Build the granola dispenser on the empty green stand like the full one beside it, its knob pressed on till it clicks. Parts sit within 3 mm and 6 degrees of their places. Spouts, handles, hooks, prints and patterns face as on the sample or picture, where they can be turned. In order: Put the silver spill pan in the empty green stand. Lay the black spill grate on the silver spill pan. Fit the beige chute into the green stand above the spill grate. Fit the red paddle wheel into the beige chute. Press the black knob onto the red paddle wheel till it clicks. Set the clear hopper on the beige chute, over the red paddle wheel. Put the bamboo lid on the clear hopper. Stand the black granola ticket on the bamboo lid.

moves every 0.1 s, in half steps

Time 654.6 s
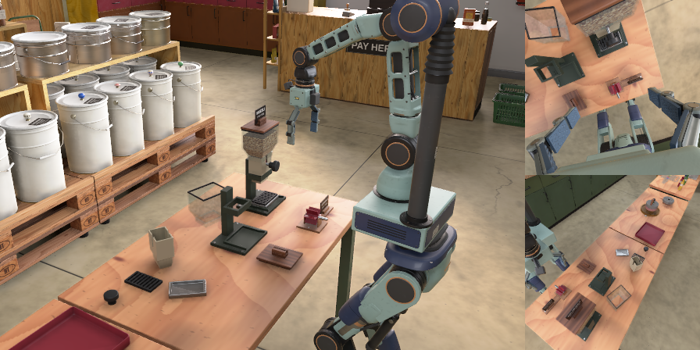C525 R536661681500600500558500581138e596556626

hold
B500501500
B500504500
B499508500
B498512500
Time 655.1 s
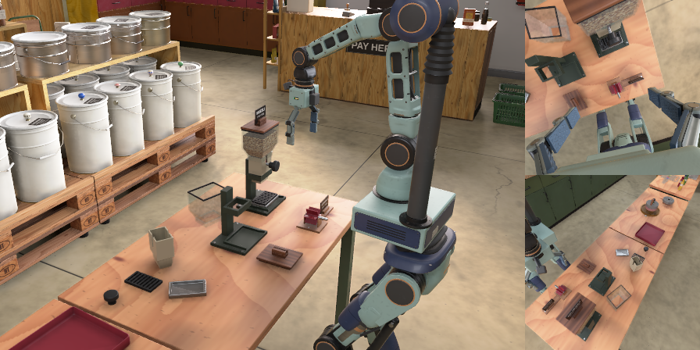C525 R535661679499600500558500581138e595556625

B498516500
B498520500
B497523500
B497526500
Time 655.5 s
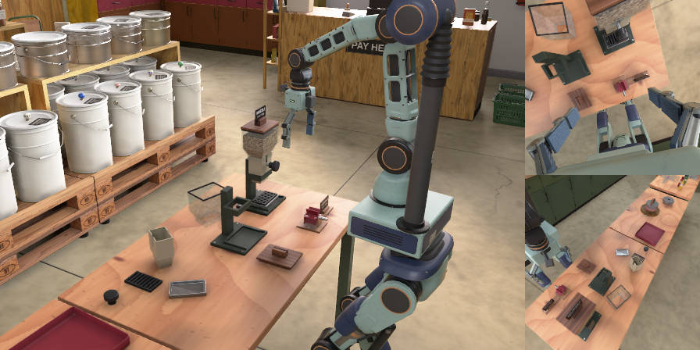C525 R532661672500600500558500581138e591556618

B497529500
B496531500
B496534499
B496535499
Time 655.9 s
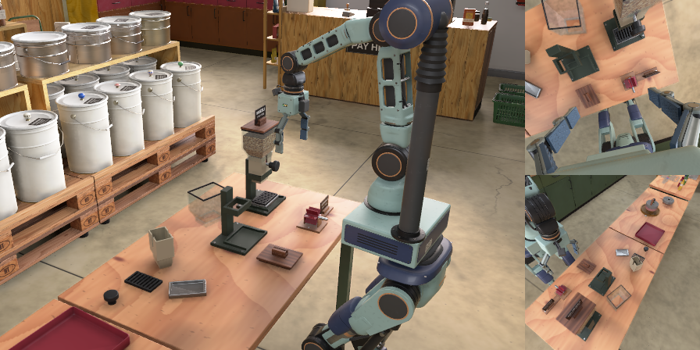C525 R525661660499600500558500581138e585556606

B496537500
B495537500
B495538500
B496538500
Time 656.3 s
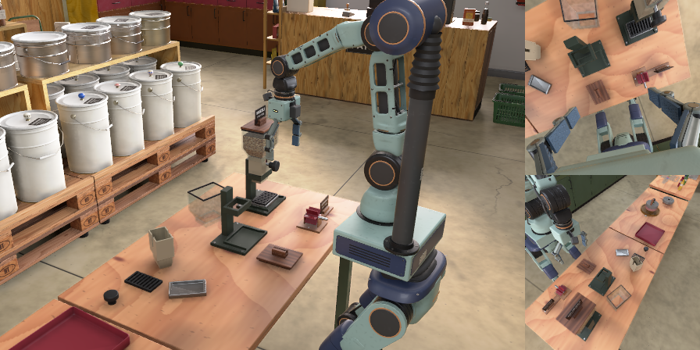C525 R517661646500600500558500581138e577556591

B496538500
B496537500
B496536500
B496535499
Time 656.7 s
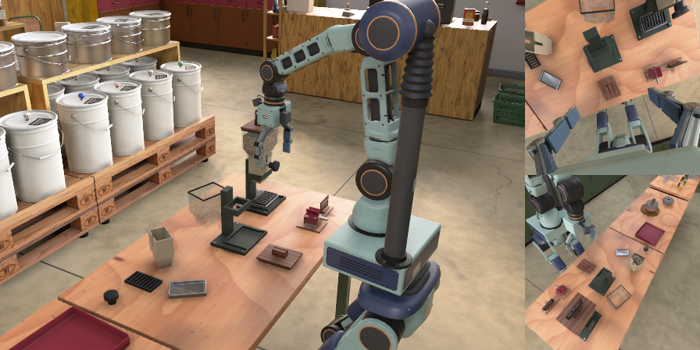C525 R509661632500600500558500581138e568556577

B496532499
B496530500
B496528500
B497525500
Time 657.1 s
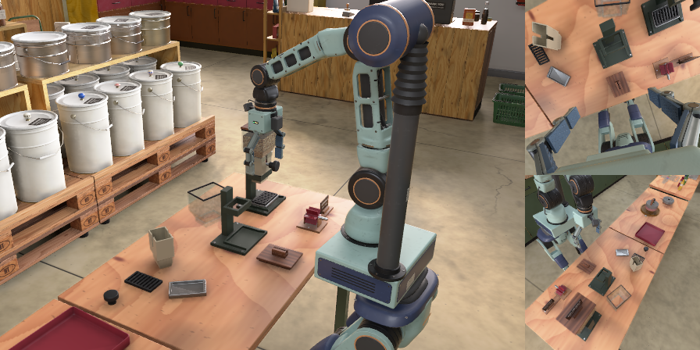C525 R503661620500600500559500581138e562556565

B498521500
B498518500
B498514500
B499510500
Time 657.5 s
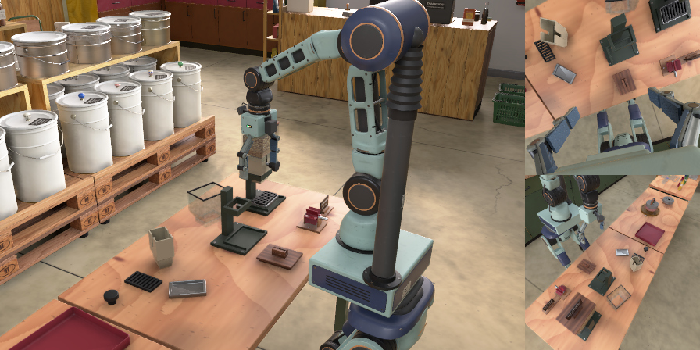C525 R499661613500600500559500581138e558556558

B499507500
hold
hold
hold
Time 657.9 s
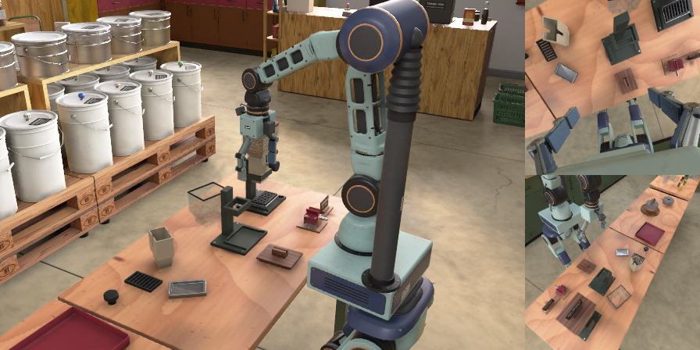C525 R498661611500600500559500581138e557556556

hold
hold
R484522488502508501500
R465546473502516501500
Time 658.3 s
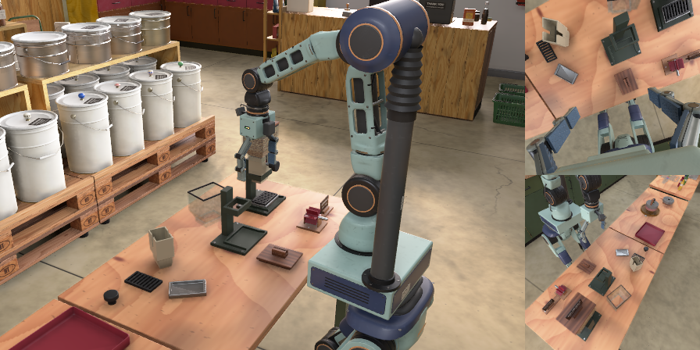C525 R497662610499600501560500580138e556556557

R451566462503520502500
R447572457503524502500
R443576455505526503500
R441578454505526503494
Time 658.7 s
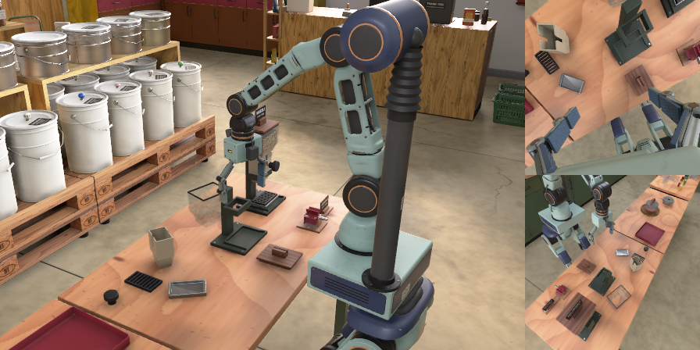C525 R485677602499600503573499568138e546558559

R441578454504526505500
R443576455504524505500
R443576455504524505500
R442576457504526505500
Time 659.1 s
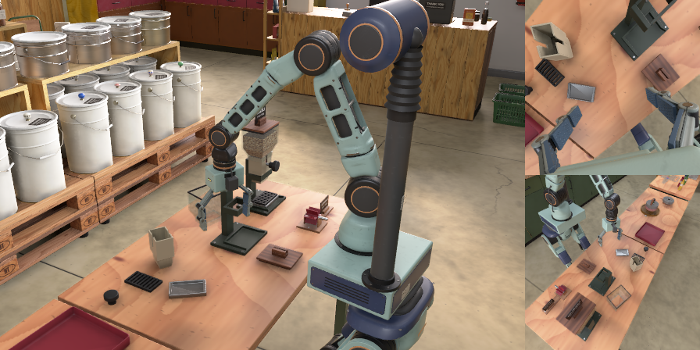C525 R472695592498600507585498552132e531563560

R443578455502526504500
R442576457502526504500
R442578457505526503500
R445576456505524503500
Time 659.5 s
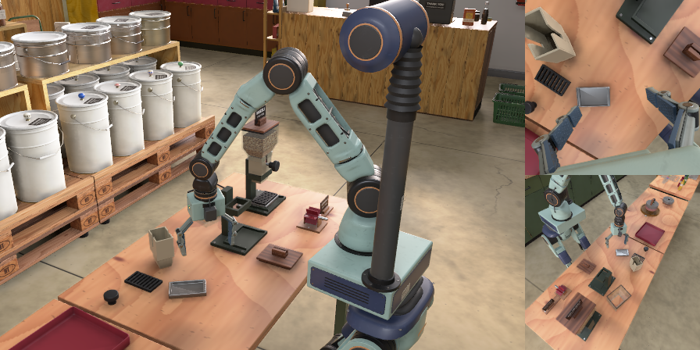C525 R460712582498599510594498534132e512574556

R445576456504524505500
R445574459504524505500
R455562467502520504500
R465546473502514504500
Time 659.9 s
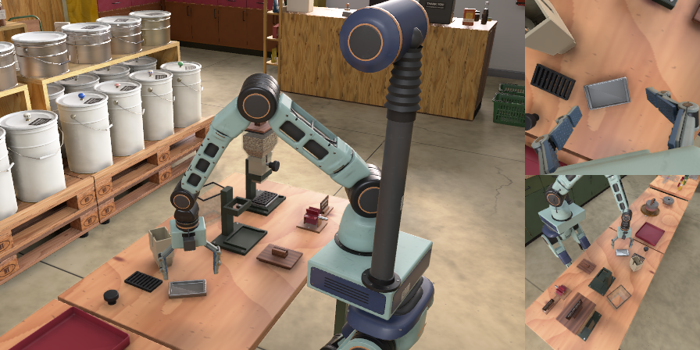C525 R448728573499599513599499517132e498587547

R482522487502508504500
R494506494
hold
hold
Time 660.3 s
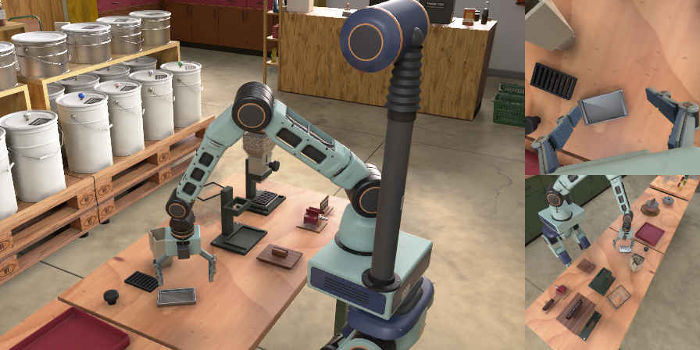C525 R446731571497599514599501513132e496590545

hold
R487500480
R474498458498500499500
R472500450
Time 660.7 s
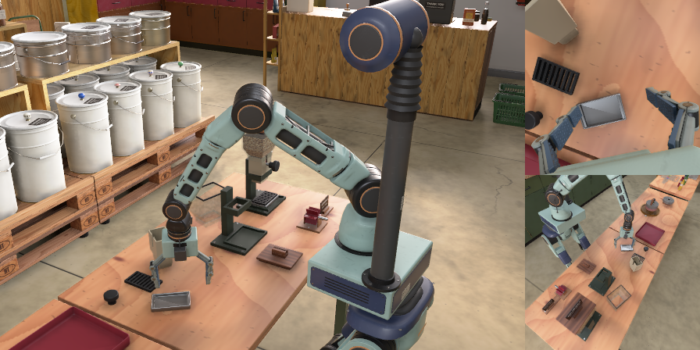C525 R443730567498599514599500513132e495591543

R476502459
R484502476
hold
hold
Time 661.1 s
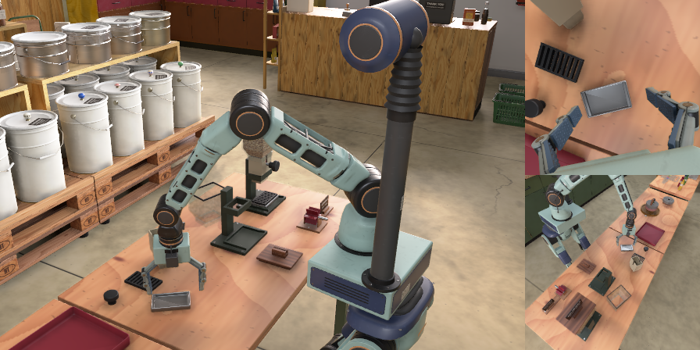C525 R440731561498599514599500513132e494593539

hold
R488500481
R477500465
R482500472500498500500
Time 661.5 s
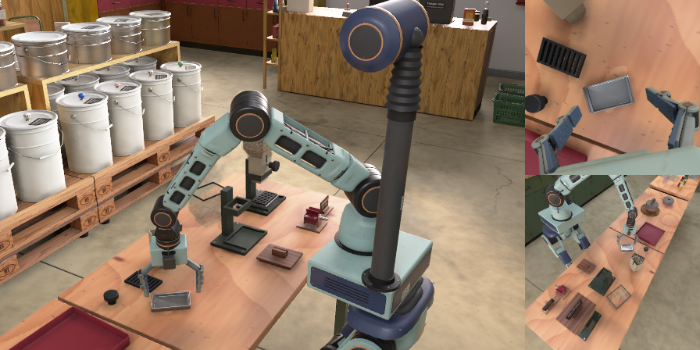C525 R437731558498599513599500514132e494594537

hold
hold
R500500500
R500504500
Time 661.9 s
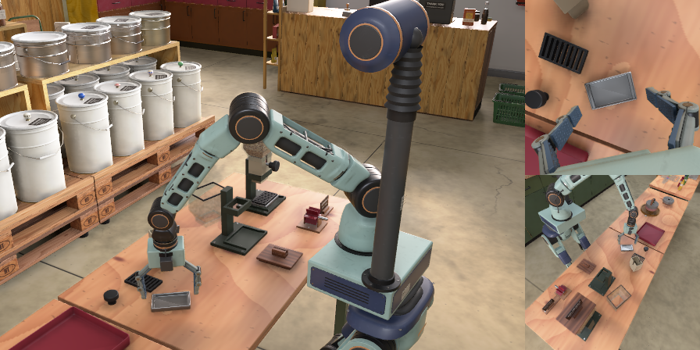C525 R437731557498599513599500514132e494594537

R500518500
R500532500
R500534500
R500526500500500500472
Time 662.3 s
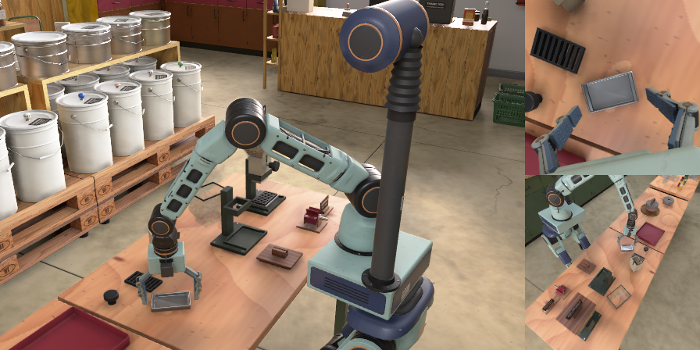C525 R437736557498599513599500514132e491598537

R500514500
R500506500
hold
hold
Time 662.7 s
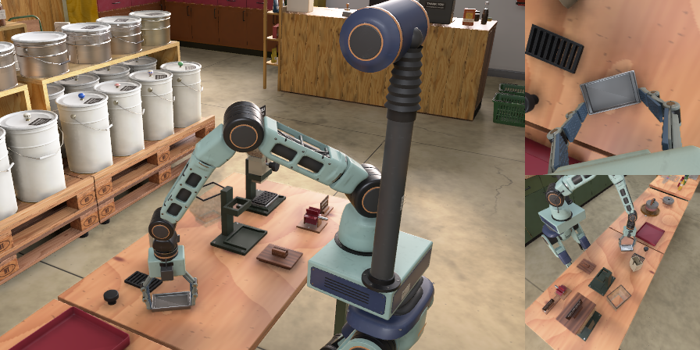C525 R437738557498599513599500514109e490599537

hold
hold
R500500500500500500493
R500500500500500500504
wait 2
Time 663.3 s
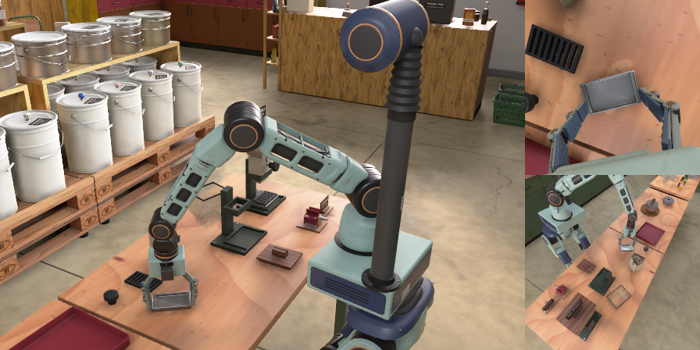C525 R437738557498599513599500514109e490599537

R502478504500498500500
R507456511500494500500
R520450532500486500500
R538462552500478500500
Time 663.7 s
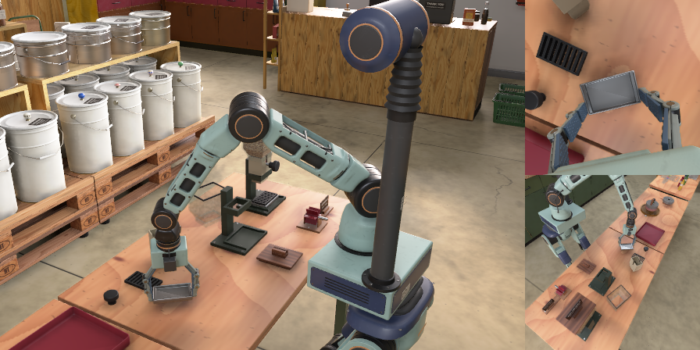C525 R439731560497599513598500520109e494593539

R551474570500474500500
R559482579500474500500
R562490586499476497500
R564494587499476497500
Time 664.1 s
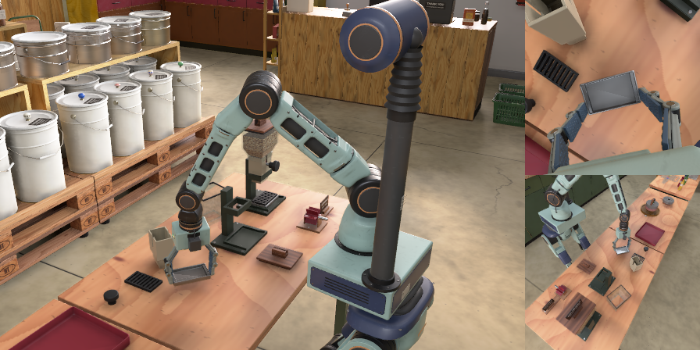C525 R451727577494599512592501538109e501584552

R564496587501476498500
R564496587500476500500
R564498587500476500500
R564498587500476500500
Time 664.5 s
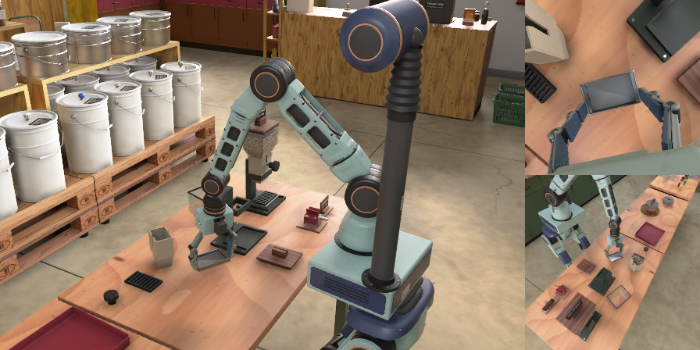C525 R465726596492599511583501555109e509580569

R562498586501478498500
R561498588500478500500
R563498589500476500500
R563500589500476500500
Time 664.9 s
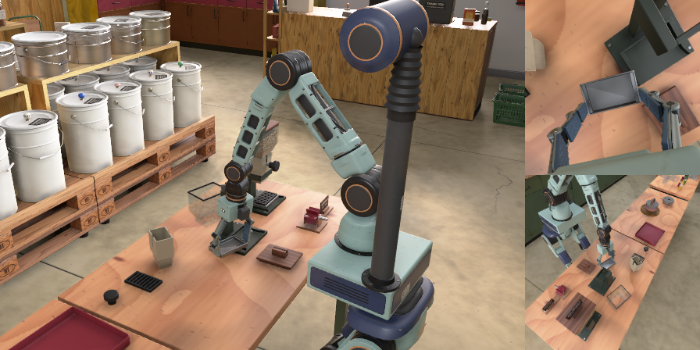C525 R479726615490599510572501569109e520578586

R560500589500474500500
R556502592500474500500
R545506587500474500500
R527512578502476501500
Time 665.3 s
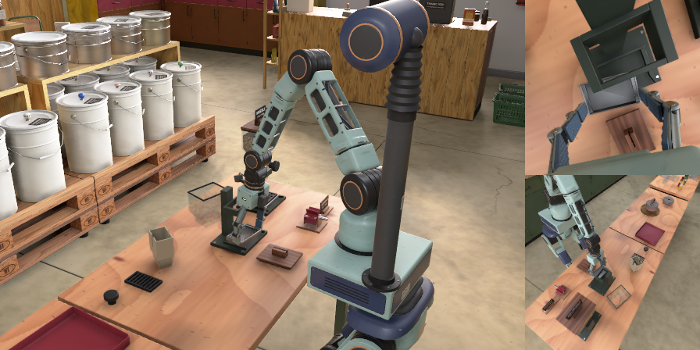C525 R491726634489599507557501582109e534581603

R501516562502482501500
R482516541502488501500
R483510520
hold
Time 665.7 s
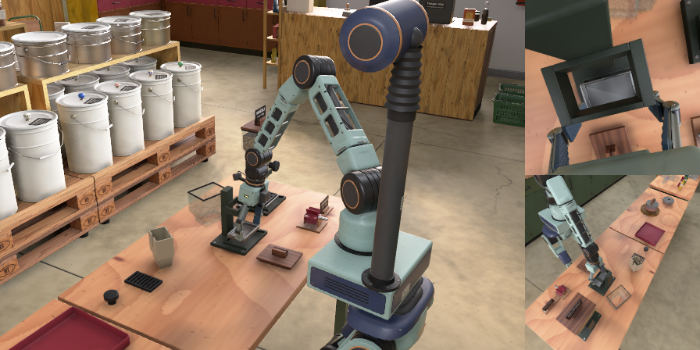C525 R490730644487599506548500587109e536587610

hold
R501500498500500500500
R500502500
R501508503
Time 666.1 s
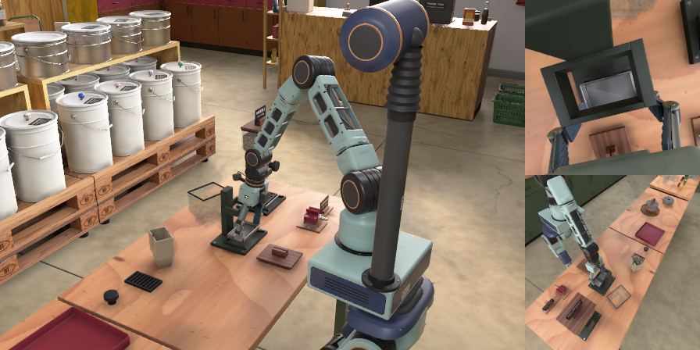C525 R490730644487599507548500587109e536587610

R501516503
R501518503
R500514500
R497512501
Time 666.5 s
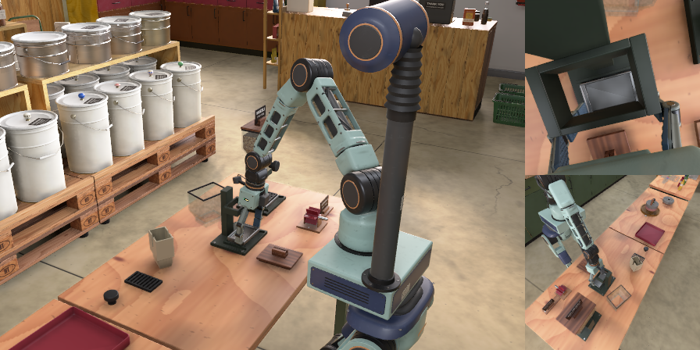C525 R490733645487599507549500587109e535589611

R497510501
hold
hold
R500502500500498500517
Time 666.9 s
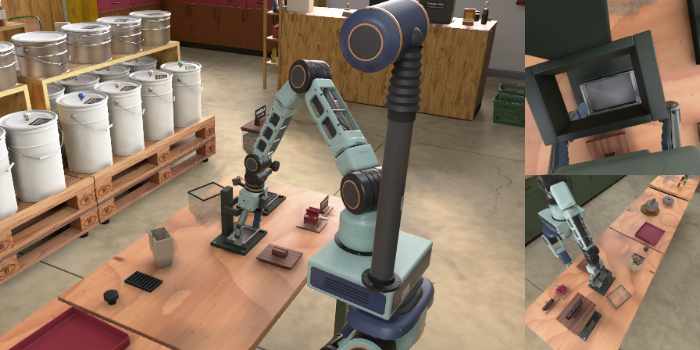C525 R489734645487599507549500587109e534590612

hold
R500500500500500500500
hold
R501496498
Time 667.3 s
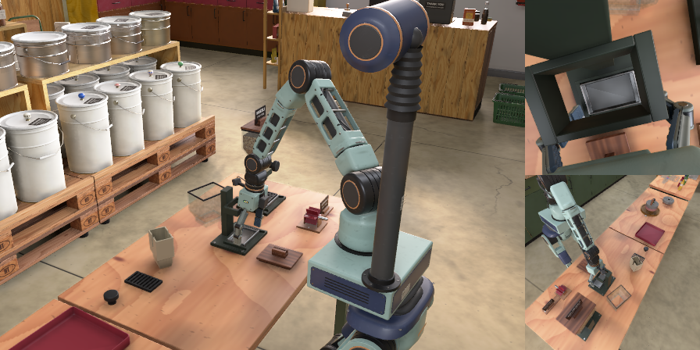C525 R489734645488599507548500588126e534590612

R510482492500496500500
R517466480500492500500
R517462458499482502500
R510470438499474502500
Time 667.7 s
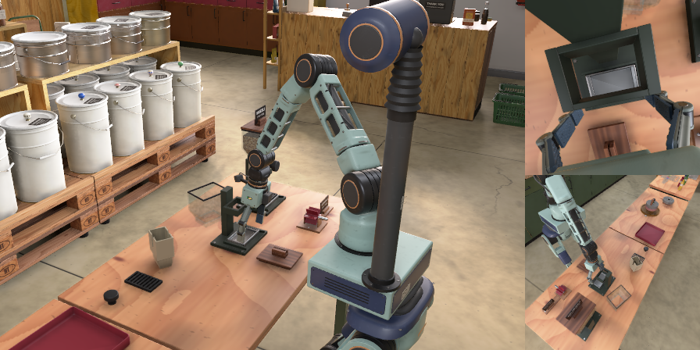C525 R492729640486599506542500591126e538585609

R500478420500468500500
R487484407500464500500
R474490401497464501500
R464496402497464501500
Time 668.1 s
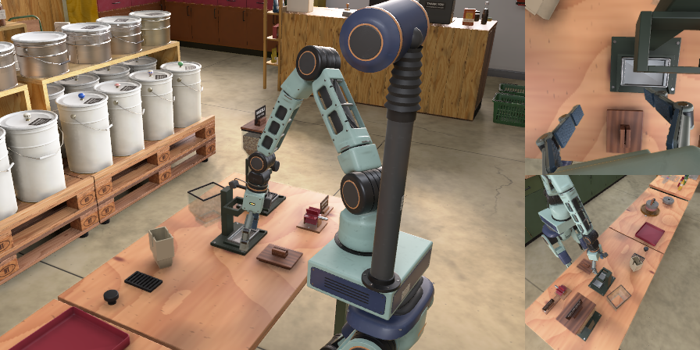C525 R490725621485599503518500598126e538578602

R453498409499464502500
R443498417499464502497
R433498423497464501500
R426500430497464501500e464518497
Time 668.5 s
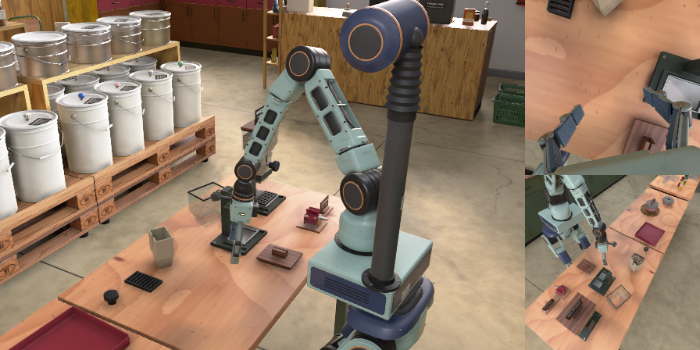C525 R478724602484599498490501600123e530578596

R420500436499462502500e463522498
R419498440499464502500e463524498
R419498440499464502500e461528502
R417500444499464502500
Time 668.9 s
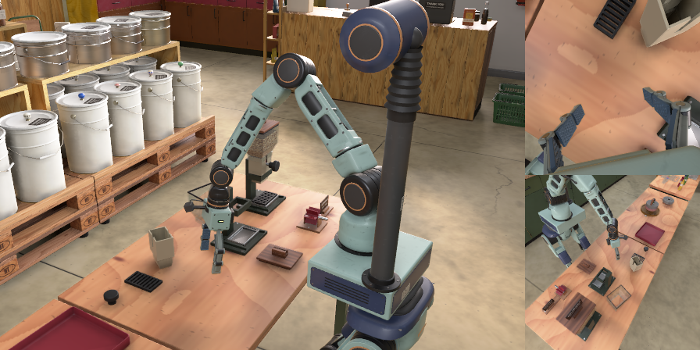C525 R460724589485599493463501593123e521584596

R415500447501464503500
R415502452500464504500
R416502461498464503500
R413504474499466502500
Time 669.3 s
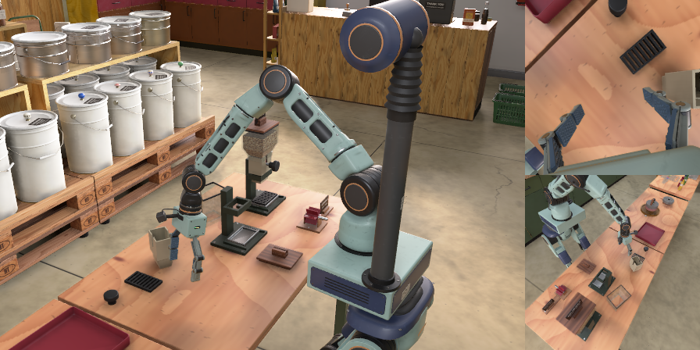C525 R441724578486598488439501579123e512593597

R415510496499466502500
R417516516501466503500
R419522539500468504500
R424522549500470504500
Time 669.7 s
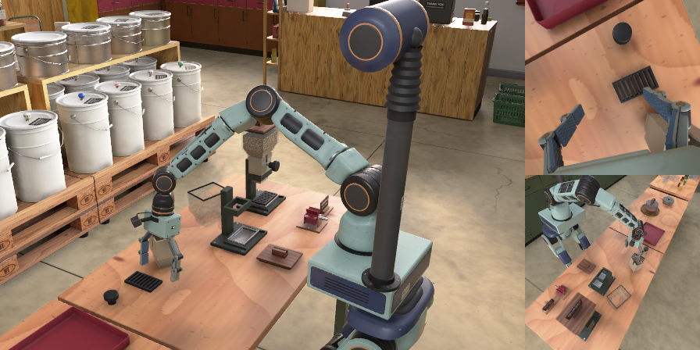C525 R423727581489598485421501561123e503609600

R439522552501476503500
R456518541501482503500
R475510525501490503500
hold
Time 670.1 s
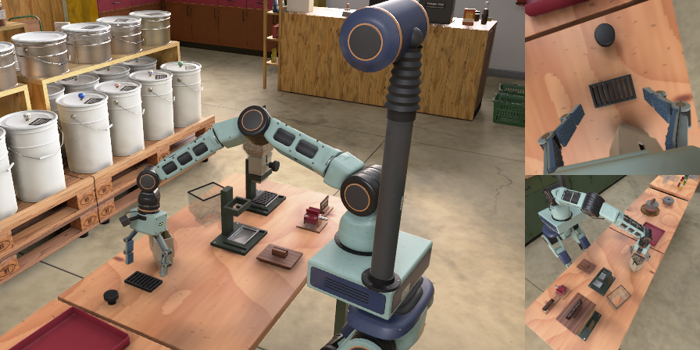C525 R413731590491598483413501549123e498623602

hold
hold
R500516500
R502532501
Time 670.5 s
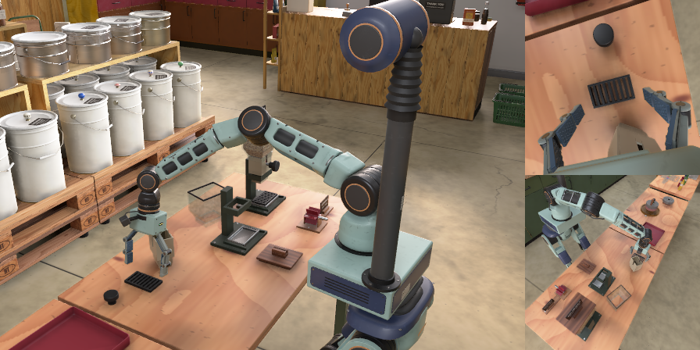C525 R413732590490598483413500549123e498623602

R502536501
R502526501500500500473
R500516500
hold
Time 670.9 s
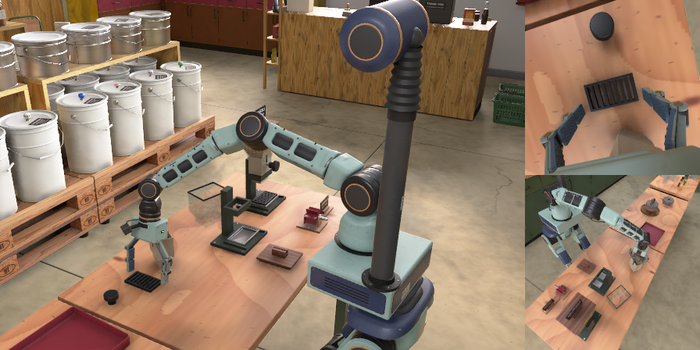C525 R414738590490598483413500549116e497627602

hold
R500500500
hold
hold
R500500500500500500493
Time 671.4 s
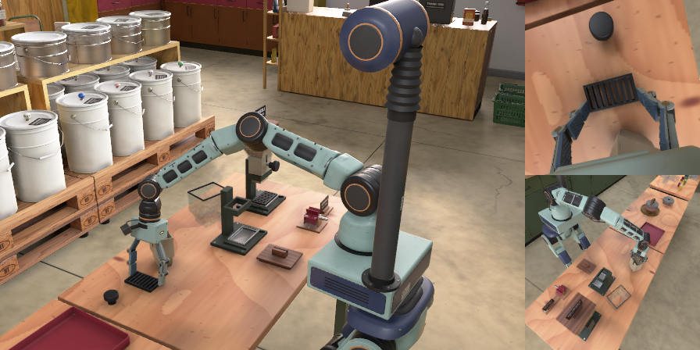C525 R413738590490598483413500549101e497627602

R500500500500500500504
hold
hold
R504480498500504500500
R510460492500510500500
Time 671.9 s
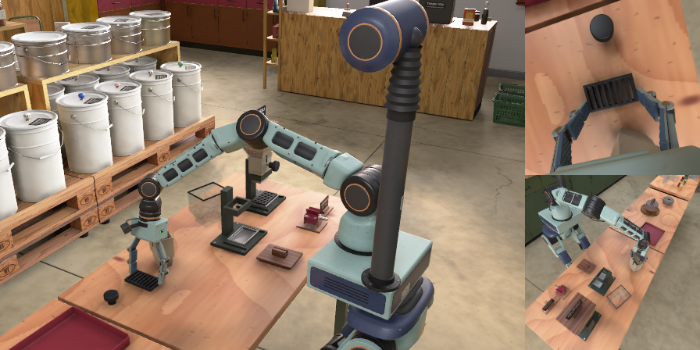C525 R414736590490598484414500551101e497625602

R524452477503518499500
R539460461501526498500
R556470452499532497500e527422486
R571478457499534497500e531422484
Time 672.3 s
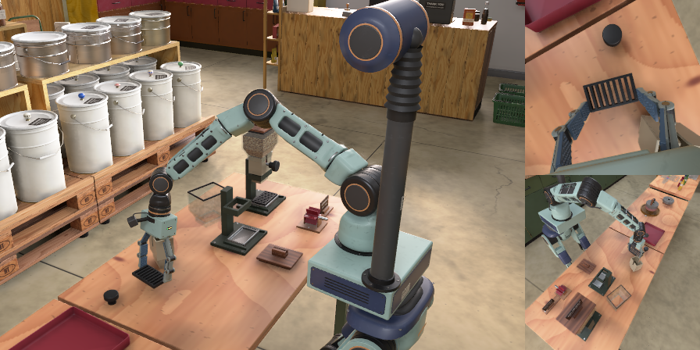C525 R424728581487598487426499568101e502609599

R580486474499534497500e535424482
R586490495499536497500e537432486
R588494517499536497500e540442492
R588496536502534497500e544446494
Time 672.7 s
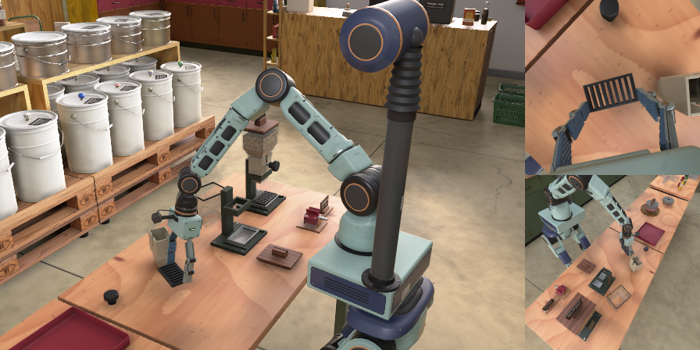C525 R442726582485598491447499585101e510594596

R590496549502536497500
R590496556501536498500
R588496560499536497500
R587498561500536496500
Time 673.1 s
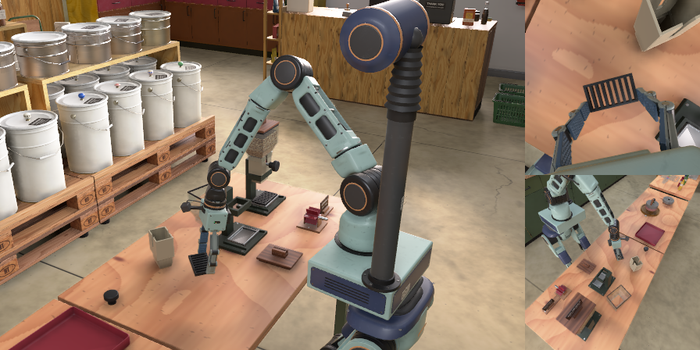C525 R461725594484599496472499596101e521584595

R586498563502536497500
R584498566501536498500
R581496570501536498500
R578498575502536497500
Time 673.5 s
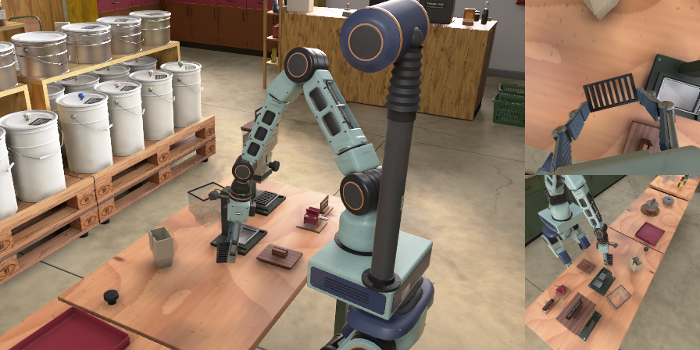C525 R480725608484599501499499600101e530579597

R566498579502536497500
R556500587501536498500
R545502594503536499500
R535504595503536499500
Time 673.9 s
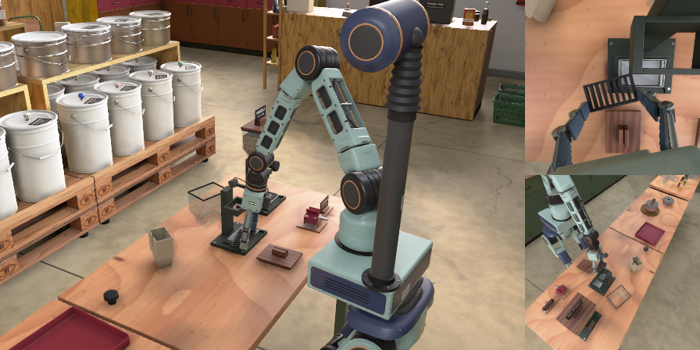C525 R491725628486599506526498596101e537579601

R518508592501536498500
R503512582501532498500
R485516561503526499500
R476514539503516499500
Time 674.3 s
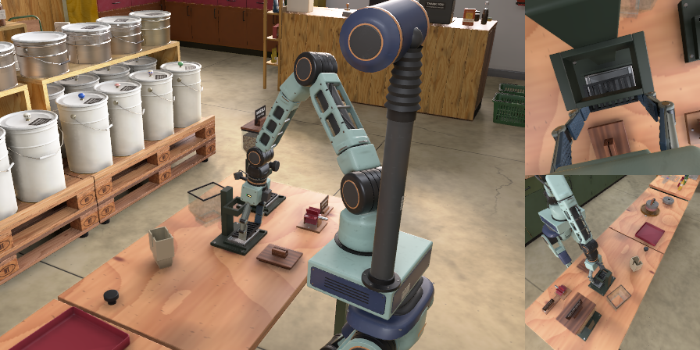C525 R491727643489599509547497588101e537584607

R481508519503508499500
hold
hold
R500500500
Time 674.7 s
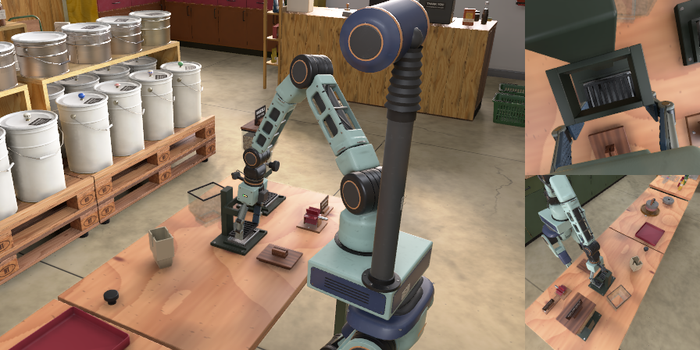C525 R490728645489599510549496587101e534586608

hold
R500508500
R500516500502500501500
R499516502
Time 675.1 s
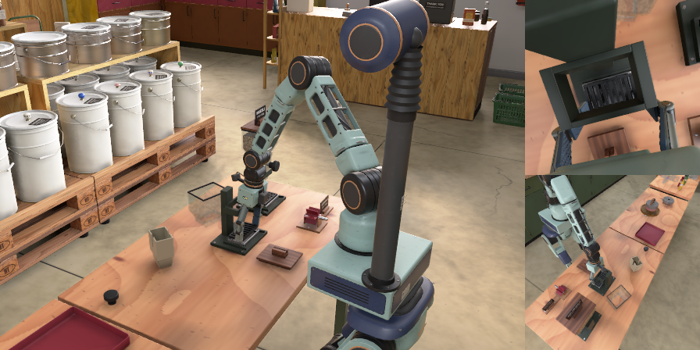C525 R489730645489599511549496587101e533587608

R500512500
R497506498
R492502497499500502500
R497504498499500506500
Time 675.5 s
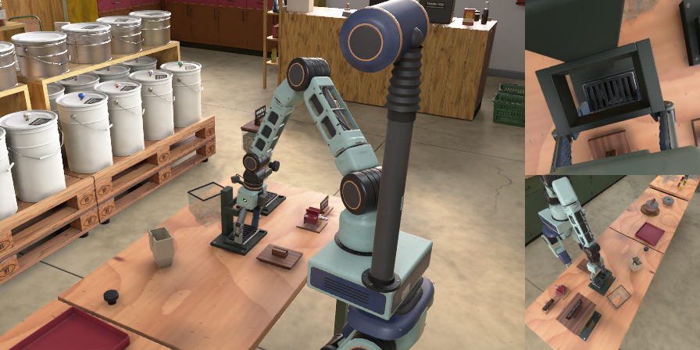C525 R488732645488599510549497587101e533588609

R502508501499500513500
hold
hold
hold
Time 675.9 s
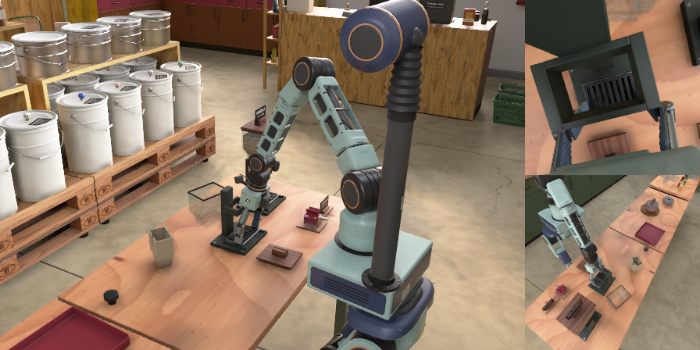C525 R489732645483598510549500587101e537588611

R500500500
hold
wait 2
R500500500500500500516
hold
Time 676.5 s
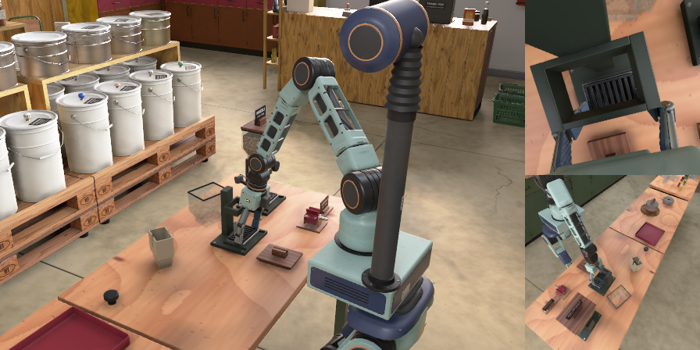C525 R489732645483598510549500587103e537588611

hold
hold
hold
R507484493500496500500
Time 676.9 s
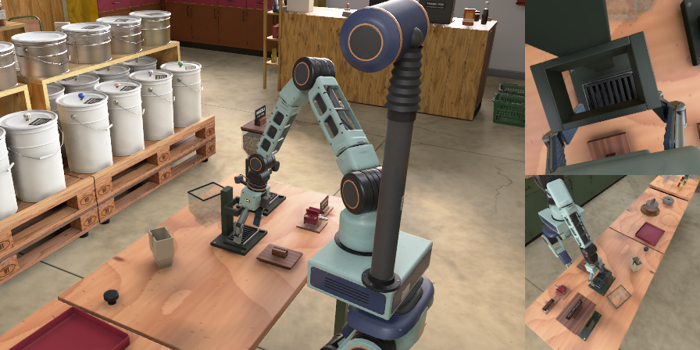C525 R489732645483598510549500587117e537588611

R519464481500492500500
R519452455501486498500
R508456430500478496500
R494462411500474493500
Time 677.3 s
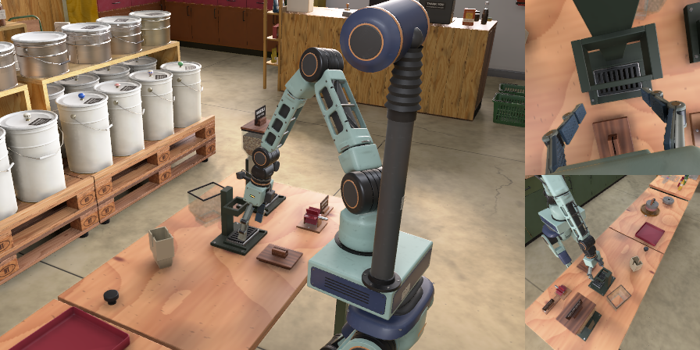C525 R492724636483598509539499592117e541580604

R481468401498472492500
R468472400498470492500
R457474407500470493487
R440476427499470494500
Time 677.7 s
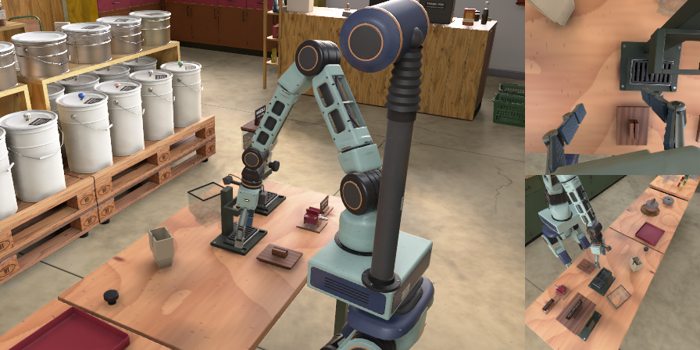C525 R486717615487599506519497598116e536573593

R426476449499472494500
R412478475497472493500
R398478490500470493500
R392478503500470493500
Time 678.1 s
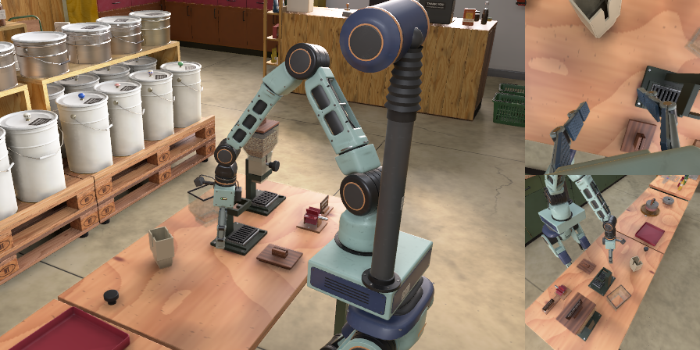C525 R467712608491600503496497600104e529576592

R393478506499470494500
R392480510499470494500
R390482514500470496500
R393486513500470496500
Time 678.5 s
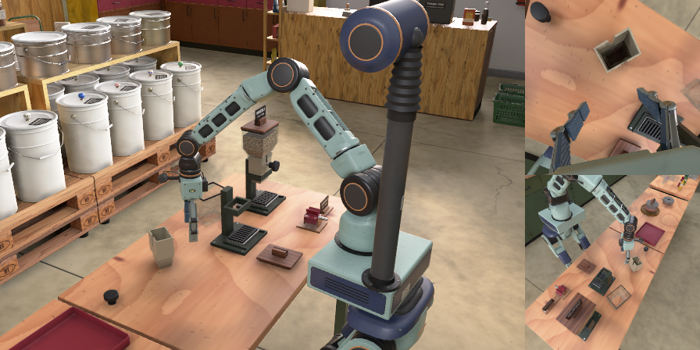C525 R443707610496600500473499596104e517588596

R397490514500472496500
R408496511501476498500
R426500508503482499500
R456500506502490501500
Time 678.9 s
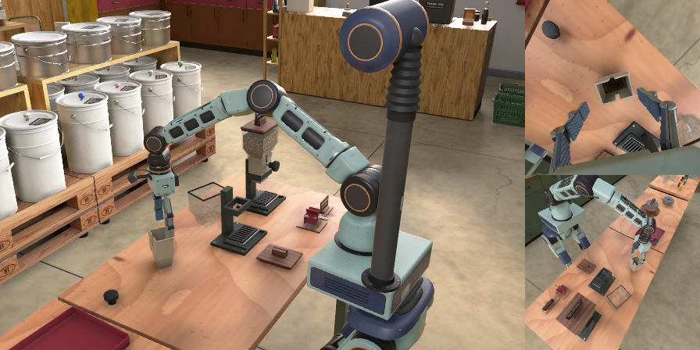C525 R424706612500600500456500590104e504603596

R483500504502496501500
hold
hold
R499528502
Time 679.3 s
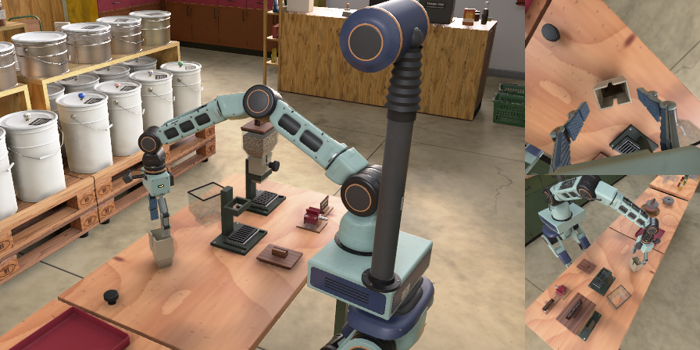C525 R422706612500600500454500589104e502604596

R499554502
R500558500
R500542500500500500470e496522510
R500524500
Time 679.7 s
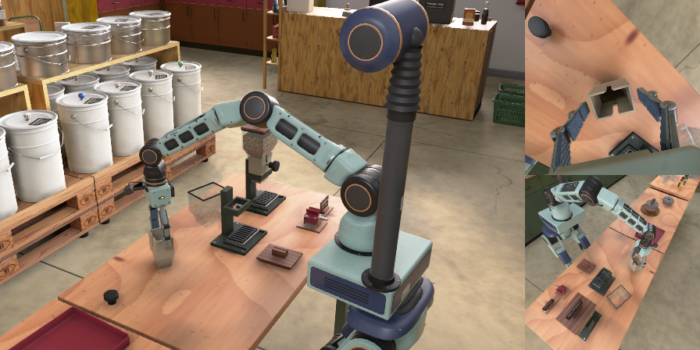C525 R422717612500600500455500589104e500610597

R499510502
hold
R500500500
hold
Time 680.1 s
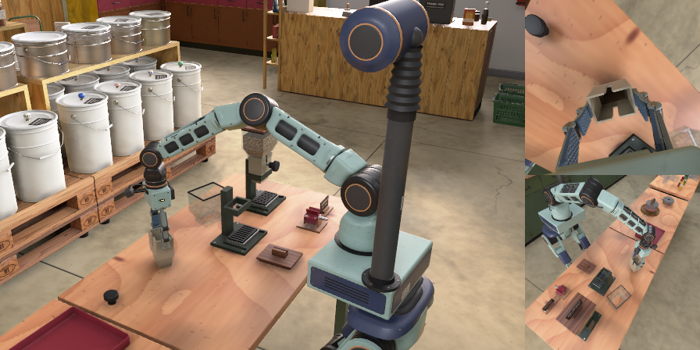C525 R422718612500600500455500589079e500611598

hold
R500500500500500500493
R500500500500500500504
hold
hold
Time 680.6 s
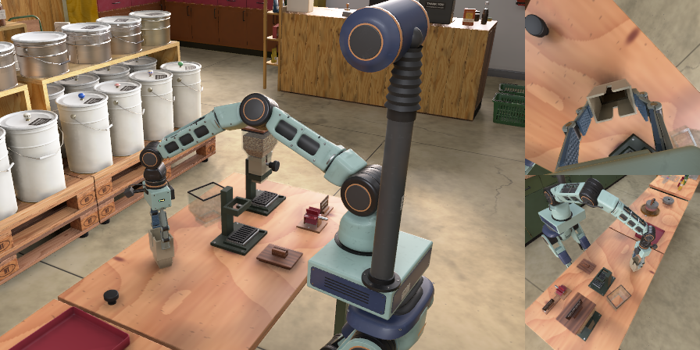C525 R422718612500600500455500589079e500611598

R504472500500506500500
R514442504500512500500
R536422511499522502500
R556424516500530500500
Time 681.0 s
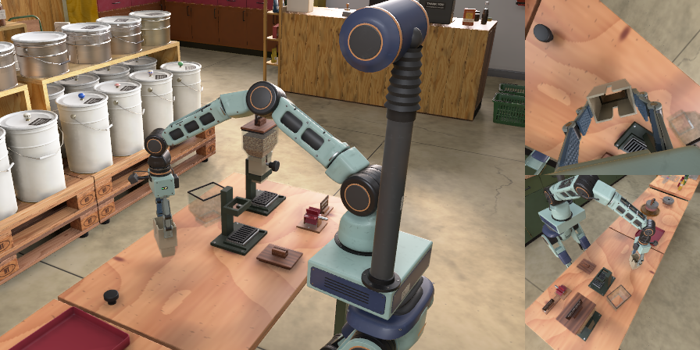C525 R427706614499600500466499594079e505602597

R573428522500534500500
R582434523498534499500
R588436525499536497500
R588440525499534497500
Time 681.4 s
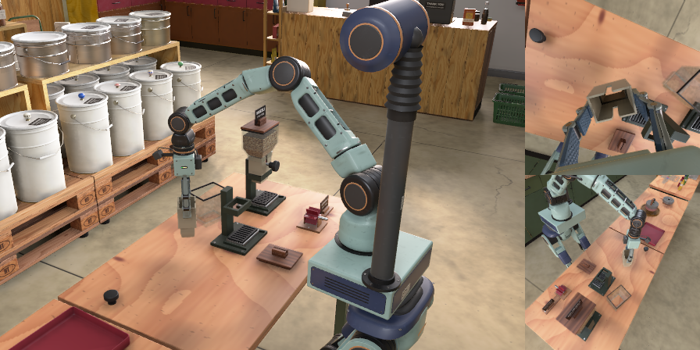C525 R445692619499600501491499600079e519585596

R587444526499532497500
R591444531498534499500
R590448533498534499500
R589452539499536497500
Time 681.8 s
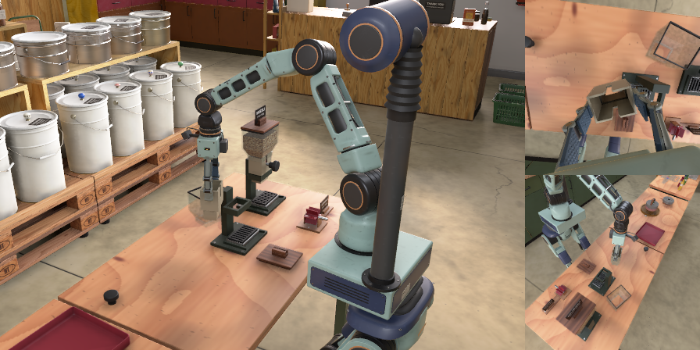C525 R465680625499600501517500599079e534572591

R581464548499534497500
R570480558499532497500
R553496571500528500500e522504521
R536510582500526500500
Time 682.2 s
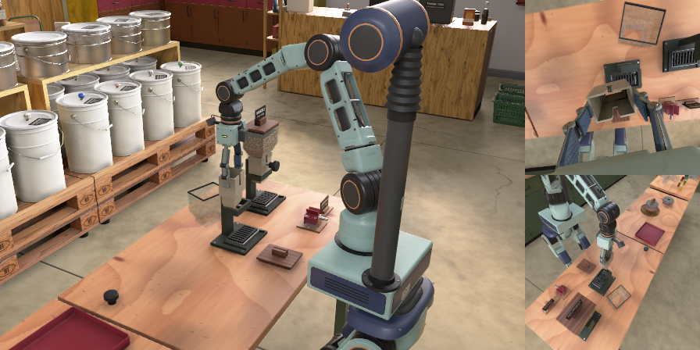C525 R478677639500600500539500592079e542569590

R522518575500522500500
R511518561501516498500
R502510534503508499500
hold
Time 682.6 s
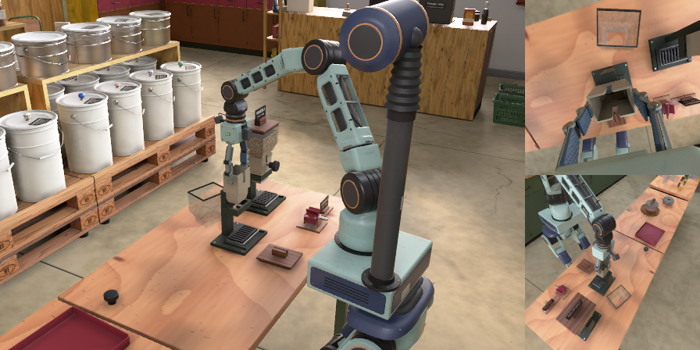C525 R481680650500600500549500587079e541574597

R500498500
R501498498500500500500
R500500500
R500502500
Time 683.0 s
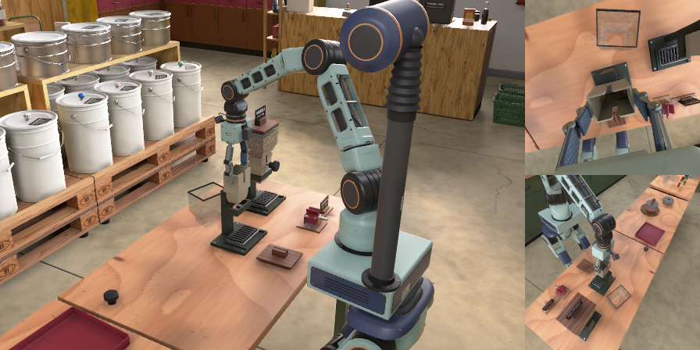C525 R481680650500600500549500587079e541574597

R498510499
R499520497
R500524500
R500520500
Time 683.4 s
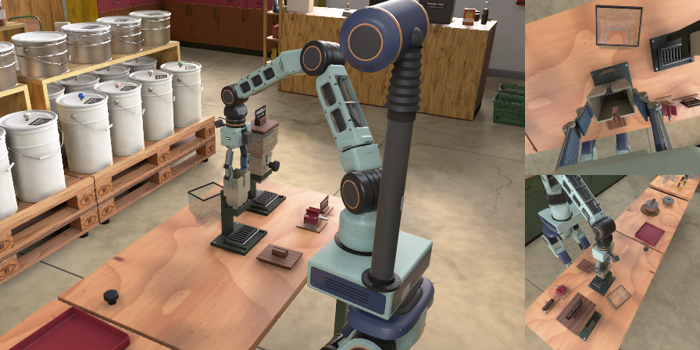C525 R481684650500600500548500587079e541575598

R500522500
R500526500
R500526500
R500524500
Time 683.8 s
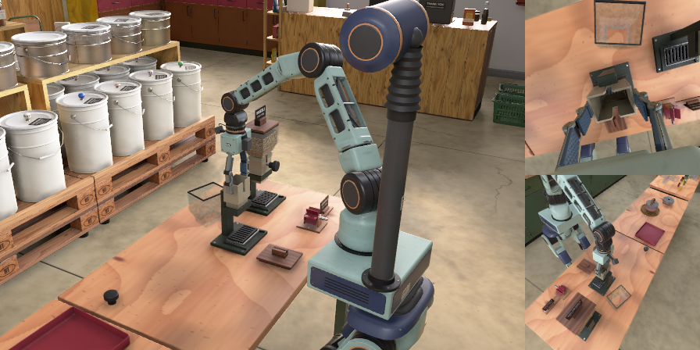C525 R481689650500600500548500587079e539577600

R501520498
R500518500
R500514500
R500510500
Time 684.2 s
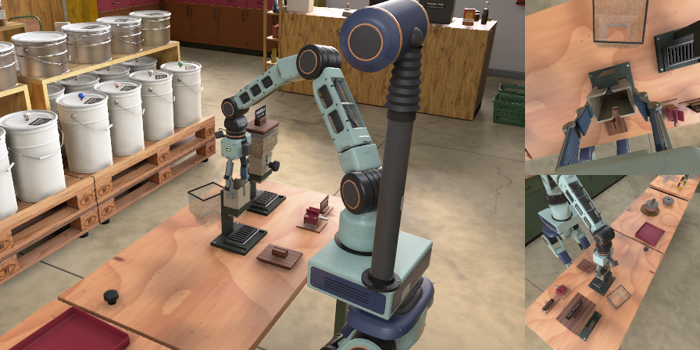C525 R481693649500600500549500587079e538578601

hold
hold
R500502500500500500517
hold
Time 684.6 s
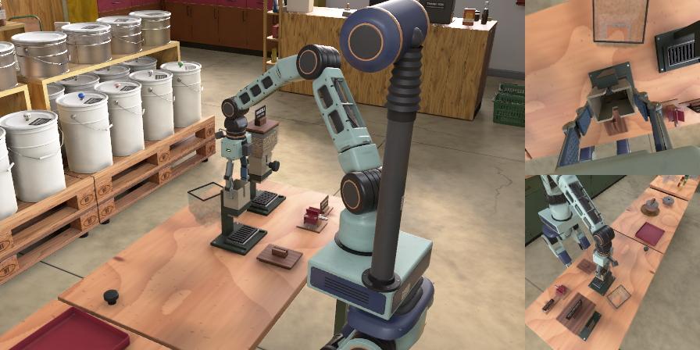C525 R481693649500600500548500587082e538578601

hold
hold
hold
hold
R500482500
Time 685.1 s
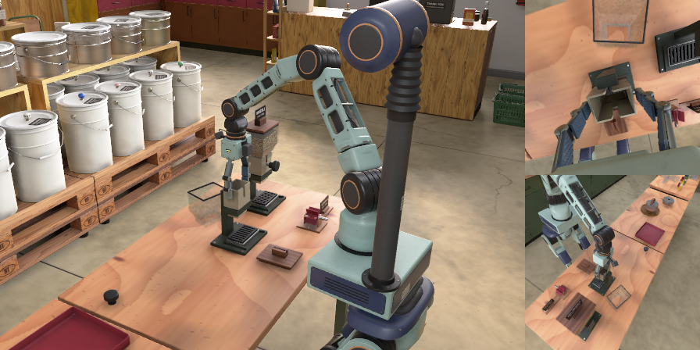C525 R481693649500600500548500587096e538578601

R500454500
R506436501
R518438502
R541456507
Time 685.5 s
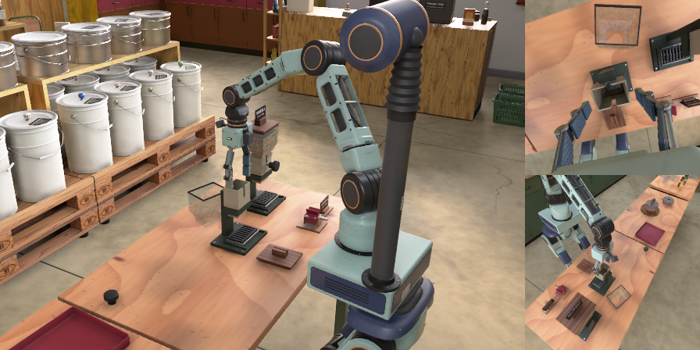C525 R482682650500600500548500587096e542574597

R571478511
R592502515
R602524519
R599540519500500500460
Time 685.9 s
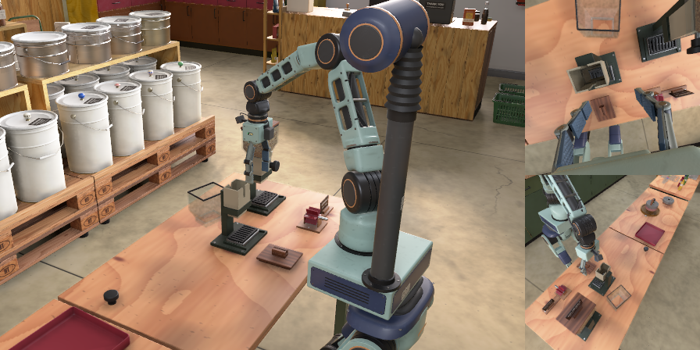C525 R501682653500600500548500587096e551569594

R595550522500500500460
R597554523500500500460
R594556523500500500460e536510525
R592556522e537514528
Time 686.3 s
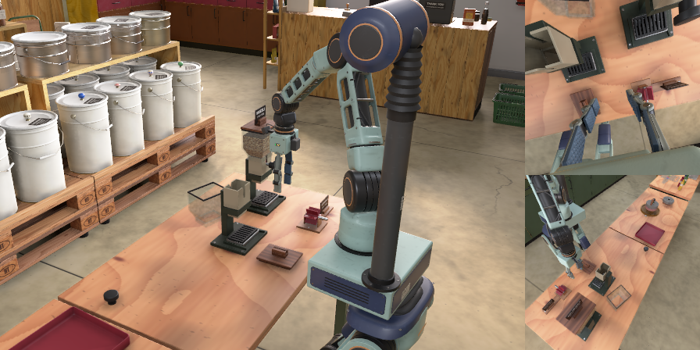C525 R521693658499600500548500587055e558570598

R592556522e534518528
R589558523e532520532
R589560523e533524535
R587564523e533530537
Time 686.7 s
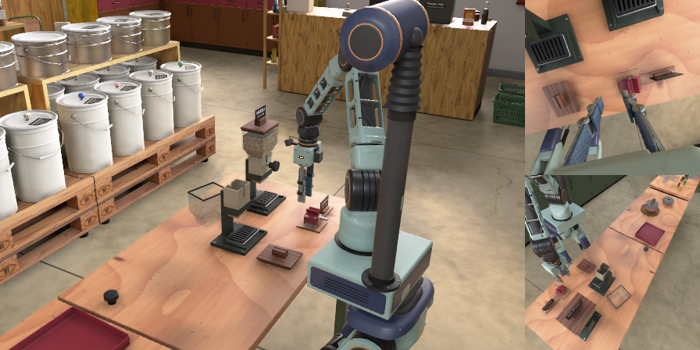C525 R541706662499600500548500588043e566574605

R582566523501500498500e534536540
R568562523
R554554519
R533538511
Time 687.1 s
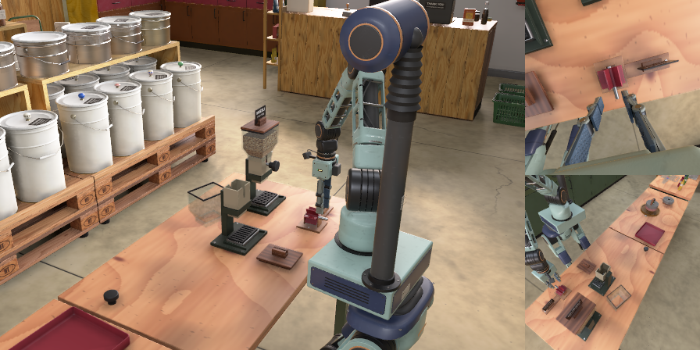C525 R557719667500600500548500588043e573582613

R513516506
R502502501
hold
hold
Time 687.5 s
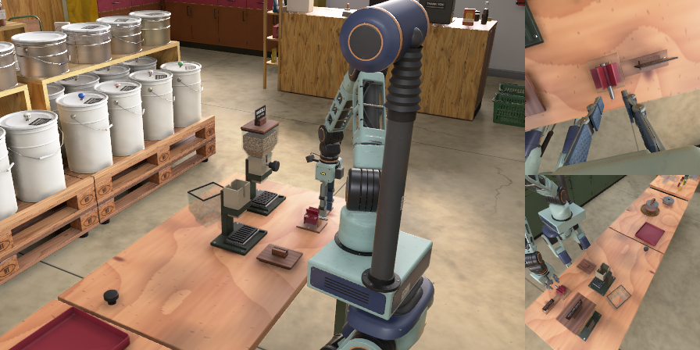C525 R558722668500600500548500588043e574584614

R500522500
R500540500
R499544502
R500532500500500500460
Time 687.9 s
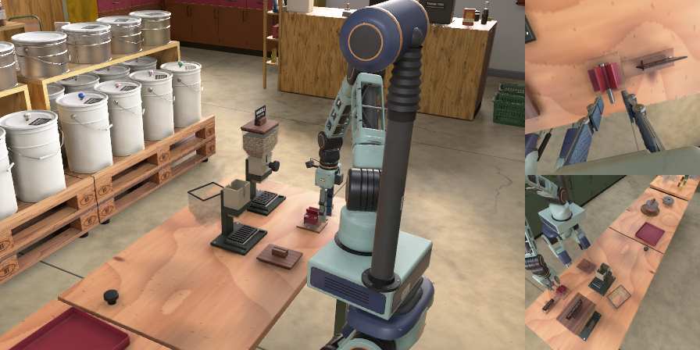C525 R558728668500600500548500588043e573588618

R500518500500500500460
R500508500500500500460
R500502500502500501463
R500500500
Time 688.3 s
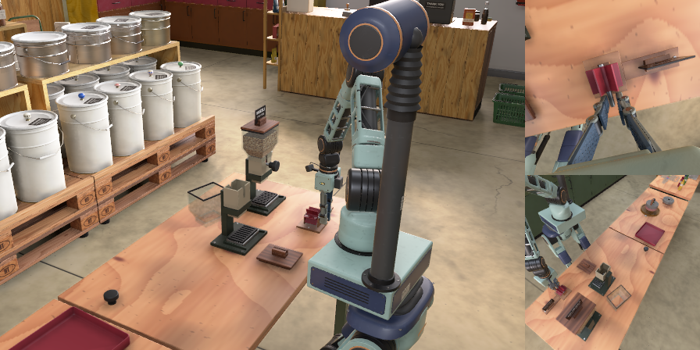C525 R558731668500600500548500588012e573589619

hold
hold
hold
hold
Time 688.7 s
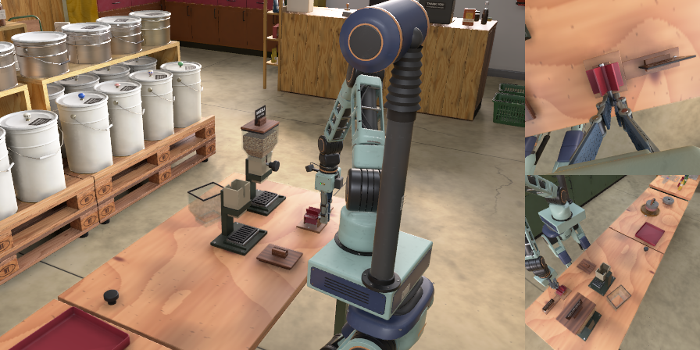C525 R558731668500600500548500588008e573589619

R499470502
R496438500
R479418489501500503500
R459416479501500506500
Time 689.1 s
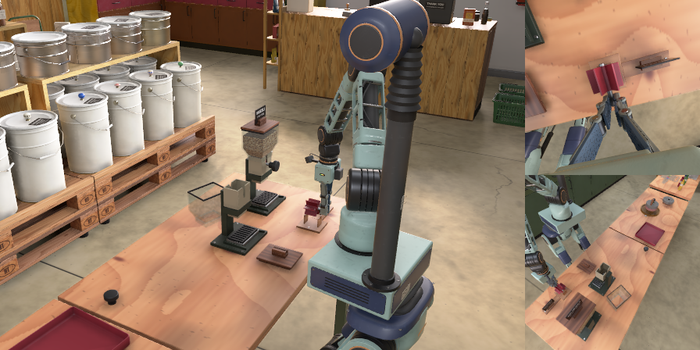C525 R556720667499600501548499588008e573582613

R444418472501500506500
R433420468501500506500
R427424466503500507500
R426428463501500506500
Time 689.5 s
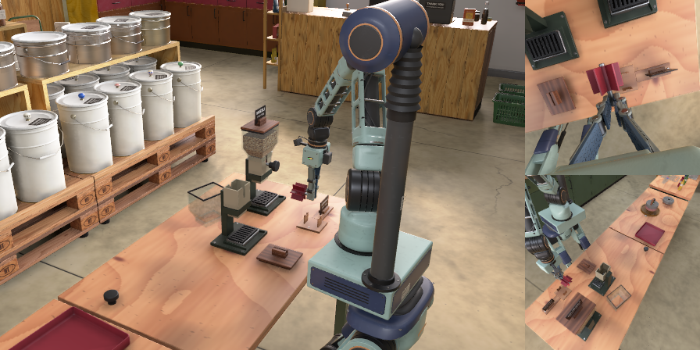C525 R543702660495600504548499588008e569571600

R423430464501500506500
R423432464501500506500
R422432466503500507500
R420436466503500507500
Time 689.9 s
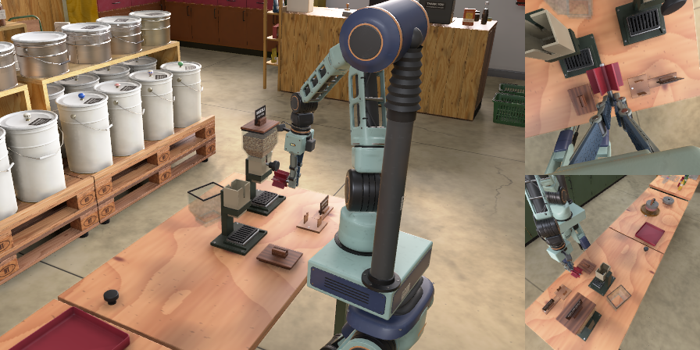C525 R526687653491599506548499588008e565564587

R412446467501500506500
R406456470501500506500
R403478475503500507500
R403498477502500508500
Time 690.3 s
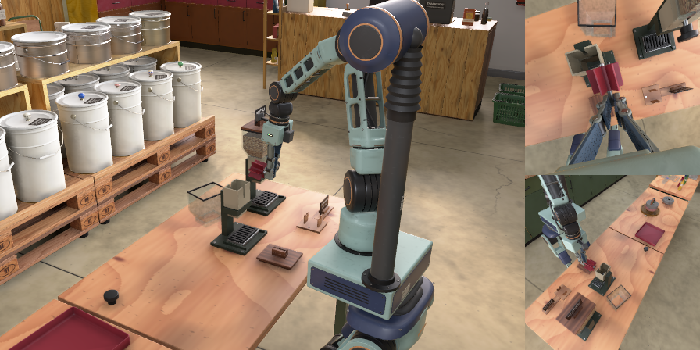C525 R506678646488599508548499587008e560561582

R418512484501500506500
R437516491502500504500
R465512495
R489502498501500503500
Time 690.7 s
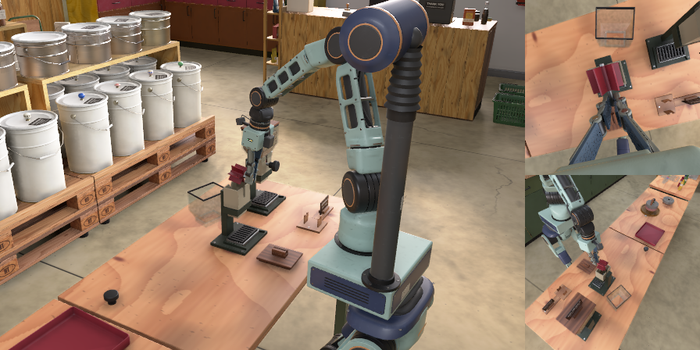C525 R492680643485598509549499587008e554564585

R500498500
hold
R500502500
R500508500
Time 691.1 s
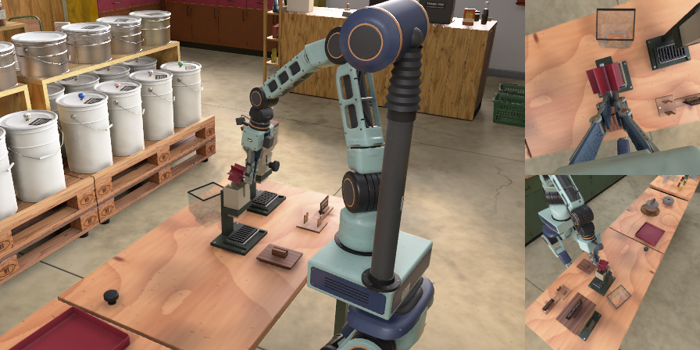C525 R492680643484598509549500587008e555564585

R503516499
R503516499
R500512500
R501508498
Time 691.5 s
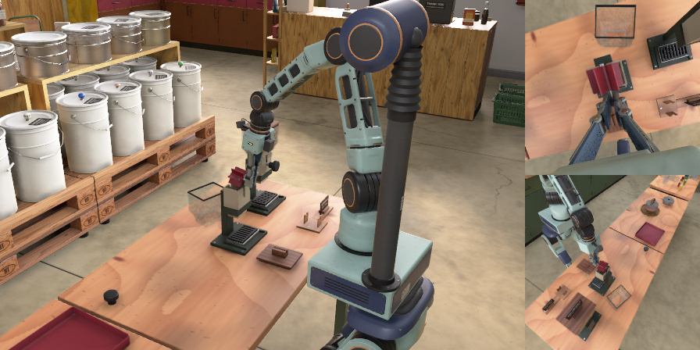C525 R492684643484598509549500587008e554564587

R504508498
R503508499499500497500
R499508502497500493500
R494512501492500486500
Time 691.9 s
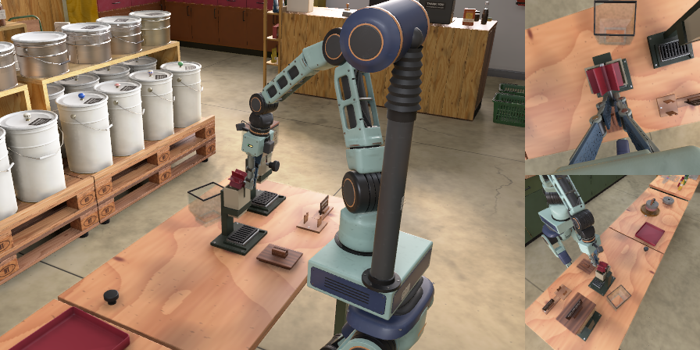C525 R492685643487599508549500587008e553565588

R493518503490500482500e474526538
R493528503491500485500
R496534502493500489500
R497536501
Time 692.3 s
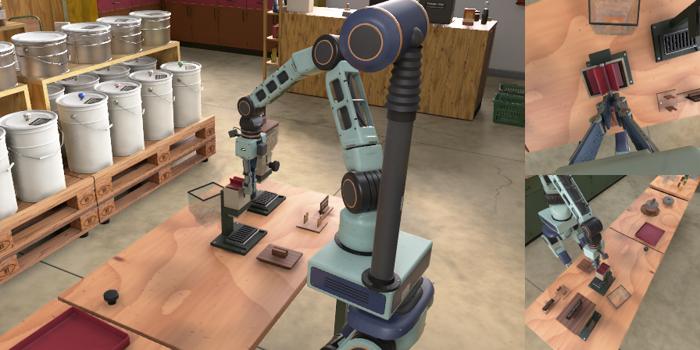C525 R491691644498600501549500587008e547571596

R499536502
R500530500
R500520500
R500508500
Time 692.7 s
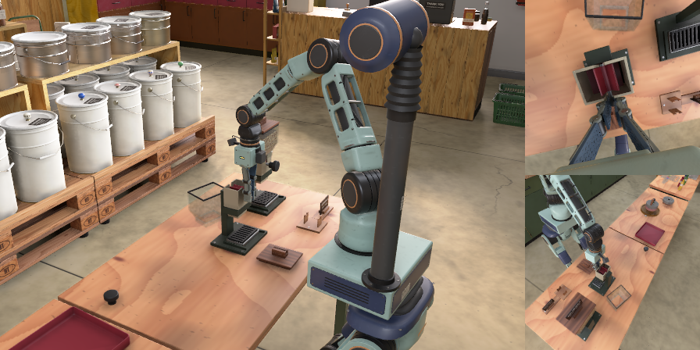C525 R491697644499600501548500587008e545574599

hold
hold
R500502500498500499517
hold
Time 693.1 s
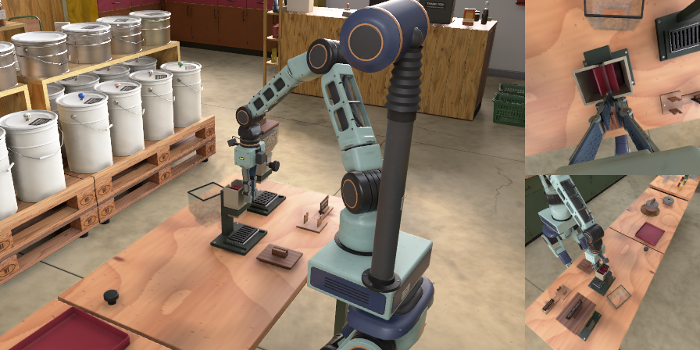C525 R491698644499600500548500587015e545574599

R500500500500500500500
hold
R501486498
R501464498
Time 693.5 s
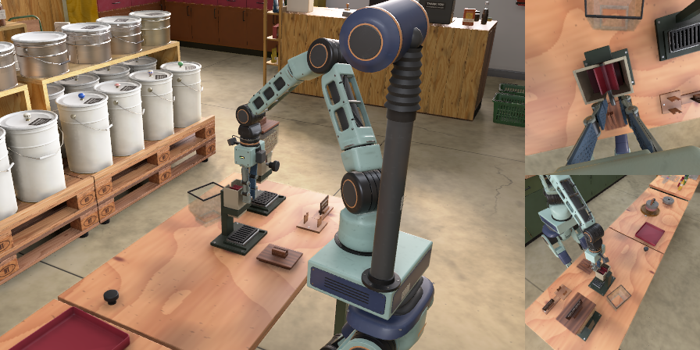C525 R491696644499600500548500587025e545573599

R497452489497506498500
R495458474492516497500
R487472452489524495500
R479486435486528496500
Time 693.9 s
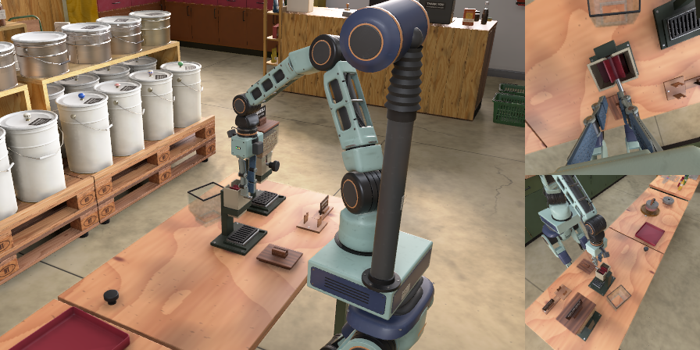C525 R489688636501600494560504580025e546570594

R464502426484530495500
R449514426484532495500
R436522429482532496500
R428528434482532496500
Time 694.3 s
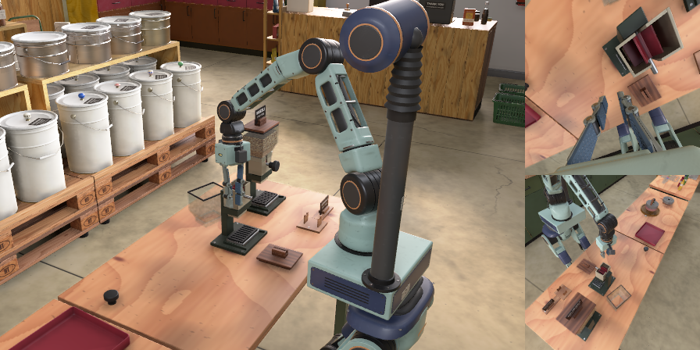C525 R477691620501598481577511563025e539572594

R424532441483532497540
R421532441483532497500e451538521
R419532440483532497500e452542520
R417534441483534497500e448544515
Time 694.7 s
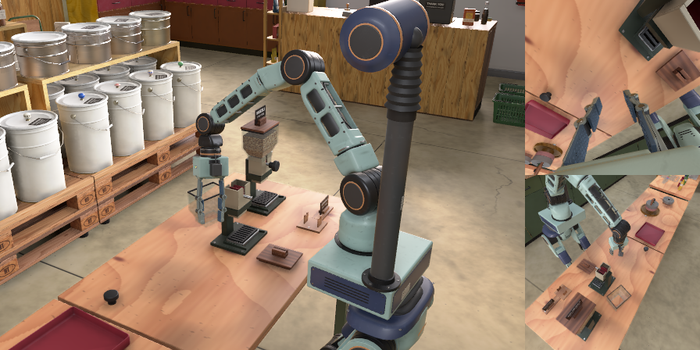C525 R460698607499595469590514541058e528581598

R417534444486532496500e449544510
R416534445486532496500
R418534446485532498500
R417534444485532498500
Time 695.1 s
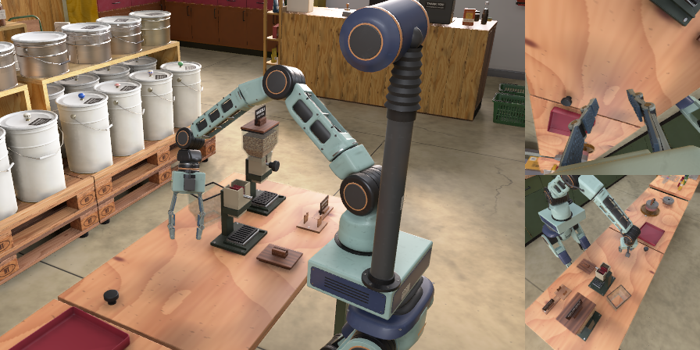C525 R442705595494591459598514516065e516591599

R417534444485532498500
R416534443483534497500
R416532445483534497500
R416532445484532499500
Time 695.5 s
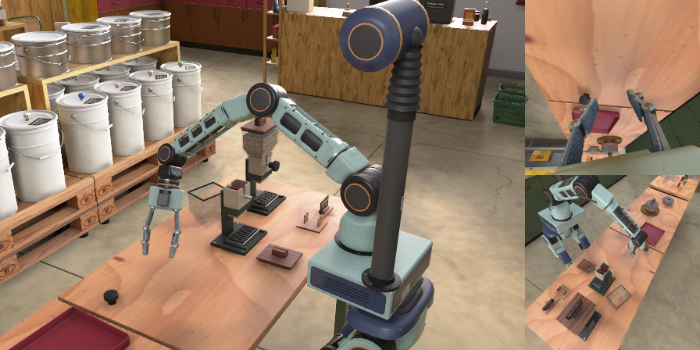C525 R423713583486586450599510490065e505603598

R418534446484532499500
R416534445485534498500
R416534445485534498500
R418532446485532498500
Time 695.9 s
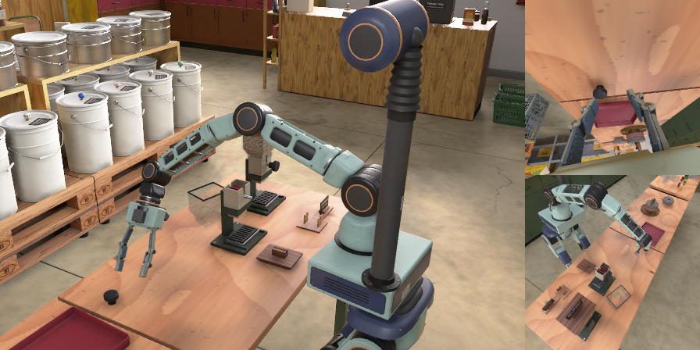C525 R405720571476580445594505466065e496615595

R427528454487530499500
R439524462489524498500
R460514477493516500500
R482506491
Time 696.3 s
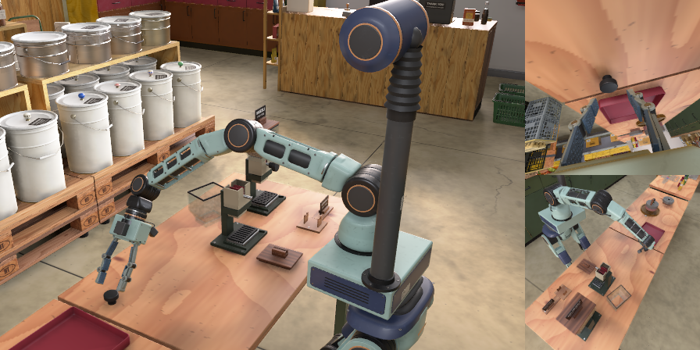C525 R394724564469576443588500452065e490625590

hold
hold
hold
R499524502
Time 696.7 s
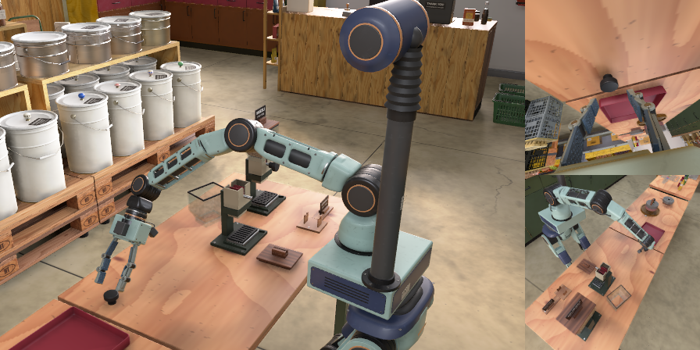C525 R394724564468576444588500452065e490625590

R500546500
R500550500
R500534500500500500466
R500518500
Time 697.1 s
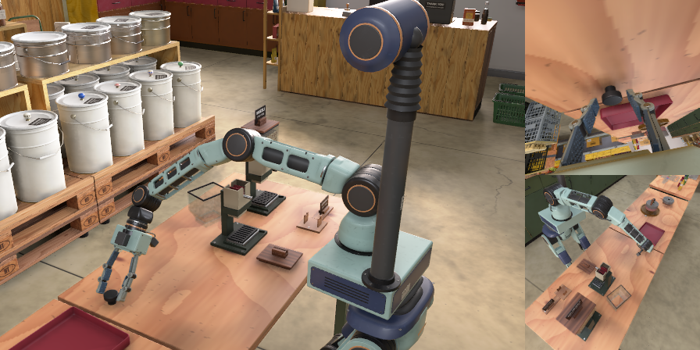C525 R394734564469576443588500452060e489632590

R500510500
hold
hold
hold
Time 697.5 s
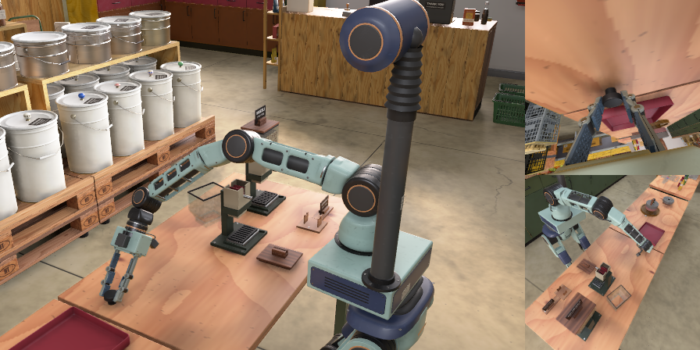C525 R394734564469576443588500452040e488633590

R505478503503500502500
R514454508507498507500
R532444520514496516500
R551452532520492522500e556408542
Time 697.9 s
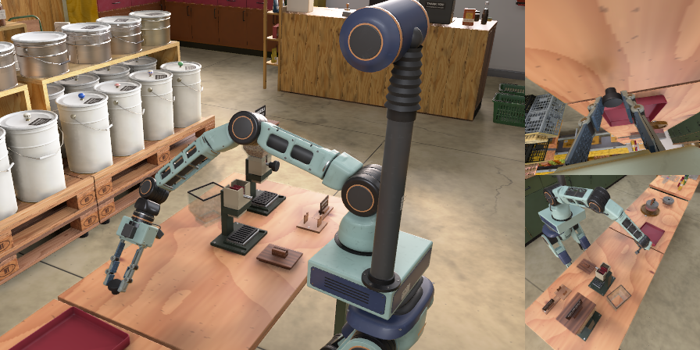C525 R399726567463578449588512454040e493621593

R571460544523490524500
R586468551525488525500
R592476553525488525500
R592480553523490524500
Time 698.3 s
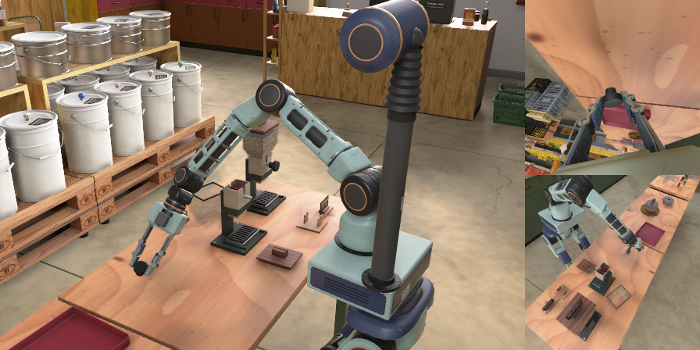C525 R417719578451578462586537465040e511604605

R594480557523490524500
R594480557522488525500
R594482557524488526500
R594482557524490526500
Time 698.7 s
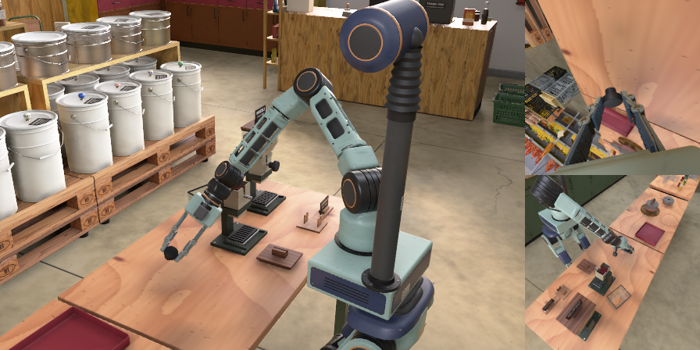C525 R438715591439574472579558480040e538601621

R593482555523490524500
R594482557525490525500
R594480557524490526500
R592480557524490526500
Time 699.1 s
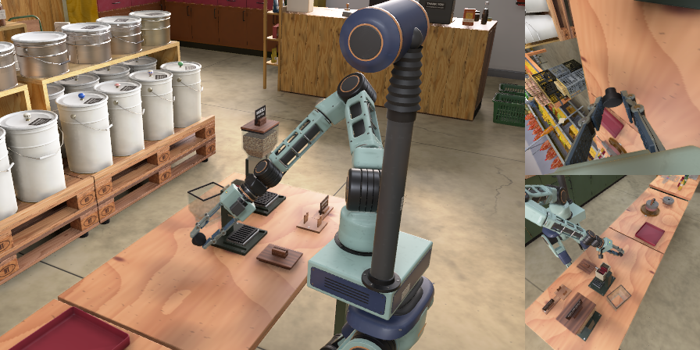C525 R458710603427565480567574498040e571607630

R592482560524490526500
R592482557522490525500
R593480558524492526500
R592482560524492526500
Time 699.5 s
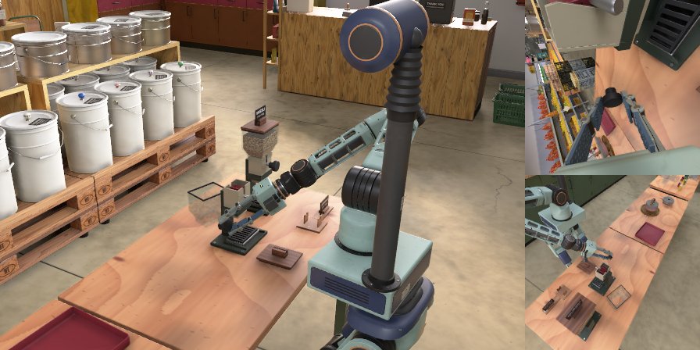C525 R479706615417553486551584518040e607620625

R591482562524490526500
R586480566523490524500
R580478571523492524500e601598417
R572480573521492523500
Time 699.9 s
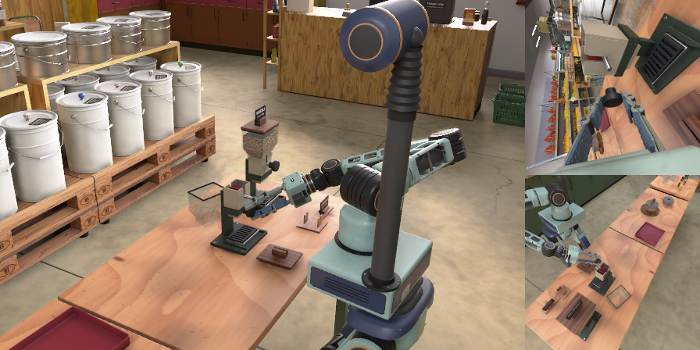C525 R498702630409540488533587536040e635640608

R555484567516494519500
R536486556512496515500
R518490532
hold
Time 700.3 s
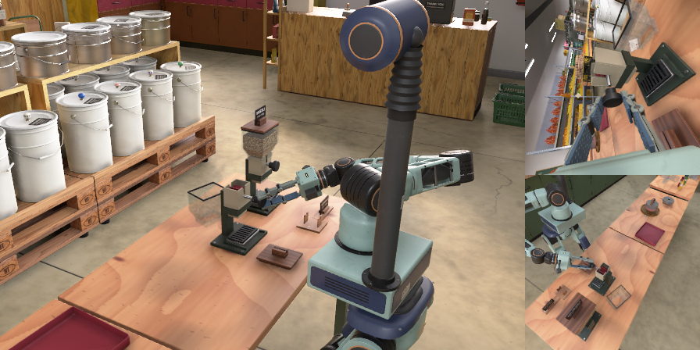C525 R505699639406533488525587543040e641652600

R497500501500500500500
hold
hold
R492500502
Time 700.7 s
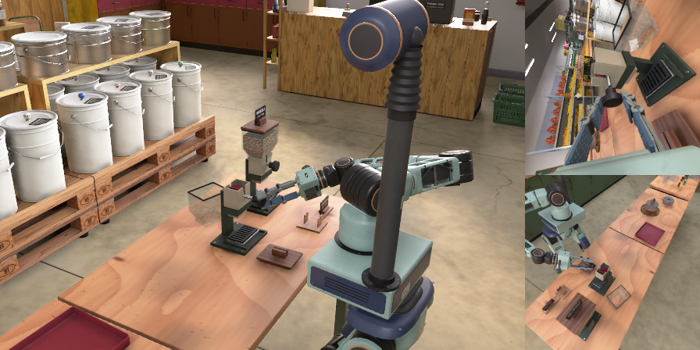C525 R505699639406533488524587543040e641652601

R482502506
R483502508
R486500508
R487500506
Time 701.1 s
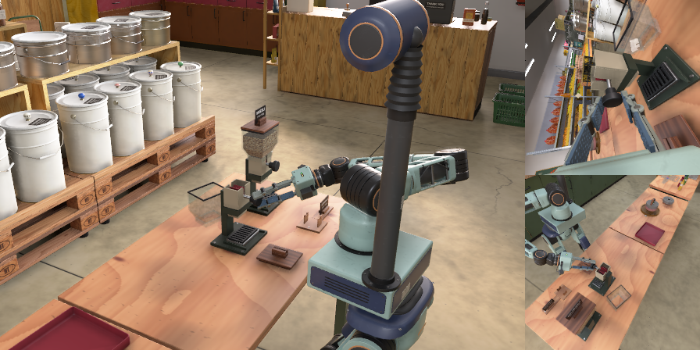C525 R501699640406533488524587543040e638652604

R487500506
R492500505
hold
hold
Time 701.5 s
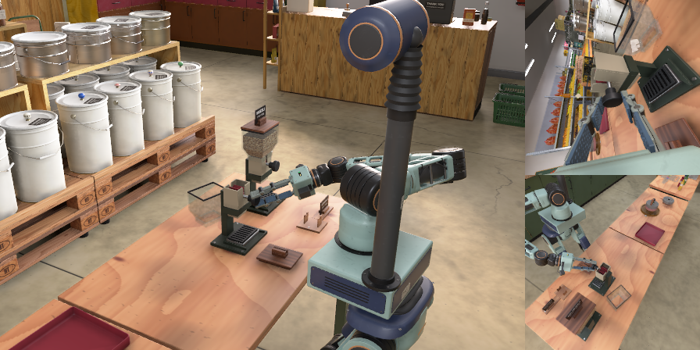C525 R500699641406533488525587543040e637652605

R495500504
R490500505
R487502506
R488502504
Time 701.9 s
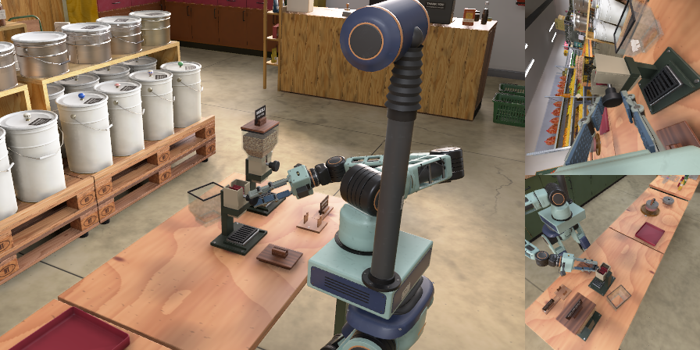C525 R498699642406532488524587543040e636653607

R487502506
R481504507
hold
hold
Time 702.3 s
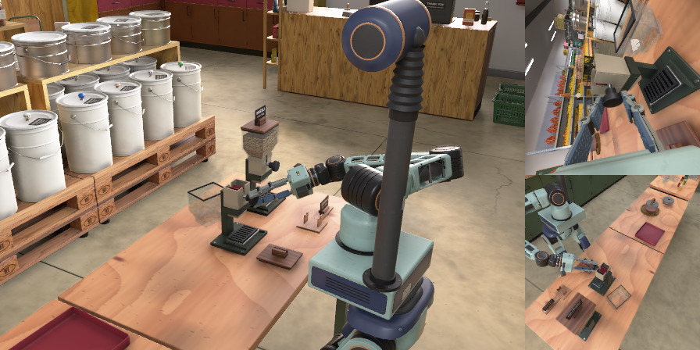C525 R498699642406533487524587543040e635652607

R490502505
R493502503
R500502500
R504502498
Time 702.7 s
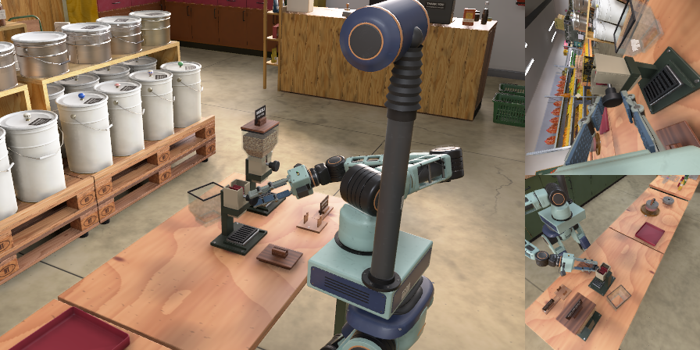C525 R498699642406533488524587543040e636652607

R507502497
R507500497
hold
hold
R503500499
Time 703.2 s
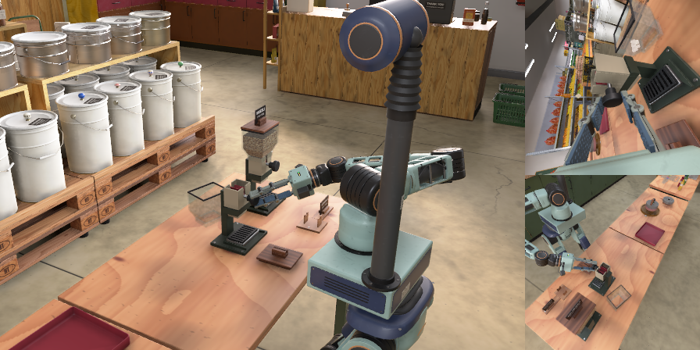C525 R499699642406532488524587543040e637652606

R506500499
hold
hold
R500500500
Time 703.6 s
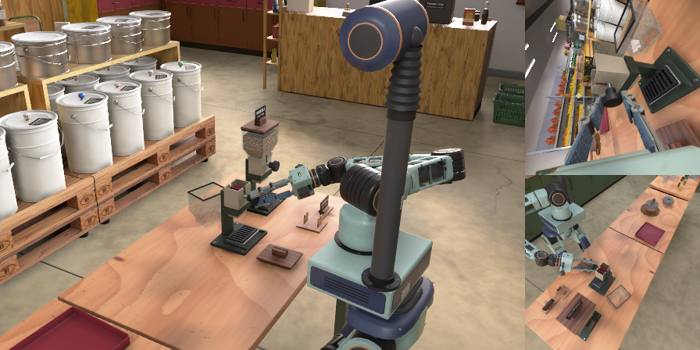C525 R499699642406532488524587544040e637653605

R496500502501500498520
R495500504
hold
R500500500
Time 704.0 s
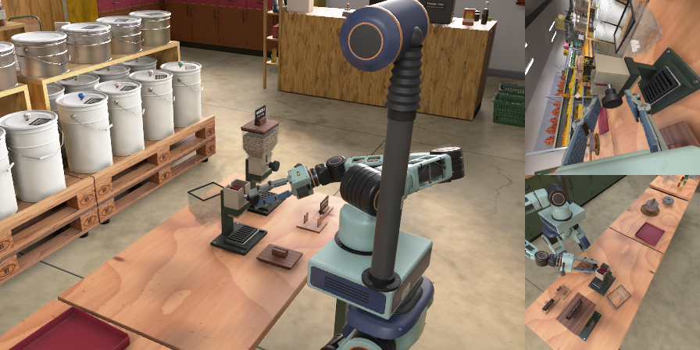C525 R498699642406533488524586544060e636652606

R505500496
R528500485
R552500473
R550494477503500492500
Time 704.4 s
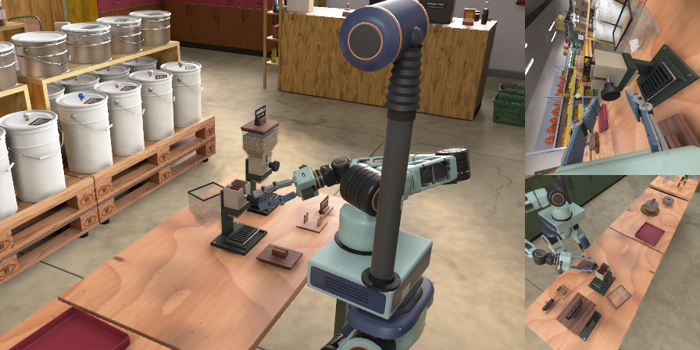C525 R504699639406533488525586544060e640652601

R529486495506498483500
R506476518510498473500
R488466538512498470500e454378540
R467458553514496466500e425366552
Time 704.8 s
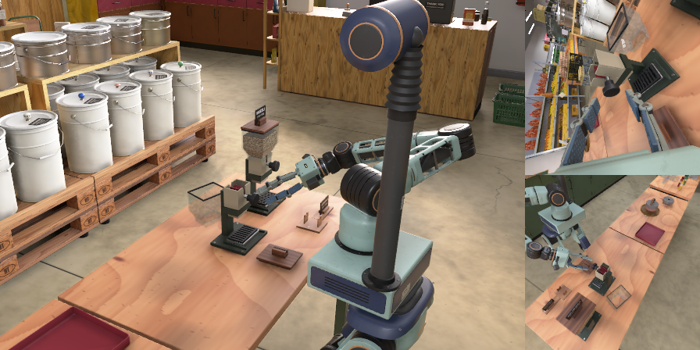C525 R507694642414549490539578550060e637631604

R451456566515496465540e398368557
R435458570515496465540
R429468569515498465540
R421480566515498465540
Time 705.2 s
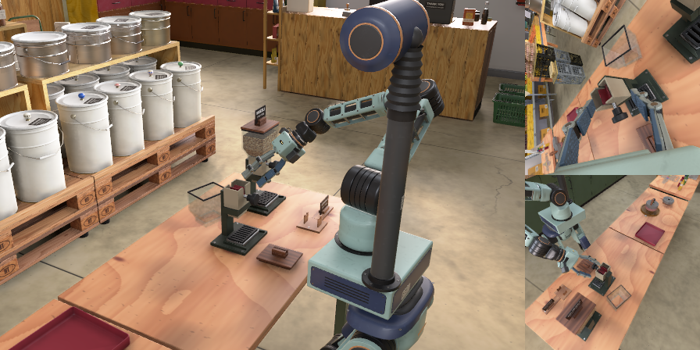C525 R494686657430571494556559558086e612604616

R415494560515498465540
R415512558517500466538
R419530551517500466500e350482522
R423546548518498464500
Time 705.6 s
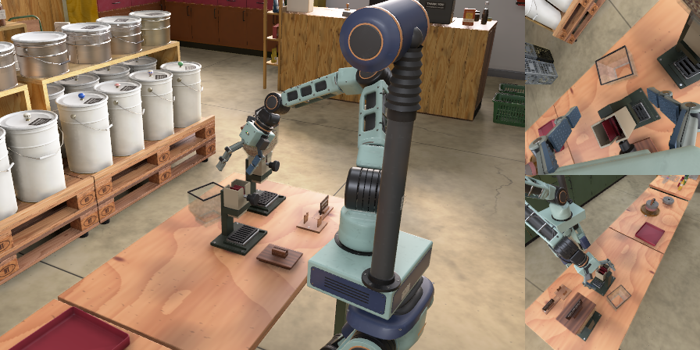C525 R475687669451587501567536565138e578594622

R426558546516498463500
R425566545515500465500
R430568541517500466500
R444560536514498471500
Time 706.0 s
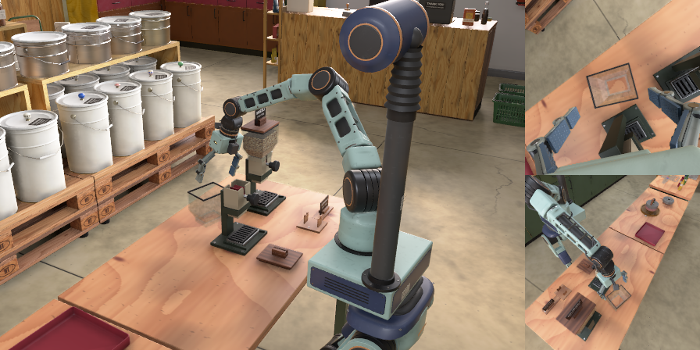C525 R459699678475596510572511568138e545603625

R460546527511498479500
R481530516507500488500
hold
hold
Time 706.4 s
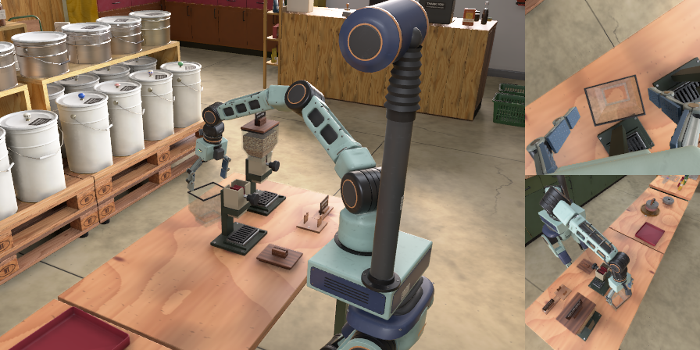C525 R453705682485598515572500569138e533610624

hold
hold
hold
R502502501
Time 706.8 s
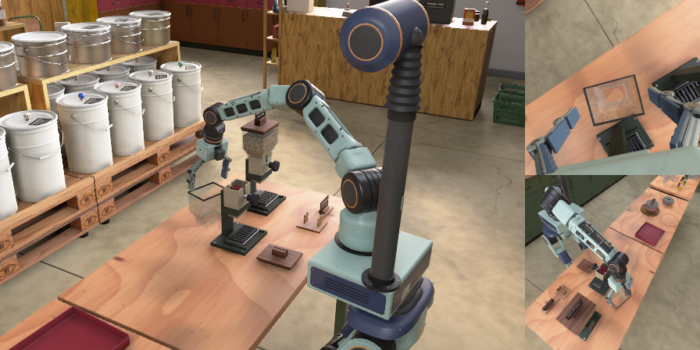C525 R453705682485598515572500569138e533610624

R502504501
hold
hold
hold
R500528500
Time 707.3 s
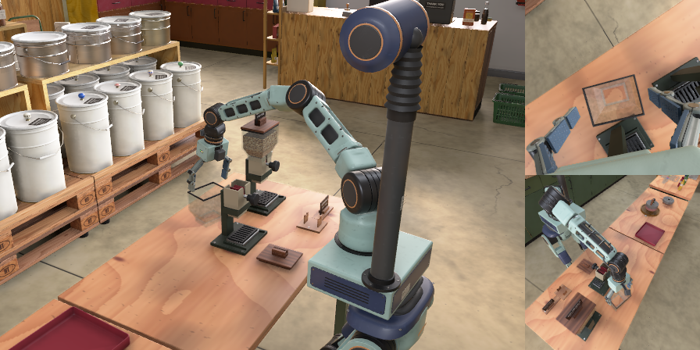C525 R453705682485598515572500569138e533610624

R501556498e497530512
R501560498
R500544500500500500477
R500526500
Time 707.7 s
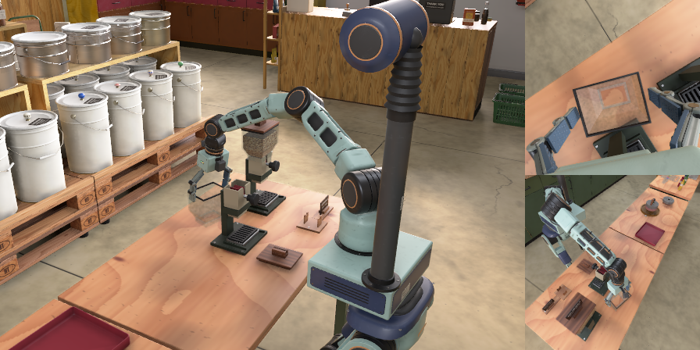C525 R454716682485598515572500569138e532616626

R500512500
hold
hold
hold
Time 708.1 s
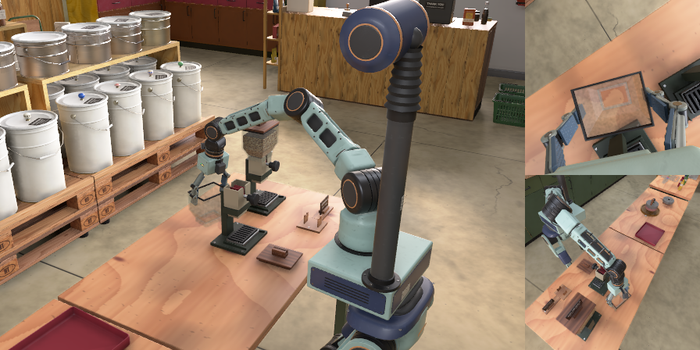C525 R454718682485598515572500569119e532617626

R500500500500500500493
R500500500500500500504
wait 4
R498500499
hold
hold
hold
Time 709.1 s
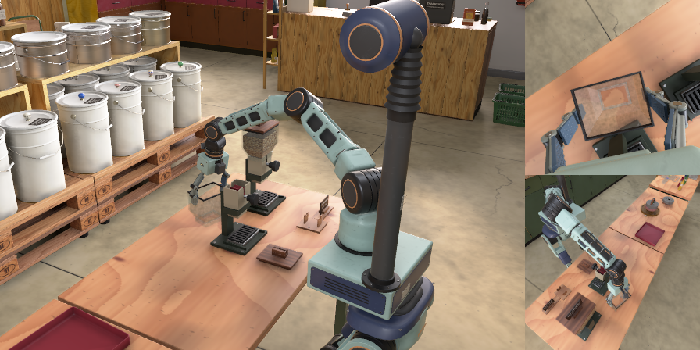C525 R454718682485598515572500569119e532617626

R501468498500498500500
R502434497503496499500
R506404490503494499500
R510396480502490501500
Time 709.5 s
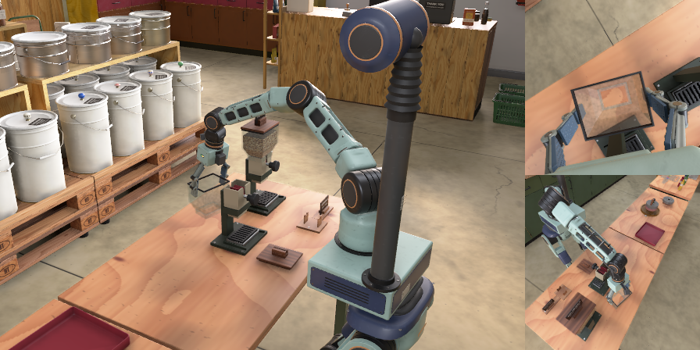C525 R454706681485598516570499571119e534609624

R513392475502488501500e539434479
R515394472502490501500e540438478
R520396468503490499500e539436472
R522400464503488499500
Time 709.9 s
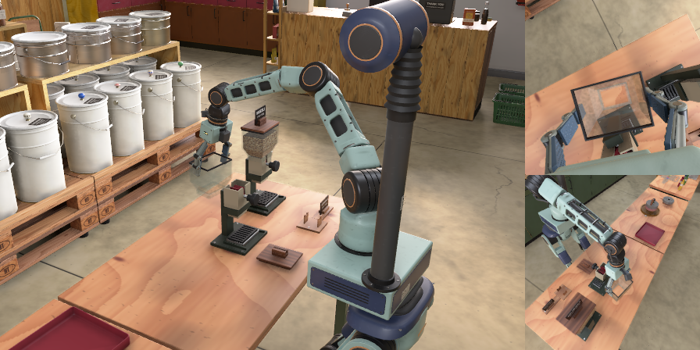C525 R457683674482597517564498577119e543594618

R531404458502488501500
R537410452502488501500
R547422444502488501500
R554438437503488499500
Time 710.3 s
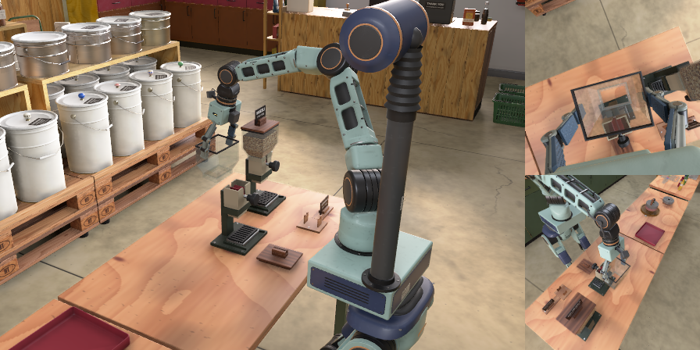C525 R465664664480596518557497582119e554579608

R563468433503490499500e562444442
R566492433500490500500
R559510443500490500500
R545516455500492500500
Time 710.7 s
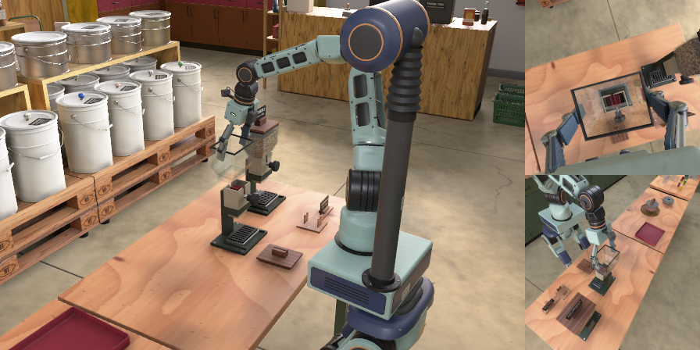C525 R479660650478596519550495586119e566568595

R525512475
R509504494
hold
hold
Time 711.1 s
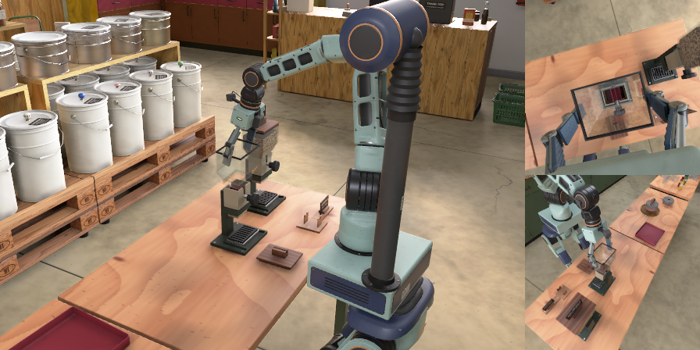C525 R482662647478596518549495587119e568566592

R500506500
R500514500
R498514499
R500508500
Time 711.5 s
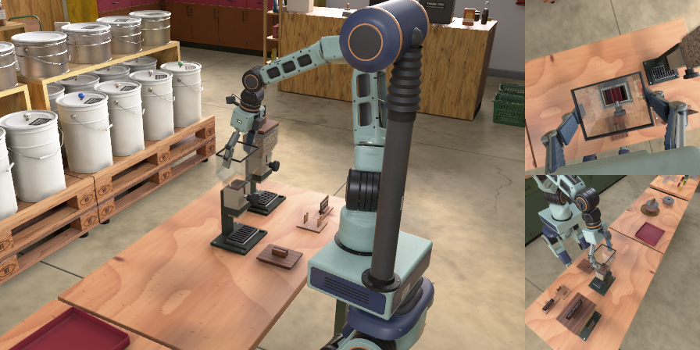C525 R481664647478596518549495587119e568566593

R500504504
R498504511
R496504510498500499500
R497506505495500497500
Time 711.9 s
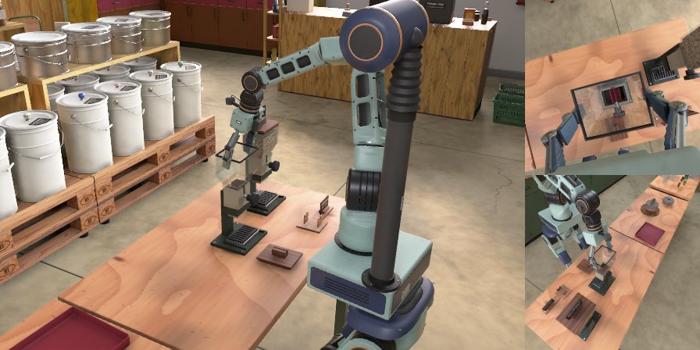C525 R481665648478596517549496587119e567568595

R497510505493500496500
R496512507490500496500
R497514505492500497500
R498512503
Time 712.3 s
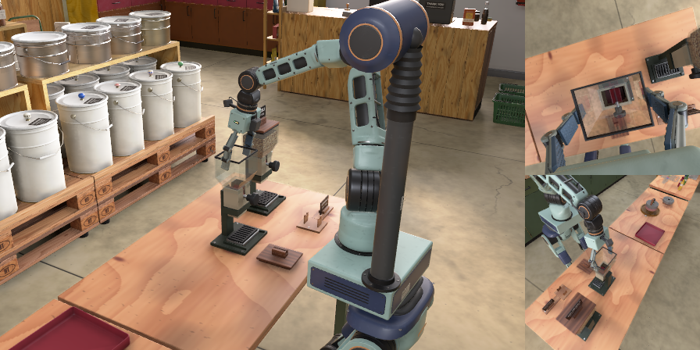C525 R480668650481598511549500587119e566571600

hold
R500500500500500500500
hold
hold
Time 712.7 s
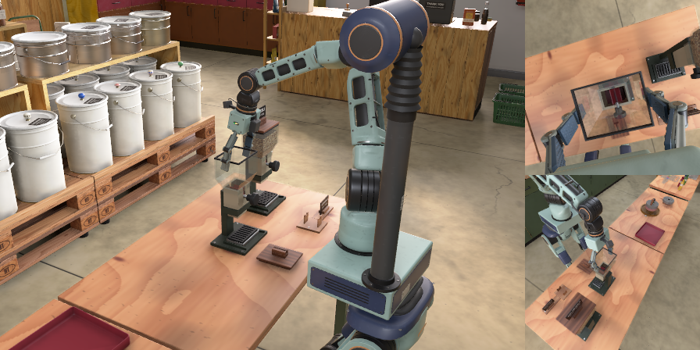C525 R480669650481598510549500587119e565572601

R500502500500500500517
hold
hold
hold
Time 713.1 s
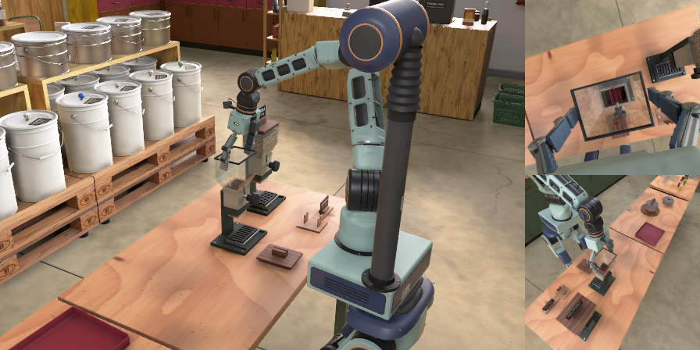C525 R480669650481598510549500587136e565572601

R501484498
R500456500
R505436496
R513434491499500497500e511486479
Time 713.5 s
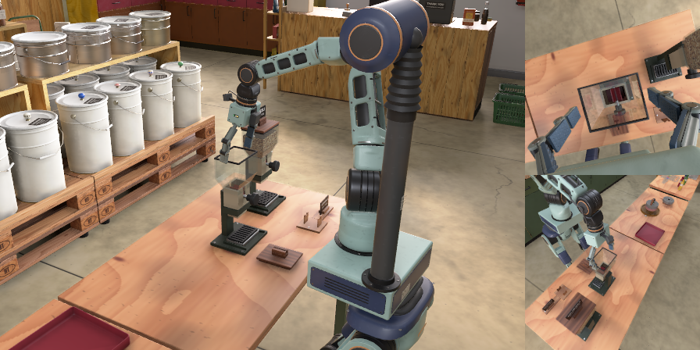C525 R481661649481598511549500587136e566570598

R528444482498498496500
R547460470496498495500
R559480459497500493500
R561504455497500493500
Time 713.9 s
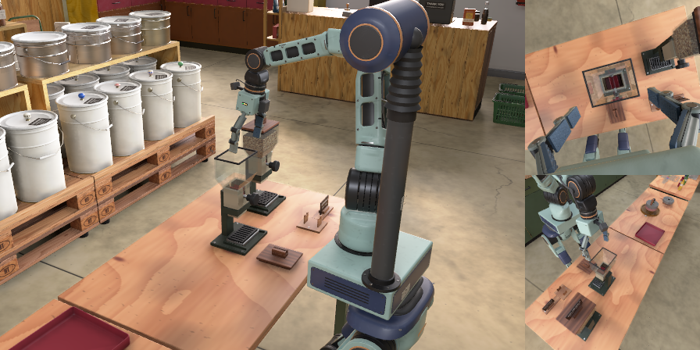C525 R490652643484598509548500588136e571564588

R557532458497500493460
R552558462497498493460
R545578462494498494460e512498496
R537590467494500494460e508506517
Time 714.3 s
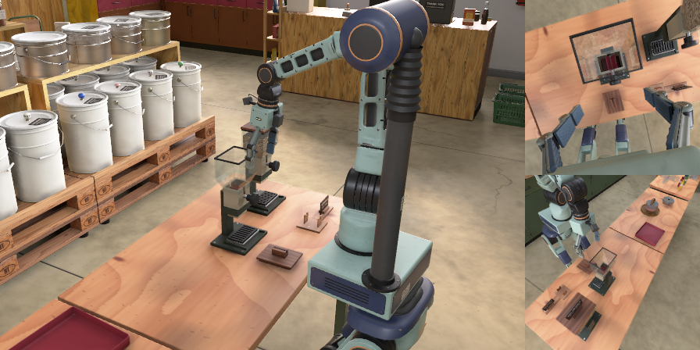C525 R501663634489599507547499588120e574561581

R532598471497500493460e501512529
R527598472497498493460
R524600473496498495460
R525600475496500495471
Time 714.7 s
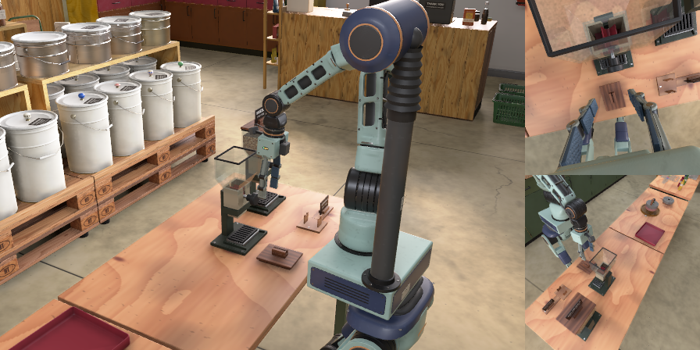C525 R507685628493600504547500588063e573564589

R525600475499500494500
R524600473499500494500
R524600473497498493500e469534554
R522596476e464538553
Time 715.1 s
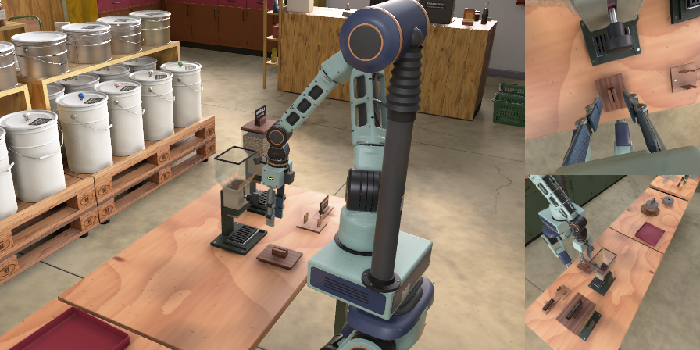C525 R512708623497600502546500589048e567571600

R521586478498500496500e460536546
R516568482499500494500e460530534
R512546489
R506520494
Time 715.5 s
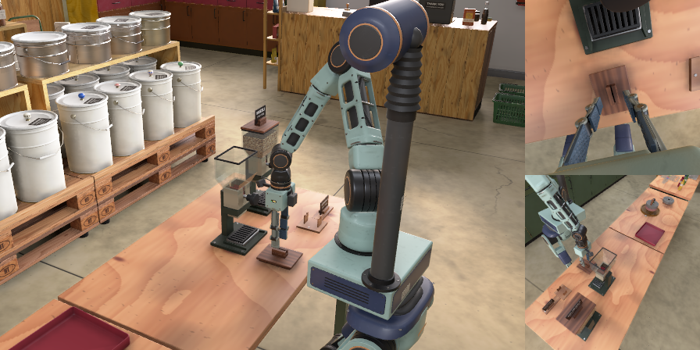C525 R516723619500600500546500589048e560578608

hold
hold
hold
hold
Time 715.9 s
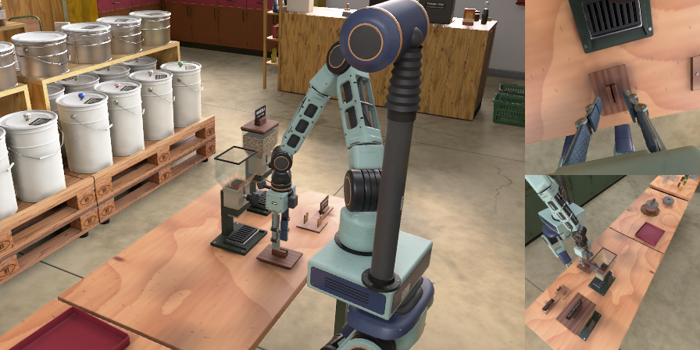C525 R516724619500600501546499589048e559578608

R501522503
R502544504500502500500
R501546503
R500534500500502500469
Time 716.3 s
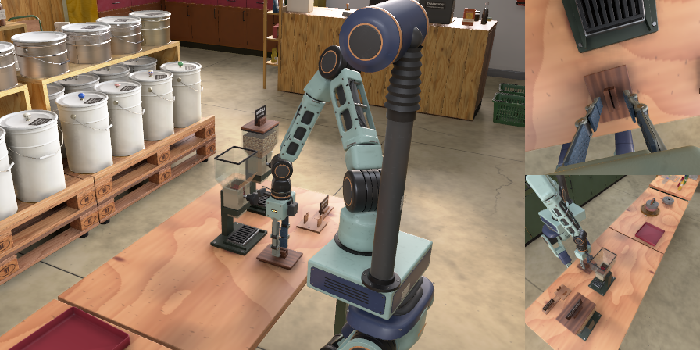C525 R516732620500600500547500588048e554582611

R500520500
R500508500
R502502501
hold
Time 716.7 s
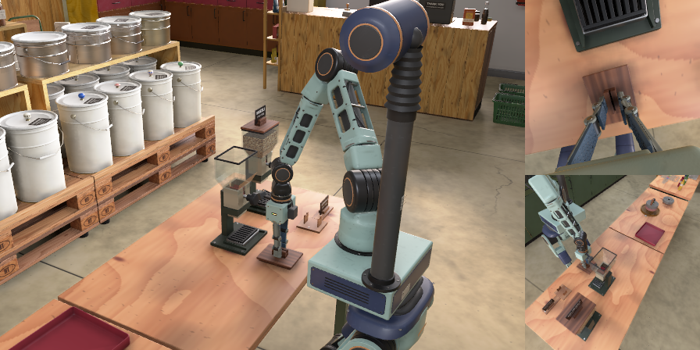C525 R516733620500600501547499588023e552584613

hold
R500500500
R500500500500500500492
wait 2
R500470500500494500500
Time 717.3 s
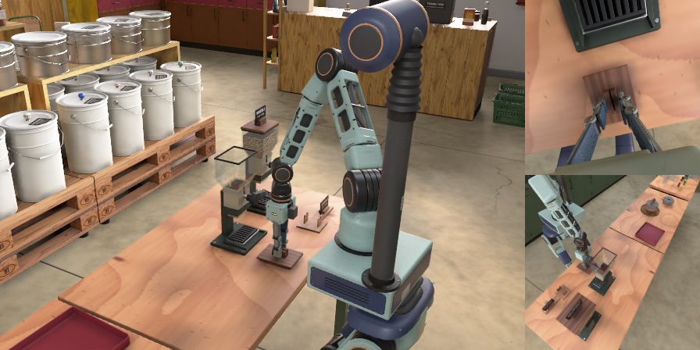C525 R516733620500600501547499588023e552584613

R498438499500486500500
R497418498502476501500
R494408499502466501500e563456456
R491402499501462498500e562460454
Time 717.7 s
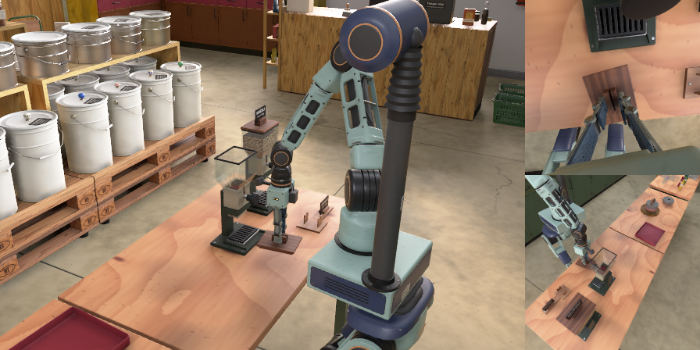C525 R516717619500600502531498595023e563574604

R490404496501462498500
R488404497500462500500
R488404500500462500500
R486402503501462498500
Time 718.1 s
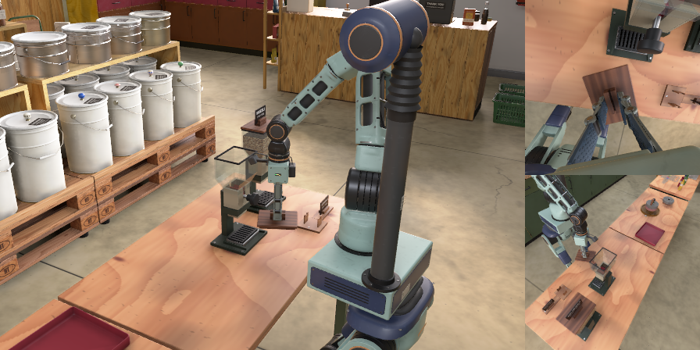C525 R514696619500600503504497600023e573566592

R485402502501462498500e530480455
R483404504500462500500
R483406508500462500500
R480406509500462500500
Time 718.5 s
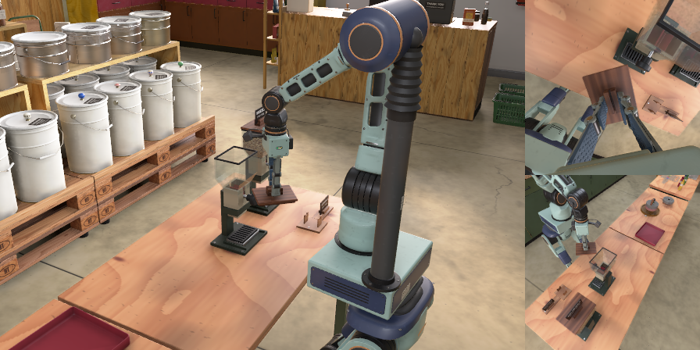C525 R510675619500600504475496597023e579562582

R479408511501464498500e524502496
R477410518501464498500e519508512
R472418525500462500500
R461430537500462500500
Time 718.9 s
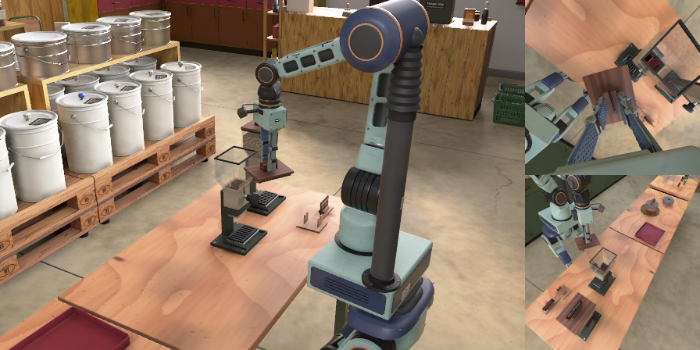C525 R505656622500600504449496586023e583563583

R453446549503462499500
R443466561503462499500
R436482569502464501500
R430498574502464501500
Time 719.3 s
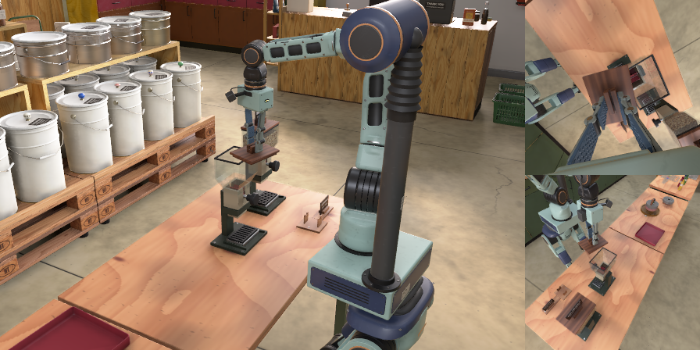C525 R494647635499600504427496568023e575570597

R431508573503464502500
R442514563504470500500e451548559
R458512549504478500500e463540545
R476508527e480522521
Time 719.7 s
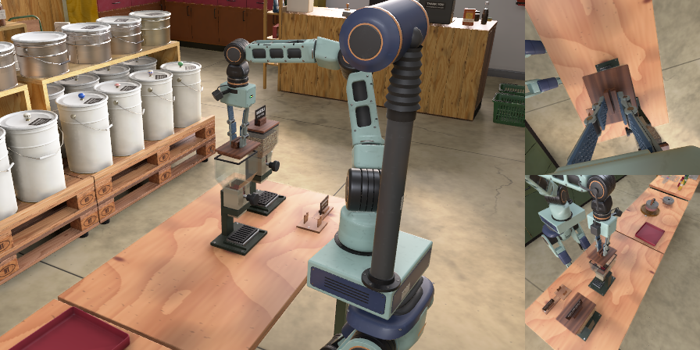C525 R482650648499600505413496550023e564580611

Re495506504
hold
hold
R500506500499498502500
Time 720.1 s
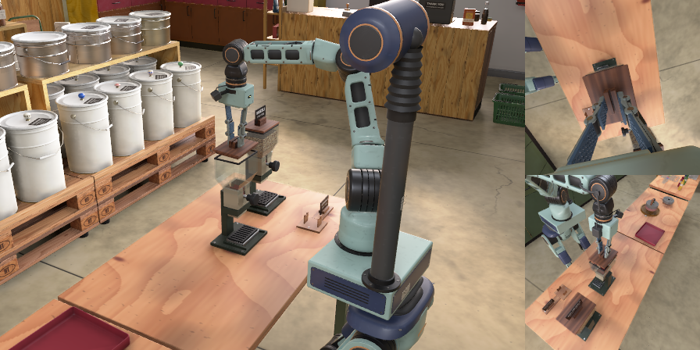C525 R481650649498600506413495549023e564581612

R500512500
R502512501500500500500
R500508500
R500504496
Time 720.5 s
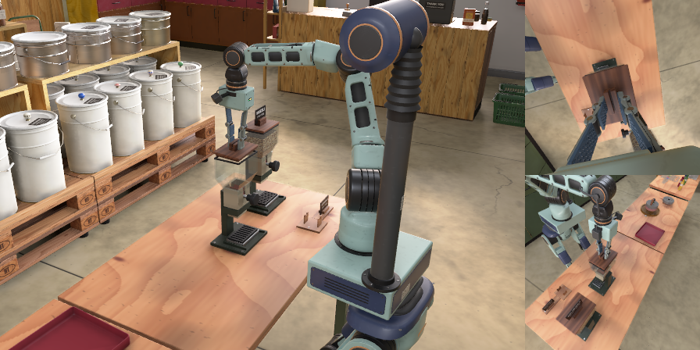C525 R481652649498600506413495549023e564582612

R503504492
R501504494498500499500
R501508498494500499500
R500512504492500497500
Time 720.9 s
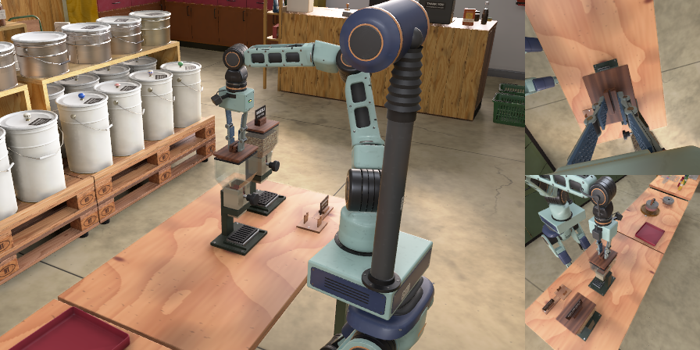C525 R481654648498600504413496549023e564582613

R499512506492500497500
R498506503
hold
hold
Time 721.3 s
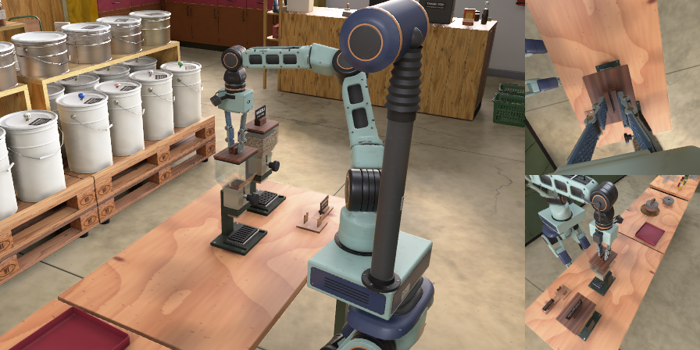C525 R481655649500600500413499549023e562584615

R500502500500500500517
hold
hold
hold
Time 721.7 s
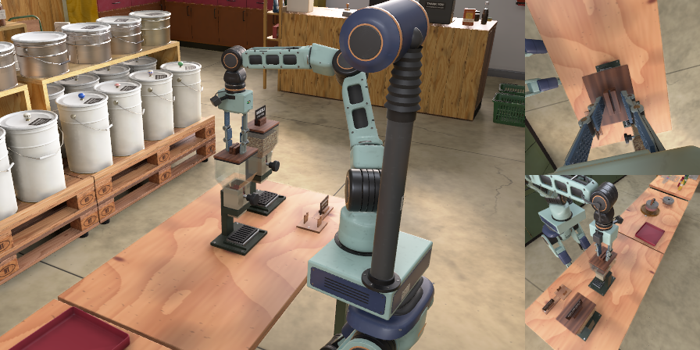C525 R481655649500600500413500549040e562584615

hold
hold
R500484500
R500460500
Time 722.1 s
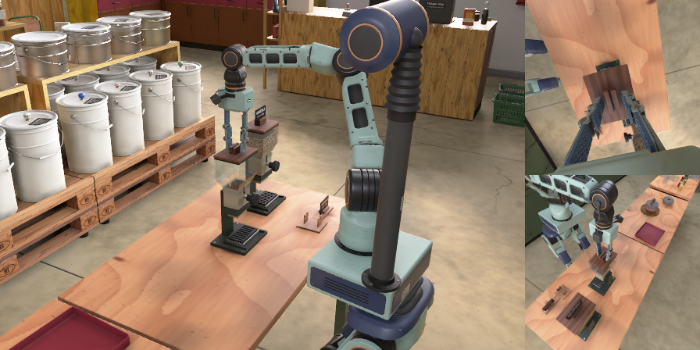C525 R481653649500600500413499549040e562584614

R506448506
R517452515
R535468527
R551490539
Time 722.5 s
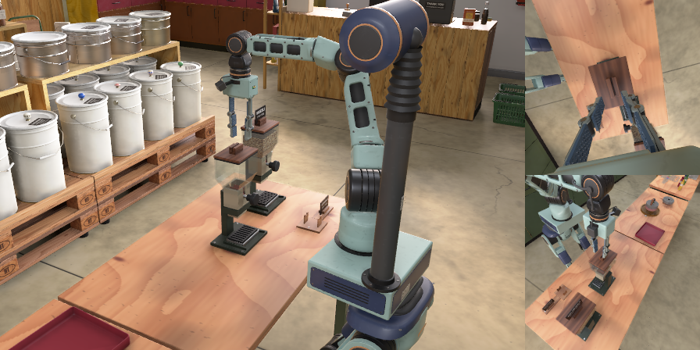C525 R486644653499600500413499549040e563582612

R565512550e541508509
R572534554e550514515
R574550551e553516514
R573560546e551518513
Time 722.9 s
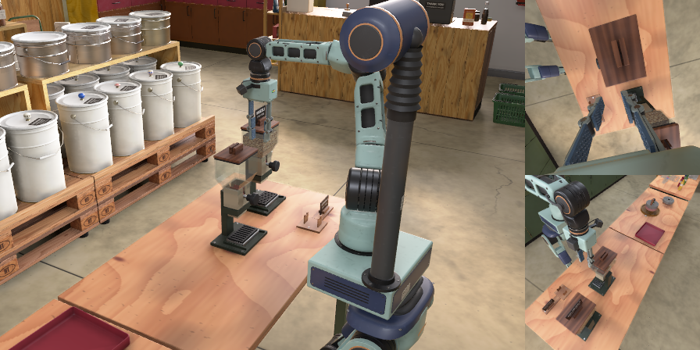C525 R502652664499600500413499549040e573584615

R570568543501500498487
R569572541
R567574540
R567574537
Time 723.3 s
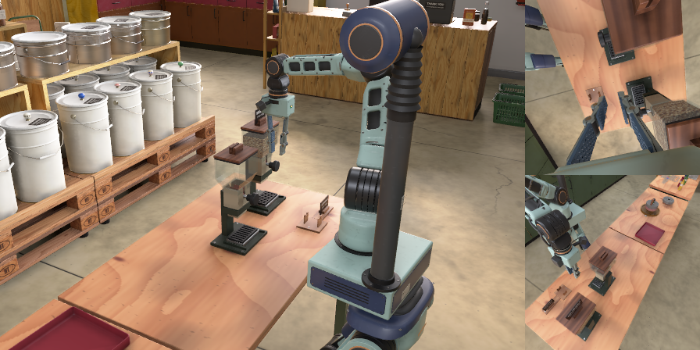C525 R516668673500600501413500549027e583589617

R567574537e543534515
R565574536
R565574536
R565574536
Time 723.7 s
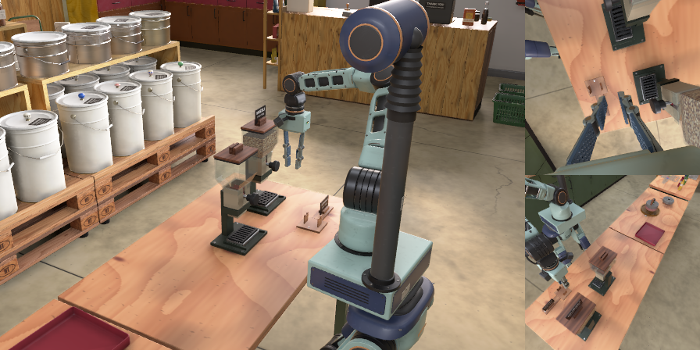C525 R531684681500600500413500549027e592596620

R567576537500500500500
R567576537
R567574537e534548514
R565574536
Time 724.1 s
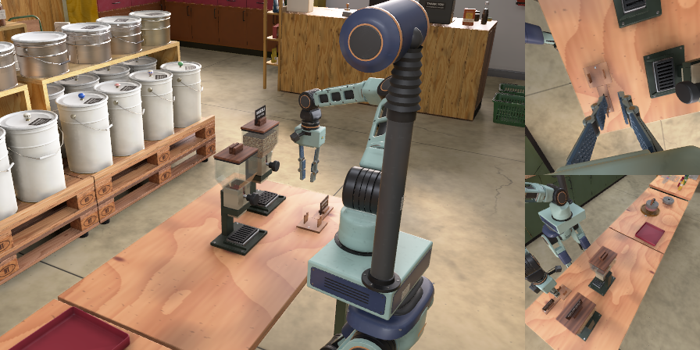C525 R545701689500600500413500549027e598605623

R566576534
R563574535
R555562529
R548552525
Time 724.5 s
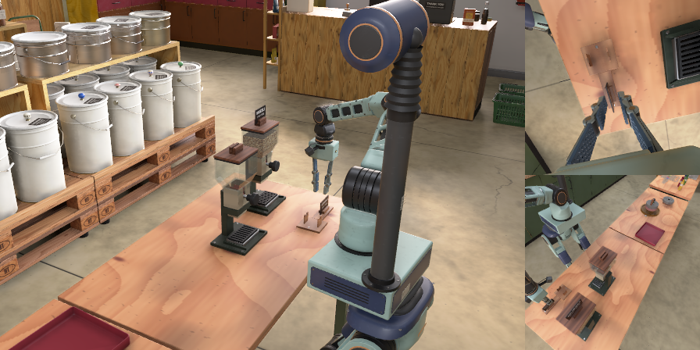C525 R558716696500600500413500549027e603616626

R532534517
R514516508
hold
hold
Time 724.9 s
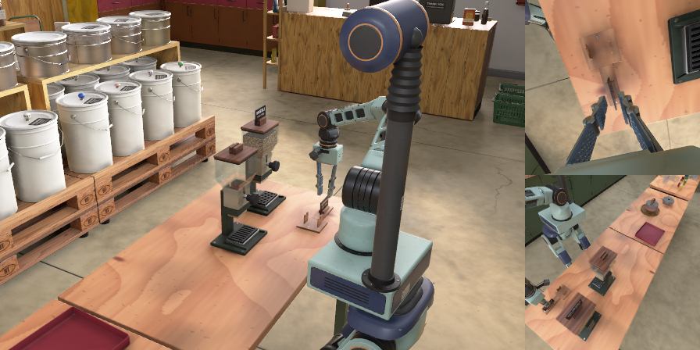C525 R561719697500600500413500549027e604619627

hold
R500524500e504520505
R498548499500498500500
R498552499
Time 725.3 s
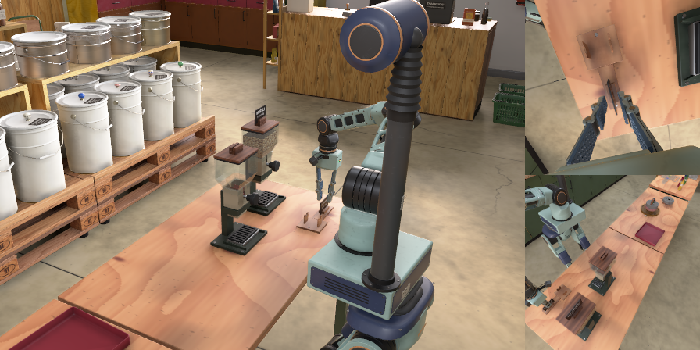C525 R561726697500600500412500548027e604622627

R500538500500500500472
R500524500
R500510500
hold
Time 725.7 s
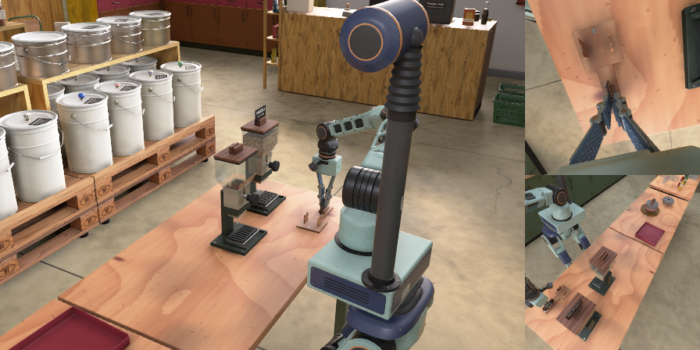C525 R561730697500600500412500548002e604625629

hold
hold
hold
hold
R497470498502500501500
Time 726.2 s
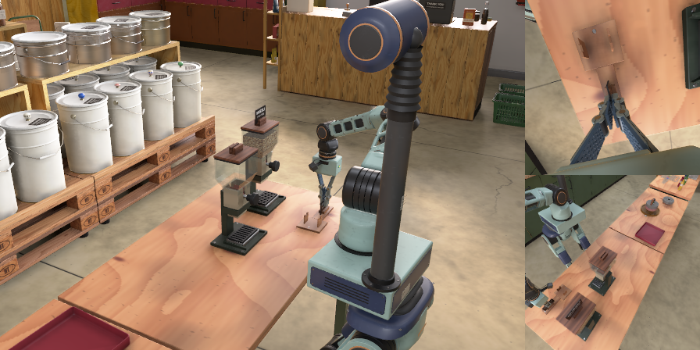C525 R561730697500600500413500548002e604625628

R493438496502500504500
R482416484503500507500
R469414471504500509500e525446468
R454412460506500513500e526442462
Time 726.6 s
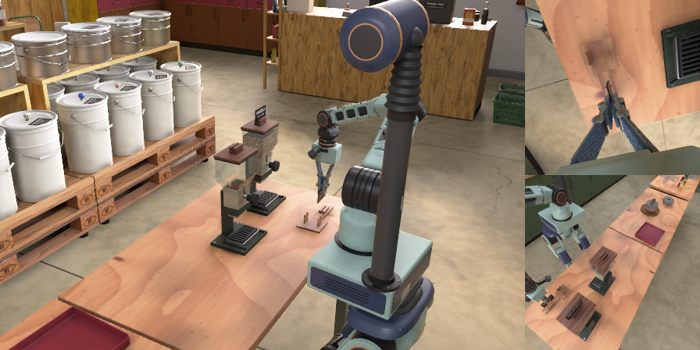C525 R557714694496600503413495548002e607614623

R450414455506500513500e522444462
R445416452504500512500
R444420451504500512500
R444422451504500512500
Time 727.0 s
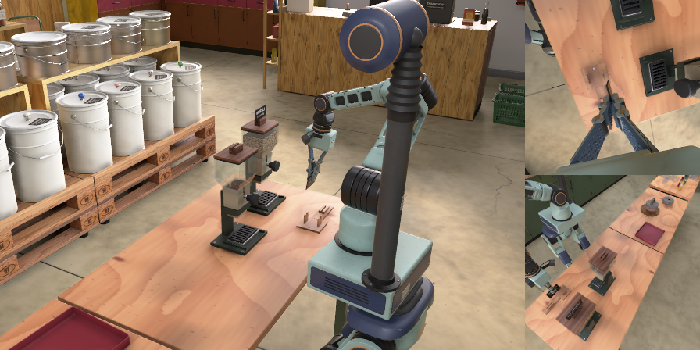C525 R546696684487599509414484548002e611601614

R444422451503500514500
R444422451505500515500e510462461
R442420450506500513500e508462460
R444422451504500512500
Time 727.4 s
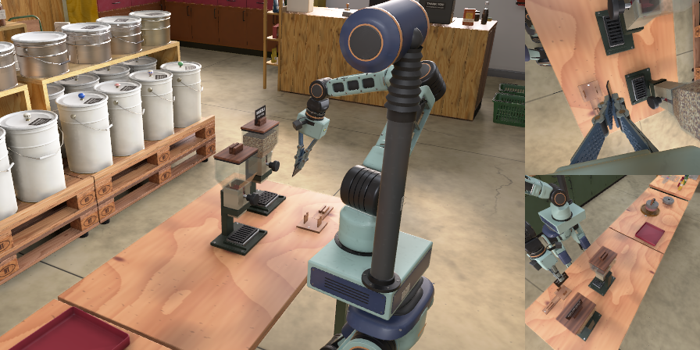C525 R533679673478597514416474547002e612591605

R442422450504500512500
R442422450506498513500
R442422450506498513500
R440426453504500512500
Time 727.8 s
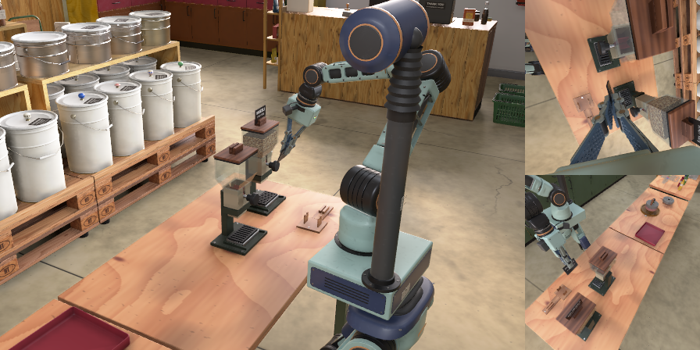C525 R520661661469593518418464545002e611582596

R434428454504500512500
R427432454506500513500
R419440459506500513500
R410458467506500513500
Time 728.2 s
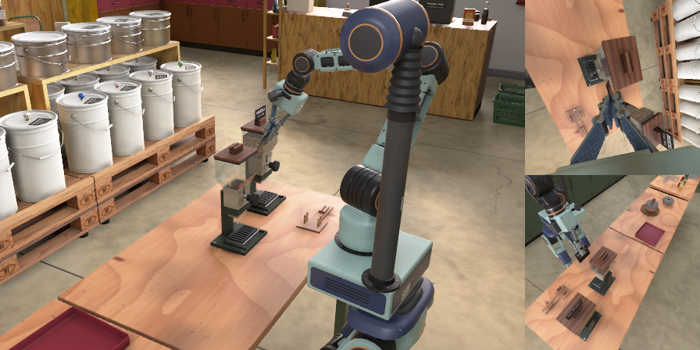C525 R505647652461589522422455543002e607576591

R405474474506500513500
R416488480504498512500
R436498489504498509500
R464500497
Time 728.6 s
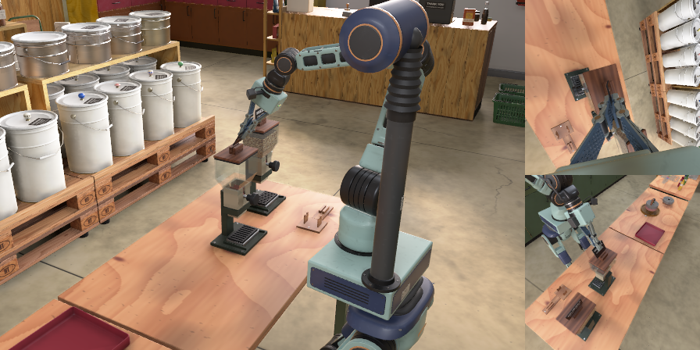C525 R486643647454585525425448541002e597572592

hold
R500500500
hold
hold
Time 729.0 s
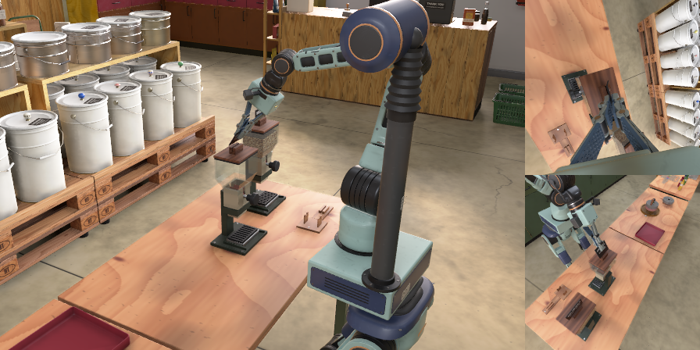C525 R485643647453585525426447541002e596572592

hold
R502506501
R500514500500502500500
R501514498
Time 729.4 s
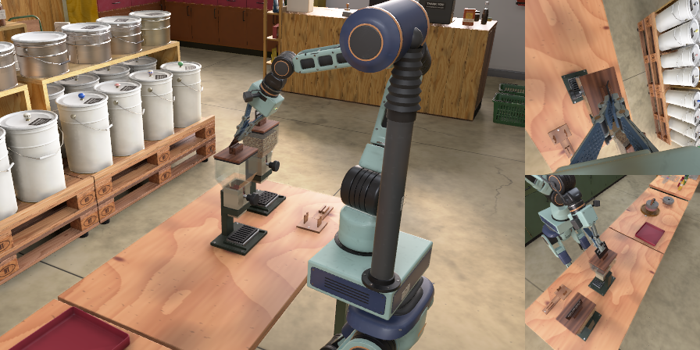C525 R485645647454585526426447542002e596572592

R504508498
R506506499
R504506498499500497500
R499504502492500486500
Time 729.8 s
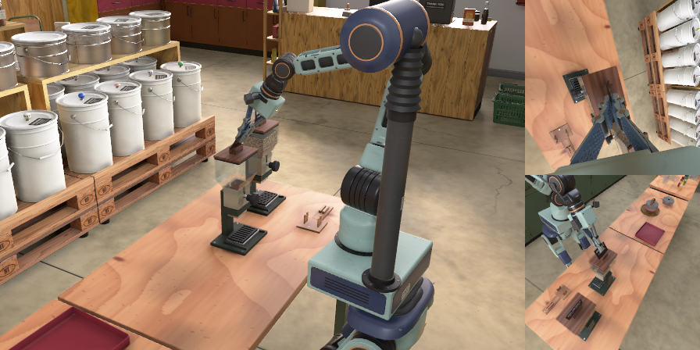C525 R486646647455586525425448542002e596571592

R492502505486500473500
R486500508482500468500
R487502506482500468500
R489504507484500469500
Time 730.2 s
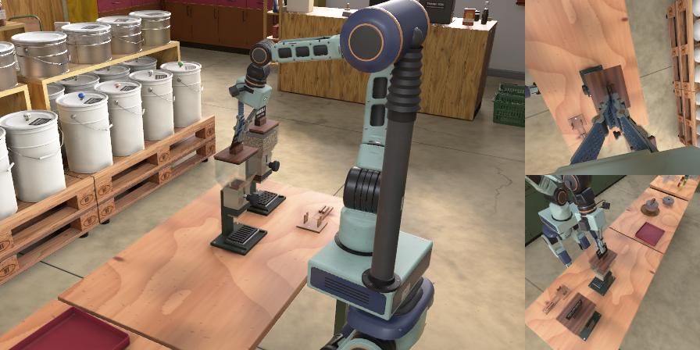C525 R483646648476596513416473547002e581573600

R487508506482500468500
R487510509482500468500
R489512507484500469500
R493508503491500480500
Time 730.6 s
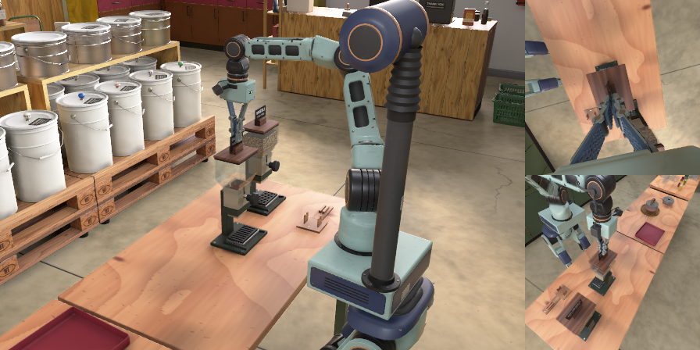C525 R481647649499600500413499549002e563579610

hold
hold
R500502500502500501513
hold
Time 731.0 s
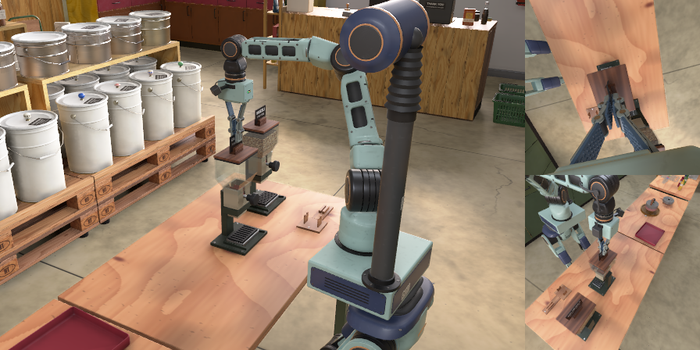C525 R481647649500600501413500549007e560580611

hold
hold
R500496500
R500476500
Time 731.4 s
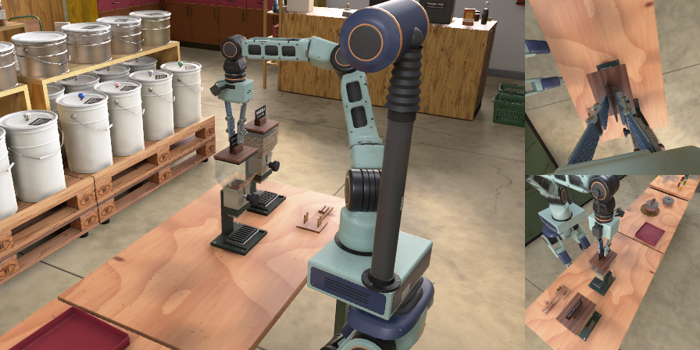C525 R481647649500600501413500549019e560580611

R503452499e498496496
R514436492
R531434484498500499540
R553452472498500499540
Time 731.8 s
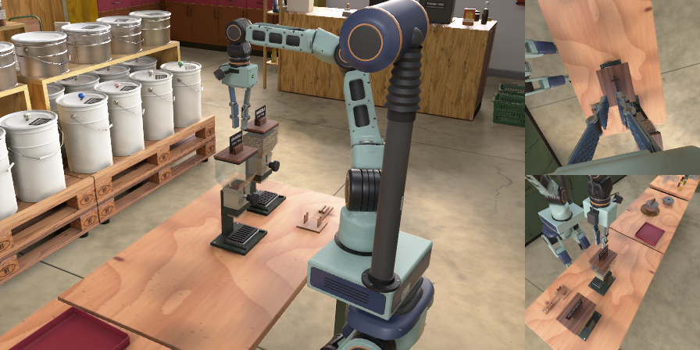C525 R485634647500600500413500549022e562577607

R564476465500500500540
R562490468500500500540
R546494475498500499540
R523496486498500499527
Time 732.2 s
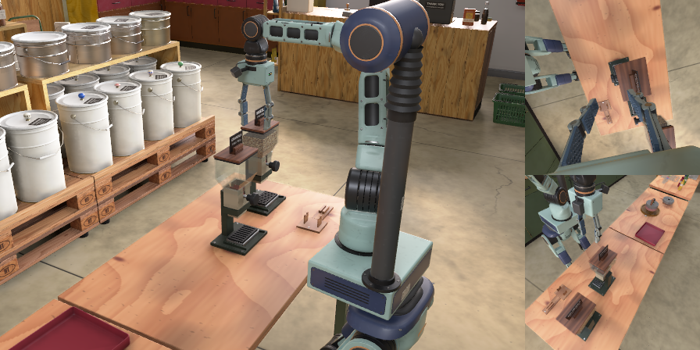C525 R497631640500600501413499549074e573570598

hold
hold
hold
hold
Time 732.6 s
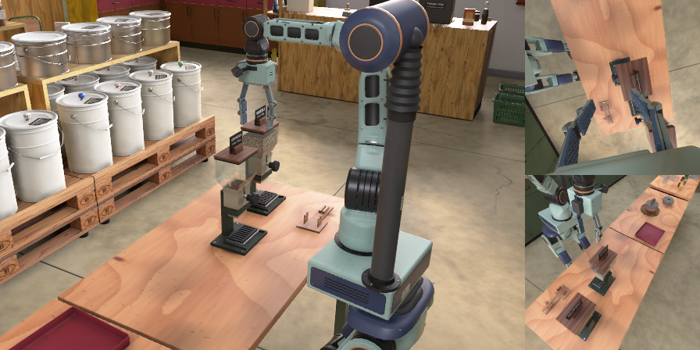C525 R497631640500600500413500549080e574569597

hold
hold
hold
hold
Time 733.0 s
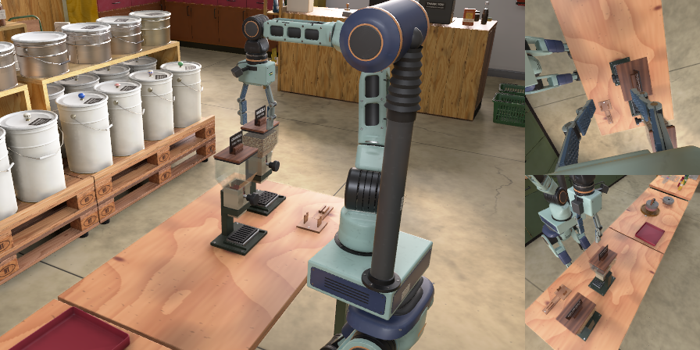C525 R497631640500600500413500549080e574569597

hold
hold
hold
hold
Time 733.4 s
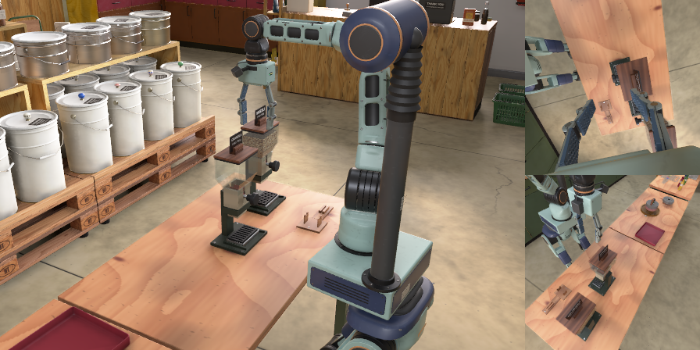C525 R497631640500600500413500549080e574569597

done
